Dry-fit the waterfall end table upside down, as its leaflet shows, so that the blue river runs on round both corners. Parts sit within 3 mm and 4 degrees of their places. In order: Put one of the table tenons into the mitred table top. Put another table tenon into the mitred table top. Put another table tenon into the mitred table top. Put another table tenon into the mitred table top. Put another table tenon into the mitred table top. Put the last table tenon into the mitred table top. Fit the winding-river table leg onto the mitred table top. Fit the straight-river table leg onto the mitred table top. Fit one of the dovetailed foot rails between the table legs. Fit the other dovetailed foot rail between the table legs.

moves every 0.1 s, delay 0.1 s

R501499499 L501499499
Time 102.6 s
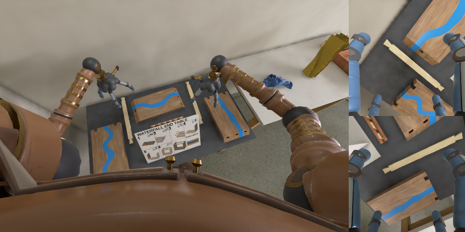C564 R555696383497600506583499556195t500390679i609500679m500609679r391500679e628626302 L401700388507599511597491524196t500610679i610500679m500390679r390500679e369640280

B501498505
B505493516
B510487532
B514481546
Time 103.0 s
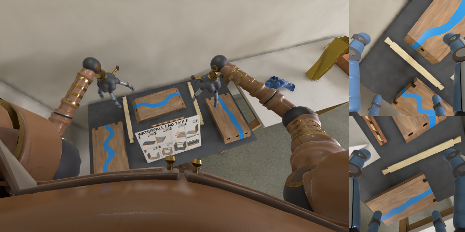C564 R555696384497600506583499556195t500390679i609500679m500609679r391500679e628626303 L402700389507599511597491524196t500610679i610500679m500390679r390500679e370640281

B517476558
B520474565
B522473568
B521473568
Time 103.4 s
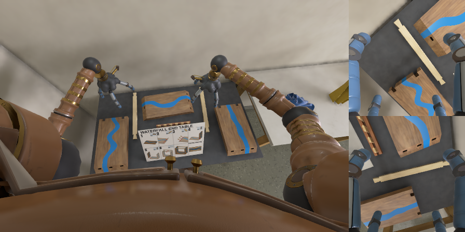C564 R555696383497600506583500556195t500390679i609500679m500609679r391500679e627626302 L401700388507599511597491524196t500610679i610500679m500390679r390500679e369640280

B519475563
B516479554
B513484542
B508489528
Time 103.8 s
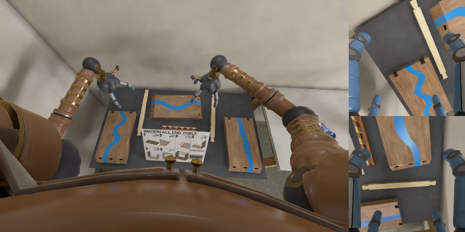C564 R554697383497600505583500556195t500390679i609500679m500609679r391500679e627626299 L401700388507599511597491524196t500610679i610500679m500390679r390500679e368640281

hold
R500499498
hold
hold
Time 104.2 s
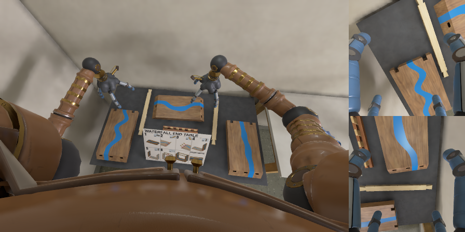C564 R555696383497600506583499556195t500390679i609500679m500609679r391500679e628626302 L401700388507599511597491524196t500610679i610500679m500390679r390500679e369641280

hold
hold
hold
hold
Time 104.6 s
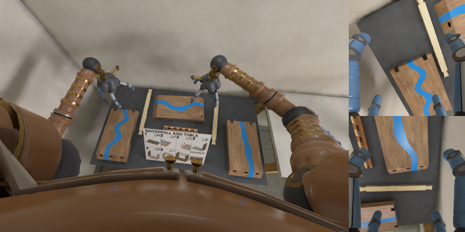C564 R555697383497600506583499556195t500390679i609500679m500609679r391500679e627626302 L401700388507599511597491524196t500610679i610500679m500390679r390500679e369640280

hold
R498501489500489500500t500503500i498500500m500498500r502500500 L500496498500510504500t500497500i497500500m500503500r503500500
R495503481500477499500t500508500i492500500m500492500r508500500 L500493497500521509500t500492500i491500500m500509500r509500500
R495504478500473499500t500512500i488500500m500488500r512500500e508492500 L500492496500524510500t500488500i488500500m500512500r512500500e486481512
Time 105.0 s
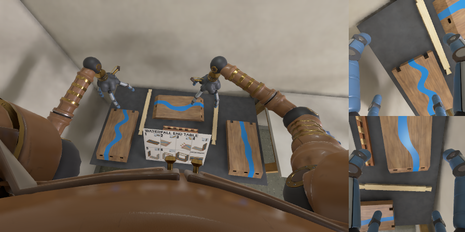C564 R553697379497600505572499569193t500394679i606500679m500606679r394500679e629625301 L401699388502599510600497508193t500606679i606500679m500394679r394500679e367638281

R495505477499473499500t500510500i489500500m500489500r511500500e508490501 L500492496500524510500t500490500i489500500m500511500r511500500e486480511
R495505478499473499500t500508500i489500500m500489500r511500500e507491501 L500492497500524510500t500492500i489500500m500511500r511500500e487480511
R494504478500474499500t500505500i489500500m500489500r511500500e506491502 L500493497500524510500t500495500i489500500m500511500r511500500e488481510
R494504478499474499500t500505500i489500500m500489500r511500500 L500493496500523510500t500495500i489500500m500511500r511500500e488481509
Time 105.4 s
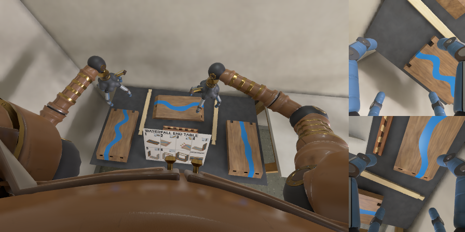C564 R551700370497600504538498592166t500406679i591500679m500591679r409500679e633621301 L400696387491599512595512471166t500594679i591500679m500409679r409500679e360629285

R495504478499474499500t500506500i489500500m500489500r511500500 L500492496500523509500t500494500i489500500m500511500r511500500e488480508
R494504478499474499500t500507500i489500500m500489500r511500500 L499492496500524509500t500493500i489500500m500511500r511500500
R494504478499473499500t500508500i489500500m500489500r511500500 L499492496500524510500t500492500i488500500m500512500r512500500
R494504477499473499500t500508500i489500500m500489500r511500500 L500492496500523510500t500491500i488500500m500512500r512500500
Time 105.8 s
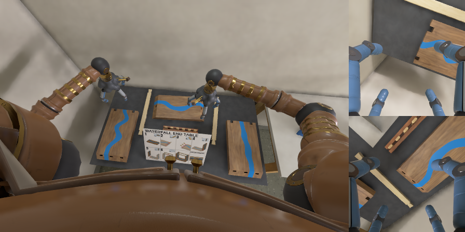C564 R548702361498600502498498600144t500414679i578500679m500578679r422500679e635617302 L399693386481597517575526440144t500586679i578500679m500422679r422500679e355621286

R495504477500474499500t500509500i489500500m500489500r511500500 L499493496500523510500t500491500i488500500m500512500r512500500e489478507
R495504478500474499500t500509500i488500500m500488500r512500500 L499493495500524510500t500491500i488500500m500512500r512500500e488475507
R494504478499474499500t500509500i488500500m500488500r512500500 L499492495500524510500t500491500i488500500m500512500r512500500
R494504478499474499500t500509500i488500500m500488500r512500500e500487510 L499493495499523509500t500491500i488500500m500512500r512500500
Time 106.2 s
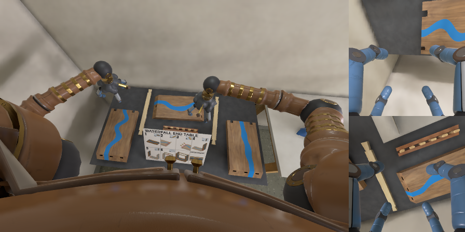C564 R545704351499600501458499591119t500426679i564500679m500564679r436500679e637613304 L398690385474593526544535417118t500574679i563500679m500437679r437500679e349610288

R495503479499476499500t500511500i488500500m500488500r512500500e499487510 L499493496499523509500t500489500i488500500m500512500r512500500
R498502487499485499500t500512500i487500500m500487500r513500500e499492507 L500493496500524509500t500488500i488500500m500512500r512500500
Rt500512500i487500500m500487500r513500500 L499492496500524510500t500488500i487500500m500513500r513500500
Rt500513500i487500500m500487500r513500500 L499492495500523510500t500487500i487500500m500513500r513500500
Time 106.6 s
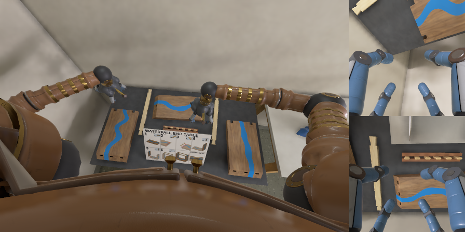C564 R544705345501600500438500578094t500438679i552500679m500552679r448500679e637609307 L398688384472590534511538408094t500562679i551500679m500449679r449500679e346602288

Rt500513500i487500500m500487500r513500500 L499492495500523509500t500487500i487500500m500513500r513500500e491473501
R501499499500500501500t500513499i487500499m500487499r513500499 L499493496500524509500t500487500i487500500m500513500r513500500e492471502
Rt500513499i487500499m500487499r513500499 L499493496500524510500t500487500i487500500m500513500r513500500e492471502
Rt500513500i487500500m500487500r513500500 L499493495500524510500t500487500i487500500m500513500r513500500e493472501
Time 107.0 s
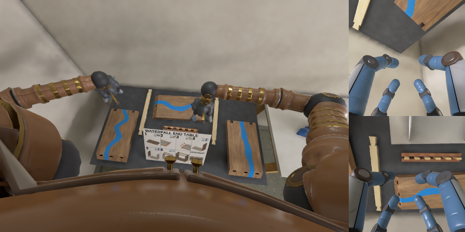C564 R544705346500600500438500578059t500456679i534500679m500534679r466500679e637609306 L397685383473585546467536413058t500544679i534500680m500466680r466500680e341587288

Rt500512500i494500500m500495500r505500500 L498492495500524509500t500487499i493500499m500507499r507500499e494472499
Rt500511500i495500500m500495500r505500500 L498492496500524509500t500487499i495500499m500505499r505500499e495470500
Rt500506500i498500499m500498499r502500499 L499493496500522509500t500497499i494500498m500506498r506500498e495472500
Rt500506497i486500495m500486495r514500495 L499495497500513506500t500490495i481500491m500519491r519500491e498483502
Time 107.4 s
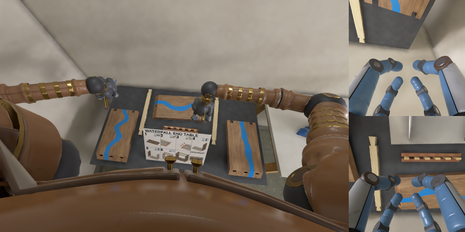C564 R544705346500600500438500578038t500470679i527500679m500527679r473500679e637609307 L396682382479581554433529431035t500529678i525500679m500475679r475500679e338575287

Rt500502500i498500500m500498500r502500500 L500498498t500497500i499500500m500501500r500500501e500494503
Rt500504501 Lt500498501i504500502m500496502r496500502
Rt500501501 L501499499t500501503
Rt500502499i498500499m500497499r503500499 Lt500498499i498500499m500502499r503500498
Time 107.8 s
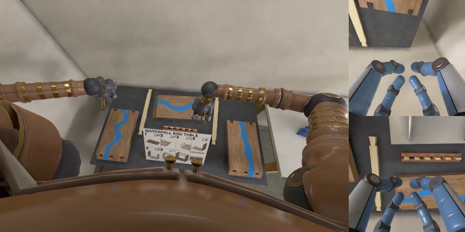C564 R544705346500600500438500578031t500474679i524500679m500524679r476500679e637609306 L396682382479581555430527434030t500527678i523500678m500477678r477500678e338573288

Rt500502500i501500500m500501500r499500500 Lt500489494i483500491m500517491r517500491
R501499498 L501498498t500499499i499500499m500501499r501500499
R501499497t500501501i502500501 L502497498t500502502i507500503m500493503r493500503
hold
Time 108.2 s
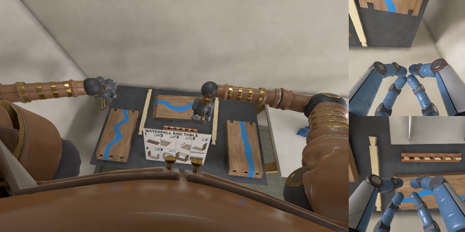C564 R544705345500600500438500578029t500475679i524500678m500524678r476500678e637609306 L396681381479581555431527433017t500521676i515500674m500485674r485500674e338573288

Lt500502502
hold
hold
R501501499 L500501499
R501505499e498506502 L501505499e500506501
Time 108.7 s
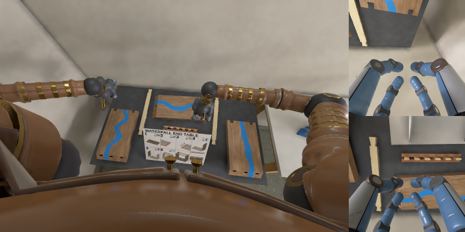C564 R544705345500600500438500578030t500475679i525500679m500525679r475500679e637609306 L396681381479581555431527433030t500525679i524500679m500476679r476500678e338573288

R501511499e498512502 L501511498e500512501
R501517499e498518501 L501516498e500518501
R501522499e498521501 L501521499e501522501
R501526499e498524501 L501525499e501525502
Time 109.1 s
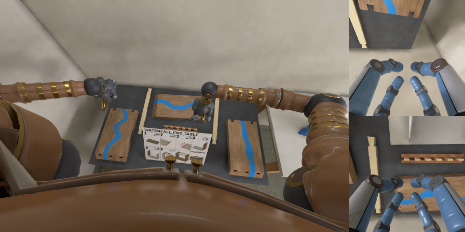C564 R544706345500600500438500578030t500475679i525500679m500525679r475500679e637611306 L396682381479581555431527433030t500525679i524500679m500476679r476500678e338575287

R500524499e498524501 L501524499e501524502
R500521499e498522501 L501520499e501522502
R501518499e499520501 L501517499e500519501
R501519499e499521501 L501519498e501520502
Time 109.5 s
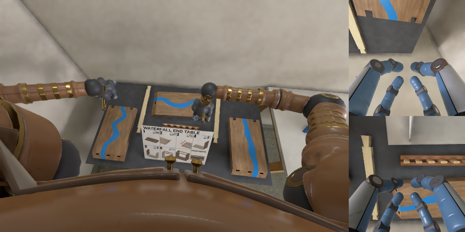C564 R544707345500600500438500578030t500475679i525500679m500525679r475500679e637611306 L396683381479581555431527433030t500525679i524500679m500476679r476500678e338576287

R501520499e499522501 L501520498e501521502
R501521499e499522501 L501520499e501521502
R501521499e499522501 L501520499e501522502
R501521499e498522501 L501521499e501523501
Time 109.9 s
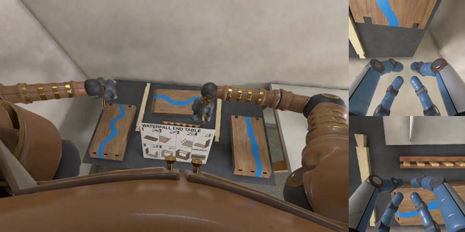C564 R544706345500600500438500578030t500475679i525500679m500525679r475500679e637611306 L396683381479581555431527433030t500525679i524500679m500476679r476500678e338576288

R500519499e499520501 L501519499e501520501
R500518499e499519501 L501517499e501518502
R501518499e499519501 L501517499e501518502
R501518499e499519501 L501517499e500519502
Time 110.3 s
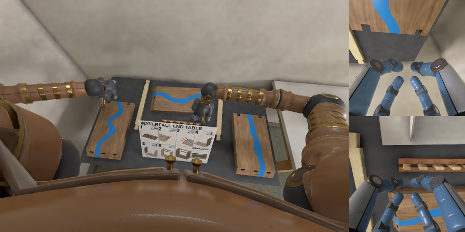C564 R544707345500600500438500578030t500475679i525500679m500525679r475500679e637611306 L396683381479581555431528433030t500525679i524500679m500476679r476500678e338576288

R501515499e500518502 L501514499e500516502
R501509499e500514502 L501509499e500511502
R501503499
hold
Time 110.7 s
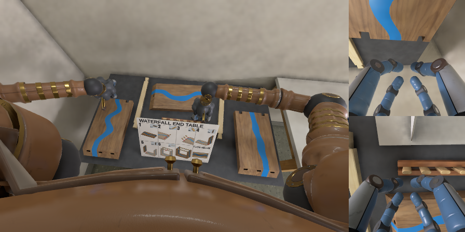C564 R544704345500600500438500578030t500475679i525500679m500525679r475500679e637609306 L396681381480581555431528433030t500525679i524500679m500476679r476500678e338573288

hold
hold
hold
R499502491
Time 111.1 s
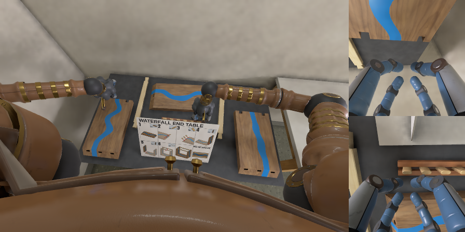C564 R544705345500600500438500578030t500475679i525500679m500525679r475500679e637609307 L396681381479581555431527433030t500525679i524500679m500476679r476500678e338573288

R498504482
R498504479
R499506481
R499513488500500499500
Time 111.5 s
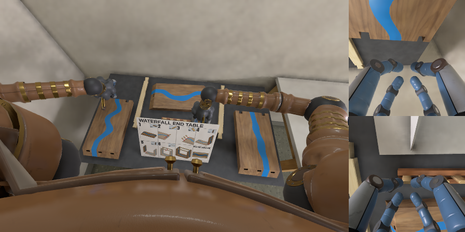C564 R543707338500600500438500578030t500475679i525500679m500525679r475500679e638612304 L396681381479581555431527433030t500525679i524500679m500476679r476500678e338573288

R500517496
R500512499
R501504499
R501500499
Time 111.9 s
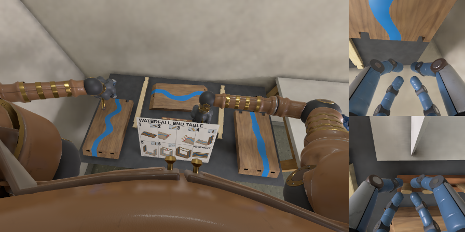C564 R542712337501600500438501578030t500475679i525500679m500525679r475500679e637614303 L396681381479581555431527433030t500525679i524500679m500476679r476500678e338573288

Rt500503500i497500500m500498500r502500500
Rt500505500i495500500m500496500r504500500
Rt500505500i495500500m500496500r504500500
Rt500505500i495500500m500495500r505500500
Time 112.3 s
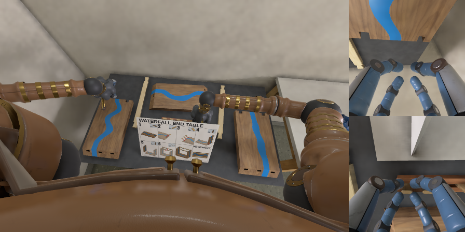C564 R542712337501600500438500578023t500480679i521500679m500522679r478500679e637614303 L396681381479581555431527433030t500525679i524500679m500476679r476500678e338573288

Rt500505500i495500500m500495500r505500500
Rt500505500i494500500m500495500r505500500
Rt500506500i494500500m500495500r505500500
Rt500501499i498500499m500499499r501500499
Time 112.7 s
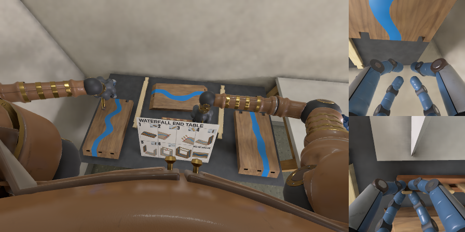C564 R542712337501600500438500578014t500484680i516500680m500518680r482500680e637614303 L396681381479581555431527433030t500525679i524500679m500476679r476500678e338573288

Rt500504497i494500496m500495497r505500497
Rt500507495i490500493m500490494r510500494
Rt500507496i491500495
Rt500506497
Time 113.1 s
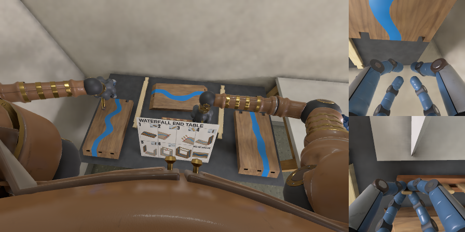C564 R542712337501600500438501578012t500485678i515500678m500517678r483500678e637614303 L396681381479581555431527433030t500525679i524500679m500476679r476500678e338573288

hold
hold
R501490499r509499496
R501479502500501501500e505489503
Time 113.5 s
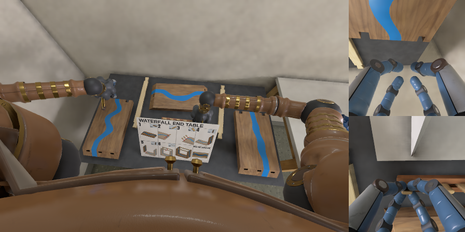C564 R542712337501600500438501578012t500485679i515500679m500517678r483500678e637614303 L396681381479581555431527433030t500525679i524500679m500476679r476500678e338573288

R504470514497509505500e509488499
R509466527493517508500
R515472536491521510500
R519483540491522511500
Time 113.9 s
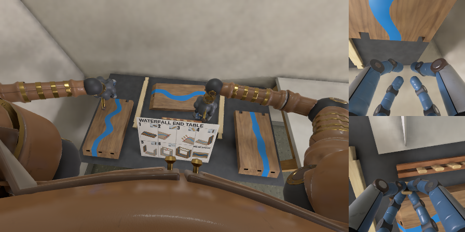C564 R546697347490599493456502590012t500485679i515500679m500517678r483500679e642610301 L396681381479581555431527433030t500525679i524500679m500476679r476500678e338573288

R523493542492523511500
R525499542492523510500e501509491
R526503542492522510500e497509496
R526503542492522510500e494511498
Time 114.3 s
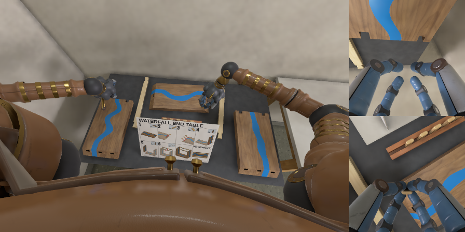C564 R555696366471595486488511599012t500485679i515500679m500517678r483500679e642614297 L396681381479581555431527433030t500525679i524500679m500476679r476500678e338573288

R526503542492522511500e492511500
R525503542493523510500e490510504
R525503542493523510500e488509507
R525503541493522510500i492501496m501492496r509499495e486507510
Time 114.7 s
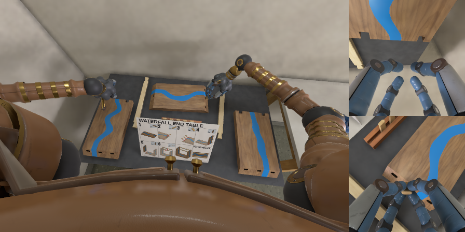C564 R565697385452587487519524595012t500485679i515500679m500517678r483500679e638618298 L396681381479581555431527433030t500525679i524500679m500476679r476500678e338573288

R523504538493522509500e485505513
R520506535493521509500e484505513
R513508528494519508500
R506511521495516506500
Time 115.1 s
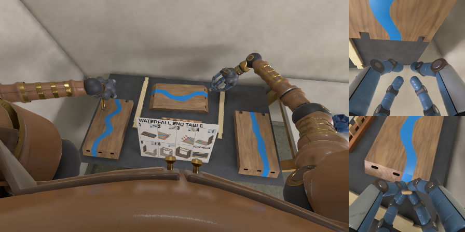C564 R573699401437577495542540582012t500485679i515500679m500517678r483500679e632620303 L396681381479581555431527433030t500525679i524500679m500476679r476500678e338573287

R498514513496513505500
R492517506497511504500
R488519502498510504500
R486519499498509504500
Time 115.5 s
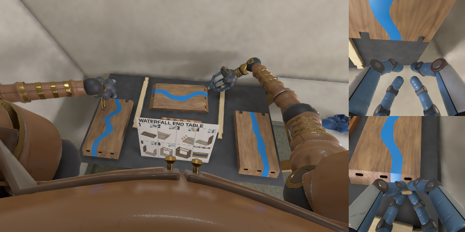C564 R571706405431573501551547572012t500485679i515500679m500517678r483500678e627624304 L396681381479581555431527433030t500525679i524500679m500476679r476500678e338573287

R492511499499506502500
R498503499500502500500
hold
hold
R499499499500500499500
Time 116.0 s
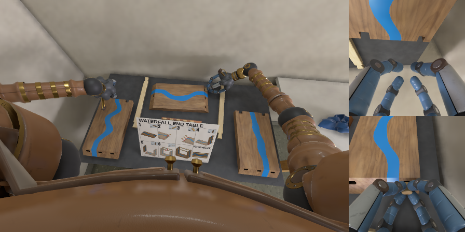C564 R568710405430571504555550567012t500485679i515500679m500517678r483500678e625628303 L396681381479581555431527433030t500525679i524500679m500476679r476500678e338573287

R497500499499501498500
R496502500499500498500
R496503500
R498502499
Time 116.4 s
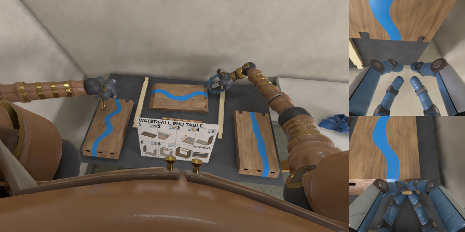C564 R567711406431573503556549567012t500485679i515500679m500517678r483500678e624628304 L396681381479581555431527433030t500525679i524500679m500476679r476500678e338573288

hold
hold
R498501499
R496503499
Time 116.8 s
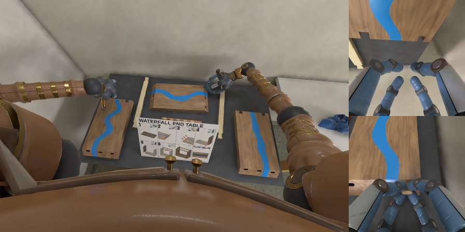C564 R566711405431573503556549567012t500485679i515500679m500517678r483500678e624628304 L396681381479581555431527433030t500525679i524500679m500476679r476500678e338573287

R495505499
R495505499t500504498i494501497m501494497r507499497
Rt500501499i498501499m500498499r502500499
R499500499t500499500i501500500m500501500r499500500
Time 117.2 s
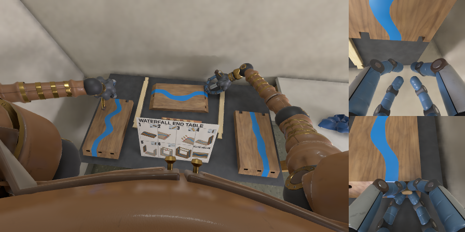C564 R564713405431573503556549567012t500485679i515500679m500517678r483500679e622629304 L396681381479581555431527433030t500525679i524500679m500476679r476500678e338573287

Rt500499500i501500500m500501500r499500500
Rt500498500i502500500m500502500r498500500
Rt500498500i503500500m500502500r498500500
Rt500497500m500503500r497500500
Rt500497500i503500500
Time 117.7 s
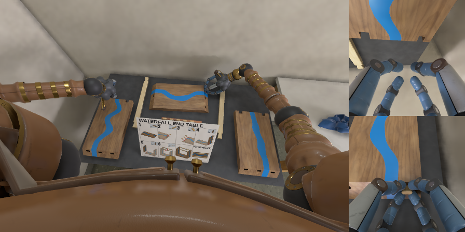C564 R564714406431573503556549567017t500483679i518500679m499519679r481500679e622629304 L396681381479581555431527433030t500525679i524500679m500476679r476500678e338573287

Rm501500500r500499500
hold
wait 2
R509489498e507492502
R519478498501497499500t500497500i503500500m500503500r497500500
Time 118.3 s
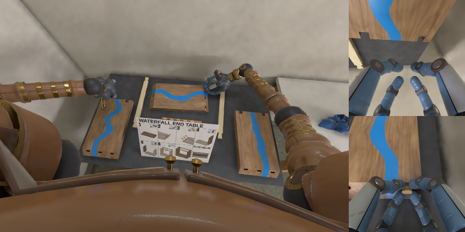C564 R564714406431573503556549567021t500480679i521500679m500520679r480500679e622629304 L396681381479581555431527433030t500525679i524500679m500476679r476500678e338573287

R525467497504491496500t500496500i504500500m500505500r496500500
R521462494506484493500t500496500m500504500
R506470483507480491500
R489482470508478491500e516487496
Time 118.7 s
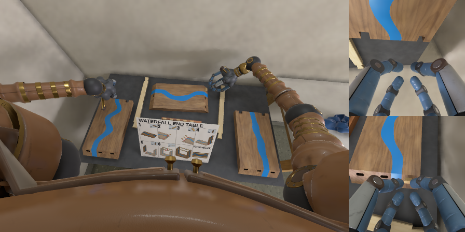C564 R573699403437578498547540579029t500476679i524500679m500524679r476500679e632620303 L396681381479581555431527433030t500525679i524500679m500476679r476500678e337573287

R476492460508477490500e514492492
R471496456508477490500e511495492
R467499454507477491500e507496495
R467499454507477491500e505495498
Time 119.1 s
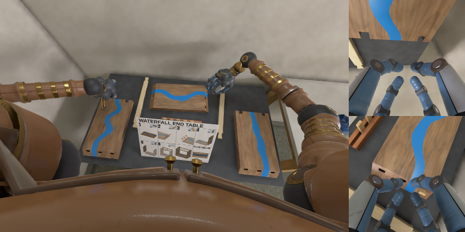C564 R564697388450586491526525593030t500475679i524500679m500525679r476500679e637618299 L396681381479581555431527433030t500525679i524500679m500476679r476500678e338573287

R467499454508477490500e504493502
R467499453508477490500e502492505
R467499453507477491500e498492509
R468499454507478491500e494491514
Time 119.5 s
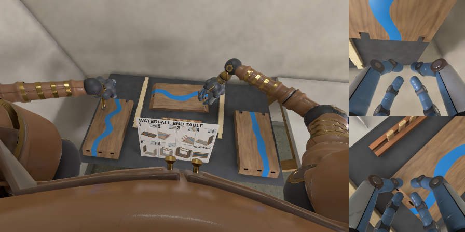C564 R549697366470595488491510599030t500475679i524500679m500525679r476500679e640614299 L396681381479581555431527433030t500525679i524500679m500476679r476500678e338573288

R468500454507478490500
R470501456507478490500
R475505463507479491500
R481510471506481492500
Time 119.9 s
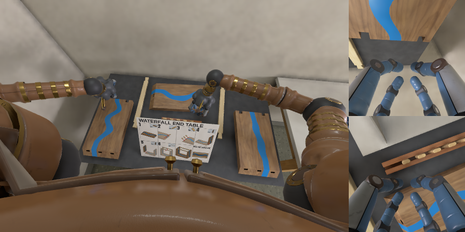C564 R536698347488599493459502591030t500475679i524500679m500525679r476500679e635611307 L396681381479581555431527433030t500525679i524500679m500476679r476500678e338573288

R487516480506482493500e482497520
R492518487505485494500e483497517
R497512494503491496500
hold
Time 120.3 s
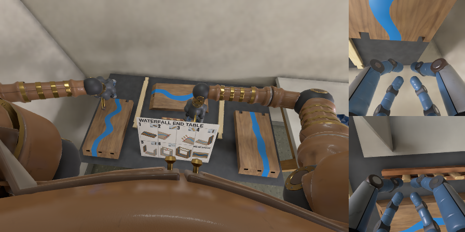C564 R531704340499600499440500580030t500475679i524500679m500525679r476500679e630611313 L396681381479581555431527433030t500525679i524500679m500476679r476500678e338573288

hold
hold
R501503496
R501509493500500501500
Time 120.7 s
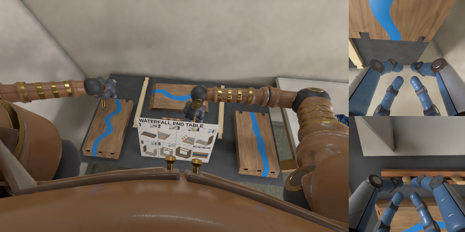C564 R531705340500600500438500578030t500475679i524500679m500525679r476500679e629611314 L396681381479581555431527433030t500525679i524500679m500476679r476500678e338573288

R501515494
R501517498
R500511499
hold
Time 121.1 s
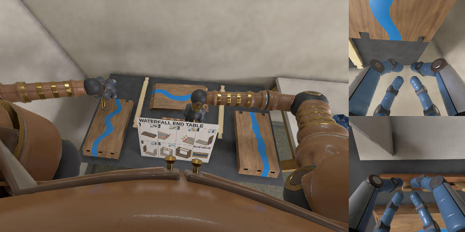C564 R531712338500600500438500578030t500475679i524500679m500525679r476500679e628614312 L396681381479581555431527433030t500525679i524500679m500476679r476500678e338573288

hold
Rt500503500i497500500m500498500r503500500
Rt500505500i495500500m500495500r505500500
Rt500505500i495500500r505500500
Rt500505500i494500500m500495500r506500500
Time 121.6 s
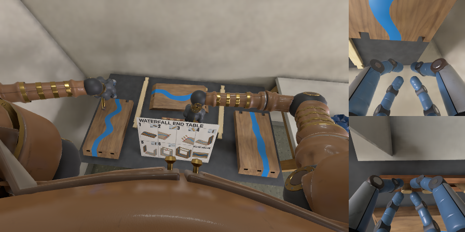C564 R531712338500600500438500578024t500479679i522500679m500522679r479500679e628614311 L396681381479581555431527433030t500525679i524500679m500476679r476500678e338573288

Rt500505500i494500500m500495500r506500500
Rt500505500i494500500m500495500r506500500
Rt500505500i494500500m500495500
Rt500502498i496500497m500497498r504500497
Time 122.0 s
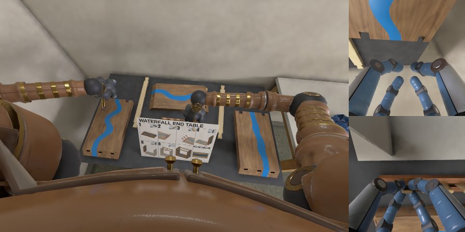C564 R531712338500600500438500578015t500483680i517500680m500518680r483500680e629614311 L396681381479581555431527433030t500525679i524500679m500476679r476500678e338573288

Rt500505496i491500494m500492495r509500494
Rt500506495i490500493m500490493r511500493
Rt500506497m500491495
Ri491501495r510500495
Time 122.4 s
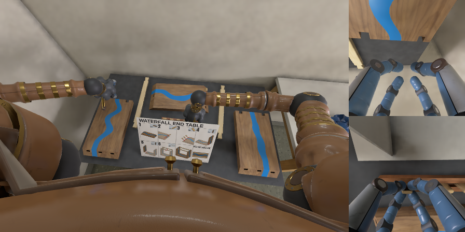C564 R531712338500600500438500578013t500484678i516499679m500517678r484500679e628614311 L396682381479581555431527433030t500525679i524500679m500476679r476500678e338573288

hold
Rr510499495
hold
R501498499
R501490499
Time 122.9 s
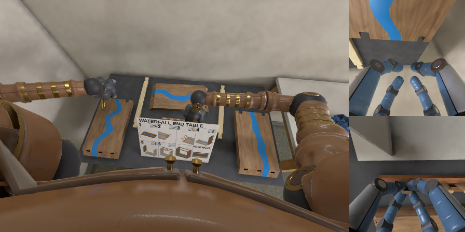C564 R531712338500600500438500578013t500484679i516499679m500517678r484500679e628614311 L396681381479581555431527433030t500525679i524500679m500476679r476500678e338573288

R502480502499502501500
R505470513496509504500
R510466524493517508500e516491492
R518473530492521510500
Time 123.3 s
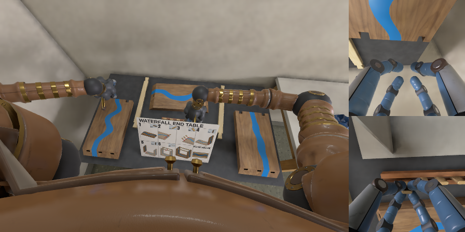C564 R532702342495600497445500584013t500484679i516499679m500517678r484500679e633611310 L396681381479581555431527433030t500525679i524500679m500476679r476500678e338573288

R524483531492522510500
R529493530491522511500
R532500529491523511500
R533503528492523510500
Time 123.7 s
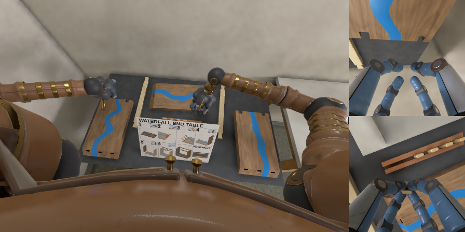C564 R542695355477597488476506597013t500484679i516499679m500517678r484500679e641614299 L396681381479581555431527433030t500525679i524500679m500476679r476500678e338573288

R534503528492522510500e508510480
R534503528492522510500
R534503528492522510500
R532503527492522510500
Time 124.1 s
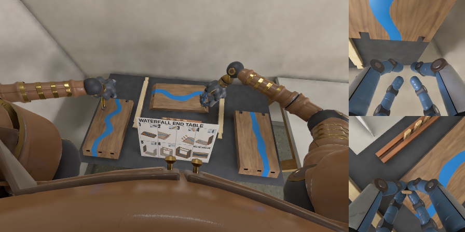C564 R556697368458590486507518598013t500484679i516499679m500517678r484500679e643619291 L396681381479581555431527433030t500525679i524500679m500476679r476500678e338573288

R532503527492522510500
R530504525493522510500e497510494
R527506523493521509500
R519508519494519508500
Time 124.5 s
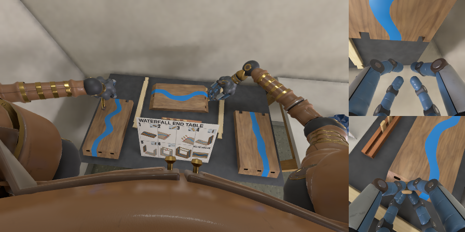C564 R567698379443582491532532589013t500484679i516499679m500517678r484500679e642622288 L396681381479581555431527433030t500525679i524500679m500476679r476500678e338573288

R510511513495516507500
R500514508496513505500
R493517504496511504500i491502495m501492496r510498495
R488519501497510504500
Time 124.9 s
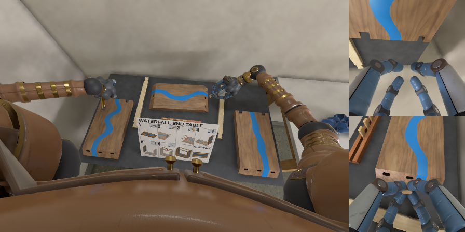C564 R572703386433574499548544576013t500484679i516500679m500517678r484500679e639628286 L396681381479581555431527433030t500525679i524500679m500476679r476500678e337573288

R488518500498509504500e491512496
R492511499499505502500e494506499
hold
R500499499500500500500
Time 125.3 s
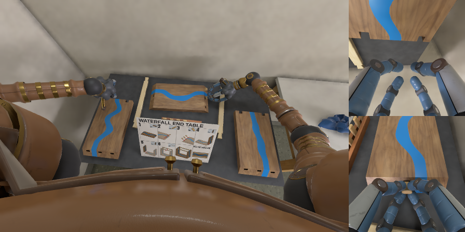C564 R567710387429571504554550568013t500484679i516500679m500517678r484500679e635633284 L396681381479581555431527433030t500525679i524500679m500476679r476500678e338573288

hold
R500499499
R499500499501498499500
R498501499502497499500
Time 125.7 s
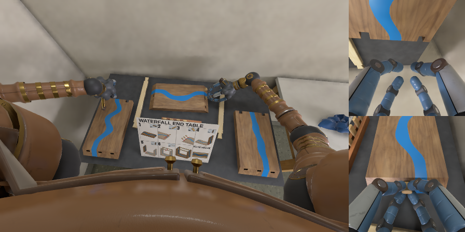C564 R567710387430571504554550568013t500484679i516500679m500517678r484500679e635633285 L396681381479581555431527433030t500525679i524500679m500476679r476500678e338573288

R497502499501498499500
R496503499
hold
hold
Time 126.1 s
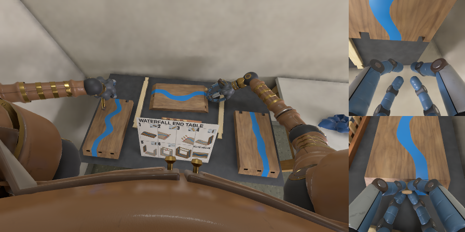C564 R566711387430572503553549570013t500484679i516500679m500517678r484500679e634633285 L396681381479581555431527433030t500525679i524500679m500476679r476500678e338573288

hold
R498502499
R496504499
R495505499
R496504500t500505498i493501497m501494497r507498496
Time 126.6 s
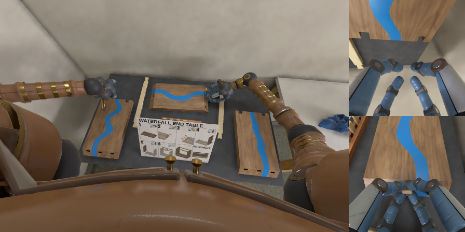C564 R564713387430572503553549570013t500484679i516500679m500517678r484500679e633634286 L396681381479581555431527433030t500525679i524500679m500476679r476500678e338573288

R498502499t500502499i498500499m500498499r503499499
R500500499t500499500i501500500m500501500r499500500
Rt500498500i501500500m500501500r499500500
Rt500498500i502500500m500502500r498500500
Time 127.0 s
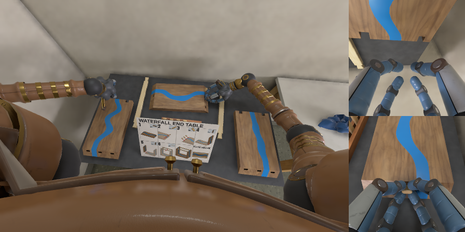C564 R563714387430572503553549570016t500483679i517499679m500518679r483500679e632635286 L396681381479581555431527433030t500525679i524500679m500476679r476500678e338573288

Rt500498500i502500500m500502500r498500500
Rt500498500i503500500m500503500r497500500
Rm500501500
Rt500499500
Rt500499500
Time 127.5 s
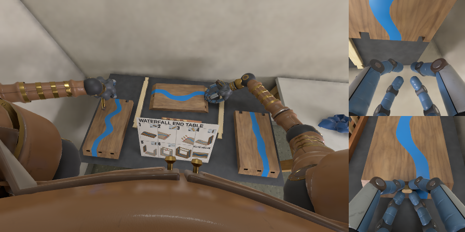C564 R563714387430572503553549570021t500480679i520499679m500520679r479500679e632635286 L396681381479581555431527433030t500525679i524500679m500476679r476500678e338573288

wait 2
R509490499501499500500r500500499
R518479498502497499500t500498500i502501499m500503500r498500499
R523469498503492496500t500496500i504501500m500505500r496500500e517479506
R520464496505485493500m500504500e518472513
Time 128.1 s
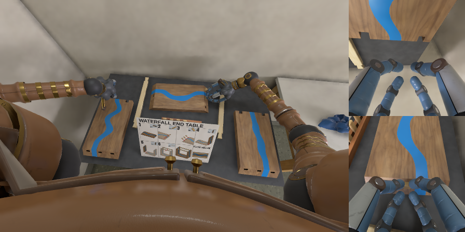C564 R567709387431572503552547571022t500479679i521500679m500521679r479500679e635633285 L396681381479581555431527433030t500525679i524500679m500476679r476500678e338573288

R506470491507481492500i503500500e513475513
R488481484508479491500e507481512
R474491478508478490500e503486512
R467496476508478490500e499489514
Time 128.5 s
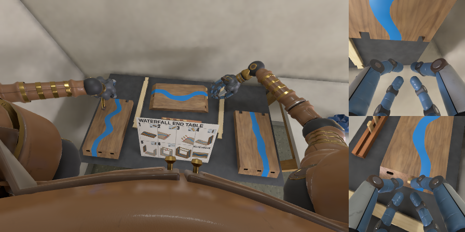C564 R570698383441580494536533587029t500476679i524500679m500524679r476500679e642623288 L396681381479581555431527433030t500525679i524500679m500476679r476500678e337573288

R463498474507478490500e496491516
R463498474507478490500e495489518
R464499474508479491500e493490520
R464498474508479491500
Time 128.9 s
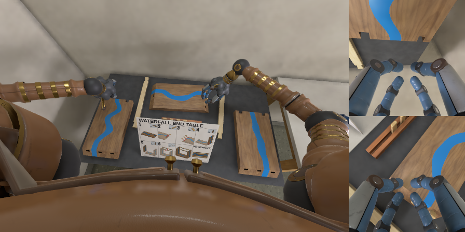C564 R553697370460591487505516599029t500475679i525500679m500524679r476500679e641617296 L396681381479581555431527433030t500525679i524500679m500476679r476500678e338573288

R464498473508479490500
R464498474508478490500
R464499474508478491500
R464499474508479491500e477488531
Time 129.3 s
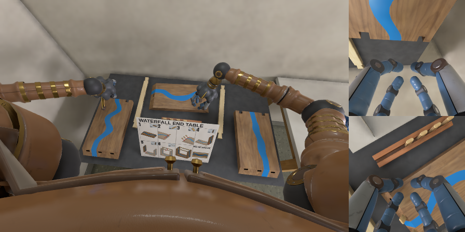C564 R540697361476596488478506597029t500475679i525500679m500524679r476500679e637613304 L396681381479581555431527433030t500525679i524500679m500476679r476500678e338573288

R467501474507481491500
R471503475506482492500
R477507477506485493500
R482510478505488494500
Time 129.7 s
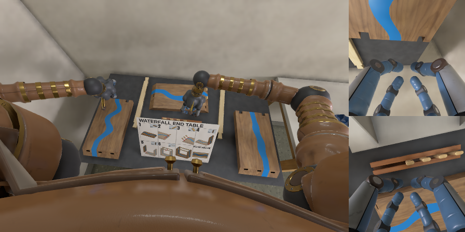C564 R524698349494600495448501585029t500475679i525500679m500524679r476500679e624610318 L396681381479581555431527433030t500525679i524500679m500476679r476500678e338573288

R489514479503491496500
R494516483502494498500
R498511490501497499500
R500503496
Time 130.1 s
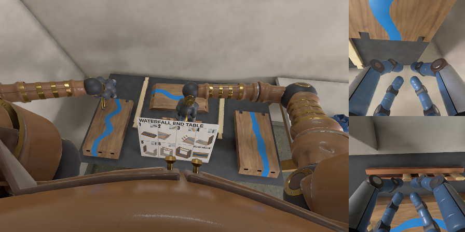C564 R520705341500600500438500578029t500475679i525500679m500524679r476500679e620612320 L396681381479581555431527433030t500525679i524500679m500476679r476500678e338573288

hold
hold
R500506497e498500501
R500513495
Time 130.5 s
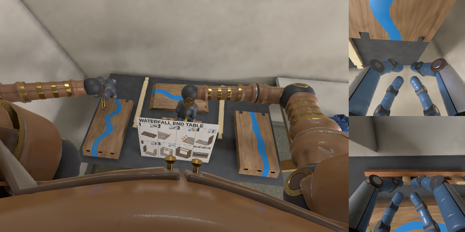C564 R520706341500600500438500578029t500475679i525500679m500524679r476500679e619612320 L396681381479581555431527433030t500525679i524500679m500476679r476500678e338573288

R501515495
R501514497
R500509498
hold
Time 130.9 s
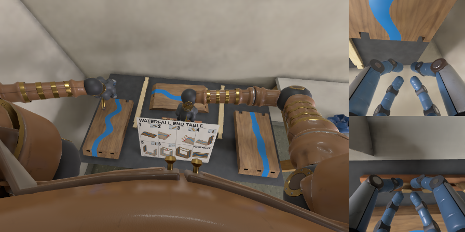C564 R520712339500600499438500578029t500475679i525500679m500524679r476500679e618615319 L396681381479581555431527433030t500525679i524500679m500476679r476500678e338573288

R501499500
Rt500503500i498500500m500498500r504500500
Rt500505500i496500500m500495500r506500500
Rt500505500i495500500
Rt500505500i495500500m500495500r506500499
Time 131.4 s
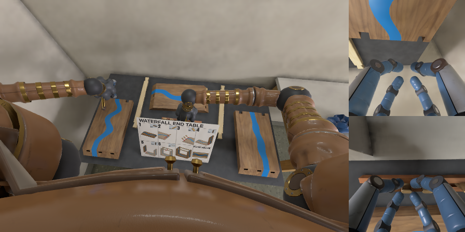C564 R520712340500600500438500578023t500479679i522500679m500522679r479500680e618615319 L396681381479581555431527433030t500525679i524500679m500476679r476500678e338573288

Rt500505500i495500500m500495500r506500499
Rt500505500i495500500m500495500r506500500
Rt500501500i495500500m500495500r501500500
Rt500502499i498500499m500497499r503500499
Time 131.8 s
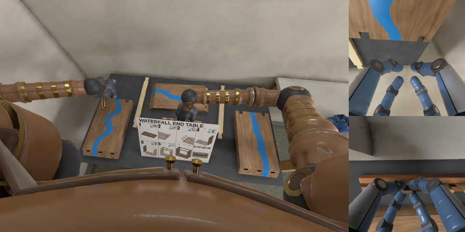C564 R520712340500600500438500578015t500483680i518500679m500518679r484500680e618615319 L396681381479581555431527433030t500525679i524500679m500476679r476500678e338573288

Rt500505497i494500496m500493496r508500495
Rt500507496i492500495m500492495r510500494
Rt500506497i494500496m500494496r508499495
Rr507499497
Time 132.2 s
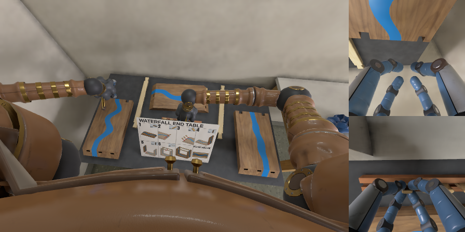C564 R520712340500600500438500578012t500484679i517500679m500516679r485501679e619615319 L396681381479581555431527433030t500525679i524500679m500476679r476500678e338573288

Rt500505498
hold
hold
R501490499
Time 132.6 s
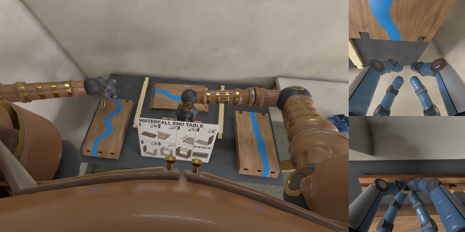C564 R520712340500600500438500578013t500484679i517500678m500516679r485501679e618615319 L396681381479581555431527433030t500525679i524500679m500476679r476500678e338573288

R502479501500501501500
R506469511497509504500
R512466521493517508500t500505497r508498495e521492490
R521473524492521510500t500506497i493501497m501493497r509498495
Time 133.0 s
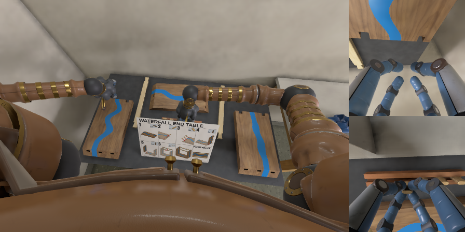C564 R521702343496600497445500584012t500484679i517500678m500516679r485501679e625612317 L396681381479581555431528433030t500525679i524500679m500476679r476500678e338573288

R528483521491522510500t500506496m501492496
R534493517491522511500i492501496r510498494
R539500515491522511500
R541503514492522511500r509498495e525512461
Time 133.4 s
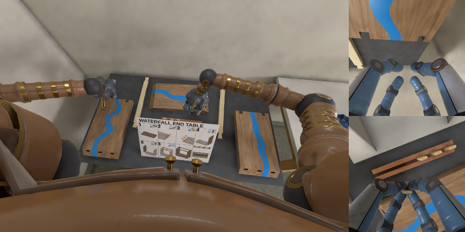C564 R533696352478597488475506597012t500484679i517500678m500516679r485501679e638615301 L396681381479581555431527433030t500525679i524500679m500476679r476500678e338573288

R541503514492523510500e521511463
R541503514491523510500e516512465
R540503513491522510500
R541503513492522510500
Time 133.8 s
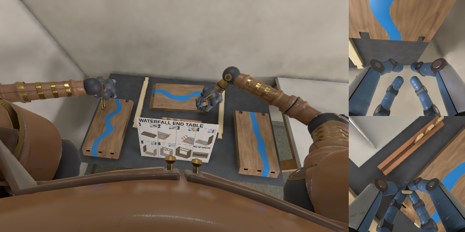C564 R550697358458590487508518598012t500484678i517500678m500516679r485501679e645620285 L396681381479581555431527433030t500525679i524500679m500476679r476500678e338573288

R540504513492522510500
R537504512492521510500
R532505511492520509500e501511480
R524508509493518508500e499511484
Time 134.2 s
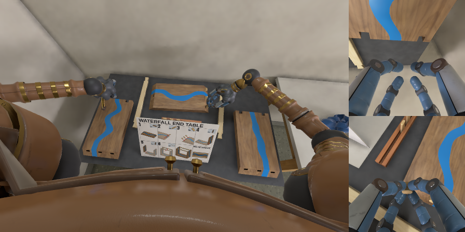C564 R566698364441581492535534588012t500484678i517500678m500516679r485501679e647626273 L396681381479581555431527433030t500525679i524500679m500476679r476500678e338573288

R514512506494516507500e495513487
R503515504496513506500
R494517502497511505500
R488518500497510504500
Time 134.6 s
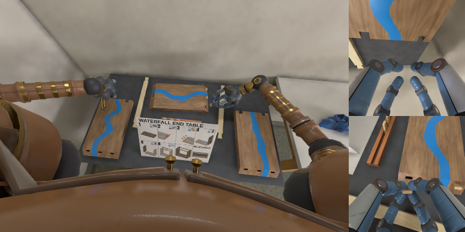C564 R570704368432573500549545575012t500484678i517500678m500516679r485501679e643633268 L396681381479581555431527433030t500525679i524500679m500476679r476500678e338573288

R488518499497509503500
R492511499498505502500t500506497r509497495
hold
hold
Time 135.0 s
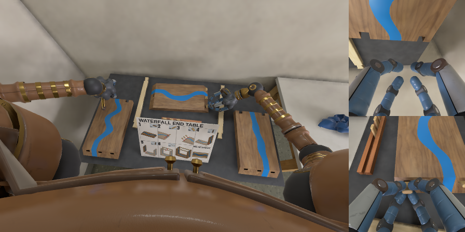C564 R566710368429570504554550567012t500484678i517500678m500516679r485501679e640637266 L396681382479581555431527433030t500525679i524500679m500476679r476500678e338573288

hold
R499501499501501499500
R498502499501501498500
R497503499
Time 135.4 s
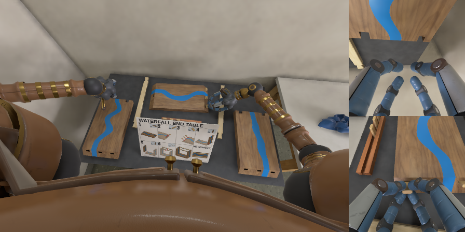C564 R566710368430571505555549567012t500484679i517500678m500516679r485500679e640638265 L396681382479581555431527433030t500525679i524500679m500476679r476500678e338573288

R496503499
hold
hold
hold
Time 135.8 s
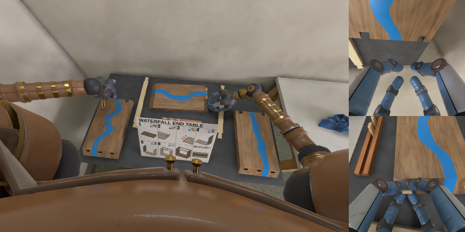C564 R565711368431572505556549567012t500484679i517500678m500516678r485500679e640638266 L396681382479581555431527433030t500525679i524500679m500476679r476500678e338573288

hold
R498501499
R496504499
R495505500
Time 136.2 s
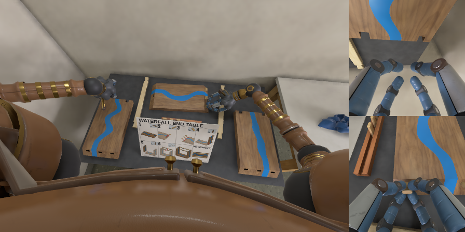C564 R564712368431572505556549567012t500484679i517500678m500516678r485500679e639639266 L396681382479581555431527433030t500525679i524500679m500476679r476500678e338573288

R496504500t500505498i495501498m500494497r507498496e498500505
R498502499t500502499i498500499m500498499r503499499e500499504
Rt500499500i501500500m500501500r499500500
R500500499t500499500i501500500m500501500r499500500
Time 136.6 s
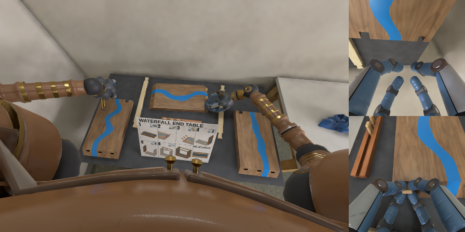C564 R562714368431572505555549567013t500484679i517500678m499516679r484500679e639639267 L396681382479581555431527433030t500525679i524500679m500476679r476500678e338573288

Rt500498500i502500500m500502500r498500500
Rt500498500i502500500m500502500r498500500
Rt500497500i502500500m500502500r498500500
Rr497500500
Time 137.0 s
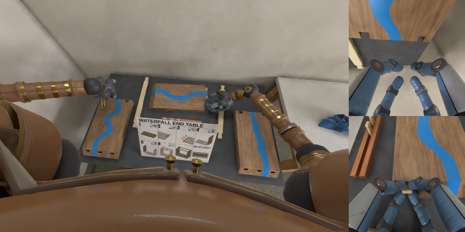C564 R562714368431572505556549567018t500481679i519500679m499519679r482500679e639639267 L396681382479581555431527433030t500525679i524500679m500476679r476500678e338573288

Rm501501500
Rm501501500
hold
Rm500501500
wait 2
R509490499 L524502493496502498500
R518480498501498498500t500498500i503500500m500503500r498500500 L547505487491503497500e514503534
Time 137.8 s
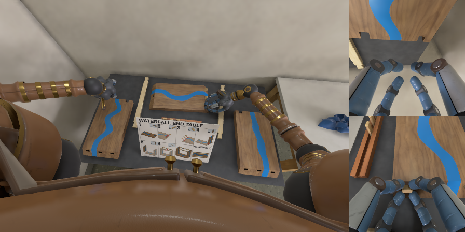C564 R562713368431572505555549567022t500479679i520500679m500521679r479500679e640638266 L397681381480582554431527433030t500525679i524500679m500476679r476500678e338573290

R524471498504494493500t500492500i508500500m500508500r492500500 L557506485489503498500e519507543
R524466497506489488500t500487500i514500500m500513500r487500500 L557506485489503498500e522509543
R526468496507486485500t500483500i517500501m500517501r483500500 L556507484489503497500e525511542
R528474495508485483500t500482500i519500501m500519501r481500500 L555506485489503497500e526511541
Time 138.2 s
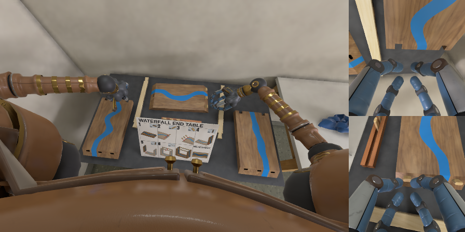C564 R573701367440580503553536577040t500469679i529500678m500529678r471500679e649626268 L421685375486590542428520433030t500525679i525500679m500475679r476500678e347577307

R530482493509484483500t500482500i519500500m500519500r481500500 L555507485489503497500e529514540
R531487492509484483500t500483500i519500500m500519500r481500500 L555506485489503497500e531515538
R532490491509484483500t500486500i515500500m500515500r484500500 L555506485489503497500e533516536
R532491491508485482500m500510500 L555507484489503496500e535516534
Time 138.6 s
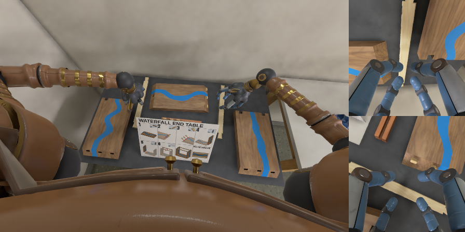C564 R585695365460591503542515590080t500450679i549500679m500549679r451500679e656615268 L442688369491595529426513434030t500525679i524500679m500475679r476500678e356582320

R532491491508485482500 L555507485489503496500
R531490491509484483500 L554507486489503497500
R531490491509485483500e513472494 L550508485490503497500
R531491491508485482500 L544509484491502497500
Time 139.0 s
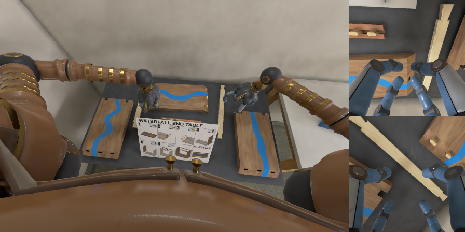C564 R602691361486598511517491598098t500441679i558500679m500559679r441500679e664600264 L470692361496599511424504436030t500525679i525500679m500475679r476500678e376591336

R531491491508485482500 L534511483493502498500e527516514
R531491490509485482500 L525512483495502498500e520513509
R531491490509485482500 L515514482497501498500
R530491490509485483500 L507517480
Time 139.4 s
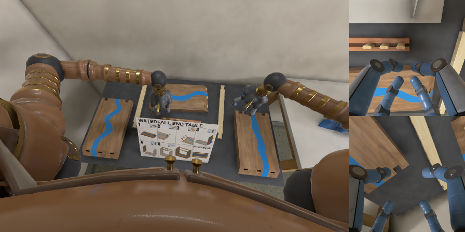C564 R617687357509597524489477597098t500441679i558500679m500559679r441500679e669590257 L484697353499600501422500438030t500525679i525500679m500475679r476500678e385598340

R531492491509485483500 L501518480499500499500
R532492490509485482500e506483481 L499517482
R531492490509485482500 L499510489
R529492491508486483500
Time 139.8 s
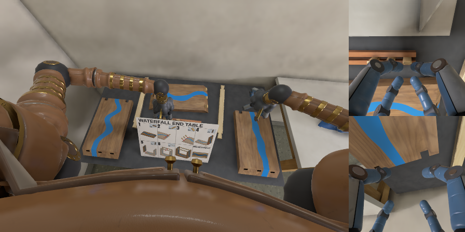C564 R630684355524589538464472589098t500441679i558500679m500559679r441500679e671584250 L485704346500600500422500438030t500525679i525500679m500475679r476500678e386603339

R518495494505492490500 L499500499
R505498498502497497500
hold
hold
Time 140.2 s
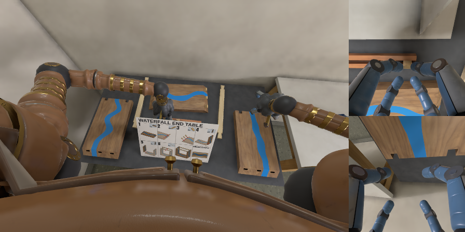C564 R639682353532581549447472580098t500441679i558500679m500559679r441500679e672581243 L485705345500600500422500438030t500525679i525500679m500475679r476500678e385604338

hold
hold
R498498498 L498500499
R497498499
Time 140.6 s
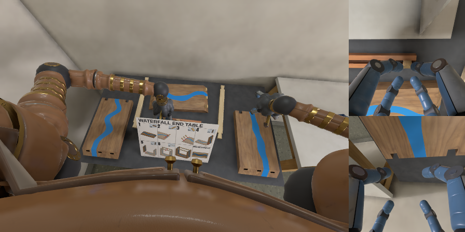C564 R638682353532581549448472580098t500441679i558500679m500559679r441500679e672581243 L485705345500600500422500438030t500525679i525500679m500475679r476500678e385604338

L498500500
hold
hold
hold
L499503495
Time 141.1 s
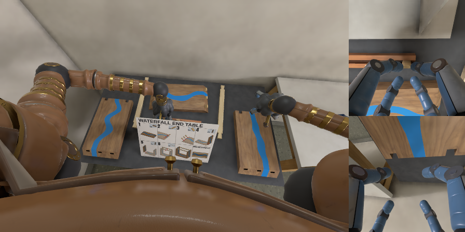C564 R638682353532581549448472580098t500441679i558500679m500559679r441500679e673581243 L484705345500600500422500438030t500525679i525500679m500475679r476500678e385604338

L499507492
L499513494
L499517497
L499512499
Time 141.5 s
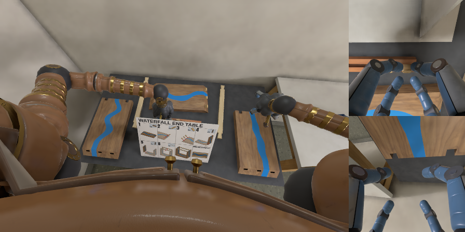C564 R638682353532581549448472580098t500441679i558500679m500559679r441500679e672581243 L484709344500600500422500438030t500525679i525500679m500475679r476500678e385606337

hold
hold
Lt500497500i498500500m500502500r502500500
Lt500495500i496500500m500504500r504500500
Lm500505500
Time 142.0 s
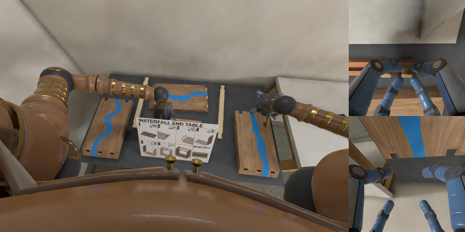C564 R638682353532581549448472580098t500441679i558500679m500559679r441500679e672581243 L484712343500600500422500438028t500524679i524500679m500476679r476500679e386608336

Lt500495500i495500500m500505500r504500500
Lt500495500i495500500m500505500r504500500
Lt500495500i495500500m500505500r504500500
Lt500495500i495500500m500505500r505500500
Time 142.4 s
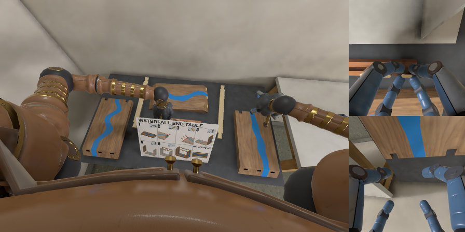C564 R638682353532581549448472580098t500441679i558500679m500559679r441500679e672581243 L484712343500600500422500438018t500518679i519500679m500481679r480500679e386608336

Lt500500499i495500500m500501500r502500500
Lt500498498i496500498m500504497r504500498
Lt500495497i492500495m500509495r508500495
Lt500493497m501510495r509500495
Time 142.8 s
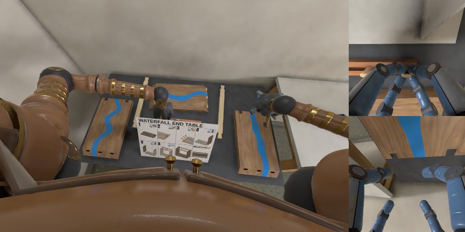C564 R638682353532581549448472580098t500441679i558500679m500559679r441500679e672581243 L484712343500600500422500438014t500516678i516500679m500483679r482500679e386608336

Li492499495
hold
Lt500495497
hold
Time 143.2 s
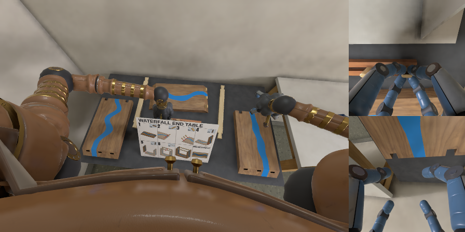C564 R638682353532581549448472580098t500441679i558500679m500559679r441500679e672581243 L484712343500600500422500438012t500515678i516500678m500484679r483500679e386608336

L499498500
L499490500
L499480502500499499500e497488504
L497470514496491496500
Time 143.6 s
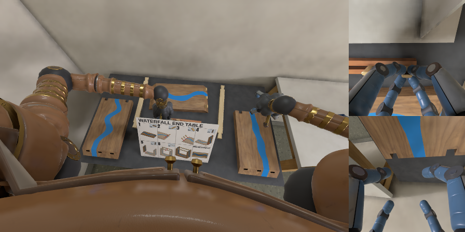C564 R638682353532581549448472580098t500441679i558500679m500559679r441500679e673581243 L484707344500600500422500437012t500515678i516500678m500484679r483500679e385605337

L494465529492481493500
L488472538490477492500r508502496
L481483541489477491500
L475494542489476491500
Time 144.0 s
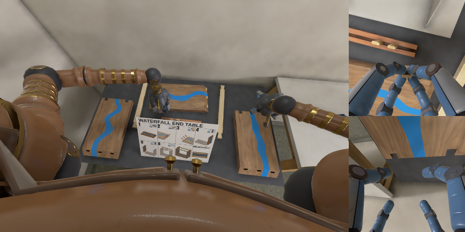C564 R638682353532581549448472580098t500441679i558500679m500559679r441500679e673581243 L480696359513598488445497416012t500515678i516500678m500484679r483500679e375603331

L472500543490476491500e484510480
L471502543491476491500e488510483
L471502543491477491500e493513485
L471503543491477491500e498515488
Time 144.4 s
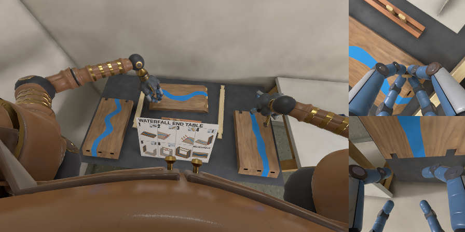C564 R638682353532581549448472580098t500441679i558500679m500559679r441500679e673581243 L470696375530594481473489404012t500515678i516500678m500484679r483500679e371606325

L470503543490476491500e501514492
L471503542491476491500e505513497
L472503542491477492500e508512499
R500499499 L473504540491477492500e510511502
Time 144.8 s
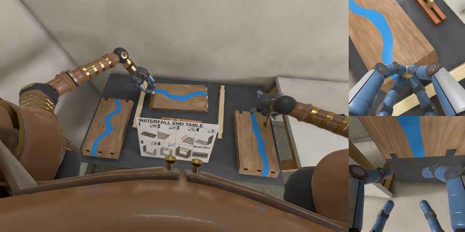C564 R638682353532581549448472580098t500441679i558500679m500559679r441500679e673581243 L457697397551584482510473404012t500515678i516500678m500484679r483500679e372613321

L477505536492478492500e512511504
L484507529493480493500e513512504
L491511521493483494500e513511503
L500515512495486495500
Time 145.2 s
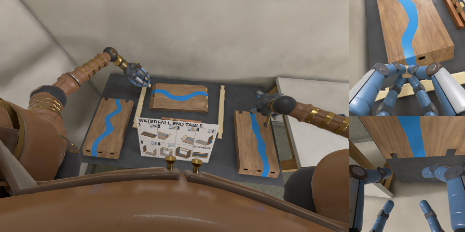C564 R638682353532581549448472580098t500441679i558500679m500559679r441500679e673581243 L450700410565575488533458415012t500515678i516500678m500484679r483500679e377618322

L507517506496487496500
L512519501496489497500
L513518498497491497500
L509511498498494498500
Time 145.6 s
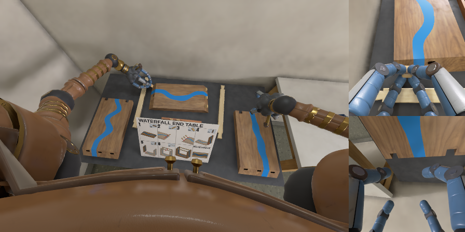C564 R638682353532581549448472580098t500441679i558500679m500559679r441500679e673581243 L454707412570571494543451424012t500515678i516500678m500484679r483500679e380623321

hold
hold
hold
L501501499500499501500
L502502500499498502500i493498496r509502495
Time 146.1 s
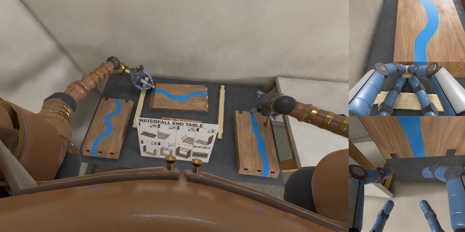C564 R638682353532581549448472580098t500441679i558500679m500559679r441500679e673581243 L455709412571571496546450426012t500515678i516500678m500484679r483500679e381626319

L503503500499499502500
L504503499
hold
hold
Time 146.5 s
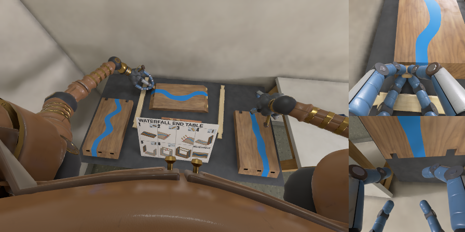C564 R638682353532581549448472580098t500441679i558500679m500559679r441500679e673581243 L456711413569572496548450428012t500515678i516500678m499484679r483500678e382626320

hold
hold
L502501499
L504504499
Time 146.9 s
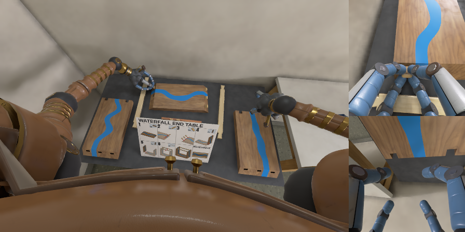C564 R638682353532581549448472580098t500441679i558500679m500559679r441500679e673581243 L457711412569572496548450428012t500515678i516500678m499484679r483500678e382626320

L505505499
L504504499t500496498i495499497m502506496r506501496
L502502499t500499499i498500499m501502499r502500499
Lt500501500i501500500m500499500r499500500
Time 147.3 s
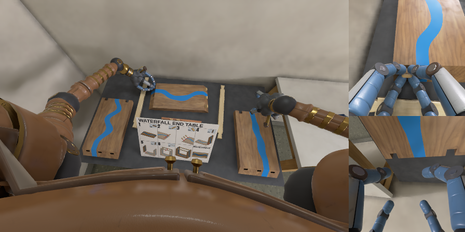C564 R638682353532581549448472580098t500441679i558500679m500559679r441500679e673581243 L459713412569572496548450428012t500516678i516500678m500484679r483500678e384627320

Lt500501500i501500500m500499500r499500500
Lt500502500i502500500m500498500r498500500
Lt500502500i502500500m500498500r498500500
Lt500502500m500498500
Lm500498500
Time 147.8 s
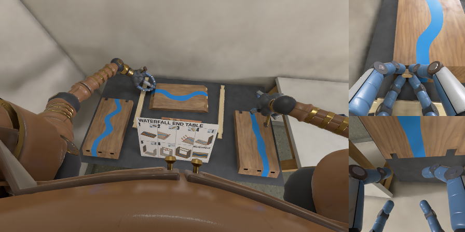C564 R638682353532581549448472580098t500441679i558500679m500559679r441500679e673581243 L459713412569572496548450428018t500518678i518501678m499481679r480500679e384627320

Lt500501500i502499500
Lt500501500
Lm501499500
Lt500501500
hold
L498498499
L491489499501501500500e494492503
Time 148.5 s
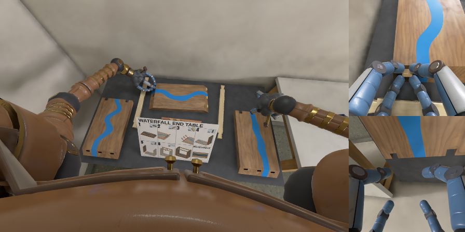C564 R638682353532581549448472580098t500441679i558500679m500559679r441500679e673581243 L459713412569572496548450428022t500520678i520500678m500479679r480500679e383627320

L482478500502504501500t500503500i504500500m500497500r496500500
L477467499504510504500t500504500m500496500
L480463496507517506500r496500500
L495471484509522507500
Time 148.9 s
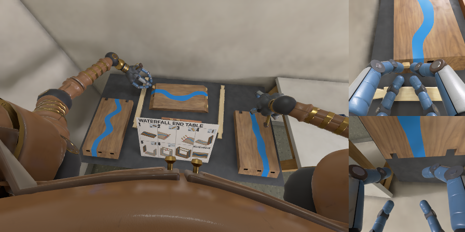C564 R638682353532581549448472580098t500441679i558500679m500559679r441500679e673581243 L450701412564576491539458418028t500524678i524500678m500476679r476500679e376619321

L514483469509524508500e489482504
L528492458509524509500e491486502
L533496454510524509500e494490502
L535498452510524508500e498491504
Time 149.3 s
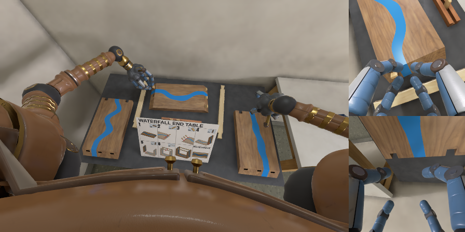C564 R638681353532581549448472580098t500441679i558500679m500559679r441500679e673581243 L460697395549586484511475404029t500524678i524500678m500476679r475500679e371612321

L535498451509524508500e502490509
L535498451509524508500e506489513
L536499451509524508500e510490517
L535499452509524508500e514490520
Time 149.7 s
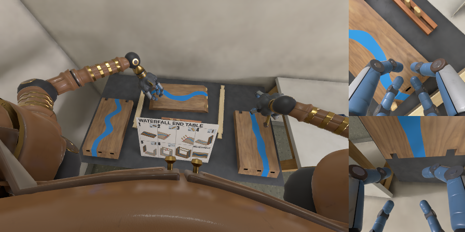C564 R638682353532581549448472580098t500441679i558500679m500559679r441500679e673581243 L474697374531594483478489403030t500524678i524500678m500476679r475500679e372608325

L535499451509524508500e520491523
L534499452509524508500e525491526
L533501454509523508500e531493528
L528504460508522508500e534495527
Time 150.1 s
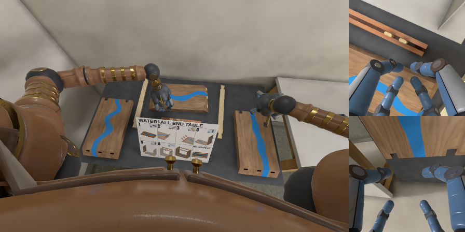C564 R638682353532581549448472580098t500441679i558500679m500559679r441500679e673581243 L489697354513599489446498416030t500524678i524500678m500476679r475500679e382604336

L522509468508521507500e535497524
L515516478508519506500
L508519486507517506500
L503512493504510504500
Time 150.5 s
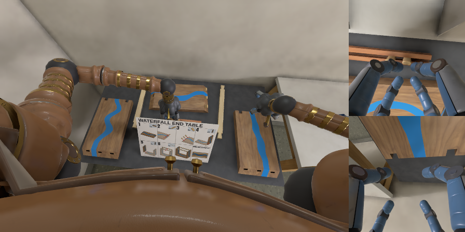C564 R638682353532581549448472580098t500441679i558500679m500559679r441500679e672581243 L496704344501600499423500436030t500524678i524500678m500476679r475500679e395603344

L500504498501503501500
hold
hold
L498503496
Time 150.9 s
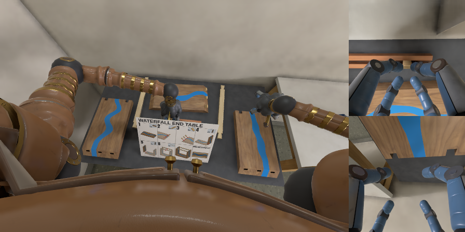C564 R638682353532581549448472580098t500441679i558500679m500559679r441500679e672581243 L496705344499600500422500438030t500524678i524500678m500476679r475500679e397604345

L498508493
L498515495500500499500
L499517499
L499511499
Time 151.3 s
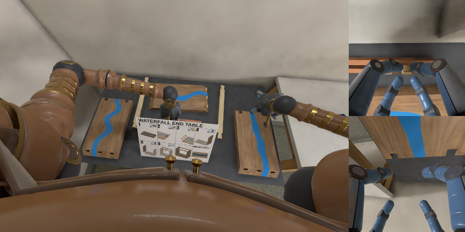C564 R638682353532581549448472580098t500441679i558500679m500559679r441500679e672581243 L495710342500600500422500438030t500524678i524500678m500476679r475500679e396606343

hold
L499500499
Lt500498500i498500500m500503500r502500500
Lt500496500i496500500m500505500r504500500
Lr504500500
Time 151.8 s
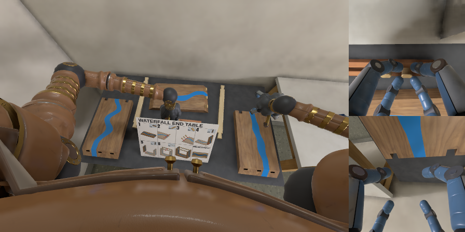C564 R638682353532581549448472580098t500441679i558500679m500559679r441500679e672581243 L495712342500600500422500438026t500523678i523500679m500477679r477500679e396608343

Lt500496500i496500500m500505500r505500500
Lt500496500i495500500m500505500r505500500
Lt500496500m500505500r505500500
Lt500496500i495500500m500506500r505500500
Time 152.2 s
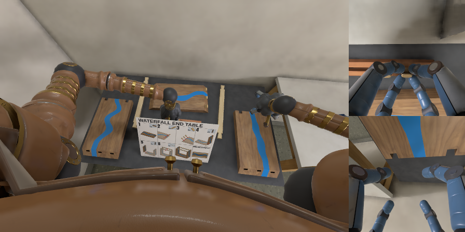C564 R638682353532581549448472580098t500441679i558500679m500559679r441500679e672581243 L496712342500600500422500438016t500518679i518500679m500483679r482500679e397608343

Lt500498500i498500500m500501499r505500500
Lt500498499i496500498m500505497r504500498
Lt500495496i491500494m500509494r508500494
Lm500510494r509500494
Lt500495497m500509495
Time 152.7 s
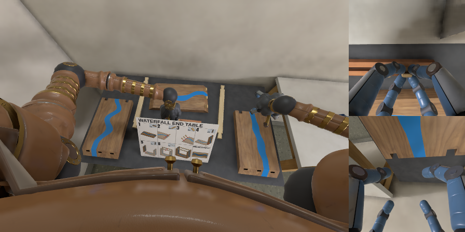C564 R638682353532581549448472580098t500441679i558500679m500559679r441500679e672581243 L495712342500600500422500438013t500517678i516500678m500484679r484500679e397608343

Li493500496m501508496r508500496
hold
Lr508501496
L499498500
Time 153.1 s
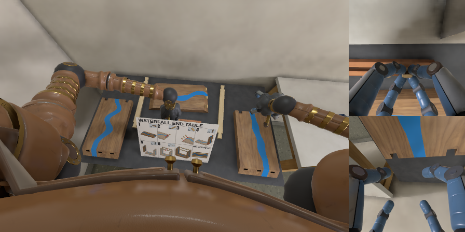C564 R638682353532581549448472580098t500441679i558500679m500559679r441500679e672581243 L496712342500600500422500438012t500517678i516500678m500485678r484500678e397608343

L499490500
L499480502499498499500e497488504
L496470513495490497500
L492464526492481493500
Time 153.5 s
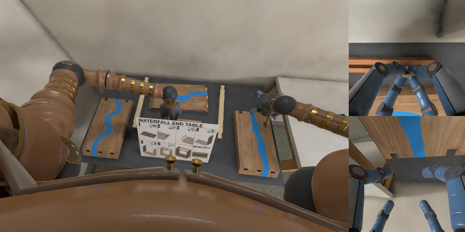C564 R638682353532581549448472580098t500441679i558500679m500559679r441500679e672581243 L495706343501600498424500435012t500517678i516501678m500485678r484500678e393604343

L483472532490477491500
L475484532489477491500
L468494532489477491500
L464500532490476491500e468508470
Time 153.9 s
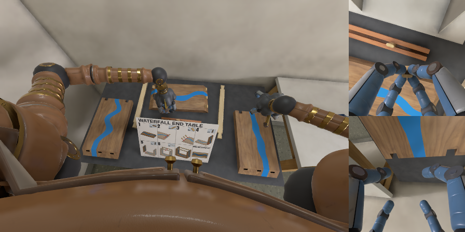C564 R638682353532581549448472580098t500441679i558500679m500559679r441500679e673581243 L488696357516598486449496414012t500517678i516501678m500485678r484500678e378605332

L462502532490476491500
L462503531490477491500i493498497m502507497
L462503530490477491500
L462503530490477492500
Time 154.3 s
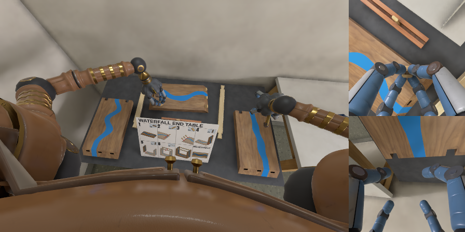C564 R638682353532581549448472580098t500441679i558500679m500559679r441500679e673581243 L473696371535592480482486403013t500517678i517500678m500485679r484500678e368610319

L462503530491477492500e490512479
L463503530491477492500e493512482
L464504529491477492500e497513485
L469505526491478492500e500513487
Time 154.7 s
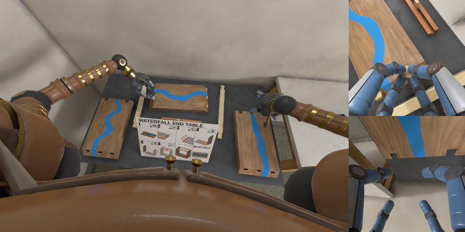C564 R638681353532581549448472580098t500441679i558500679m500559679r441500679e673581243 L457697384553583482514471405013t500517678i517500678m500485679r484500678e364616310

L477508521492480493500
L486511515493483494500
L497514508495486495500i492499496r508502496
L506517503495488496500
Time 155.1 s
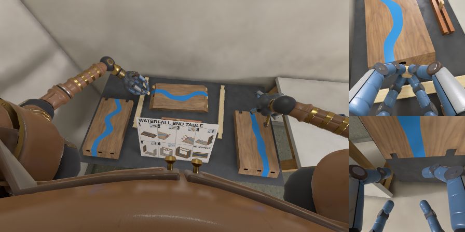C564 R638682353532581549448472580098t500441679i558500679m500559679r441500679e673581243 L449701393565575489534458415013t500517678i517500679m500485679r484500678e366621307

L511519500496489497500
L513519499497490497500e508514495
L509512498498494498500e505508497
hold
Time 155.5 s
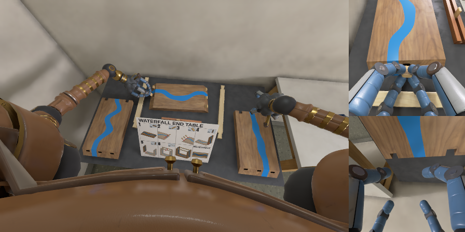C564 R638682353532581549448472580098t500441679i558500679m500559679r441500679e673581243 L454710394571571495545450426013t500517678i517500678m500485679r484500678e369628304

hold
L500500499501498500500
L501502499500497499500
L503503499500498499500
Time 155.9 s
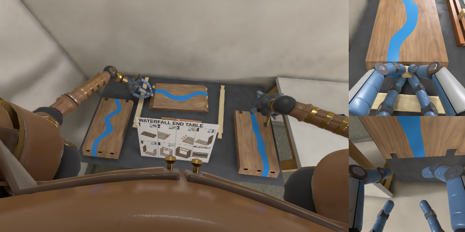C564 R638682353532581549448472580098t500441679i558500679m500559679r441500679e673581243 L454710394571571497546450427013t500517678i517500678m500485679r484500678e369629303

L503503500
L502502499
hold
hold
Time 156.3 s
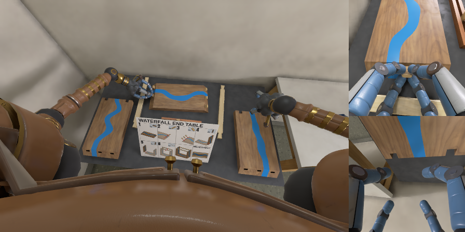C564 R638682353532581549448472580098t500441679i558500679m500559679r441500679e673581243 L456711394571570498547449428013t500517678i517500678m500485679r484500678e370630302

hold
L502502500
L504504499
L505505499
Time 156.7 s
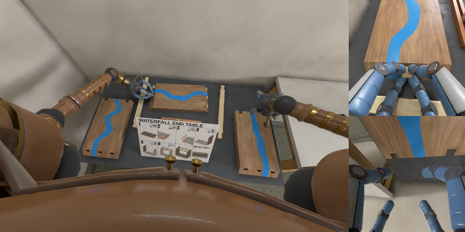C564 R638682353532581549448472580098t500441679i558500679m500559679r441500679e673581243 L457712394571570498547449428013t500517678i517500678m500485679r484500678e371631303

L505504499t500496498i494499497m502506497r506502497
Lt500499499i498500499m501502499r502501499
L501501499t500501500i501500500m500499500r499500500
Lt500501500i501500500m500498500r499500500
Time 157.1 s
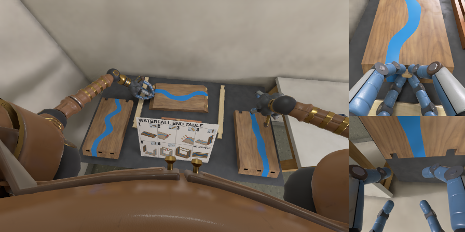C564 R638682353532581549448472580098t500441679i558500679m500559679r441500679e673581243 L458714394571570498547449428014t500518678i517501679m500484679r483500679e372631303

Lt500502500i502500500m500498500r498500500
Lm500498500
Li502499500r498500500
Lm500498500
Lm500497500r498500500
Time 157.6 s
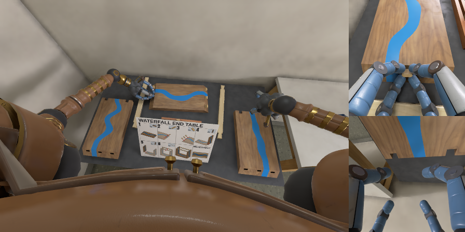C564 R638682353532581549448472580098t500441679i558500679m500559679r441500679e673581243 L458714394571570498547449428019t500520678i520500679m500482679r481500679e372631303

Lt500501500i501500500
hold
Lt500501501
hold
L498497499
L490489499500501500500
L482479500501503501500t500503500i503500500m500498500r497500500
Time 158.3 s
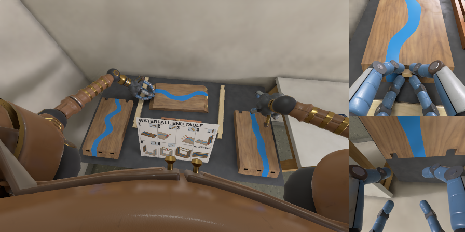C564 R638682353532581549448472580098t500441679i558500679m500559679r441500679e673581243 L457713394571570498547449428022t500521679i521500679m500479679r479500679e371631302

L477469500505510504500t500504500i504500500m500496500r496500500e485476508
L479464497508518507500e484468515
L496471490509522508500e490472518
L516483482509523508500e498481518
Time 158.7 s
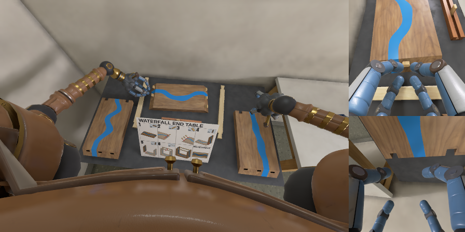C564 R638682353532581549448472580098t500441679i558500679m500559679r441500679e673581243 L449700393565576492536460416029t500524679i524500679m500476679r476500679e364620306

L531492476509523509500e503484520
L538496472510524509500e507486522
L540498470510524509500e511488524
L540498471509523508500e514488526
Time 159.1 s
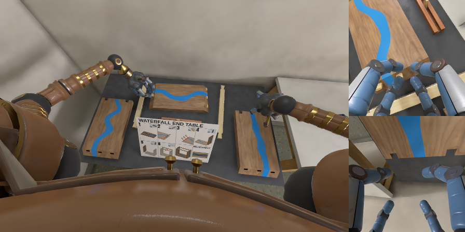C564 R638682353532581549448472580098t500441679i558500679m500559679r441500679e673581243 L462698382549585483507476403030t500525679i524500679m500475679r476500679e366613314

L540498471509523508500e517487529
L540498471510523509500e521487531
L540498470510523509500e526488533
L540497470509523508500e530488534
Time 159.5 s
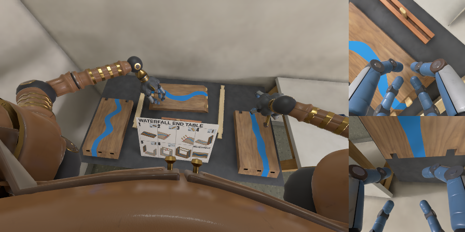C564 R638682353532581549448472580098t500441679i558500679m500559679r441500679e673581243 L479697369531594483475490404030t500525679i524500679m500475679r476500679e374607327

L539498470509523508500e536489535
L539498471510523508500e541489535
L537500470510522508500
L533502472509521508500
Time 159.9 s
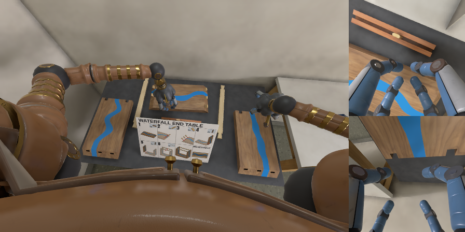C564 R638682353532581549448472580098t500441679i558500679m500559679r441500679e673581243 L496697357513599489444498417030t500525679i524500679m500475679r476500679e390602342

L526506473507518507500
L520510475506514505500
L512515478504510503500
L506517481503507502500e518506504
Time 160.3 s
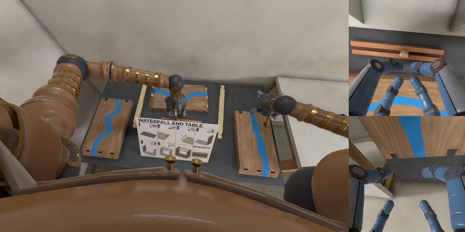C564 R638682353532581549448472580098t500441679i558500679m500559679r441500679e672581243 L506701346502600498425500434030t500525679i524500679m500475679r476500679e405604348

L502511489502504501500
hold
hold
L499499499
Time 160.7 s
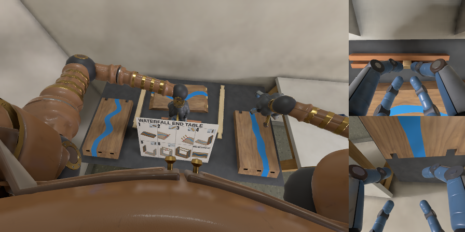C564 R638682353532581549448472580098t500441679i558500679m500559679r441500679e672581243 L507705343500600500422500438030t500525679i524500679m500475679r476500679e408604349

L499500498
L498504496
L497509495
L498514496
L499517498
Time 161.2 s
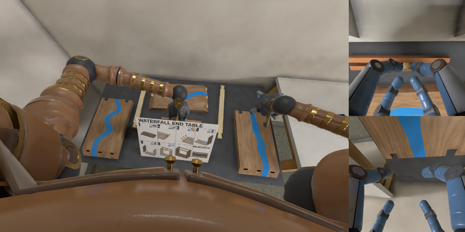C564 R638682353532581549448472580098t500441679i558500679m500559679r441500679e672581243 L507707341500600500422500438030t500525679i524500679m500475679r476500679e407606348

L499511499
L499503499
L499500500500500500500
Lt500496500i497500500m500503500r503500500
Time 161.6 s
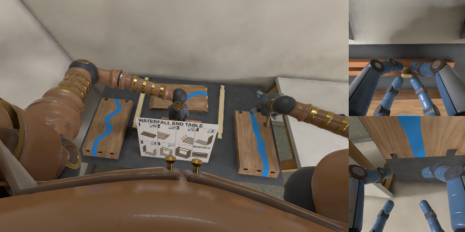C564 R638682353532581549448472580098t500441679i558500679m500559679r441500679e672581243 L507712341500600500422500438030t500525679i524500679m500475679r476500679e408609347

L499499499t500494500i495500500m500505500r505500500
Lt500494500m500505500
Lt500494500i495500500m500506500r505500500
Lt500494500i495500500m500506500r505500500
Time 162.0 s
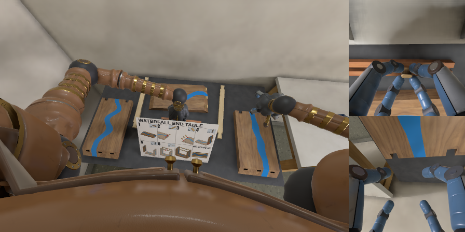C564 R638682353532581549448472580098t500441679i558500679m500559679r441500679e672581243 L507712341500600500422500438021t500519679i521500679m500479679r479500679e408609347

Lt500494500i495500500m500506500r505500500
Lt500498500i494500500m500503500r503500500
Lt500497498i496500498m500505497r504500498
Lt500494496i492500495m500509494r509500495
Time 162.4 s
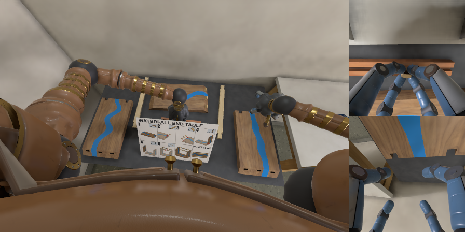C564 R638682353532581549448472580098t500441679i558500679m500559679r441500679e672581243 L507712341500600500422500438013t500515680i517500680m500482680r482500680e408608347

Lt500492496i491500494m500511494r510500494
Lt500493496
Lm501510495r509501495
hold
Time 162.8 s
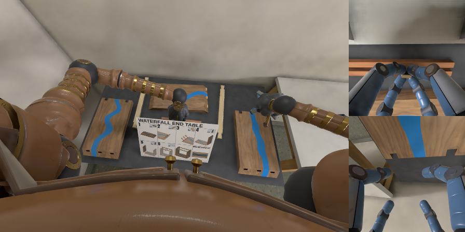C564 R638682353532581549448472580098t500441679i558500679m500559679r441500679e672581243 L507712341500600500422500438012t500514679i516500679m499483679r483499679e408608347

hold
L499490500
L498479502499498499500
L496469512495490496500e482488499
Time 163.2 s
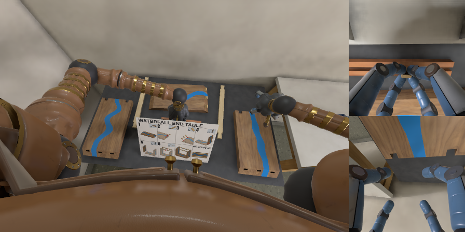C564 R638682353532581549448472580098t500441679i558500679m500559679r441500679e672581243 L507709341500600500422500437012t500514679i516500679m500483679r483500679e407607347

L491465523492481493500e470490492
L480472527490477492500e459497482
L469483525489477491500i492498495e453504473
L461494522490477491500e450510465
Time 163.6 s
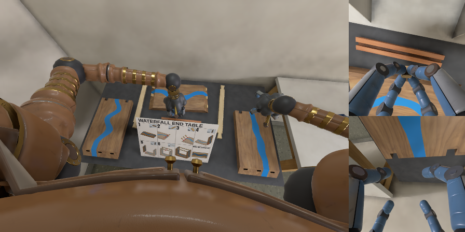C564 R638682353532581549448472580098t500441679i558500679m500559679r441500679e672581243 L501697350511599489442498419012t500514679i516500679m500483679r483500679e389605340

L456500519490476491500e451511460
L454502518490476491500e455512457
L453503519490477491500e461512457
L453503519490477491500e468513457
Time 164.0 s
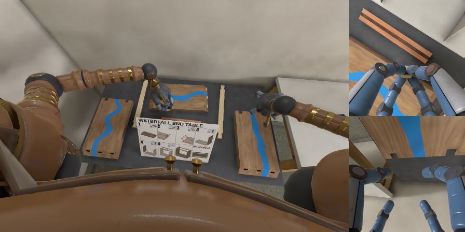C564 R638682353532581549448472580098t500441679i558500679m500559679r441500679e673581243 L483696359530594482474490404012t500514679i516500678m500483679r483500679e370610322

L453503518490477492500e473513459
L453503518490477492500e478513461
L454504518490477491500e483513463
L456504517490477492500e488512467
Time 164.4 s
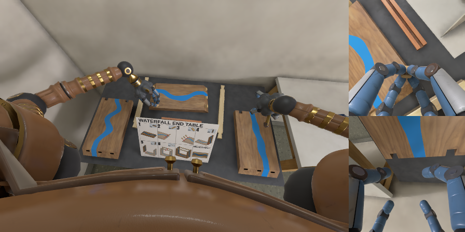C564 R638681353532581549448472580098t500441679i558500679m500559679r441500679e673581243 L464697368549585482506476403012t500514679i516500678m500483679r483500679e359615303

L461505515490478492500e492513471
L471508512492481493500
L481511509493483494500
L494515505494485495500
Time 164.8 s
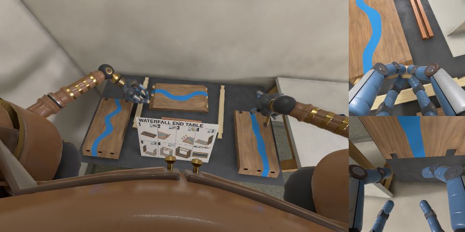C564 R638682353532581549448472580098t500441679i558500679m500559679r441500679e673581243 L450699374562577487529462412012t500514679i516500678m500483679r483500679e357620294

L504518501495488496500i493498497r509502495
L511519499496490497500
L512518498497491497500
L508511498498494498500
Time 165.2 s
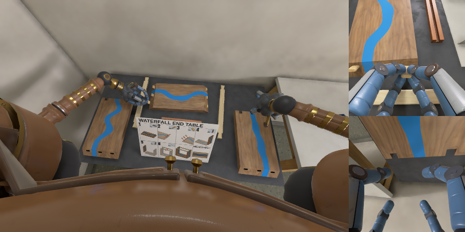C564 R638682353532581549448472580098t500441679i558500679m500559679r441500679e673581243 L451707375569572493542452423012t500514679i516500679m500483679r484500679e360627289

L502503499
hold
hold
L502500499499498502500
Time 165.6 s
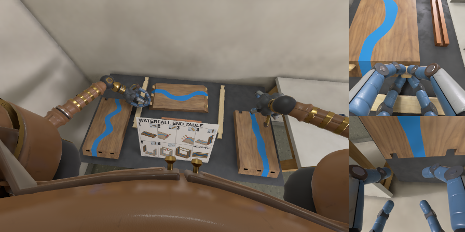C564 R638682353532581549448472580098t500441679i558500679m500559679r441500679e673581243 L453710375571571495546450427012t500514679i516500679m500483679r484500679e362630287

L503501498498497503500e498495505
L504502498
L504504499
L503503499
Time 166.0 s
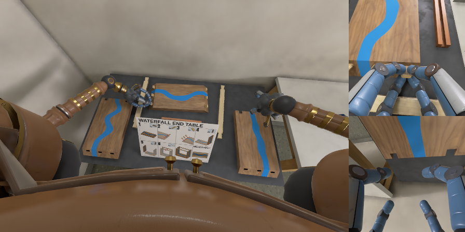C564 R638682353532581549448472580098t500441679i558500679m500559679r441500679e673581243 L454711375569572496549450429012t500514679i516500679m500483679r484500679e361629288

hold
hold
hold
L502501499
L504503499
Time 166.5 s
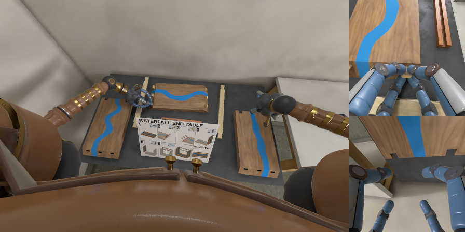C564 R638682353532581549448472580098t500441679i558500679m500559679r441500679e673581243 L455711375569572496549450429012t500514679i516500679m500483679r484500679e362630288

L505505499
L504504499t500495498i494498497m501508496r507502497
L502502499t500498499i498499499m500503499r502501499
Lt500501500i501500500m500499500r499500500
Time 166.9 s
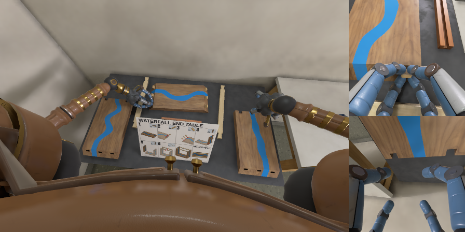C564 R638682353532581549448472580098t500441679i558500679m500559679r441500679e673581243 L457713375569572496549450429012t500515679i516500679m499483679r483500679e363631289

Li502500500m500499500r499500500
Lt500502500i502500500m500498500r498500500
Lt500502500i503500500m500498500r498500500
Lt500504500i504500500m500496500r496500500
Li502500500m500497500r498500500
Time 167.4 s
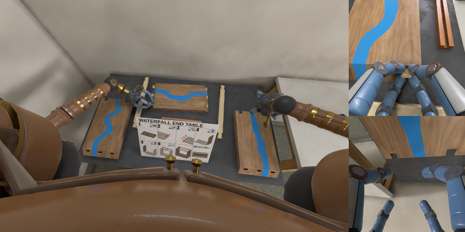C564 R638682353532581549448472580098t500441679i558500679m500559679r441500679e673581243 L457713375569572496549450429017t500517679i519500679m499481680r481500679e363631289

Lm501499500
hold
Lm501501499
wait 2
L492490500
L482480500500503500500t500502499i502500500m500498500r499500499
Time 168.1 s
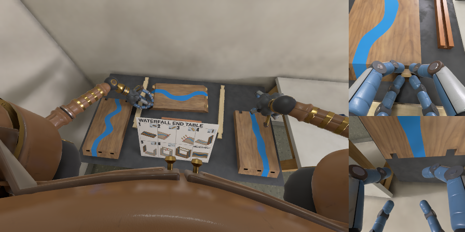C564 R638682353532581549448472580098t500441679i558500679m500559679r441500679e673581243 L457713375569572496549450429021t500520679i521500679m500480679r479500679e362630288

L475469501499510499500t500508499i507500500m500492500r493500499e489479513
L473465502499517499500t500513500i513500500m500487500r487500500e492474525
L471471504499522499500t500517500i517500500m500483500r483500500e499475534
L471481504498525498500t500518500i519500500m500481500r481500500e507479540
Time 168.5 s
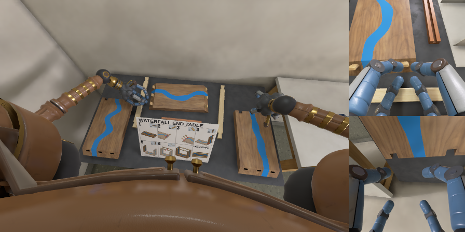C564 R638681353532581549448472580098t500441679i558500679m500559679r441500679e673581243 L446700375567572484535449421040t500530679i529500679m500471678r471500678e358620296

L471489505498526498500t500518500i519500500m500481500r481500500e514482543
L471495505498526498500t500517500i519500500m500481500r481500500e518482543
L471497504498525499500t500514500i516500500m500484500r484500500
L470497504498525499500r490500500
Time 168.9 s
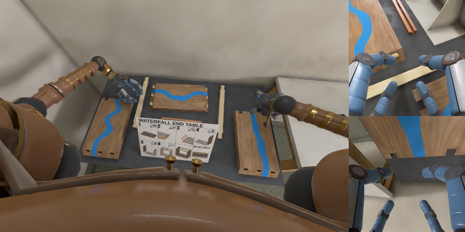C564 R638682353532581549448472580098t500441679i558500679m500559679r441500679e673581243 L434696376560569461506447415079t500550679i549500679m500452678r451500678e362615309

L471497504499526499500
L471498504499526500500
L471498504499526500500
L471497503499526500500e529485535
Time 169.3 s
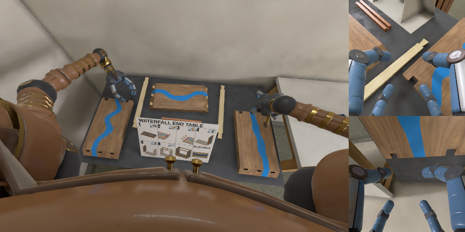C564 R638682353532581549448472580098t500441679i558500679m500559679r441500679e673581243 L420695378543567440473446420098t500558679i559500679m500441678r442500678e372609324

L472498503498525500500
L473499503499525500500
L477503502499523500500
L480507501499521500500
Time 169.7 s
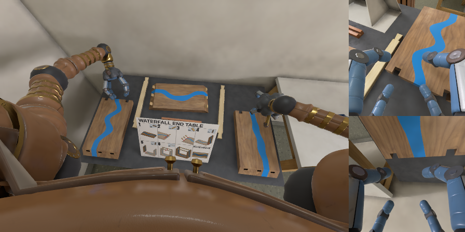C564 R638682353532581549448472580098t500441679i558500679m500559679r441500679e673581242 L406694379517566426442446439098t500558679i559500679m500441678r442500678e385604337

L486512500499519500500
L491516500499517500500
L495522499500514500500
L498524499500511500500
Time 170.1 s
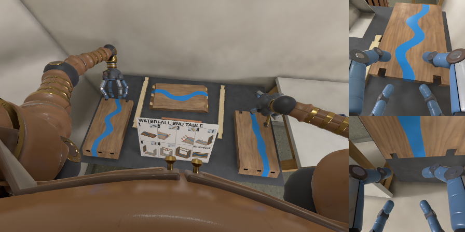C564 R638682353532581549448472580098t500441679i558500679m500559679r441500679e673581242 L400700380498564423428446457098t500558679i559500679m500441678r442500678e394606342

L499515498500507501500
L500505499
hold
hold
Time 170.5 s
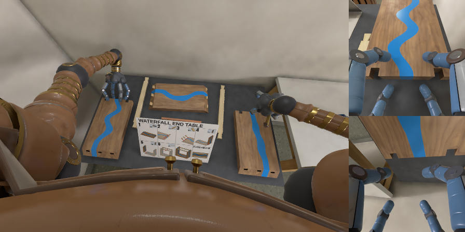C564 R638682353532581549448472580098t500441679i558500679m500559679r441500679e673581242 L399705380492564423425446463098t500558679i559500679m500441678r442500678e399609343

hold
hold
hold
L501500498
hold
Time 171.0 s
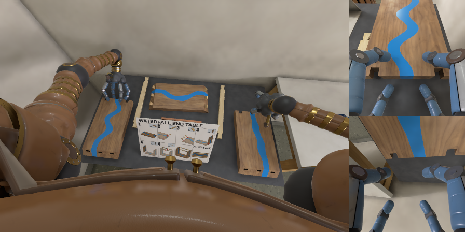C564 R638682353532581549448472580098t500441679i558500679m500559679r441500679e673581242 L399706380491564424425446463098t500558679i559500679m500441678r442500678e398609343

hold
hold
L499507495
L498513490e504505499
L498511487
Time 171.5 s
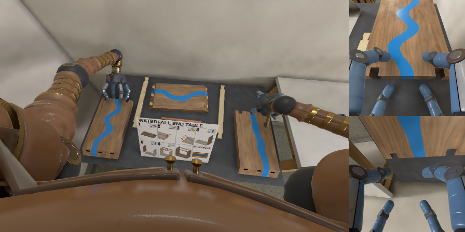C564 R638682353532581549448472580098t500441679i558500679m500559679r441500679e673581242 L399708378492564424425446463098t500558679i559500679m500441678r442500678e398610342

L497504487
L497502486
L498500487
L499499492
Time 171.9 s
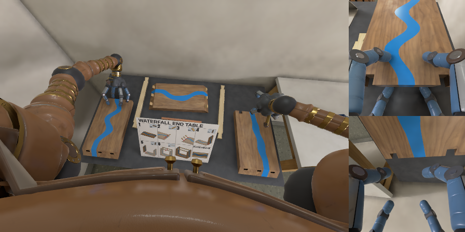C564 R638682353532581549448472580098t500441679i558500679m500559679r441500679e673581242 L398711373491564424425446463098t500558679i559500679m500441678r442500678e391610338

hold
hold
hold
hold
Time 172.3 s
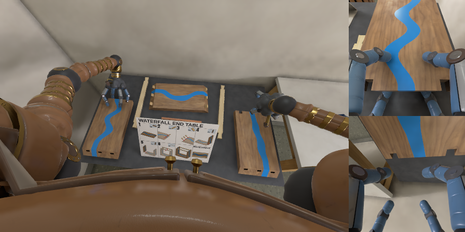C564 R638682353532581549448472580098t500441679i558500679m500559679r441500679e673581242 L398710372491564424425446463098t500558679i559500679m500441678r442500678e391610338

Lt500495500i495500500m500505500r505500500
Lt500489500i489500500m500510500r510500500
Lt500488500i488500500m500511500r511500500
Lt500489500i488500500m500511500r511500500
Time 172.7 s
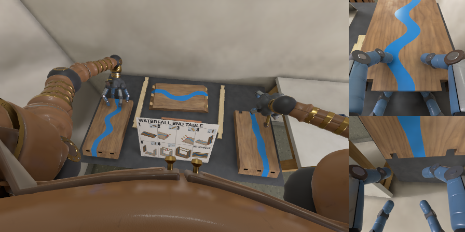C564 R638682353532581549448472580098t500441679i558500679m500559679r441500679e673581242 L398710372491564424425446463085t500551679i553500679m500447678r447500678e391610338

Lt500499500i500499500m500498500r498501500
L500500498t500490496i483499494m501516495r516501495
Lt500478491i467498486m501532487r532502487
Lt500469486i455498478m501544479r544502479
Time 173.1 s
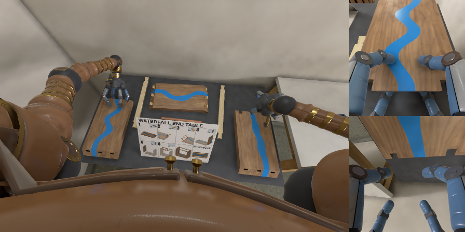C564 R638682353532581549448472580098t500441679i558500679m500559679r441500679e673581242 L398710372491563423425445463073t500545678i546503677m497453678r453497678e392610338

L500495499504500499500i461495482m504540480r541504480
L500487498509500499500i471490487m508537481r538509481
L499478497513500498500i482485493m510537481r537512481
L498471495517500497500t500478489i484483494r536514481e442470472
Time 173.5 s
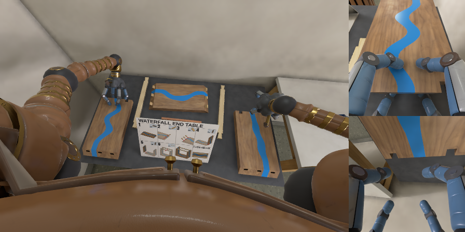C564 R638682353532581549448472580098t500441679i558500679m500559679r441500679e673581242 L398707370491564424425445463063t500540676i532509671m494457677r457492677e388608337

L498466492519500496500t500479490i485482495m510535482r535515482e439467466
L498463490520500496500t500480491i487480496m510534483r534516483e441468460
L498462487521500496500i487479496m511534483r534517483e444471455
L497462484521500496500t499481492i488477496r534518483e448472451
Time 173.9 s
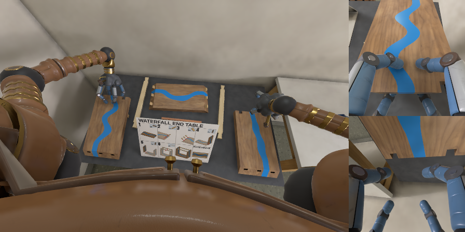C564 R638682353532581549448472580098t500441679i558500679m500559679r441500679e673581242 L398691367492579440424456452063t500539676i532509672m494457677r457493677e362594322

L497461484519500496500t499479490i485476494m511537480r538519479e457473456
L498459485514500497500t499478490i484475494
L498457486511500498500t499478489i484473492r538520478
L499456488509500498500t499479490i482472491m510537480r537520478
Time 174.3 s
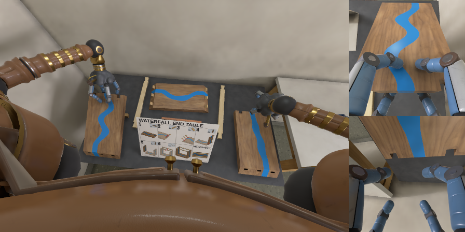C564 R639681353532581549448472580098t500441679i558500679m500559679r441500679e673581243 L398675361494587452423465447059t500537675i533508674m496458677r459494677e350583309

L499456487508500498500t499481491i481472490e481476475
L499455486508499498500e482476474
L498456484508499499500t499483492i480474488m510535480r535519478e483477473
L498459481507499499500t499483492e485464476
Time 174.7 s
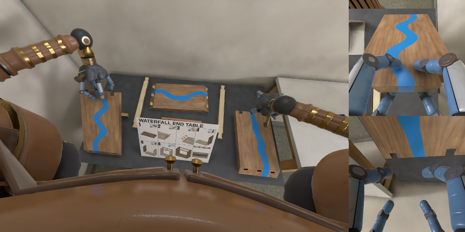C564 R638682353532581549448472580098t500441679i558500679m500559679r441500679e673581243 L397658355495590457422470445054t500535674i534504675m496461676r461498676e343574300

L498462478506499499500t499484492i479476487m510533481r534517479e486456476
L498463476506499499500t499484492e488465473
L498465475505499500500t498484492m511531482r533515480e487477468
L497466474505499500500t498484492e489480468
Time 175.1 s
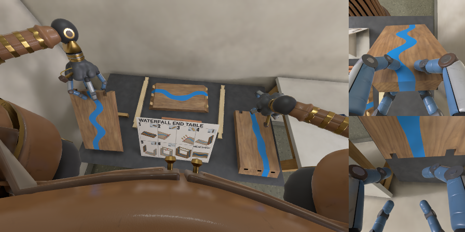C564 R639681353532581549448472580098t500441679i558500679m500559679r441500679e673581243 L396646346496592462422473444051t500534674i534501675m496464675r462501675e339562292

L497468470505499500500t498484492m511529483r533513481e490481465
L496468466506499500500i473500484m503528485r530498484e490481458
L496467461507499500500e490482449
L496470457508499499500e492484441
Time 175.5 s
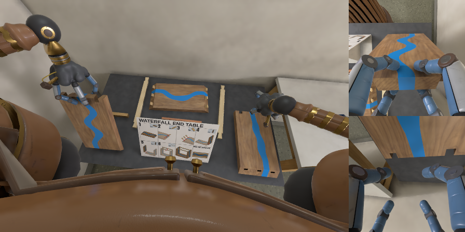C564 R639682353532581549448472580098t500441679i558500679m500559679r441500679e673581243 L394634330497595470422479441045t500532674i529504672m493468674r467495674e333553270

L496484460507499499500t500493496i491496495m504512494r512504494e496488447
L497491472t500502500i508496504m504497501r495504502
L498495483501500500500t500503500i509496504m504496501r494504502
L498498490t500503501i509496504m504496501r494504502
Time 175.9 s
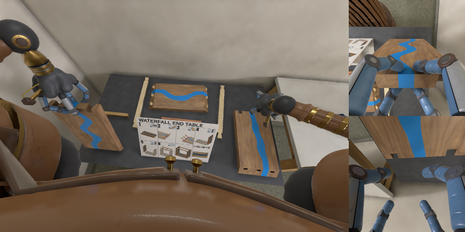C564 R638682354532581549448472580098t500441679i558500679m500559679r441500679e673581244 L393630319498597476422483439047t500533674i530504673m493467674r466493674e331550255

L499506489499500500500t500503501i506496502m504496501r495504501
L500518484498500500500t500503501i504498501m503497501r496504501
L500528482498501500500t500508502i509499502m504492502r491505502
L501534484498500500500t500510503i510500502m505489503r489504503
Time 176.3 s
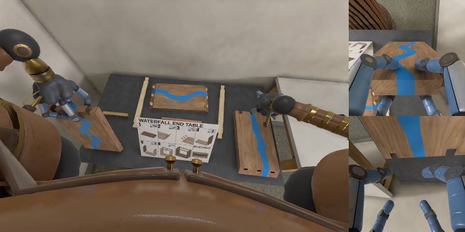C564 R638682354532581549448472580098t500441679i558500679m500559679r441500679e673581243 L393637313497597474422482440059t500538675i539500676m497460676r458499676e331554249

L501534488498500501500t500509503i510500502m505487503r488503503
L501531490498500501500t500506502m504489503r491502502e500516505
L501522492498500500500t500504501i504500501m503493502r494501501e500510504
L500510495r497501501
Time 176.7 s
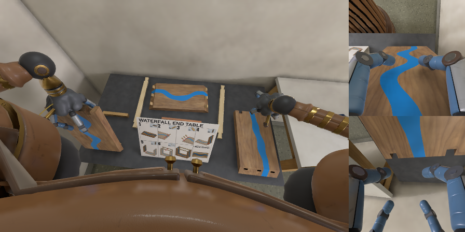C564 R638682354532581549448472580098t500441679i558500679m500559679r441500679e673581244 L393649309497596471422480440082t500548678i548500678m500446679r445501679e331560250

Lr500501501
L500499498m502502500r502501500
Lm502504500r504501500
Lm502505499r505500499
Lm502506499r506500499
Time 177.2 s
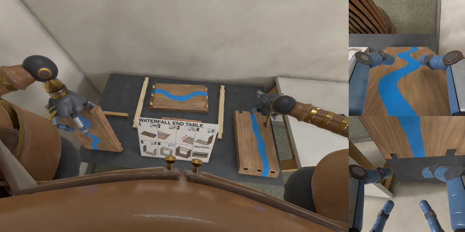C564 R638682354532581549448472580098t500441679i558500679m500559679r441500679e673581243 L393650309497596471422480440086t500549678i549500678m501444680r444501680e331562250

Lm502507499r506500499
Lm501507499r506500499
Lm501507499r506500499
Lm500507499r505500499
hold
Lm500506498
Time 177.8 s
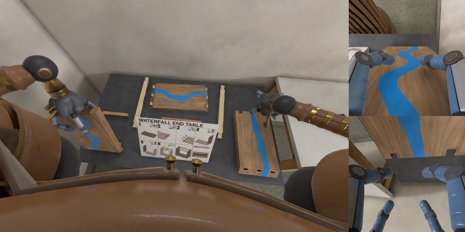C564 R638682354532581549448472580098t500441679i558500679m500559679r441500679e673581243 L393650309497596471422480441080t500549678i549500678m501450679r450500679e331562250

Lm500505498
Lt500497501i500500501m499501500r500500501
Lt500480502i496499505m500503504r496499505
Lt500455499i490497509m500507509r511498509
Lt500436486i484495509m500516509r515498508
Lt500441478m501517505r518498505
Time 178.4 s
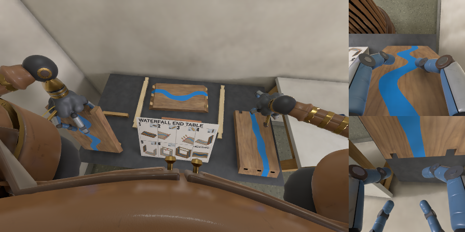C564 R638682354532581549448472580098t500441679i558500679m500559679r441500679e673581243 L393650309497596471422480440051t500520681i546498686m498450686r449497687e331562250

Lt500457478i489498502m503516501r515501501
Lt500461477m505518499r514505500
Lt500471484i485500496m505531495r526505496
Lt500475485i439504459m505578462r576507459
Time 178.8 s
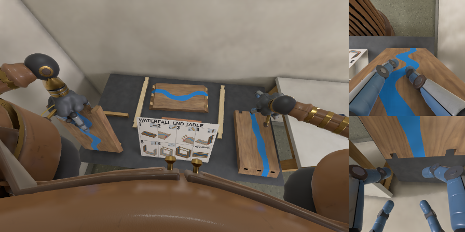C564 R638682354532581549448472580098t500441679i558500679m500559679r441500679e673581244 L392649309495594468422476442043t500509683i533495690m492447692r450488692e331561253

Lt500485485i429505385m508595386r591512383
Lt500497484i483502346m514552338r550515338
Lt500495483i501492347m521525340r522521340
Lt500484480i503481350m517516341r511517340
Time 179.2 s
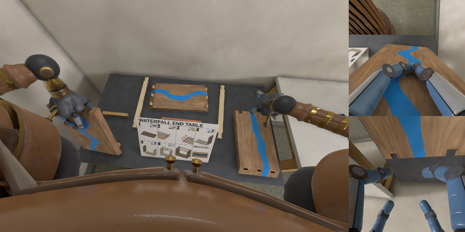C564 R638682354532581549448472580098t500441679i558500679m500559679r441500679e673581243 L393650309496595469423478441030t500524685i509516677m485474684r475482683e330561252

Lt500486486i506472352m512506344r498513345
Lt500480483i522471353m511486345r483512343
Lt500477483i522470353m511482344r484511343
Lt500477485i521471352r481510344
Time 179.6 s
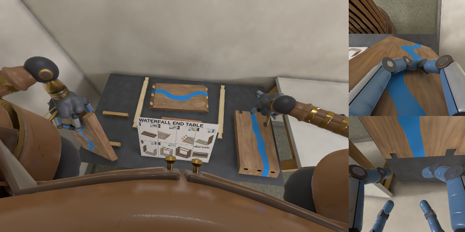C564 R639681354532581549448472580098t500441679i558500679m500559679r441500679e673581243 L393651309498596471422480440032t500534678i510527671m492483678r481489679e331562249

L501486501t500474487i524472354r484510344
L502472504t500473488i519473352m509482345r482508345
L503462509500499501500i521473354m509483345r484508344
L505455514501497501500t500469487i519475353m508483345r483506345
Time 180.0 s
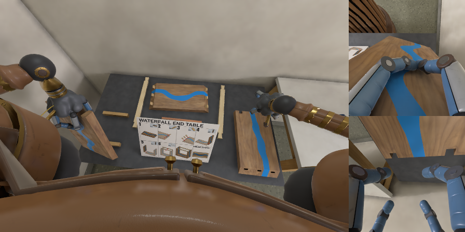C564 R639681354532581549448472580098t500441679i558500679m500559679r441500679e674581243 L393645310498596473422481440032t500534677i510527670m492482678r481489678e331558249

L507459520503495501500t500472488i522477354r485506345
L510468525505492501500t500467484i518477353m507484345r483505345
L513476530508490500500t500472486i522478354r485505345e501494519
L515479534510488500500t500469485i519478354m505485345r484503346e501495520
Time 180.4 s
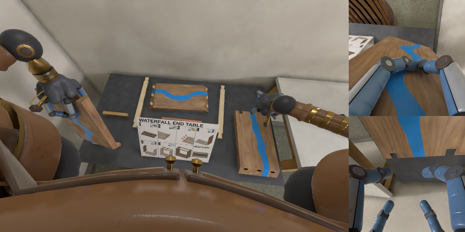C564 R639681354532581549448472580098t500441679i558500679m500559679r441500679e673581243 L396633318499598479427485433031t500533678i510526670m492482678r481489678e331553253

L518481534510488500500t500468484i518480354r485503345e502493524
L522483530509489500500t500467483i521480355r484502346e502494526
L528485524508491500500t500468485i519480354r485502345e504495531
L534487518507493500500t500471486i518482354m504485345r484501346e506495536
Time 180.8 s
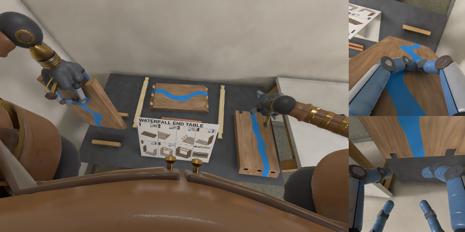C564 R639681353532581549448472580098t500441679i558500679m500559679r441500679e674581243 L404627334502600494440497420031t500533678i511526670m493482678r482488678e332553261

L539489513505495500500t500467483i521482355r485501346e507493540
L544490507503497500500t500468484i519481354m503485345r487499346e510493546
L549492502t500469484i518482354r485500346e513495552
L552494498501501500500t500471484i521482355r487498346e518495556
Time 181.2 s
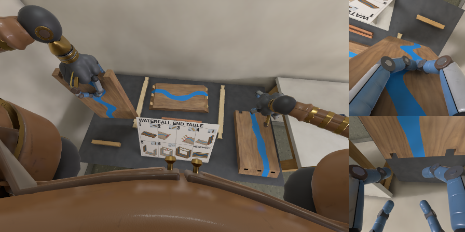C564 R639681353532581549448472580098t500441679i558500679m500559679r441500679e673581243 L423625341502600503448503415031t500533679i511527670m493482678r482488678e336551283

L553494495t500469485i518481354m502485346r485500346e523495558
L553494495500502499500t500471486i521481355r486498346e528494558
L553494496t500467483i519480354r485500346e532495558
L553494497499503500500t500467484i518481354m501485346r486499346e536494559
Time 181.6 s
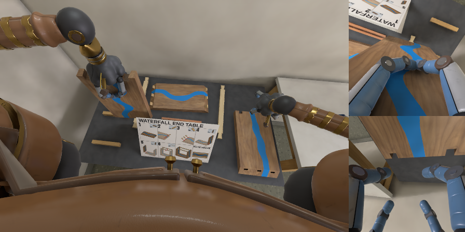C564 R638682353532581549448472581098t500441679i558500679m500559679r441500679e673581243 L446626340502600504446504416032t500533679i511527670m493482678r482488677e347550309

L552494499499505500500t500469484i521481355r485500346e541496557
L551494501500507499500t500471484i519480354m500485346r486499346e543498551
L551495503500509499500t500469485i518482354r485500346e547499548
L550495505500512500500t500471486i521482355r486499346e549499545
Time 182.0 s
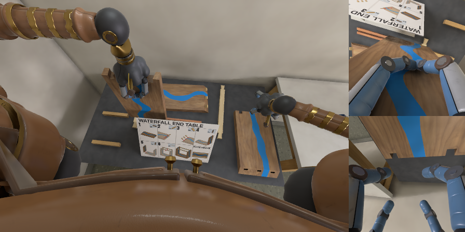C564 R638682353532581549448472581098t500441679i558500679m500559679r441500679e673581242 L469626340502600503440503420032t500533678i511527670m494482678r482488677e366549332

L549494507500514500500t500467483i519481354m499485346r483499347e547499539
L548494509500515499500t500467484i517482354r486499346e545501533
L547494511500517499500t500469484i521482355r483499347e545501529
L546494513501518499500t500471484i518481354m498485346r486499346e547503526
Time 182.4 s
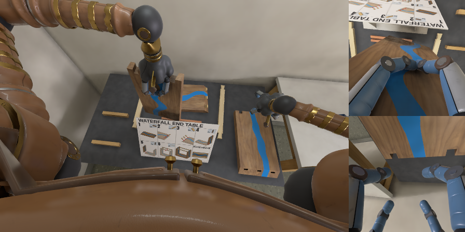C564 R638681353532581549448472581098t500441679i558500679m500559679r441500679e673581242 L488626343502600502426503433032t500533679i511527670m494482678r482488677e382549345

L545494515501519499500t500469485i521481355r482499348e545502522
L544494516501519499500t500471486i519480354m497485346r486499346e544502519
L543494517500519500500t500467483i518481354r482499348e543503517
L542494518500518500500t500467484i521481355r486499346e542501514
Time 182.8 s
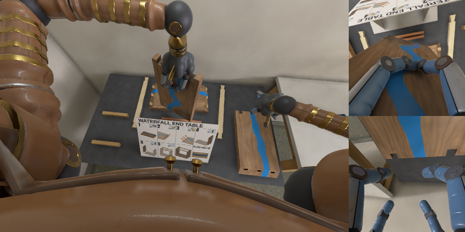C564 R638682353532581549448472581098t500441679i558500679m500559679r441500679e672581242 L511627350503600501409503460032t500533679i511527670m494482678r483488677e407552357

L541494520501518500500t500469484i519480354r482499348e543503512
L540493522501519499500t500471484i518482354m496485347r486499347e542504510
L540493522501519499500t500469485i521482355r482499348e541502508
L539494523501518499500t500471486i519481354r485500347e542502506
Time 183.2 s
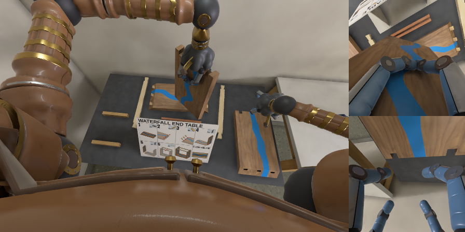C564 R638682353532581549448472581098t500441679i558500679m500559679r441500679e672581242 L530629360503600499401503487032t500533679i511527670m494482678r483488677e425555361

L539494523502518499500t500467483i517482354m495485347r483499348e541501504
L540493524502518499500t500467484i521482355r484500347e544502503
L540492523501518500500t500469484i517481354r483500348e545501501
L539492523501518500500t500471484i521481355r484500347e546501499
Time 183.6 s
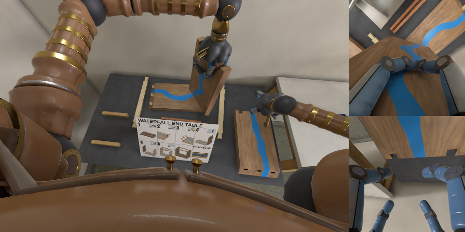C565 R638682353532581549448472581098t500441679i558500679m500559679r441500679e672581242 L546629368503600498401503512032t500533679i511527670m494482678r483488677e439556363

L536495523502518499500t500469484i519480354r486499347e542502497
L533497521502516499500t500471485i518481354r484500347e541503496
L528502519502513499500t500467483i521481355r485499347e536504495
Re500499503 L523506516502511499500t500467484i519480354r484501347e532505495
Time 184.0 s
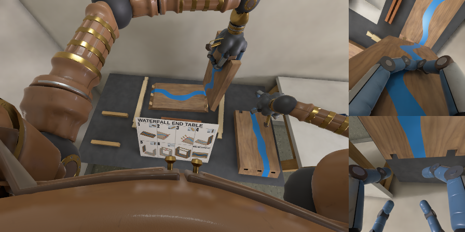C565 R637682353532581549448472580098t500441679i558500679m500559679r441500679e672581242 L564631379503600497408504540032t500533679i511527670m495482678r483488677e461559361

L516512514502509500500t500469484i518482354r485499347e526509495
L510515511502506500500t500471484i521482355r482499348e520510496
L504514508502503500500t500469484i519481354r485499347e514511496
L500504503t500471485i517482354r482499348e508504498
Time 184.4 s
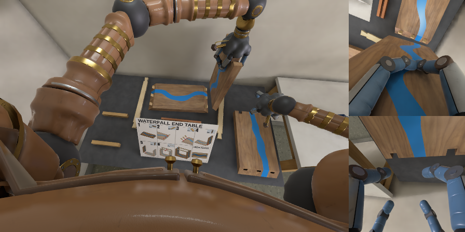C564 R637681353532581549448472580098t500441679i558500679m500559679r441500679e671580242 L572640385503600497414504551032t500533679i511527670m495482677r483488677e469564359

L498492501t500467482i521482355r486499347e504494499
Re500503502 Lt500467484i517481354r482499348e503499499
Lt500469484i521481355r486500347
Lt500471484i519480354r482500348
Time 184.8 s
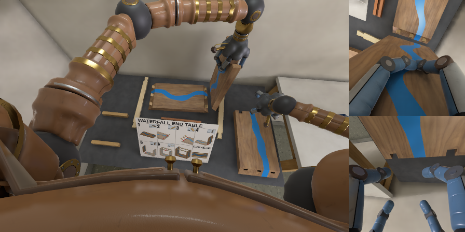C564 R637681352532581549448472580098t500441679i558500679m500559679r441500679e672581242 L572642385503600498414503551032t500533679i511527670m495482677r483488676e469564359

L496494499t500469485i518481354r484500347
Re500501502 L492496498501501500500t500471485i521481355r482500348e497500501
L489498497501501499500t500467482i519480354r484500347e493498502
Re500500503 L488498497t500467484i518482354r482500348e492501502
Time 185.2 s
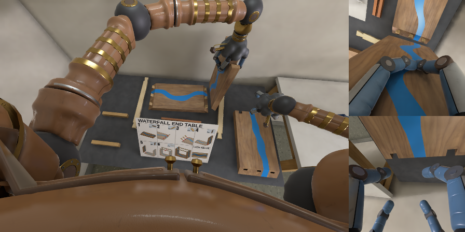C564 R637682353532581549448472580098t500441679i558500679m500559679r441500679e671581242 L571643385503600498414503552032t500533679i511527670m495482677r483488676e467565360

L488497497501501500500t500469484i521482355r484500347e492501501
Re500500503 L488498498502501500500t500471484i519481354r486499347e493502501
Re500501502 L491498498t500469484i517482354r484501347e495501501
L494495498t500471485i521482355r485499347e498497500
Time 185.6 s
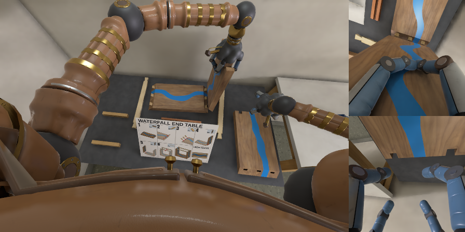C564 R637682353532581549448472580098t500441679i558500679m500559679r441500679e672581242 L566646385504600500415504553032t500533679i511527670m495482677r483488676e460567361

Re500501503 Lt500467482i517481354r484501347e504498499
Lt500467484i521481355r485499347e504498499
Lt500469484i519480354r482499348
L498493499t500471484i518481354r485499347
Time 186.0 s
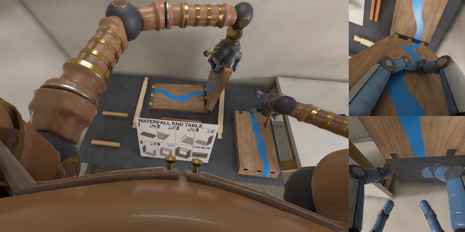C564 R637682352532581549448472580098t500441679i558500679m500559679r441500679e672581242 L565646385504600500415504553032t500533679i511527670m495482677r483488676e460566361

L496495499t500469485i521481355r482499348
L494495498t500471485i519480354r485500347
L493494498t500467482i518482354r482499348
L494494499t500467484i521482355r485500347
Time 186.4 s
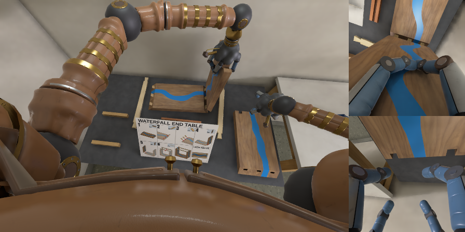C564 R637682353532581549448472580098t500441679i558500679m500559679r441500679e672581242 L564647385504600500415504553032t500533679i511527670m495482677r483488676e459567361

L496494499t500469484i519481354r482500348
L497495499t500471484i517482354r484500347e502501499
L497497499t500469484i521482355r482500348e503502499
L497497499t500471485i517481354r484500347e505501499
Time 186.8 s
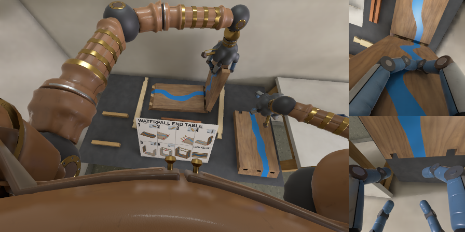C564 R637682353532581549448472580098t500441679i558500679m500559679r441500679e672581242 L563648385505600500415504553032t500533679i511527670m495482677r483488676e458568361

L497496498t500467482i521481355r482500348e507497500
Lt500467484i519480354r484501347e507495500
L499491498t500469484i518481354r485499347e504499499
Lt500471484i521481355r484501347e504498499
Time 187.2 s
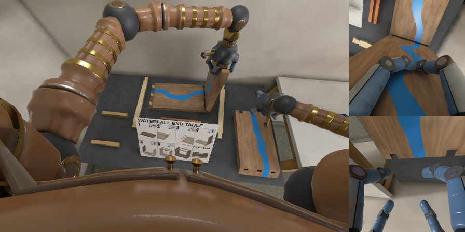C565 R637681352532581549448472580098t500441679i558500679m500559679r441500679e672580242 L563648385504600500415504553032t500533679i511527670m495482677r483488676e458567361

Lt500467482i519480354r485499348e504498499
Lt500468484i518482354r484501347e504498499
Lt500471485i521482355r485499347e505496500
Lt500467482i519481354r482499348e505497499
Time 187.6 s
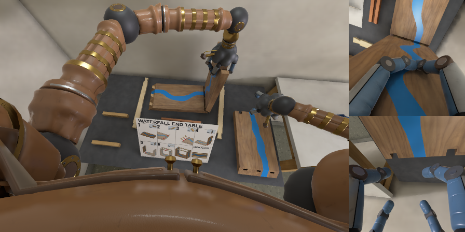C564 R637683353532581549448472580098t500441679i558500679m500559679r441500679e672581242 L563649385505600500415504553032t500533679i511527670m495481677r483488676e457569361

Lt500467484i517482354r485500347e504499499
Lt500469484i521482355r482499348e505497499
Lt500471484i518481354r485500347e505498500
Lt500467482i521481355r482500348e505496499
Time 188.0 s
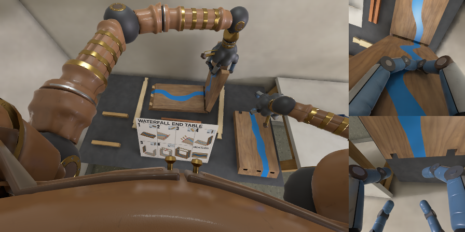C564 R637683352532581549448472580098t500441679i558500679m500559679r441500679e672581242 L563649385504600500415504553032t500533679i511527670m495481677r483488676e458569361

Lt500468484i519480354r485500347e504499499
Lt500471485i518481354r482500348e504497499
Li521481355r484501348e504498499
Lt500467482i519480354r482500348e505497500
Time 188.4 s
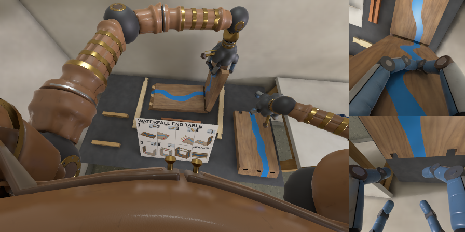C564 R637683353532581549448472580098t500441679i558500679m500559679r441500679e672581242 L563649385505600500415504553032t500533679i511527670m495481677r483488676e457569361

Li518482354r484501348e506496500
L498493498t500467484i521482355r482500348
L498493499t500469485i519481354r484501348
L496496499t500468484i518482354r485499348
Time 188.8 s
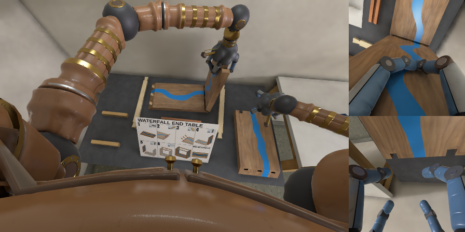C565 R637680352532581549448472580098t500441679i558500679m500559679r441500679e672580242 L563647385504600500415504553032t500533679i511527670m495481677r483488676e458566361

L495497499t500472485i521482355r484501348
L496496499t500467482i517481354r485499348
L496496499t500466482i521481355r484501348
L496495498t500469485i519480354r485500348
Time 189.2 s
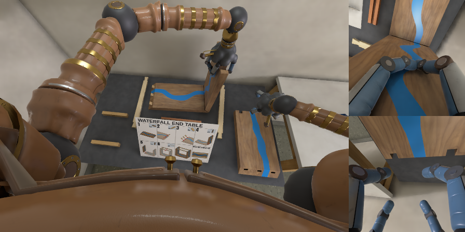C564 R637681353532581549448472580098t500441679i558500679m500559679r441500679e672580242 L562649385504600500415503553032t500533679i511527670m495481677r484488676e457567361

Lt500472485i518481354r482499349
Lt500467482i521481355r485500348
Lt500468484i519480354r481500349
Lt500471485i518482354r485500348
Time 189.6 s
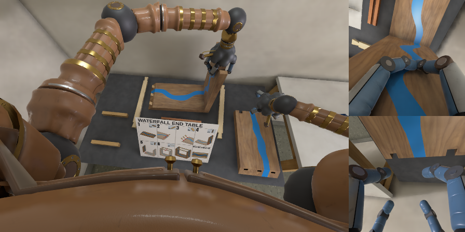C564 R637681353532581549448472580098t500441679i558500679m500559679r441500679e672580242 L561650385504600500415503553032t500533679i511527670m495481677r483488676e456568361

L499499499500500499500t500486491i493470359m505511350r515513352
Lt500500499i464473386m505546383r543512381
Lt500528507i451476437m504556439r556511435
Lt500559506i482477487m504520485r524509482
Lt500564501i544476516m504457510r463508510
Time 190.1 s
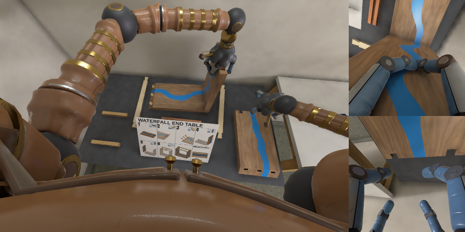C564 R638681353532581549448472580098t500441679i558500679m500559679r441500679e672580242 L561650385505600500415504553047t500548683i511527669m495482676r484488675e456568362

Li585477513m504419506r412511505
L499500498t500523494i590476510m504418504r408507503
Lt500507497i569487493m502448496r429506491
Lt500507498i548491484m501473493r454506483
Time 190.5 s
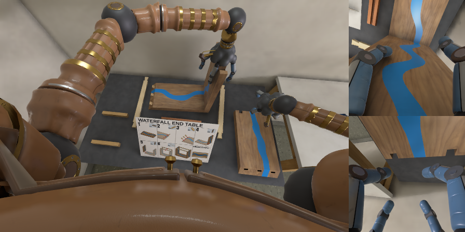C564 R638681353532581549448472580098t500441679i558500679m500559679r441500679e672580243 L562649386505600500416504554178t500606680i591504685m500408684r404496683e456568362

Lt500501500i536493483r470507485
Lt500503500i525496486
Li511499493r494501496
Lt500502499i500500499r503500501
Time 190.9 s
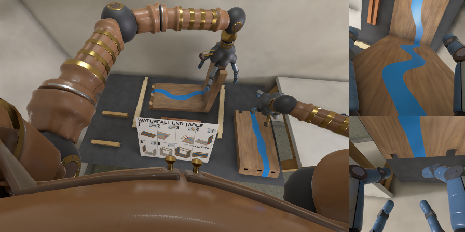C564 R638681353532581549448472580098t500441679i558500679m500559679r441500679e672580243 L562649386505600500416504554196t500609679i631496668m500391679r369503668e456568362

R499499499499500500500 L498498499t500500499i495500503r507499504
R498501500491500503500 L498480499i491501505r510498506
R497504501482499506500 L499459499i489502506r512498507
R496504502477499507500 L498447499i484503508r514498507
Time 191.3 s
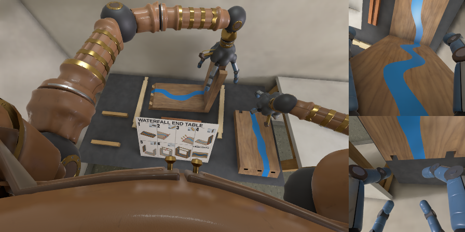C564 R637681353530584544448476582098t500441679i558500679m500559679r441500679e672577246 L561646386505600500416504554196t500610679i629496669m500390679r374502671e455567362

R496505503475499508500 L498447499i485503508r512499506
R496504503475499508500 L497448499i489502506e506467499
R496504502475499508500 L494451498500499501500t500498501i491501503m500502500r507499502e502467498
R496505502475499508500 L480463496502495500500t500492501i488501502m500508500r510499501e485478500
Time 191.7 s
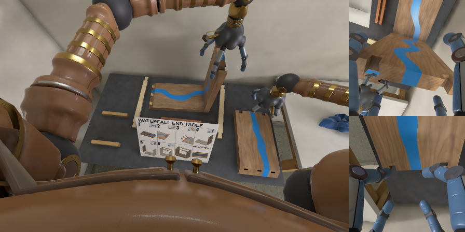C564 R636685353520597512448500585098t500441679i558500679m500559679r441500679e670566266 L561624385505600500415504553196t500610678i613499678m500390679r388501678e455555362

R496506503475499509500 L463479495503492499500t500489500i487501500m500511499r513500500e464487501
R495505503476499508500 L448490495505489498500t500491500i489500500m500511500r511500500e448490500
R495506503476499508500 L440498494505487498500t500493499i490500499m500511499r510500499e442496498
R495508502476499508500 L438503493505486498500t500495500i489500500m500512500r511500500e440497494
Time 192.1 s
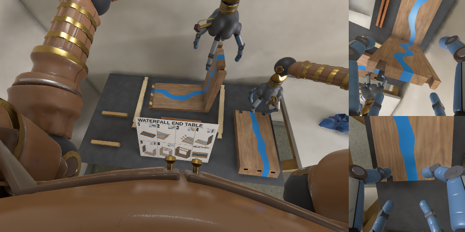C564 R634688353506596472445526579098t500441679i558500679m500559679r441500679e660570289 L544612384506599508409503541176t500598679i597500679m500403679r403500679e432546361

R496510502476499507500 L440507494505486498500t500494500i489500500m500512500r511500500e443499491
R497512501478499506500 L442511495505486499500t500493500i488500500m500512500r512500500e447503489
R498514501481499506500 L442514496505487499500t500492500i488500500m500512500r512500500e447504486
R498518500483499505500 L443519496505487499500t500492500i488500500m500512500r512500500e449508484
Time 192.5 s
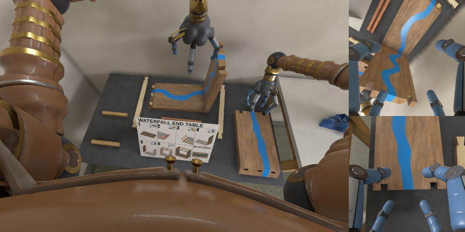C564 R633693353496581441440544566098t500441679i558500679m500559679r441500679e647583306 L519616382507598518402503520153t500590679i583500679m500418679r417500679e407545356

R497520500486499504500 L444523496505487499500t500492500i488500500m500512500r512500500e451510482
R498522500489499503500 L446526497505488499500t500491500i488500500m500512500r512500500e455512481
R499524499491498501500 L448527497505488499500t500491500i488500500m500512500r512500500e458515480
R499516499494498500500 L448527497505488499500t500490500i488500500m500512500r512500500e459517478
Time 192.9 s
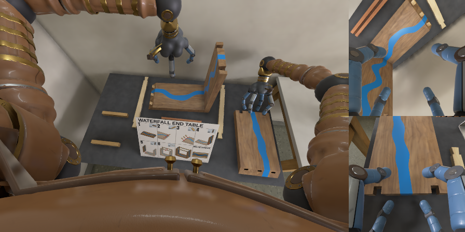C564 R632700353491568427436551557098t500441679i558500679m500559679r441500679e635595315 L498625382505596527400504504131t500581679i570500679m500430679r430500679e391548349

R499506499 L447527498505488498500t500491500i488500500m500512500r512500500e459517474
L446528498505488498500t500489500i488500500m500512500r512500500e459518471
R500499497501500499500 L446528497505488499500t500488500i488500500m500512500r512500500e463521470
L447527498506487499500t500488500i495500500m500505500r505500500e465521469
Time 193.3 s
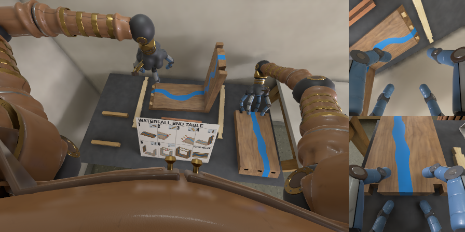C564 R633705353491564423435554553098t500441679i558500679m500559679r441500679e626602319 L475638382502594535401508486105t500569679i556500679m500444679r444500679e372556337

L447528498506487499500t500488500i495500500m500504500r505500500e467520466
L448528498506488499500t500488500m500502500e468521464
L447529498506488499500t500495498i489500497m500511497r511500497e470522462
L447529498505487498500t500499500i499500500m500501500r501500500e474523461
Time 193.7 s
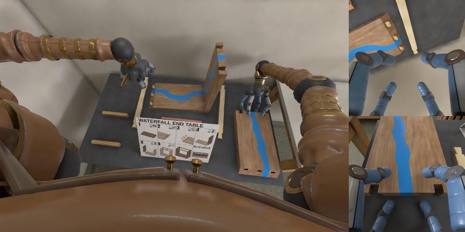C564 R633705353491564424435554553098t500441679i558500679m500559679r441500679e627602319 L451651382497590543406512468082t500553679i549500679m500451679r451500679e356565321

L447527498505487498500t500498500i499500500m500501500r502500500e477522460
L448527498506487499500t500489498i490500497m500510497r511500497e478522459
R500499499 L448528498506487499500t500498500i503500500m500498500r498500500e482522460
L448528499506488499500t500500501i504500501m500496501
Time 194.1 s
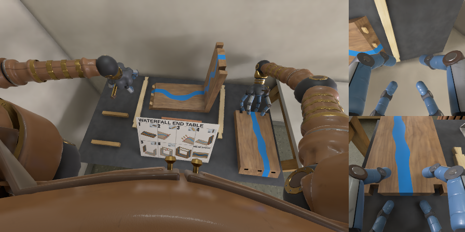C564 R633704353491564424435554553098t500441679i558500679m500559679r441500679e627602319 L428663382490587549414518452072t500548678i543500678m500456678r457500678e344574302

L448528499506488499500
L448528498506487498500r496500501
L449527498506487498500e493521463
L466518498504492500500e497513479
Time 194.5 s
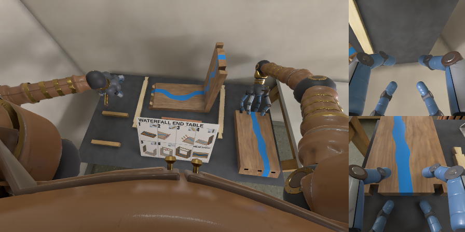C564 R633704353491564424435554553098t500441679i558500679m500559679r441500679e627602320 L402677382482582554427526436075t500548679i547500679m500453679r453500678e337586279

L487506499
hold
hold
hold
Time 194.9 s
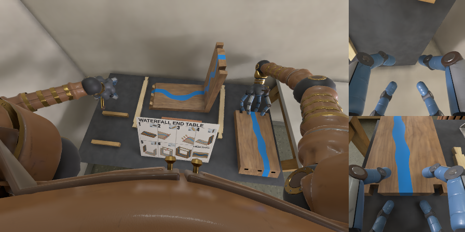C564 R633704353491564424435554553098t500441679i558500679m500559679r441500679e627602320 L395681382479581555430527434076t500548679i547500679m500453679r453500679e337588277

hold
hold
R501499498 L501498499
hold
hold
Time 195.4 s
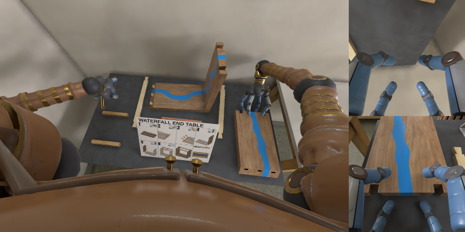C564 R633704353491564424435554553098t500441679i558500679m500559679r441500679e627602320 L395680382479581555430527434076t500548679i547500679m500453679r453500679e337588277

hold
R500508495
R499515491
R499513488
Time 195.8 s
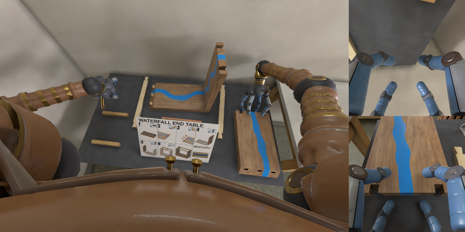C564 R633706352491564424435554553098t500441679i558500679m500559679r441500679e627603319 L395680382479581555430527434076t500548679i547500679m500453679r453500679e337588277

R500506488
R499502486
R499500486
R499499491
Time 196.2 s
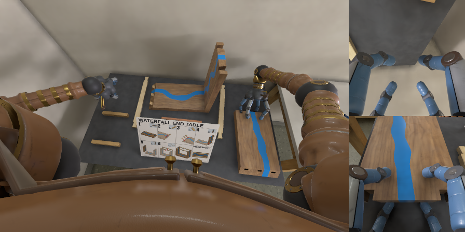C564 R633710347492564424435554553098t500441679i558500679m500559679r441500679e632604315 L395680382479581555430527434076t500548679i547500679m500453679r453500679e337588277

hold
hold
Rt500504500i497500500m500497500r503500500
Rt500509500i491500500m500491500r508500500
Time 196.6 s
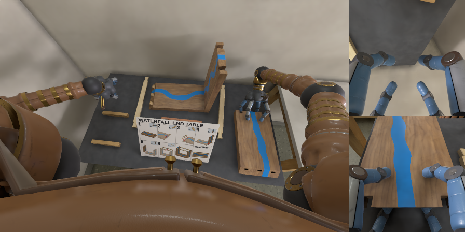C564 R632710346491564424435554553098t500441679i558500679m500559679r441500679e633603314 L395680382479581555430527434076t500548679i547500679m500453679r453500679e337588277

Rt500513500i487500500m500488500r512500500
Rt500513500i487500500m500487500r512500500
Rt500501499i497501499m500499499r503500500
Rt500505497i491502496m501492497r507499497
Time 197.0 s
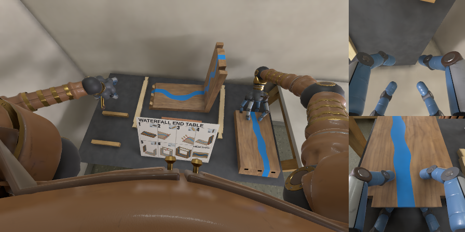C564 R632709346491564424435555553079t500452680i551498680m499550680r450501679e632603315 L395680382479581555430527434076t500548679i547500679m500453679r453500679e337588277

R500499499t500506497i490502496m501491496r508498497
R500491498504500500500t500507498i489503497m501491497r508498497
R500482497508500499500t500507498i489503497m502490497r509498497e529473485
R501472495512500499500m504488496r512497496e540462477
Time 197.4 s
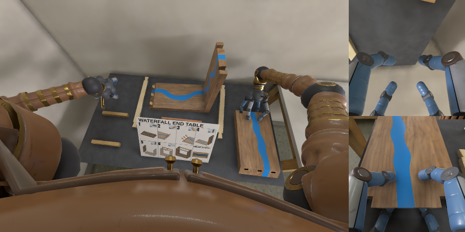C564 R632709345491565424435554553075t500454678i548498678m497549678r450502678e634602313 L395680382479581555430527434076t500548679i547500679m500453679r453500679e337588277

R501466493514500499500t500506498i489503497m505486496r514497496e543458469
R500461491516500499500t500506498i488503497m505485495r515496495e543457463
R500459488517500499500t500507498i487503497m505484495r516496495e541456458 L500499499
R499459486517500499500t500508497i486503496m506483494r518496494e536458456
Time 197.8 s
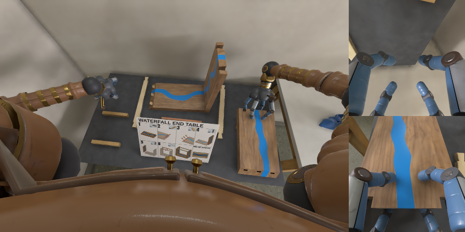C564 R632694342493578438436544563074t500455677i548498678m497549678r450502678e656580296 L395680382479581555430527434076t500548679i547500679m500453679r453500679e337588277

R499460484516500499500t500509497i485504496m506482494r519496494e530459457
R499458484512500499500i484505495m506481494r520497493
R499456485508500500500t500510497i484506495m505480494r520497493
R498456487506500500500i485506495m504479493r520497493e512469474 Le501501503
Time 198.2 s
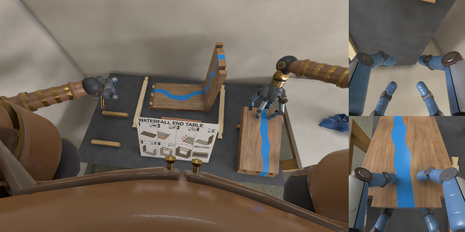C564 R631678336495588452437534569070t500458677i544497677m499547678r453501678e666565281 L395680382479581555430527434076t500548679i547500679m500453679r453500679e337587277

R498454489506500500500t500508497m503479492r520497492e509467476
R498454488505500500500t500508497i487507495m503479491r519497492e508469475
R498456485505500500500m503479491r519497492e506472476
R497459483505500500500t500506498i488507496m503479491r519497492e506474473
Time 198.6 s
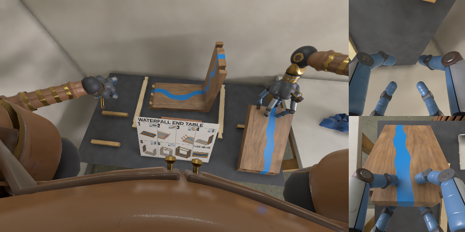C564 R631660330496590457437531571060t500462675i538498675m499541677r459501676e669552270 L395680382479581555430527434076t500548679i547500679m500453679r453500679e337587277

R497461481505501500500t500507498i488507496m503480491r518497492e504474473
R498463478504501500500t500507497i488507495m504480491r518497492e503473471
R497464477504500500500t500507497i487507494m504481490r518497491e502475470
R497465475504500500500t499507497i487506494m504480490r519496491e501475467
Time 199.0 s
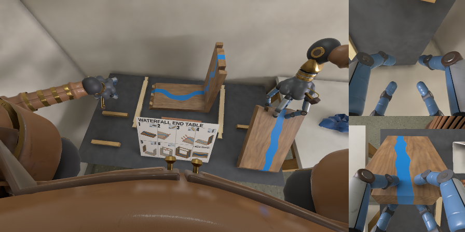C564 R630648322496592462437528573055t500464675i536498675m498538676r462501676e671543261 L395680382479581555430527434076t500548679i547500679m500453679r453500679e337588277

R497467473504500500500t499508496i487506494m505481490e499476467
R496469468504500500500t499509496i486506494m506481490r517494491e498477461
R495470463505500500500t499510496m507480490r518494491e496478455
R495473459507500500500t499510495i486506493m507480489r518494490e494479445
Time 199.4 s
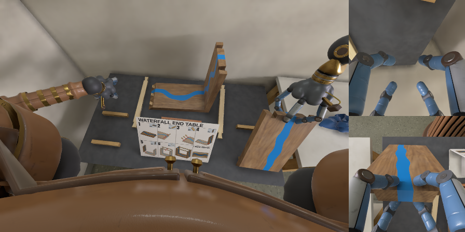C564 R628635308497594467437524574051t500465675i533498674m497535675r465502674e670531239 L395680382479581555430527434076t500548679i547500679m500453679r453500679e337588277

R495481458508500500500t500508496i490504495m504484492r514496493e491481441
R496487466505500500500t500503499i497502499m502495498r505499498
R497492478502500500500t500499500i501500501m500501501r499500501
R498497488t500499500i502500501m500502501r498500501
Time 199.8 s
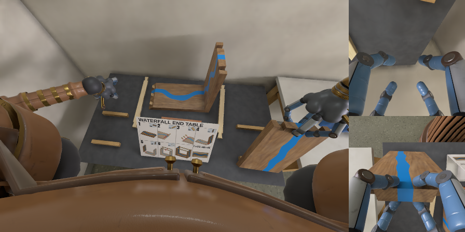C564 R627628294498597476438517576051t500464675i533498674m496535674r465502674e667525220 L395680383479581555430527434076t500548679i547500679m500453679r453500679e337588279

R498502491t500498500i503500500m501503500r498500500
R497512488t500497500i504500500m501503500r498499500
R496523483498500501500t500496500i505500500m502504500r496499500
R496531482497500501500m502503500e506517505
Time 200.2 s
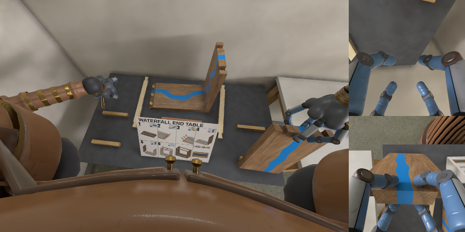C564 R625632289497597476438517576058t500461675i536498674m495539675r461503675e668528216 L395680382479581555430527434076t500548679i547500679m500453679r453500679e337588278

R497535486497500500500m502502500r497498500e508519508
R497534489e506521511
R497529491498499500500
R498516494m502499499r501498499
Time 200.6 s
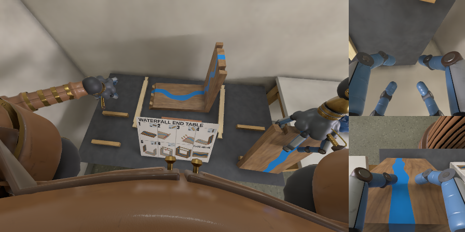C564 R624647284496596472437520575064t500459675i539498675m496543676r457503675e671537220 L395680382479581555430527434076t500548679i547500679m500453679r453500679e337588278

R499505496m503498499r502499499
Rr503499499
Rm503497499
Rm502497500
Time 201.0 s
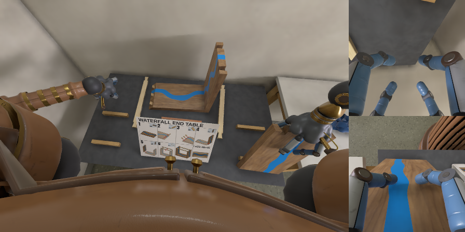C564 R624649283497596471437520575064t500459675i539498675m496543675r457502675e671538220 L395680382479581555430527434076t500548679i547500679m500453679r453500679e337588278

Rm502496500r503499500
Rr503499500
Rt500501500m500498500r502500500
Rt500517499i498501504m500497504r503500503
Rt500535501i496504510m501493509r505501509
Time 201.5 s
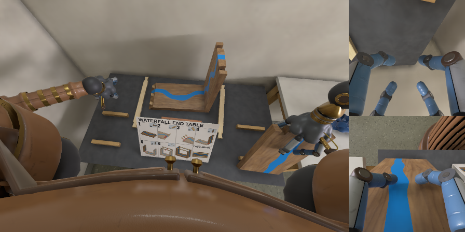C564 R624649283497596471437520575060t500463675i539498676m496543677r458503676e671538220 L395680382479581555430527434076t500548679i547500679m500453679r453500679e337588278

Rt500554493i500506514m503490512r508501512
Rt500555483i493506509m504494509r505500510
Rm504489503r510497504
Rt500543476i493502500m505489500r510495501
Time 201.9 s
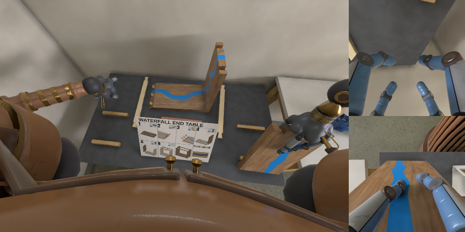C564 R624648282498595468438524575043t500485685i537504689m493548691r454510690e671537222 L395680383479581555430527434076t500548679i547500679m500453679r453500679e337588278

Rt500535481i493500499m505487499r512495499
Rt500524488i455497477m505451483r556494476
Rt500521485i425495406m507407413r590490405
Rt500509484i464496351m510433348r559488344
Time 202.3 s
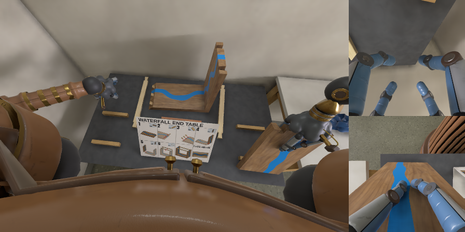C564 R624648283498594465438526574037t500486685i515500683m488543690r461516689e671537225 L395680382479581555430527434076t500548679i547500679m500453679r453500679e337588278

Rt500506481i494508349m518475339r520481338
Rt500511483i502517351m518484341r515483342
Rt500517483i502526353m513494344r508485340
Rt500523482i514530355m509511347r485490345
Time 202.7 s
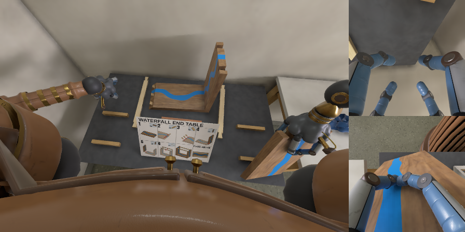C564 R624650282498595468438524575032t500465680i510473670m493517678r482511678e671538223 L395680382479581555430527434076t500548679i547500679m500453679r453500679e337588278

Rt500524483i523529353m509517346r484489342
R499492502t500526484i520529354m508517346r483491345
R499478505t500527487i518527355r484491344
R499464509503500501500i521526356m506516348r484492347
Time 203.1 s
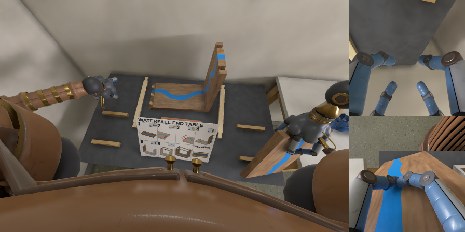C564 R624648283497596471437521575032t500467676i511474667m494519674r483513674e670537220 L395680382479581555430527434076t500548679i547500679m500453679r453500679e336588278

R498460513502502500500t500527488i518525356r481493349
R496457521503503499500t500529487i521524357m505515350r484493348e495479508
R494463530504504499500t500529487i519525357r481494349e497483517
R493471537506506499500t500533484i518522357m504514350r485495349e499489522
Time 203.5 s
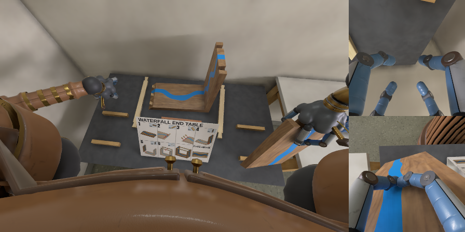C564 R623634291496597476440517578032t500467677i511474667m495519673r483513674e669531219 L395680382479581555430527434076t500548679i547500679m500453679r453500679e337588278

R491479543508507499500t500528487i521521357m503514350r482496350e501495526
R489481546509508498500t500530486i519522357r484495349e501495530
R486483544509508498500t500532485i518520357r482496350e500495532
R482484540509507498500t500532483i521519358m502514350r483496349e499495532
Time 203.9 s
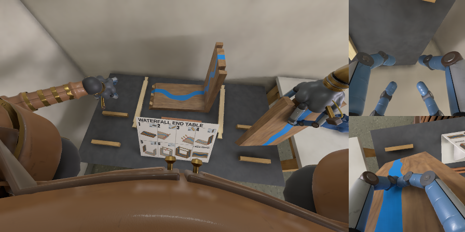C564 R619628310496599490450507586032t500468678i511474667m495519673r484513674e669528228 L395680382479581555430527434076t500548679i547500679m500453679r453500679e336588278

R476485534508506499500t500528486i518519357r485498350e498495533
R470486529506505499500t500532483i521518358r483497350e497495537
R464488523505503499500t500532484i519519357r484499350e495494540
R460490517503502500500t500531485i518518357m501514350r482500351e498509541
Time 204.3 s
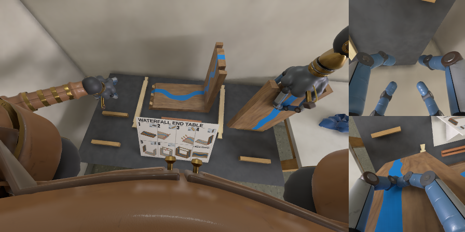C564 R606624327498600502458498591032t500468678i511474667m495520673r484513674e668526246 L395680382479581555430527434076t500548679i547500679m500453679r453500679e337588277

R454492510502500500500t500529485i521518358r484499350e499516543
R450493506t500531485i519519357r481499351e494509548
R448494503t500528486i518517357r485499350e487498552
R446494502500499500500t500532483i519519357m500514351r481499351e482495555
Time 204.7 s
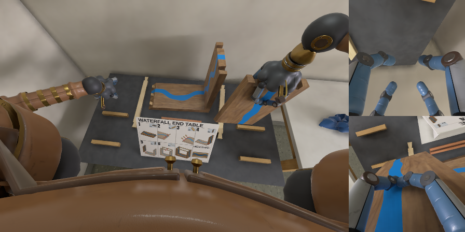C564 R588624331498600503458496591032t500468678i511474667m495520673r484513674e668531260 L395680382479581555430527434076t500548679i547500679m500453679r453500679e336588277

R446494502t500532484i518518357r483498350e477496557
R446494503500498501500t500531484i521518358r484500350e475497555
R448494503500497501500t500529485i519519357m499514351r483498350e470497554
R449494504500496501500t500531485i518518357r484499350e466497553
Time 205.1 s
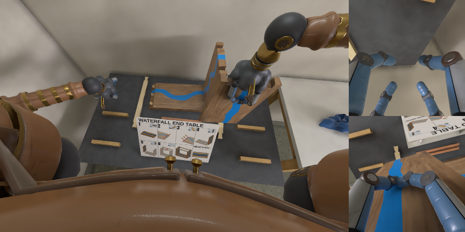C564 R562625332499600503456496590032t500468678i511474667m496520673r484513673e656529290 L395680382479581555430527434076t500548679i547500679m500453679r453500679e337588277

R450494506500494500500t500528486i521518358r481500351e464499552
R450494508500491500500t500532483i517518357r484499350e462500549
R451493511500489501500t500532484i521518358r481499351e461502544
R452493512500488501500t500531484i519519357m498514351r484499350e460505541
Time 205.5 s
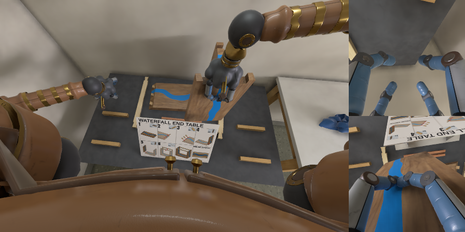C564 R540625337498600503445497583032t500468678i511474667m496520673r484513673e640530312 L396680382479581555430527434076t500548679i547500679m500453679r453500679e337588277

R454494514500485501500t500529485i518518357r481499351e459506538
R455495515500483500500t500531485i521518358r483498351e459507535
R456494517501482500500t500528486i519519357r484500351e459508531
R457494519501482501500t500532483i517518357r483498351e459508527
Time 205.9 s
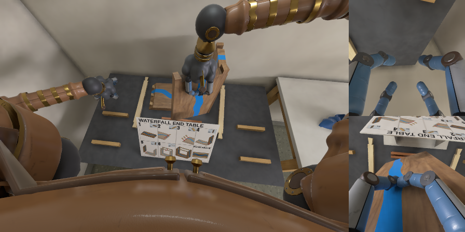C564 R519626344498600502426497567033t500467678i511474667m496520673r485514673e622534328 L396680381479581555430527434076t500548679i547500679m500453679r453500679e337588277

R458493521501482501500t500532484i521518358m497514351r484499351e460507524
R459494521501481500500t500531484i517518357r481499352e459510523
R460494522501481500500t500529484i521518358r484499351e460509520
R461494524501482501500t500531485i519519357r480499352e460507517
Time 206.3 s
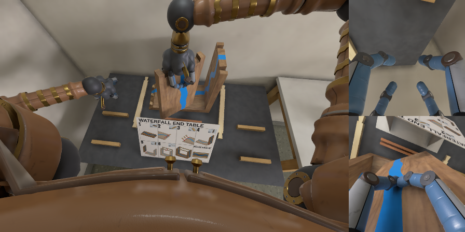C564 R500626354497600501410497544033t500467678i511474667m496520673r485514673e604538338 L396680381479581555430527434076t500548679i547500679m500453679r453500679e338587277

R462493526501482501500t500528486i518518357r483498351e459510516
R463493527501481500500t500533483i521518358r481499352e460509514
R463493527501481500500t500532484i518519357m496513352r482498351e459508512
R463493527501482501500t500531484i517518357r483499351e459508510
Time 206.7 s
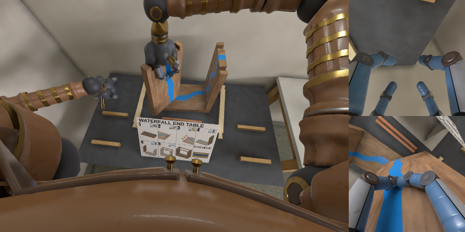C564 R485627364497600500402497520033t500467678i511474667m496520672r485514673e592542343 L396680381479581555430527434076t500548679i547500679m500453679r453500679e338587277

R463493527501482500500t500529484i521517358r481499352e456510509
R464493527502482500500t500531485i518518357r483499351e455509507
R464493527502482501500t500528486i521518358r480499352e454508505
R465494527502482501500t500532483i519519357m495513352r482498351e453508503
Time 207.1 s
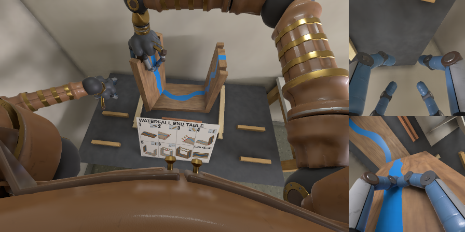C565 R466627378497600498401496488033t500467679i511474667m497520672r485514672e569548348 L396680381479581555430527434076t500548679i547500679m500453679r453500679e338588276

R468496525502484500500t500532484i518518357r480499352e454509501
R473500522502486500500t500531484i521518358r482498351e459509499
R479505519502489500500t500529484i518519357r483499352e464511498
R484510516502491500500t500531485i517518358r480499352e470512497
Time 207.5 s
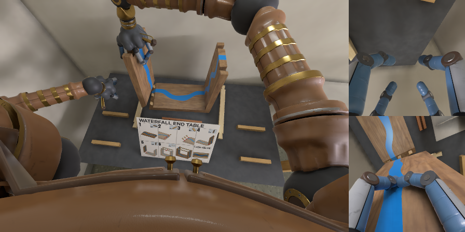C565 R454630387497600497405496468033t500467679i511474667m497520672r485514672e555552348 L396681381479581555430527434076t500548679i547500679m500453679r453500679e338587276

R489515513502494500500t500528486i519519357r483499351e475511497
R494516509502496500500t500533483i518518358r480499352e481513498 Le501501502
R499507504t500532484i521518358r482498351e490505498
Rt500531484i519519358m494513352r480499352e494498499
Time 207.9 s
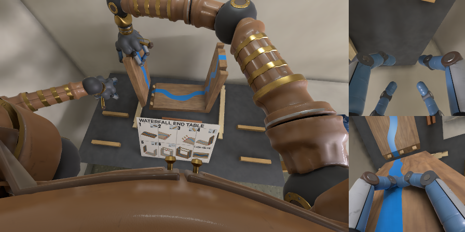C565 R449641392497600498409496459033t500467679i511474667m497520672r485514672e545559347 L397680381479581555430527434076t500548679i547500679m500453679r453500679e338588276

R503489500t500529484i518518358r482498351
Rt500532482i521518358r483499352
Rt500531484i517518358r480499352
Rt500529485i521518358r483499352
R502492499t500533482i519519358r480499353
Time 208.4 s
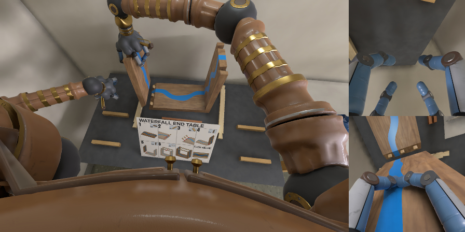C565 R449640393497600498408496460033t500467679i511474667m497520672r485514672e545559347 L396681381479581555430527434076t500548679i547500679m500453679r453500679e338588276

Ri518518358r482498352
R503491499t500530485i521518358r480498352
Rt500528486i519519358r482497352
Rt500532483i517518358m493513353r483499352
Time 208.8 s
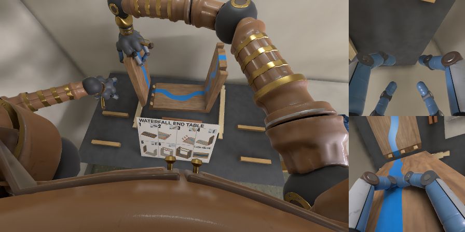C565 R450640393497600499408496460033t500467679i511474666m497520672r485514672e546558347 L396681381479581555430527434076t500548679i547500679m500453679r453500679e338588276

Rt500531484i521517359r480499353
R503494497t500529485i517518358r483498352
R507497495502499500500t500533482i521518359r480499353
R510499494503499500500t500530485i519519358r482498352
R511499494503500500500t500528486i518518358r480498353
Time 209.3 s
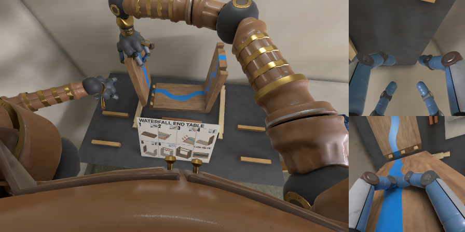C565 R451642393497600500409497459033t500468679i511474666m497520672r486514672e549559347 L397681381479581555430527434076t500548679i547500679m500453679r453500679e339588276

R510499494502500500500t500532483i521518359r482497352
R510499493502500500500t500531484i518519358r482499352e508501501 Le501501503
R507497494t500529485i517517359r480499353e505500501 Le501501503
R504494497501500500500t500533482i521517359r483498352e499499500
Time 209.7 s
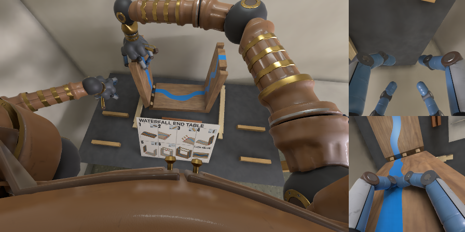C565 R455645391496600503409498459033t500467679i511474666m497520672r486514672e554559348 L396680381479581555430527434076t500548679i547500679m500453679r453500679e338588276

Rt500531485i517518359r479498353e497495499
Rt500528486i521518359r482498352
R501491498t500532483i519519359r480498353
Rt500531484i518518359r481497352
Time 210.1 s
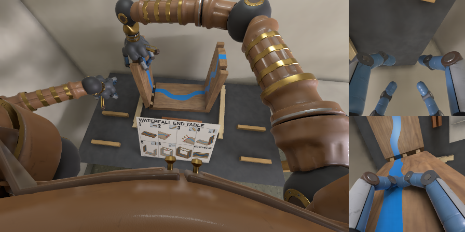C565 R455644391496600503409498459034t500467679i511474666m498520672r486514671e554558348 L396679381479581555430527434076t500548679i547500679m500453679r453500679e338587276

Ri521518359r482499352
R501492498501500500500t500528485i518518359r480499353
R502492499502500500500t500529485i520518359r482498352
Rt500528485i518519359r479498353
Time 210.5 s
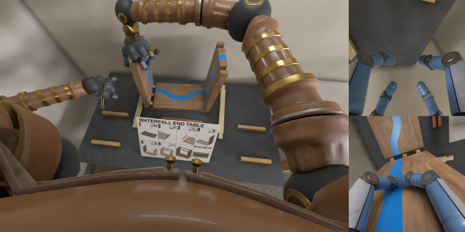C565 R455644391496600504409498459034t500467679i511474666m498521671r486514671e555558348 L396680381479581555430527434076t500548679i547500679m500453679r453500679e338587276

R502492499502500500500t500532482i517518359r481498352
Rt500531484i521518359r479498353
Rt500532483i519519359r481497352
Rt500533483i518518359r482498353
Rt500531484i520517359r479499353
Rt500532483i517518359r482498352
R501492497t500531483i520518359r479498353
Rt500532483i519519359r481497352
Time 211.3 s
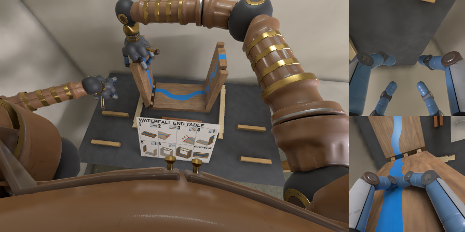C565 R455644391496600505409498459034t500467679i511474666m498521671r486514671e555557348 L396680381479581555430527434076t500548679i547500679m500453679r453500679e338587276

Rt500531483i518518359r479498353
Rt500533482i521518360r481497352
Rt500531482i518518359r482498353
Rt500533483i517517359r479499353
R502492498t500531484i520517360r482498352
R505493498t500532483i517518359r479498353
R507494498t500531483i521518360r481497352
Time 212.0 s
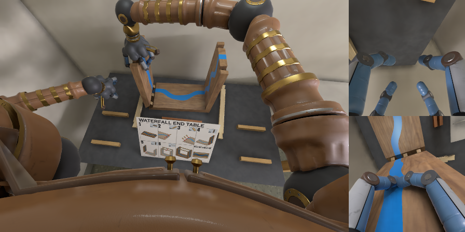C565 R456644391496600505409498459034t500468679i511474666m498521671r486514671e556557348 L396680381479581555430527434076t500548679i547500679m500453679r453500679e338587276

R507494499500500499500t500532483i519519359r479498353
R505494498t500531483i518518359r481497352
R503494498t500533482i521517360r482498353
R503496498t500531482i517518359r479498353
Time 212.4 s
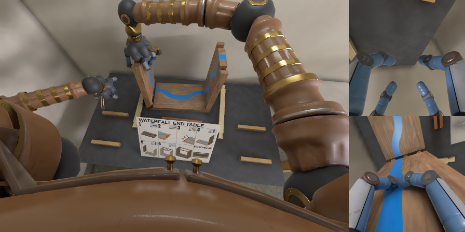C565 R458645391496600504409498459034t500468679i511474665m498521671r486515671e557558348 L396680381479581555430527434076t500548679i547500679m500453679r453500679e338587276

R503497498t500532483i520518360r482498353
R503497498t500531484i519519359r479498353
Rt500532484i518518359m492512354r481497353
Rt500531483i521517360r479498353
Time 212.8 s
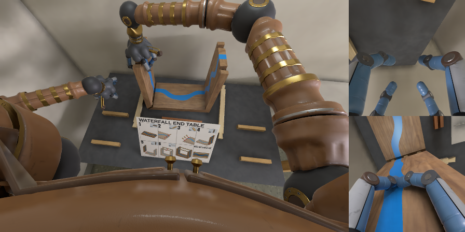C565 R458646391496600504409498459034t500468679i511474665m498521671r486515671e558559348 L396680381479581555430527434076t500548679i547500679m500453679r453500679e338587276

Rt500533482i518518359r481497353
Rt500531482i517517359r482498353
Rt500532483i518519359r479498354
Rt500531484i517518359r482498353
Rt500532483i521518360r479498353
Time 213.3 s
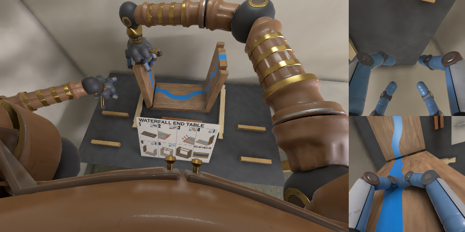C565 R458646391496600505409498459034t500468679i511474665m498521671r486515671e558559348 L396680381479581555430527434076t500548679i547500679m500453679r453500679e338587276

R502494498t500531483i519518359r481497353
R503496498t500532483i517517359r482498353
R504496498t500531483i520517360r479498354
R504496498t500533482i517518359r482498353
R505496498t500531482i520518360r479498354
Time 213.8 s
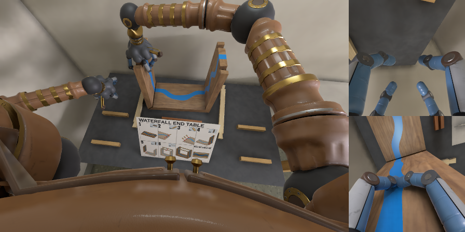C565 R459647391496600504409498459034t500468679i511474665m498521671r486515671e558560348 L396680381479581555430527434076t500548679i547500679m500453679r453500679e338587276

R504496498t500532483i519519359r481497353
R503494498t500531484i518517359r479498353
Rt500532483i521517360r481497353
Rt500531483i518518359r482498353
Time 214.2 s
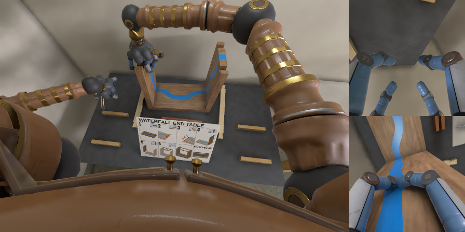C565 R460649391496600505409498459034t500468679i511474665m498521671r486515671e559560348 L396680381479581555430527434076t500548679i547500679m500453679r453500679e338587276

Rt500532483i520518360r479498354
R501499498500500500500t500519487i491530365m503487355r510485356
Rt500506496i466527389m502462377r534485377e496501500
Rt500479506i451523441m502447426r555486427
Rt500448508i481521490m502474484r530488477
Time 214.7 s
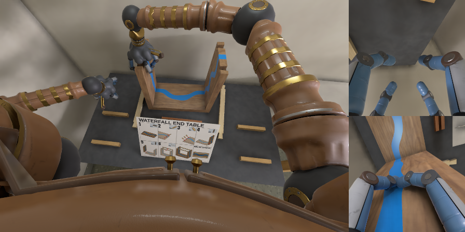C564 R460650391496600504409498459035t500466678i511474664m497520670r486514670e559561349 L396680381479581555430527434076t500548679i547500679m500453679r453500679e338588277

Rt500437504i542521521m502539516r473489513
Rt500447495i593524515m502576512r407489509
Rt500471493i593525512m502577509r408487508
Rt500489496i567511495r418493491
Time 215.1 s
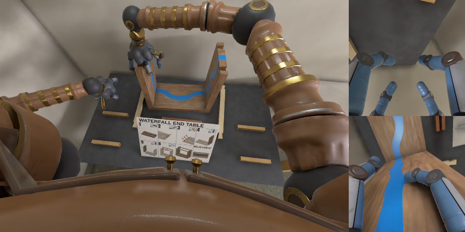C564 R460649391496600505409498458148t500399682i567493686m499567686r437506687e559561349 L396680382479581555430527434076t500548679i547500679m500453679r453500679e338588277

Rt500497498i544508484m501529493r452493482
Rt500499500i530506486m500516495r469495485
Rt500497499
Rt500499500i507501496r495499497
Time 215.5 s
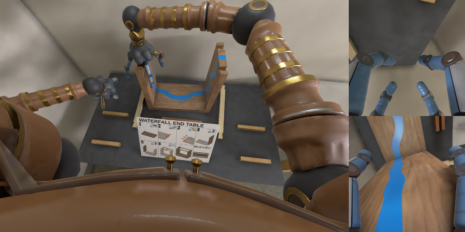C564 R460649391496600505409498458194t500393679i623503673m500606680r374498671e559561349 L396680382479581555430527434076t500548679i547500679m500453679r453500679e338588277

Rt500498500i498499501r504500503
R501488499i493499504r509500505 L511502490496501498500
R501466499i490498506r513501507e499483499 L528508475489503496500
R501449498t500501500i488498506r514501507e498474499 L540512465484504496500
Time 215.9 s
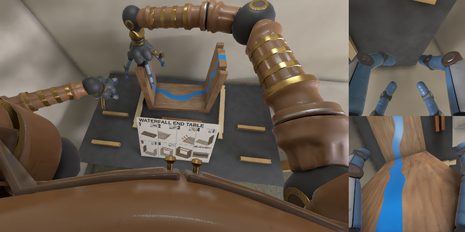C564 R460648391496600505409498458195t500390679i627503670m500610679r372497670e559560349 L398681380481583553430526434076t500548679i547500679m500453679r453500679e338588277

R501445498i487497506r513502506e497473498 L545514462482504496500
R502446498i490498504r510502504e498474497 L545515462482505495500
R504448499500501500500i494499503e498475497 L545515462482505495500
R514457497501503500500t500505499i491500501m500494500r508501501e510478497 L541516465483505495500
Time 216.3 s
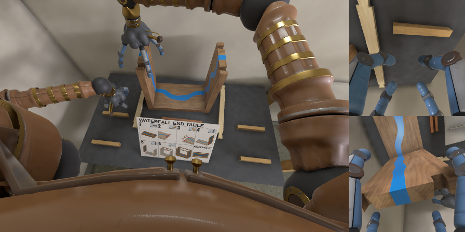C564 R460622391496600505409498459195t500391679i612500678m500610679r389500678e560544348 L418689362491595529426513434076t500548679i547500679m500453679r453500679e342588290

R531472495502505500500t500511500i487500501m500489500r512500501e528483497 L536517470484504496500
R548485493503507501500i488500500m500488500r513500500e545487496 L528519476486503497500
R558494491503510501500t500508500i488500500m500489500r512500500e555491493 L522522482488503497500
R562497490504511501500t500506500i489500500m500489500r511500500e557491489 L514524488491502497500
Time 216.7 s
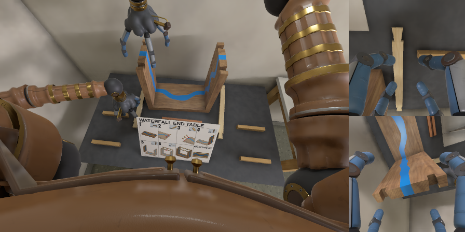C564 R475611389496599510405499468177t500401679i598500679m500598679r403500679e580537345 L433697349497600508423503436076t500548679i547500679m500453679r453500679e348594299

R561499490504510501500t500505500i488500500m500489500r512500500e557491485 L507526494494502498500
R561499490503510501500t500506500i488500500m500489500r512500500e555492482 L502521497496501499500
R561499490503511500500t500507500i488500500m500489500r512500500e552493480
R562499490503511500500t500508500i488500500m500489500r512500500e551494477 L500501499
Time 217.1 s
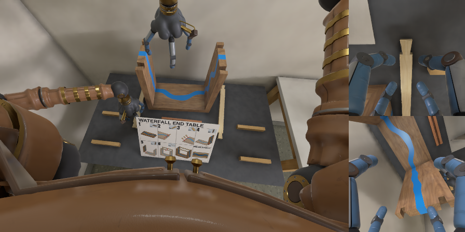C564 R502611385496598517401499483156t500409679i584500679m500585679r417500679e605532337 L435707347499600500422499437076t500548679i547500679m500453679r453500679e350598301

R562498490504510501500t500508500i488500500m500488500r512500500e551495473
R562498490504510501500t500509500i488500500m500488500r512500500e550495469
R561499491504511500500t500509500i488500500m500488500r512500500e546496468
R561499490503511500500t500510500i488500500m500488500r512500500e543497466
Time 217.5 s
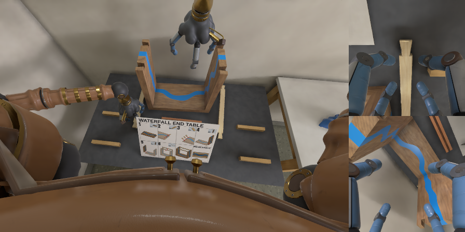C564 R525611382497597523400498497135t500418679i571500679m500572679r429500679e623530326 L435708347500600500422500437076t500548679i547500679m500453679r453500679e350598301

R561498490503511500500t500510500i488500500m500488500r512500500e542498463
R561498490504510500500t500510500i488500500m500488500r512500500e540498460
R561499491504510500500t500511500i488500500m500488500r512500500e538499458
R561499491504511501500t500512500i495500500m500489500r505500500e535500456
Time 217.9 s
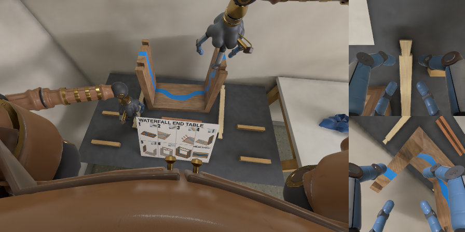C564 R552610379501596529401497513108t500431679i557500679m500558679r443500679e642528309 L434707347500600500422500437076t500548679i547500679m500453679r453500679e350598301

R561498491504511501500t500513500i495500500m500494500r505500500e533501454
R559500490504511500500t500513500i497500500m500496500r503500500e529504456
R557504489505511500500t500504499i493500499m500494499r507500499e525506457
R553510489505511500500t500512496i480500494m500481494r520500494e522508459
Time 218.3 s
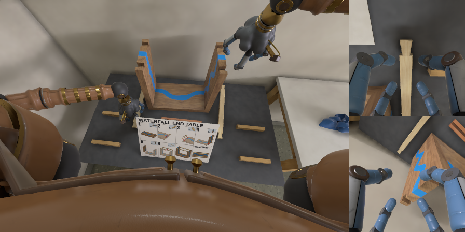C564 R581610375505593536405494531080t500448679i549500679m500548679r451500679e660530283 L434707347499600500422500437076t500548679i547500679m500453679r453500679e349598301

R549516488504511501500t500502500i499500500m500499500r501500500e519513463
R545522488504511501500t500510498i492500497m500492497r508500497e517518467
R541528488505512500500t500498502i510500503m500510503r490500503e515523472
R537536486505512500500e513527475
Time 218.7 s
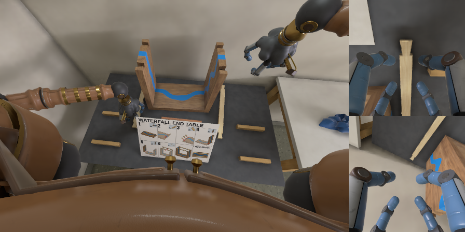C564 R600617371509591540411490544067t500454678i541500677m500540677r460500677e666534270 L434707347499600500422500437076t500548679i547500679m500453679r453500679e349598301

R533542486505512500500e512533478
R529547485506513500500t500499500m500504501e510538481
R527551485506513501500e508543481
R526552484505512501500m500501500r499500500
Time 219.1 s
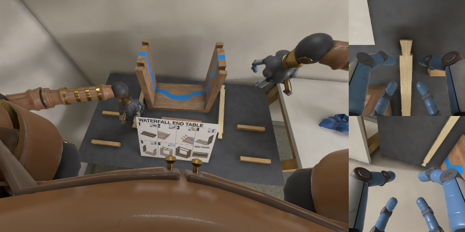C564 R617638365518587545422484561075t500452679i547500679m500547679r453500679e673553256 L434707347499600500422500437076t500548679i547500679m500453679r453500679e349598301

R525552484505512500500
R525552484506513500500
R526553485506513500500e498551477
R526553485505513501500e495548477
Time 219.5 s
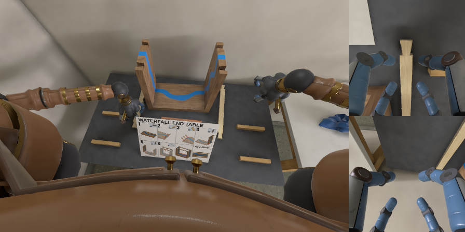C564 R629661359525584548435478573075t500453679i547500679m500548679r452500679e674575245 L434707347499600500422500437076t500548679i547500679m500453679r453500679e349598301

R525553484505513501500e492548476
R519541487504510500500
R509519494
hold
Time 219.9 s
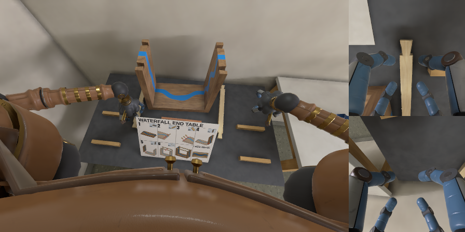C564 R638681353532581549448472581075t500452679i547500679m500548679r452500679e671590237 L434707347499600500422500437076t500548679i547500679m500453679r453500679e349598302

hold
hold
hold
hold
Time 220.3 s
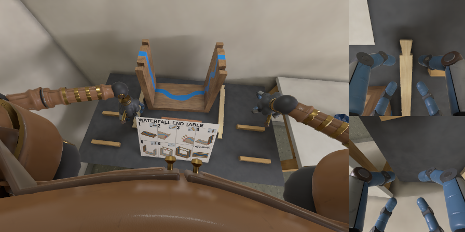C564 R639681353532581549448472581075t500452679i547500679m500548679r452500679e671590237 L434707347499600500422499437076t500548679i547500679m500453679r453500679e349598302

R499500500
L499500500
hold
R499499499
hold
L500501499
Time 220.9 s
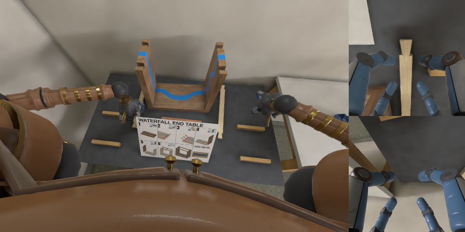C564 R639681354532581549448472581075t500452679i547500679m500548679r452500679e671590237 L434708348499600500422499437076t500548679i547500679m500453679r453500679e349598302

L499511499500500499500
L499521499
L499524499
L500520499
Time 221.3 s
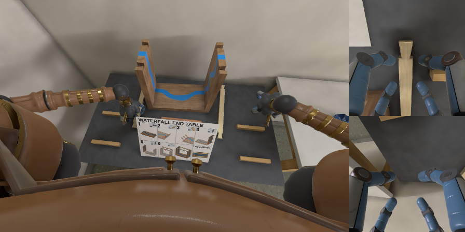C564 R639681354532581549448472581075t500452679i547500679m500548679r452500679e671590237 L434715348500600500422500437076t500548679i547500679m500453679r453500679e351603301

L499511499
hold
hold
Lt500496499i497500500m500502500r502500500
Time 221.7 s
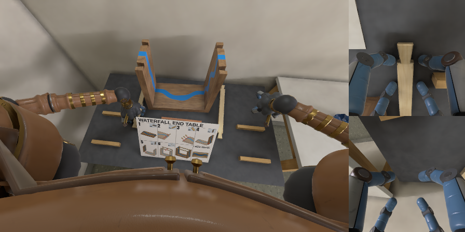C564 R639681354532581549448472581075t500452679i547500679m500548679r452500679e671590237 L434718347500600500422500437076t500548679i547500679m500453679r453500679e351604300

Lt500491499i492500500m500508500r508500500
Lt500487500i488500500m500512500r511500500
Lt500489500i488500500m500512500r511500500
Lt500490500i489500500m500512500r512500500
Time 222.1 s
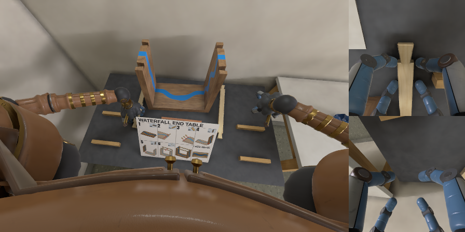C564 R639681354532581549448472581075t500452679i547500679m500548679r452500679e671590237 L434718347500600500422500437054t500536679i537500679m500462679r462500679e351604300

Lt500498498i495500497m500506497r505500498
Lt500492495i487501493m499513493r511500494
L500500500t500486492i479502489m498521489r518499490
Li481502491m498519491
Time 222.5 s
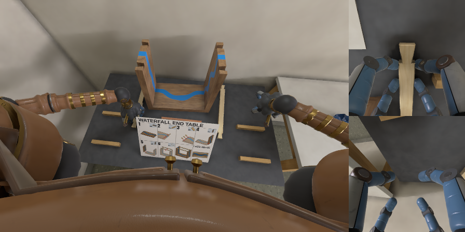C564 R639681354532581549448472581075t500452679i547500679m500548679r452500679e671590237 L434718347500600500422500438047t500534677i533498677m502467677r468502676e351604301

Li483504492m496517492r515497493
Lm495515493r513496494
Li483506492m494515493r513495494
Li483507492
L498499499
L493499500i483508492r513494494
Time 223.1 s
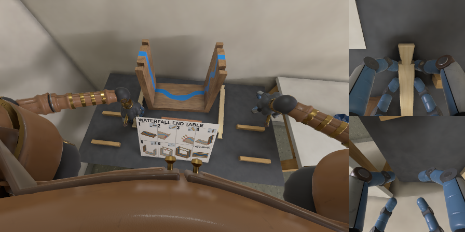C564 R639681354532581549448472581075t500452679i547500679m500548679r452500679e671590237 L434718348500600500422500438045t500533677i532497677m503468677r469503676e351604300

L487499501
L484499501i483509492m493515493
L484499501
L490499500i483510492m492515493r513493494
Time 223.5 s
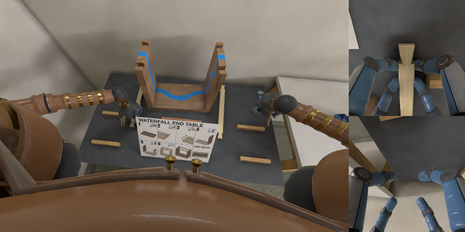C564 R639681354532581549448472581075t500452679i547500679m500548679r452500679e671590237 L429718348500600500422500438045t500533677i532498677m503468677r469502676e349602298

L497499500500500500500t500491496i487508494m496512495r510496496
Lt500497499i495503499m498504499r503499499
L498499499t500501500i501500500m500499500r500501500
Lt500502500r499500500
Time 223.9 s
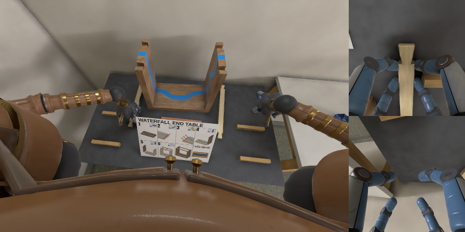C564 R638681354532581549448472581075t500452679i547500679m500548679r452500679e671590237 L427718348500600500422500438047t500533677i533497678m504467677r469502676e348601297

Lt500502500i501501499m499499499r498501500
Lt500503500i502502499m499499499r497501500
Lt500506500i506502500m498494500r492501500
Lt500511501i513504501m496487501r484500502
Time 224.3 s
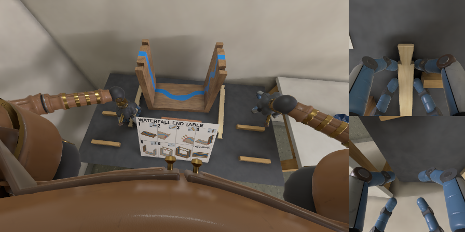C564 R639681354532581549448472581075t500452679i547500679m500548679r452500679e671590237 L427718348500600500422500438052t500536677i536497677m504464677r468501676e348601297

L499500499i514504501m496485501r481500502
Lt500506501i508502501m498492501r482501502
Lt500503501r487501502
Lm500501501r499500501
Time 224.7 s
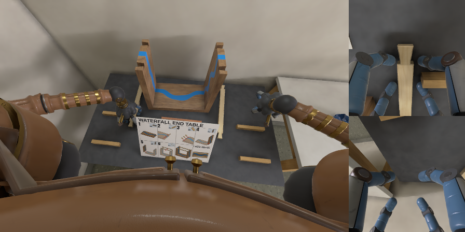C564 R639681354532581549448472581075t500452679i547500679m500548679r452500679e671590237 L427718348500600500422500438076t500546678i548500678m500451678r448500678e348601297

Lr505500500
hold
Lr504500500
hold
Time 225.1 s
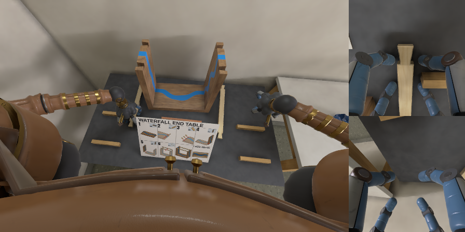C564 R639681354532581549448472581075t500452679i547500679m500548679r452500679e671590237 L427718348500600500422500438076t500547679i548500678m500452679r450500679e348602297

hold
L500486503e498489506
L501474508
L502477518
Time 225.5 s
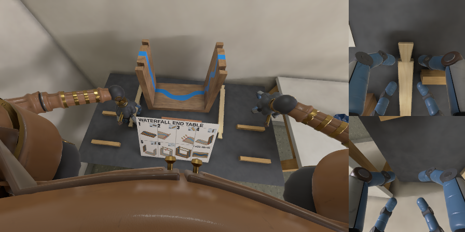C564 R639681354532581549448472581075t500452679i547500679m500548679r452500679e671590237 L427714350500600500422500438076t500547679i548500678m500452679r452500679e348600298

L504486529
L505493537
L505496540
L505497541
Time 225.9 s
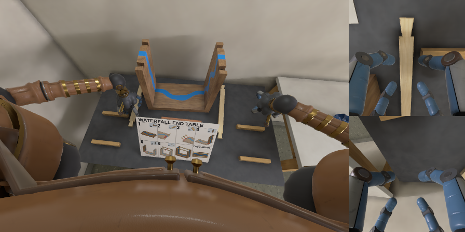C564 R639681354532581549448472581075t500452679i547500679m500548679r452500679e671590237 L429708365500600499422500438076t500547679i548500678m500452679r452500679e353596308

L505497542e518499527
L505497541e519498527
L505497538
L503497523
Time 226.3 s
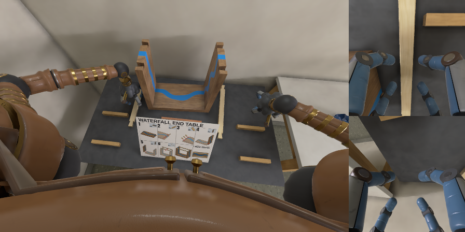C564 R639681353532581549448472581075t500452679i547500679m500548679r452500679e671590237 L432707383500600499422500438076t500547679i548500678m500452679r452500679e360596319

L500498507
hold
L499500498
hold
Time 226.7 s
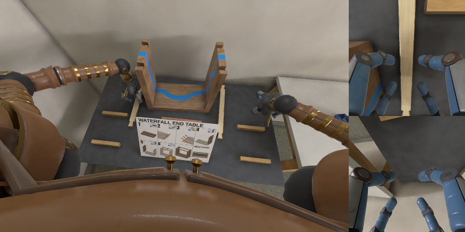C564 R639681353532581549448472581075t500452679i547500679m500548679r452500679e671590237 L432707385500600500422500438076t500547679i548500678m500452679r452500679e361596320

hold
hold
L500500499
hold
hold
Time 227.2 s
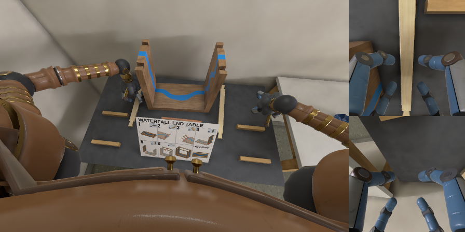C564 R639681353532581549448472581075t500452679i547500679m500548679r452500679e671590237 L432707385500600500422500438076t500547679i548500678m500452679r452500679e361596320

L498511501500500501500
L498522503
L499524502501501500500
L498519501
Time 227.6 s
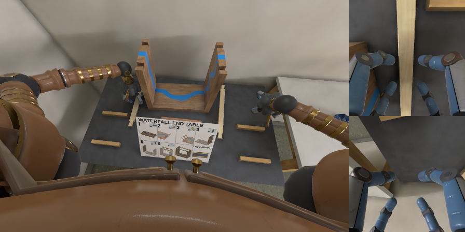C564 R639681353532581549448472581075t500452679i547500679m500548679r452500679e671590237 L432714386499600499422499438076t500547679i548500678m500452679r452500679e363599321

L499511499
Le503500503
hold
hold
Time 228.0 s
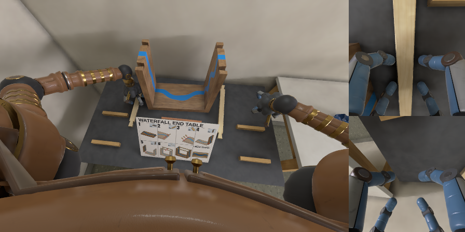C564 R639681353532581549448472581075t500452679i547500679m500548679r452500679e671590237 L431718386500600500421500438076t500547679i548500678m500452679r452500679e364602321

hold
Lt500494500i496500501m500506500r506500500
Lt500488500i490500501m500511500r512500500
Lt500487500i489500500m500512500r512500500
Lt500488500i487500500m500513500r513500500
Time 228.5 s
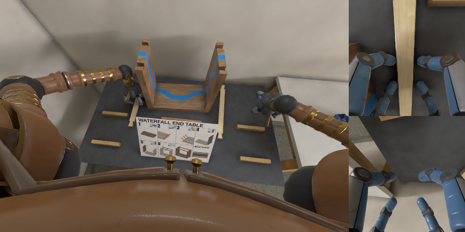C564 R639681353532581549448472581075t500452679i547500679m500548679r452500679e671590237 L432718386500600500421500438061t500539679i543500679m500459679r459500679e364602321

Lt500494500i489500500m500499500r506500500
Lt500500499i500500499r506500499
L499500499t500494497i494501497m499508497r506499497
Lt500488494i485501492m499519493r514499493
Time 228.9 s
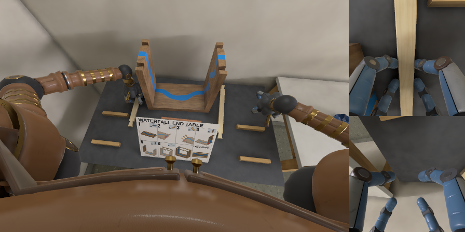C564 R639681353532581549448472581075t500452679i547500679m500548679r452500679e671590237 L431718386500600500421500438054t500534679i537499680m501461679r467501679e364602321

Lt500483493i476502489m499527489r520499490
Lt500483492i475502488r521499489
Li477505490r520496491
Li479508490m495519491r518494491
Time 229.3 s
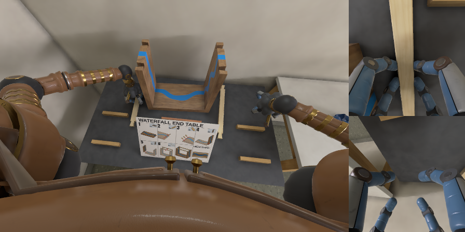C564 R639681353532581549448472581075t500452679i547500679m500548679r452500679e671590237 L431718386500600500421500438041t500530678i533495677m503469678r471504677e364602320

Li479510490r517492492
Li479511490m494519491
hold
Li479512490r517491492
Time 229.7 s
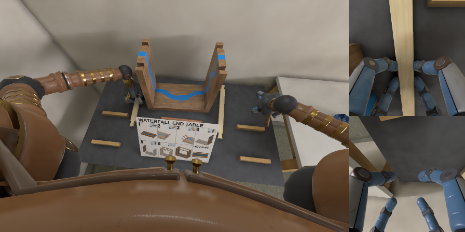C564 R639681353532581549448472581075t500452679i547500679m500548679r452500679e671590237 L431718386500600500421500438041t500530678i533496677m504469678r471504677e364602321

Li479513490m493519491
L500498499
L500497499i479515490m492519491r517490492
hold
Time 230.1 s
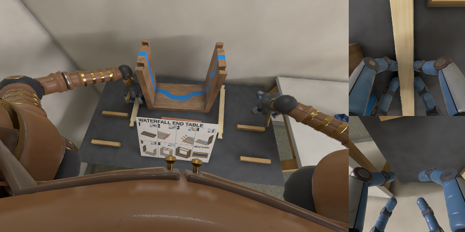C564 R639681353532581549448472581075t500452679i547500679m500548679r452500679e671590237 L432718386500600500421500438041t500530678i533496678m504469678r471504677e364602321

Li479516489r516489492
hold
L499497499
L499487499m490519491r516488492
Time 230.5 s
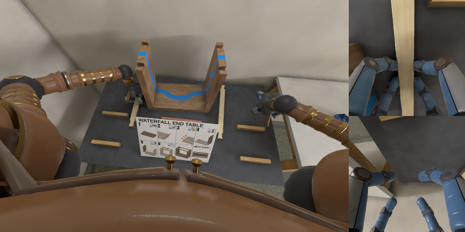C564 R639681353532581549448472581075t500452679i547500679m500548679r452500679e671590237 L431717386500600500421500438042t500530678i533497678m504469678r471504677e364601320

L499474500
L499461500
L498454499e491473503
L498450499499501500500t501485493m489519490r516487492e491470503
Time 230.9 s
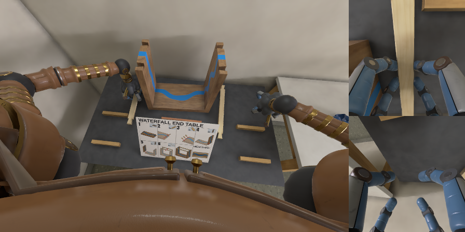C564 R639681353532581549448472581075t500452679i547500679m500548679r452500679e671590237 L431705386500600501421500438042t500530678i533497678m504469678r471504677e361596320

L498448499e492470502
L498447500500501500500e492469501
L497447500500501500500t501485493m488519490r516486492e493471500
L498446499e494470500
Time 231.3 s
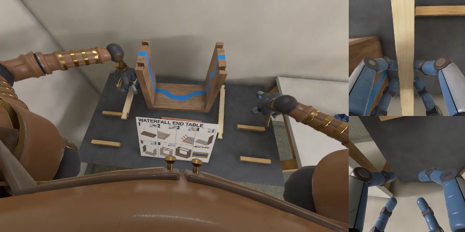C564 R639681353532581549448472581075t500452679i547500679m500548679r452500679e671590237 L430680386499600501420500440042t500530678i533497678m504469677r471503677e355579319

L498446499499501500500e495469500
L498447500t501485493m487519491r516485492e496470500
L498447500499501500500e497473499
Re500498503 L499447499e498472499
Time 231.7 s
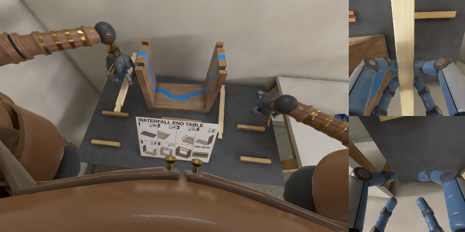C564 R638681353532581549448472581075t500452679i547500679m500548679r452500679e671590237 L429656386499600501419500441042t500530678i533496678m504469678r471503677e353566318

L500447499500501500500t501485493m486520490e500471500
L500447499t501485493e500472499
L499446500499501500500t501485493m485520490e501470499
L500448500499502499500t501485493e502472499
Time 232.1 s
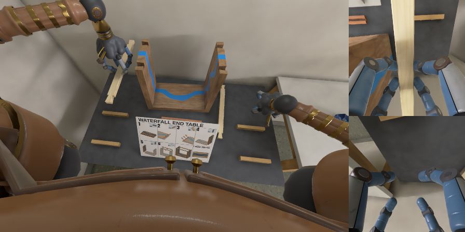C564 R639680353532581549448472581075t500452679i547500679m500548679r452500679e671590237 L429633386499600501419499442042t500530678i533496678m504469678r471503677e352552317

L502451500500503499500t501485493e504476501
L507458502500504500500t502485493e508479506
L514467504500507500500t502485492
L522477505499511500500t502485492m485520489
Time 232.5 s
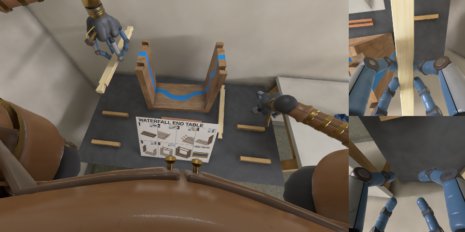C564 R639680353532581549448472581075t500452679i547500679m500548679r452500679e671590237 L433615388500600501415500448042t500530678i533496678m503469678r471503677e354543318

L528485507500514500500t502485492
L533493508500516500500t502485493e522499526
L536497509500518500500t502485493e525501528
L537498509500519500500t502485493e527502528
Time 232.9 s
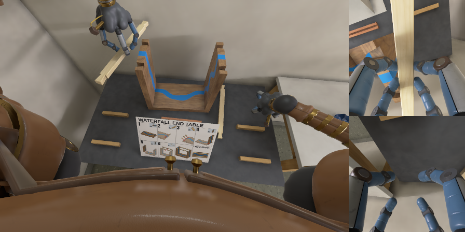C564 R639681353532581549448472581075t500452679i547500679m500548679r452500679e671590237 L447611391500600500405500470042t500530678i533496678m503469678r471503677e363542328

L537499509501518500500t502485492r517485491e528503527
L537498509501518500500t502485492e529503526
L536498509500518500500t502485493e530503525
L536498509500518500500t502485493e530503523
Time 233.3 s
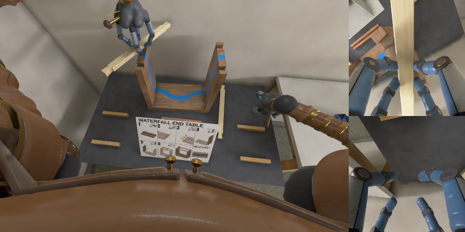C564 R638681353532581549448472581075t500452679i547500679m500548679r452500679e671590237 L461611395499600500400499494042t500530678i533496678m503469678r471503677e372543337

L536498509501518499500t502485493e531503522
L537498509501518499500t502485492e532503521
L536498509501518500500t502485492e533503520
L536499509500518500500t502485492e534504519
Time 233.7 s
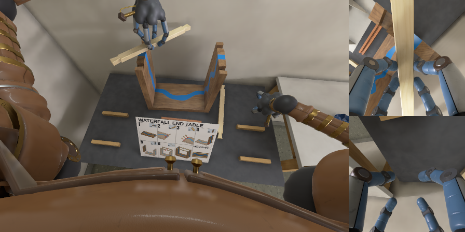C564 R638681353532581549448472581075t500452679i547500679m500548679r452500679e671590237 L480610400499600500403499526042t500530678i533496678m503469678r471503677e389544348

L536498509500518499500t502485493e535504518
L536498509501518499500t502485493e534505516
L536498509501518499500t502485493e536503515
L536497509501518500500t502485492
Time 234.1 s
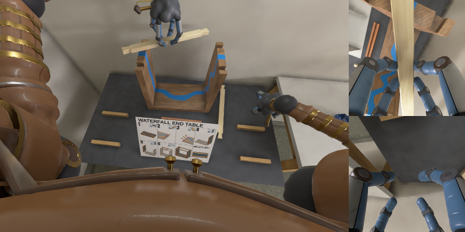C564 R638681353532581549448472581075t500452679i547500679m500548679r452500679e671590237 L494610404500600500413500549042t500530678i533496678m503469678r471503677e400545354

L535498509501518500500t502485492
L531502507501518499500t502485492
L524505506501517499500t502485493
L512503503501510499500t502485493
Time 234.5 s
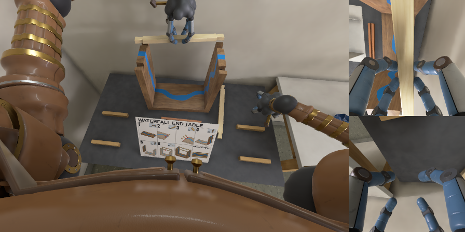C564 R638681353532581549448472581075t500452679i547500679m500548679r452500679e670590237 L509611408500600500430500571042t500530678i533496678m503469678r471503677e415547359

L502500500t502485493
Lt502485492
Lt502485492
Lt502485492
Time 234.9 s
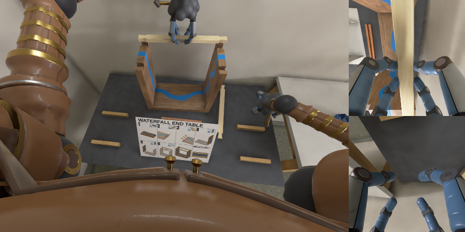C564 R638681353532581549448472581075t500452679i547500679m500548679r452500679e671590237 L511612409500600500434500575042t500530678i533496678m503469678r471503677e419548360

Lt502485493
L499501499500501500500t502485493
L498505499500502499500t502485493e500501500
L498508499501503498500t502485492e500504501
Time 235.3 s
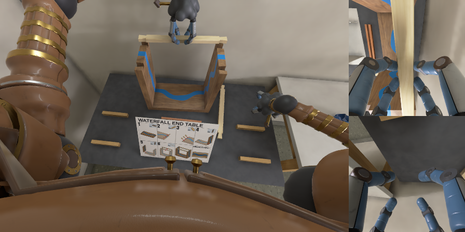C564 R638681353532581549448472581075t500452679i547500679m500548679r452500679e670590236 L511613409500600500434500575042t500530678i533496678m503469678r471503677e418548360

L498508499501503498500t502485492
L499506499t502485492
Lt502485493
Lt502485493
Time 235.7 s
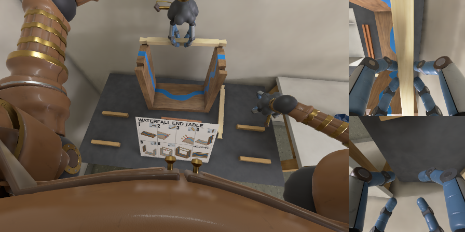C564 R638681353532581549448472581075t500452679i547500679m500548679r452500679e671590236 L511616409502600501437501578042t500530678i533496678m503469678r471503677e417550360

Lt502485493
Lt502485492
Lt502485492
Lt502485492
L497499498t502485493
Lt502485493
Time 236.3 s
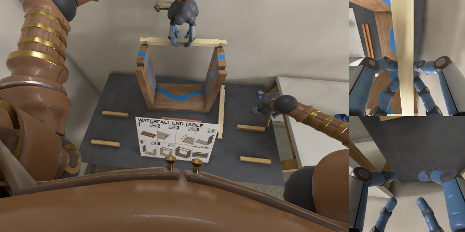C564 R638681353532581549448472581075t500452679i547500679m500548679r452500679e670590236 L511616409502600501437501577042t500530678i533496678m503469678r471503677e417550360

Lt502485493
Lt502485493
Lt502485492
L499499499t502485492
L499500499t502485492
L499500499500501499500t502485493
L499501499t502485493
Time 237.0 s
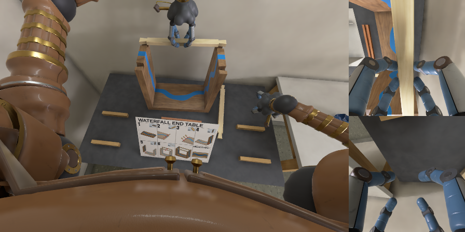C564 R638681353532581549448472581075t500452679i547500679m500548679r452500679e670590236 L511617409502600501437501578042t500530678i533496678m503469678r471503677e416551360

L499502499t502485493
L499502499t502485493
L499502499t502485493
L497501499t502485493i479516490
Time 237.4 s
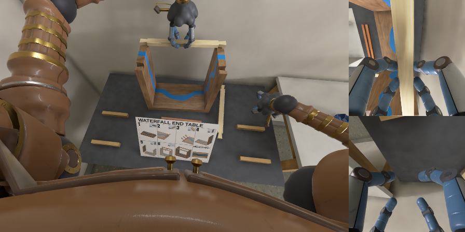C564 R638681353532581549448472581075t500452679i547500679m500548679r452500679e671590236 L511618409503600501437501578042t500530678i533496677m503469678r471503677e416552360

L496501499t502485493
L496502499500500500500t502485493
L498504499500500501500t502485493
L499505499t502485493
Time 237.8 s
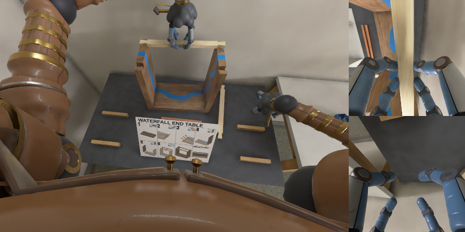C564 R638681353532581549448472581075t500452679i547500679m500548679r452500679e671590237 L510620409503600501437501578042t500530678i533496678m503469678r471503677e416553360

L500506499t502485493
L500507499500500500500t502485492
L500507499t502485492
Lt502485492
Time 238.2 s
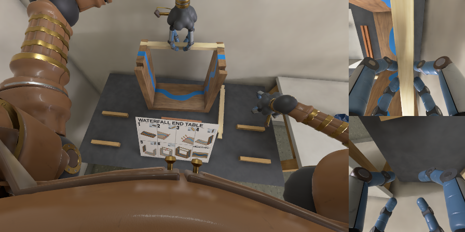C564 R638681353532581549448472581075t500452679i547500679m500548679r452500679e671590237 L511623409502600500437501578042t500530678i533496678m503469678r471503677e417555360

Lt502485493
L499501499t502485493
L499501499500500500500t502485493
Lt502489495i483507493m493516493r514494494
Lt501496498i494504498m496505498r504496498
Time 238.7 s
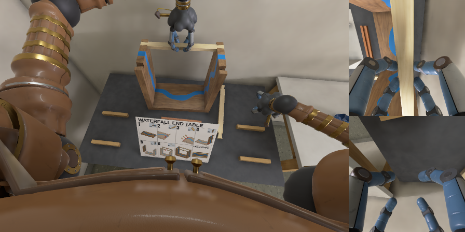C564 R638681353532581549448472581075t500452679i547500679m500548679r452500679e671590237 L511623410501600501437500578042t500530678i533496678m503469678r471503677e417554360

Lt500501500i501500500m500499500r499500500
Lt500501500
Lt500502500i502501500m499498500r498499500
L498501498t500502500i502501500m498498500r497499500
Lt500506500i506502500m498494500r493498500e501497500
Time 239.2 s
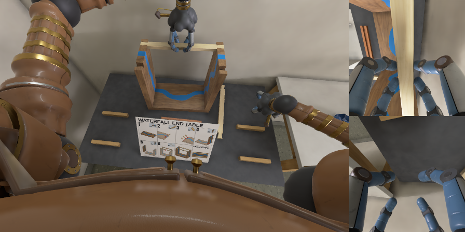C564 R638681353532581549448472581075t500452679i547500679m500548679r452500679e670590237 L511624409501600500437500578047t500533678i536495678m504466678r469505677e417555360

Lt500513500i512504500m497487500r486496501
R499499499 Li510503501m497489501r486496502
Lt500507501i505502501m498494501r492498502
Lt500501501i500501501
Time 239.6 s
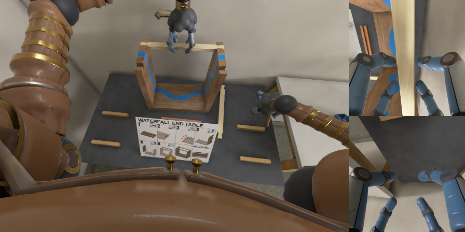C564 R638681353532581549448472581075t500452679i547500679m500548679r452500679e670590237 L511624409501600501437500578070t500545678i546499678m501456678r456501678e417554360

hold
Lt500499500i499501500
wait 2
R475505505494499504500 L499484499t500503500i503500500m499497500r497499500
R451512511487498508500 L498470499
R441514515484497509500 L494467499501498500500
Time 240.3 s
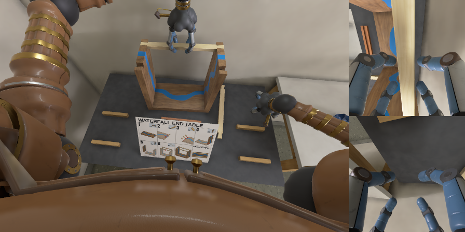C564 R631683355528585544448475582076t500452679i547500679m500548679r452500679e669591247 L511619409501600501437500578072t500546679i546500679m500454679r454500679e417551360

R440514514484497509500 L487472497501496499500e491484496
R441513513484497509500 L473480491503491498500
R443513513484497509500e479510560 L457488486505486497500
R449515511486498508500e477512552 L446495483506482496500
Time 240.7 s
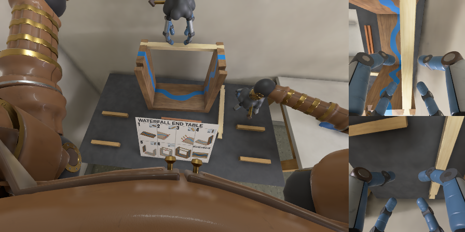C564 R608689359516595526447486584076t500452679i547500679m500548679r452500679e665595266 L505609407502600504432499573076t500548679i548500679m500453679r452500679e409546357

R457517509488498508500e477514541 L442498482507480495500
R469521507490498507500 L441500482507479495500
R479523505492498505500 L442500481507480496500e444503464
R488526502494499504500 L443500482506480496500e448501461
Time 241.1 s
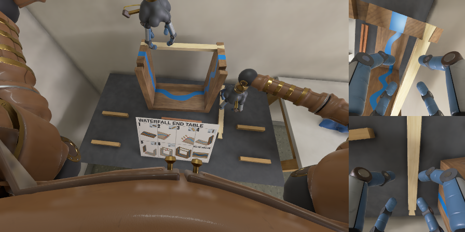C564 R590698363504600507445496584076t500452679i547500679m500548679r452500679e656600285 L481609401506598516413497549076t500548679i548500679m500453679r452500679e383545344

R496525501496499503500 L443500482506479496500e452503459
R499515500 L442500482507479496500e453507455
R500504499 L442501482507480496500e458506453
L443502482506480496500e462508452
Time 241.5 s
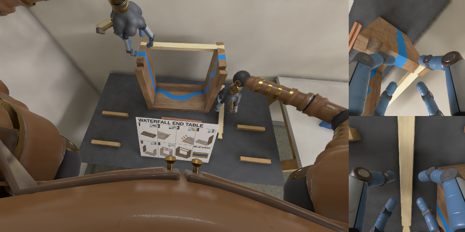C564 R587708364500600500444500583076t500452679i547500679m500548679r452500679e652605288 L453609393505595531401500515076t500548679i548500679m500453679r452500679e355547318

L445504483506480496500e466512452
L450510485507481497500e472513455
L454516486506482497500
L459522488505483497500
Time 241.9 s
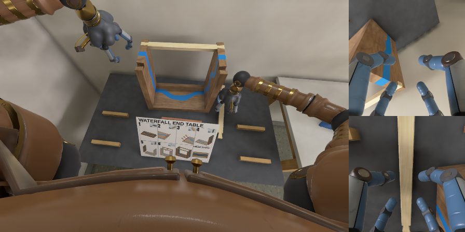C564 R587707364500600500444500583076t500452679i547500679m500548679r452500679e652605289 L429612387500591542401507486076t500548679i548500679m500453679r452500679e341553297

L464528490506484497500
L469536491506485498500
L473542493505486498500e493533477
L478548495504487498500e497538482
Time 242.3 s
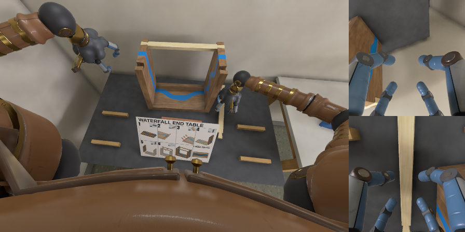C564 R587707365500600500444500583076t500452679i547500679m500548679r452500679e652605289 L415623384495588548407513466076t500548679i548500679m500453679r452500679e336563286

L481553496504488498500e500543484
L483556497504488498500e502546484
L484557497505488498500e506547484
L484557497505488499500
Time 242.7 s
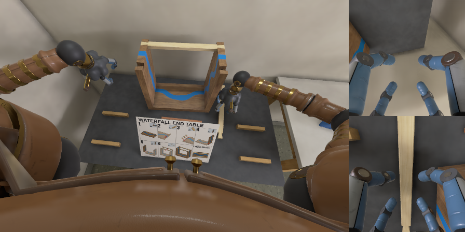C564 R587707364500600500444500583076t500452679i547500679m500548679r452500679e652605289 L404650383488585552417520448076t500548679i548500679m500453679r452500679e336587274

L483557497504489498500
L484557497504489498500
L485553497504489498500
L491533498503493499500
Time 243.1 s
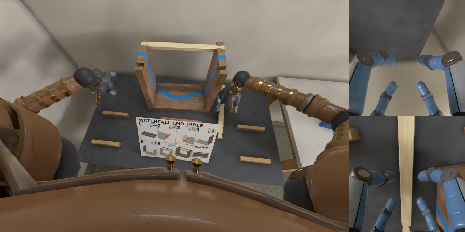C564 R587707365500600500444500583076t500452679i547500679m500548679r452500679e652606289 L397675382482582555428526436076t500548679i548500679m500453679r452500679e341607265

hold
hold
hold
hold
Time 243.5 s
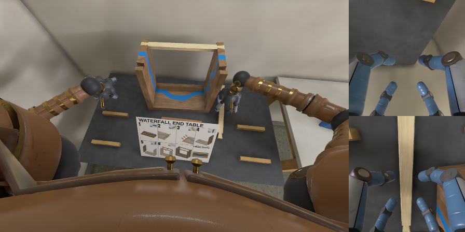C564 R587708365500600500444500583076t500452679i547500679m500548679r452500679e652606289 L395680382480581555431528434076t500548679i548500679m500453679r452500679e342609264

hold
L501500499
L502499499
hold
hold
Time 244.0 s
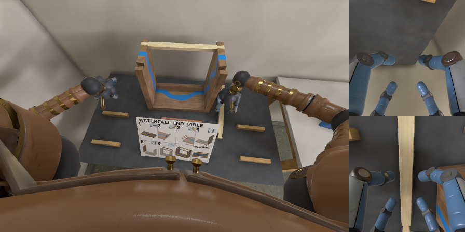C564 R587707365500600500444500583076t500452679i547500679m500548679r452500679e652606289 L395680382480581555430528434076t500548679i548500679m500453679r452500679e342609264

hold
R501511499
R502522499499500500500
R501524499
R501519500
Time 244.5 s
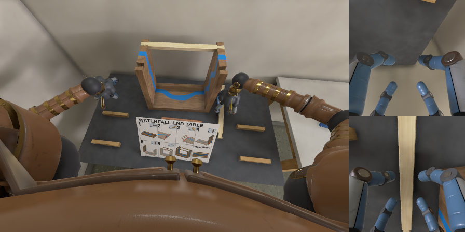C564 R587714365500600499444501583076t500452679i547500679m500548679r452500679e650610289 L395680382480581555430528434076t500548679i548500679m500453679r452500679e342609264

R500511499
hold
hold
hold
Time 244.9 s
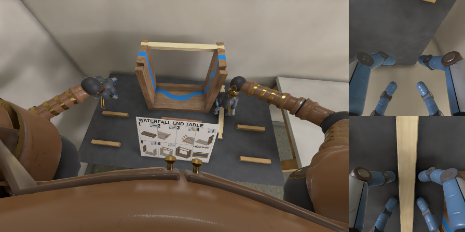C564 R587718365500600499444501583076t500452679i547500679m500548679r452500679e649611289 L395680382480581555430528434076t500548679i548500679m500453679r452500679e342609264

R500500499t500502500i497500500m500497500r503500500
Rt500508500i492500500m500491500r508500500
Rt500511500i488500500m500488500r512500500
Rt500511500i488500500m500488500r512500500
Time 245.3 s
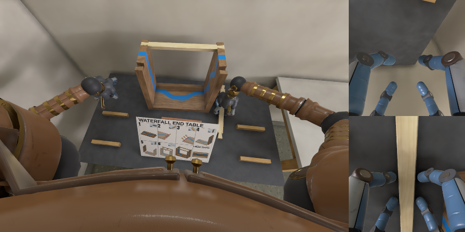C564 R587718364500600499444501583066t500457679i543500679m500543679r457500679e649611289 L395680382480581555430528434076t500548679i548500679m500453679r452500679e342609264

Rt500508500
Rt500504498i494500497m500493497r506500497
Rt500509495i486499493m500486493r514500493
Rt500514493i479499489m499478489r521501489
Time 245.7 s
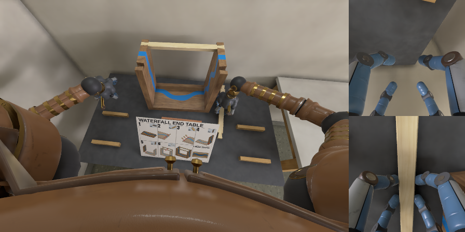C564 R587718364500600499444501583049t500465678i534501678m501533678r466499678e649611289 L395680382480581555430528434076t500548679i548500679m500453679r452500679e342609264

hold
Ri481496491m496483492r517504492
Ri483493493r516506493
Rm494484493r516507493
Ri484492493
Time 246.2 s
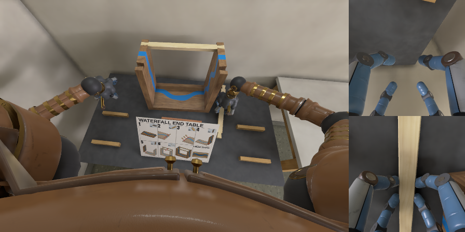C564 R587718364500600499444501583044t500467677i531504676m503530676r469496676e649611289 L395680382480581555430528434076t500548679i548500679m500453679r452500679e342609264

R501496499t500512494i483491492r516508493
R501486499
R501473499i483490491m493484492e507486502
R502461499e510479502
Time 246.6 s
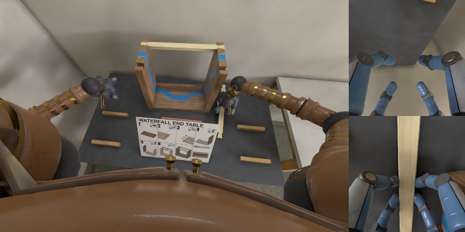C564 R587716364500600500444500583044t500467677i531503677m503530677r469497677e650610289 L395680382480581555430528434076t500548679i548500679m500453679r452500679e342609264

R502454499i483489491m492484492r516509492e511476502
R502449499500499500500i484488492e511473502
R502447499e510473502
R503446499i484487491m491485492r516510492e509473502
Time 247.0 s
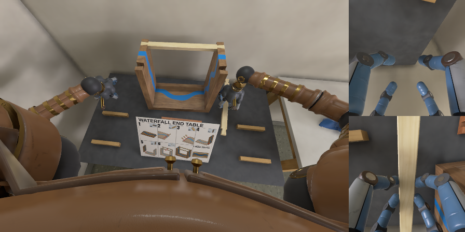C564 R588694364500600500443500582044t500467677i531503677m503530677r469497676e656596288 L395680382480581555430528434076t500548679i548500679m500453679r452500679e342609264

R503447499499499500500e508473502 Le500497505
R502446500t500513494i483486492m490485493r516511493e507472503
R502446500500499501500e505473503
R502446499500498501500e505472502 L500500499
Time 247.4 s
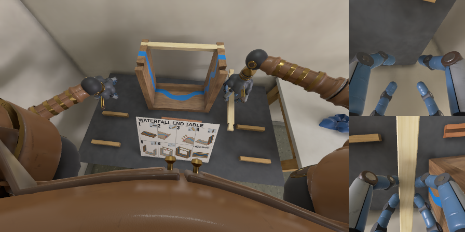C564 R589673364500600500443500582044t500467677i531503676m503530676r469497677e659587289 L395680382480581555430528434076t500548679i548500679m500453679r452500679e342608265

R502446499i483485491m489485492r516512492e504471503
R501446499499499500500e502472505
R501446499e501471505
R501446499499499500500e501470504
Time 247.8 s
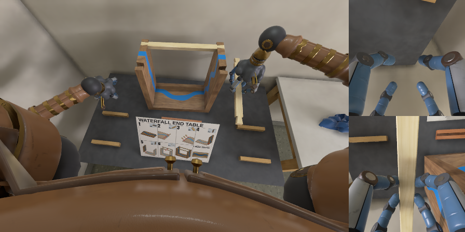C564 R589650364500600500441500581044t500467677i531502677m503530677r469497677e662575288 L395680382480581555430528434076t500548679i548500679m500453679r452500679e342609265

R501447500500499500500m488485493r516513492e499470505
R499449500500498500500e499473505
R497451500500497500500e496475507
R492460500499494500500t501513494m487485492r516514492e495478509
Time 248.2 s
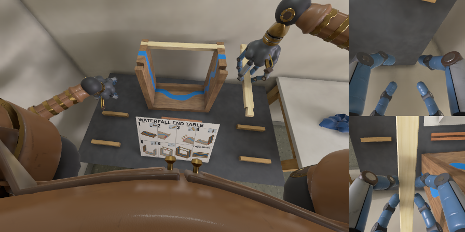C564 R589624364500600500439500579044t500467677i531502677m503530677r469498677e662559290 L395680382480581555430528434076t500548679i548500679m500453679r452500679e342608265

R486470500499491500500
R480479501500488500500
R474487502500485500500t501513494m486484492
R470495502500483500500
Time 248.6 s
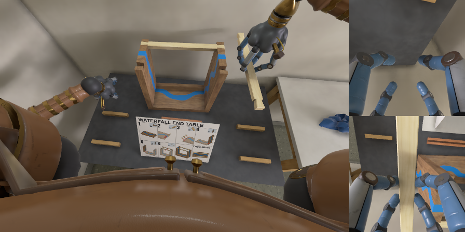C564 R582612365500600500427500569044t500467677i531502677m503531677r469498677e658554296 L395680382480581555430528434076t500548679i548500679m500453679r452500679e342608265

R468498502500482500500e484498524
R468498502500482500500e483497524
R468498501500482501500e483500523
R467498501500482501500
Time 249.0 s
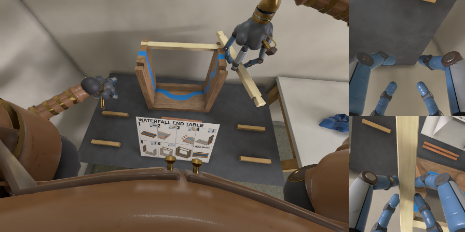C564 R568611366500600500411501546044t500467677i531502677m503530677r469498677e651553306 L395680382480581555430528434076t500548679i548500679m500453679r452500679e342608264

R468499502500481500500 L501499499
R468498502501481500500
R468498502501482501500
R468498502500482501500e477499522
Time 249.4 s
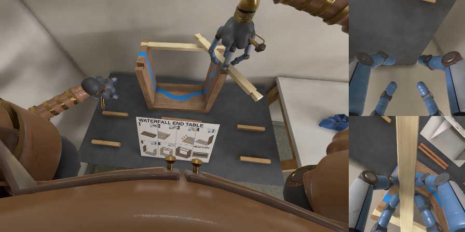C564 R553612368500600500402500519044t500467677i531502677m503530677r469498677e642554317 L395681382480581555430528434076t500548679i548500679m500453679r452500679e342609264

R468498502500482500500
R468498501501482500500
R468498501501481501500
R469498502500481501500e475501519
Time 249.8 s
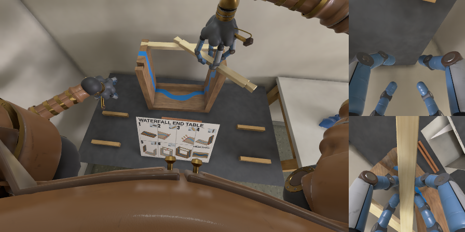C564 R539611369500600500400500491044t500467677i531502677m503530677r469498677e631554326 L395680382480581555430528434076t500548679i548500679m500453679r452500679e342609264

R469498502500482501500e473500519
R469498502501482500500e473500518
R468498502501482500500t501514494m485484492e473501517
R468498502501482501500t501514494e472501516
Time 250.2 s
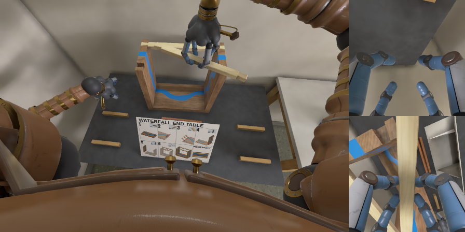C564 R525611370500600500407500463044t500467677i531502677m503530677r469498677e619554334 L395681382480581555430528434076t500548679i548500679m500453679r452500679e342609264

R469499501500481501500t501514494e472502515
R474502501500481500500t501513493e474502513
R480505500501483500500e482505509
R489503499501490501500e489503505
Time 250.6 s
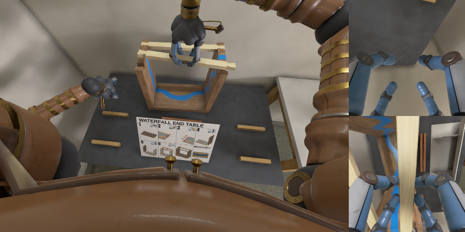C564 R512612372501600500421500438044t500467677i531503677m503531677r469498677e609554339 L396681382480581555430528434076t500548679i548500679m500453679r452500679e343609264

hold
R502498499
hold
Rt501514494
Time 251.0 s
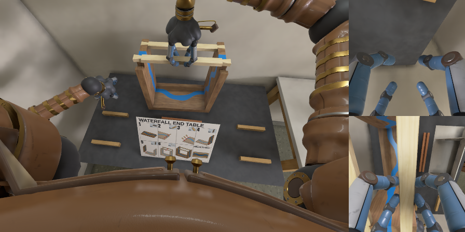C564 R510612372500600500425500434044t500467677i531503677m503531677r469498677e609554339 L396680382480581555430528434076t500548679i548500679m500453679r452500679e342608264

Rt501514494
R501499498t501514494
R502499498t501514493
Rt501514493
Rt501514493
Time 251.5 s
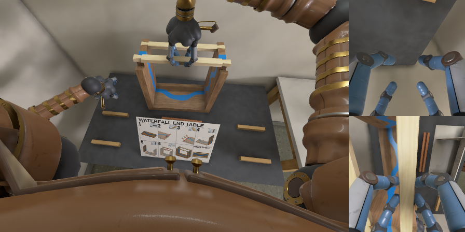C564 R510612372500600500425500434044t500467677i531503677m503531677r469498677e609554339 L396680382480581555430528434076t500548679i548500679m500453679r452500679e343608264

Rt501514493
Rt501514493
R501501499t501514493
R501506498499499500500t501514493
R502509498t501514493
R502510498499499500500t501514493
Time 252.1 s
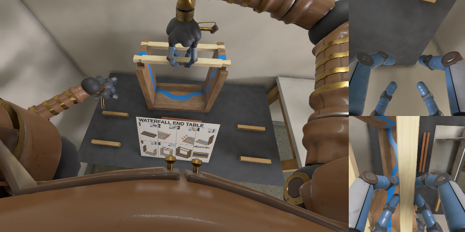C564 R510614372500600499425499433044t500467677i531503677m503531677r469498677e609556339 L396680382480581555430528434076t500548679i548500679m500453679r452500679e343608264

R501507498t501514493
R501503498t501514493
Rt501514493
Rt501514493
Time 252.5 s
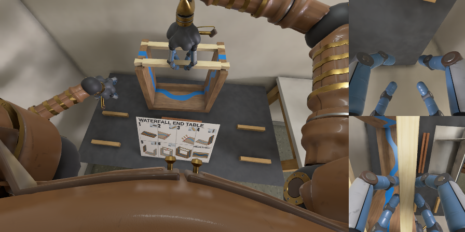C564 R510617371500600498426499433044t500467677i531503677m503531677r469498677e609558339 L396680382480581555430528434076t500548679i548500679m500453679r452500679e343608264

Rt502514493
Rt502514493
R501500499t502514493
R501501499500500501500t502514493
R501503499t502514493
R501504499t502514493
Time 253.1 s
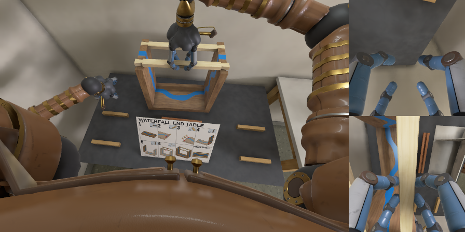C564 R510618371499600498426498433044t500467677i531503677m503531677r469498677e609559339 L396680382480581555430528434076t500548679i548500679m500453679r452500679e343608264

R501505498t502514493
R501505498t502514493
R501506499500500500500t502514493
R501506499t502514493
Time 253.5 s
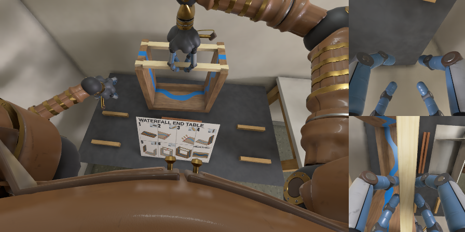C564 R510621371499600498426498433044t500467677i531503677m503531677r469498677e609561339 L396680382480581555430528434076t500548679i548500679m500453679r452500679e343608264

R500506499t502514493
R501504499t502514493
R501501498t502514493
Rt502514493
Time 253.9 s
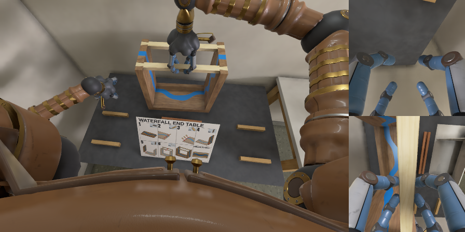C564 R510623372499600498426498433044t500467677i531503677m503531677r469498677e609562339 L396680382480581555430528434076t500548679i548500679m500453679r452500679e342608264

Rt502514493
Rt502514493
R501501499t501507497i491496497m496492497r508504497
Rt500499500i499500500m500499500r501500500
Ri501500500m500501500r499500500
Rt500498500i501499500m499502500r498501500
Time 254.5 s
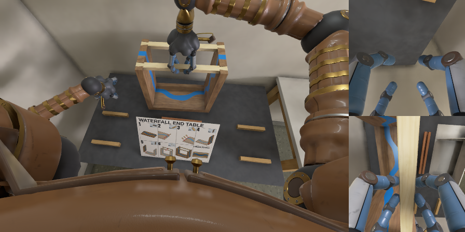C564 R510623372499600498426498433046t500466677i532504677m504531677r468497677e609562339 L396680382480581555430528434076t500548679i548500679m500453679r452500679e343608265

Rt500498500i502499500m498502500r497501500
Rt500497500i503498500m498503500r497501500
Rt500491501i510497501m497511501r490502501
R501499498t500491501i512496501m497513501r490502501
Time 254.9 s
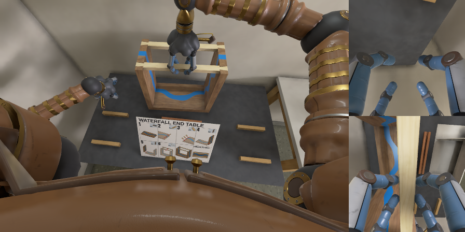C564 R510624372499600498426498433052t500463677i535503677m503534677r465497677e609562339 L396680382480581555430528434076t500548679i548500679m500453679r452500679e343608264

Rt500494501i509498501m498510501r492502501
Ri504499501m499504501r496501501
hold
Rm500499500
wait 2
R501484499t500497500i503500500m500503500r497501500e497489501
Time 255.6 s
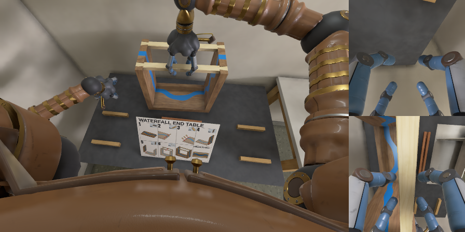C564 R510624371499600498426498433070t500455678i545500679m500545679r455499679e609562339 L396680382480581555430528434076t500548679i548500679m500453679r452500679e343608264

R502470499e497482501
R505467498501501500500e501483499
R512472498501504501500e509485495
R527480499503510501500
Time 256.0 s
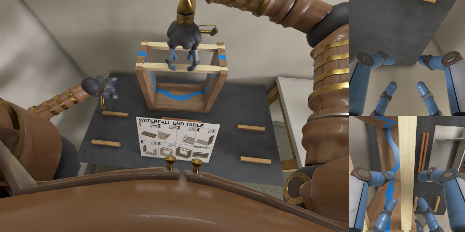C564 R511614371499600499425499433075t500452678i548500679m500548679r453500679e610556339 L396681382480581555430528434076t500548679i548500679m500453679r452500679e343609264

R542489499506515502500
R553496498508519503500
R558499498508522503500e551501465
R559500498508522502500
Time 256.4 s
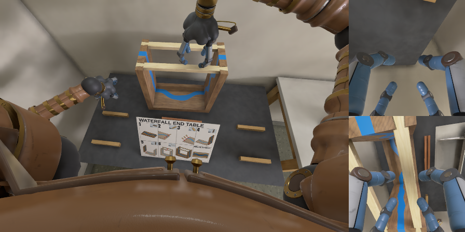C564 R527608372497600508413501451076t500452678i548500679m500548679r453500679e626554330 L396680382480581555430528434076t500548679i548500679m500453679r452500679e343609264

R559500498508522502500
R559500498509522502500e542506458
R559500498509522502500e539505456
R559501498508522503500e535508455
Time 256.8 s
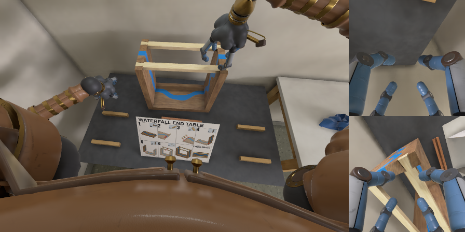C564 R556609372499597524401502487076t500452678i548500679m500548679r453500679e651556306 L395680382480581555430528434076t500548679i548500679m500453679r452500679e342608264

R559502498508523503500e531510455
R558502497509522502500e528510455 Le501501503
R556504496509521502500e524511456
R553510495508521502500
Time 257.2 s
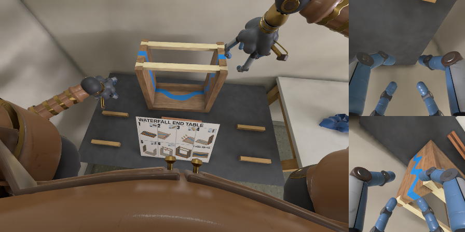C564 R579609372503594534402497517076t500452678i548500679m500548679r453500679e662560290 L395680382480581555430528434076t500548679i548500679m500453679r452500679e342609265

R550515493507520502500
R547520491507519501500
R545525489507518501500e511524460
R541531486507517501500e508526460
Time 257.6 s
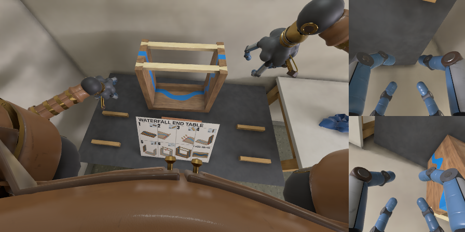C564 R604617370513589543413489549076t500452678i548500679m500548679r453500679e671571266 L395680382480581555430528434076t500548679i548500679m500453679r452500679e342609265

R538535484506516501500
R536539482506515501500
R534542482506514501500
R533544481506514501500
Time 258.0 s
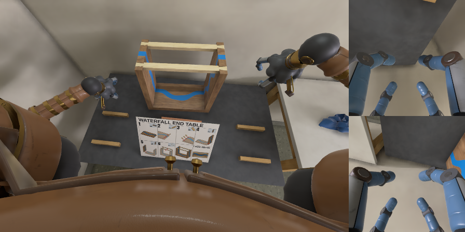C564 R621633363522585548428481566076t500452678i548500679m500548679r453500679e671587247 L395680382480581555430528434076t500548679i548500679m500453679r452500679e342609265

R533544480505514501500e492535460
R532544481505514502500e490533461
R530541482505514501500e488531465
R518526489503509500500e492520479
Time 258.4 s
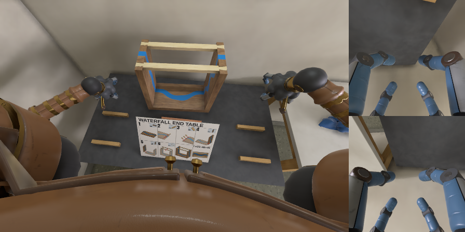C564 R636653355530582549444474578076t500452678i548500679m500548679r453500679e667602230 L395680382480581555430528434076t500548679i548500679m500453679r452500679e342609265

R505508496e498506495
R500500499500500500500
hold
hold
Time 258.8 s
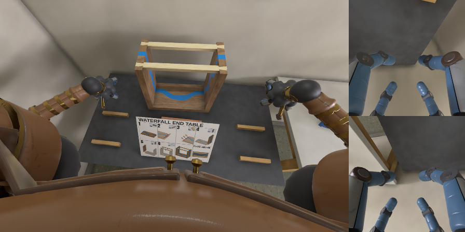C564 R639657354532581549448472580076t500452678i548500679m500548679r453500679e666603227 L395680382480581555430528434076t500548679i548500679m500453679r452500679e342609265

hold
hold
hold
hold
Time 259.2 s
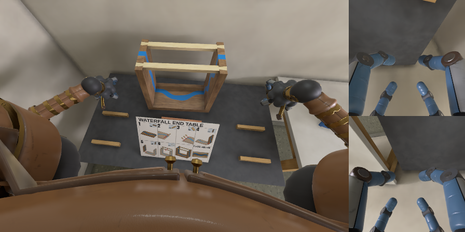C564 R639657354532581549448472580076t500452678i548500679m500548679r453500679e666603228 L395680382480581555430528434076t500548679i548500679m500453679r452500679e342609265

hold
hold
hold
hold
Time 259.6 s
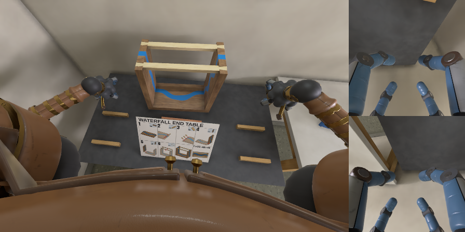C564 R639657354532581549448472580076t500452678i548500679m500548679r453500679e666603228 L395680382480581555430528434076t500548679i548500679m500453679r452500679e342609265

done
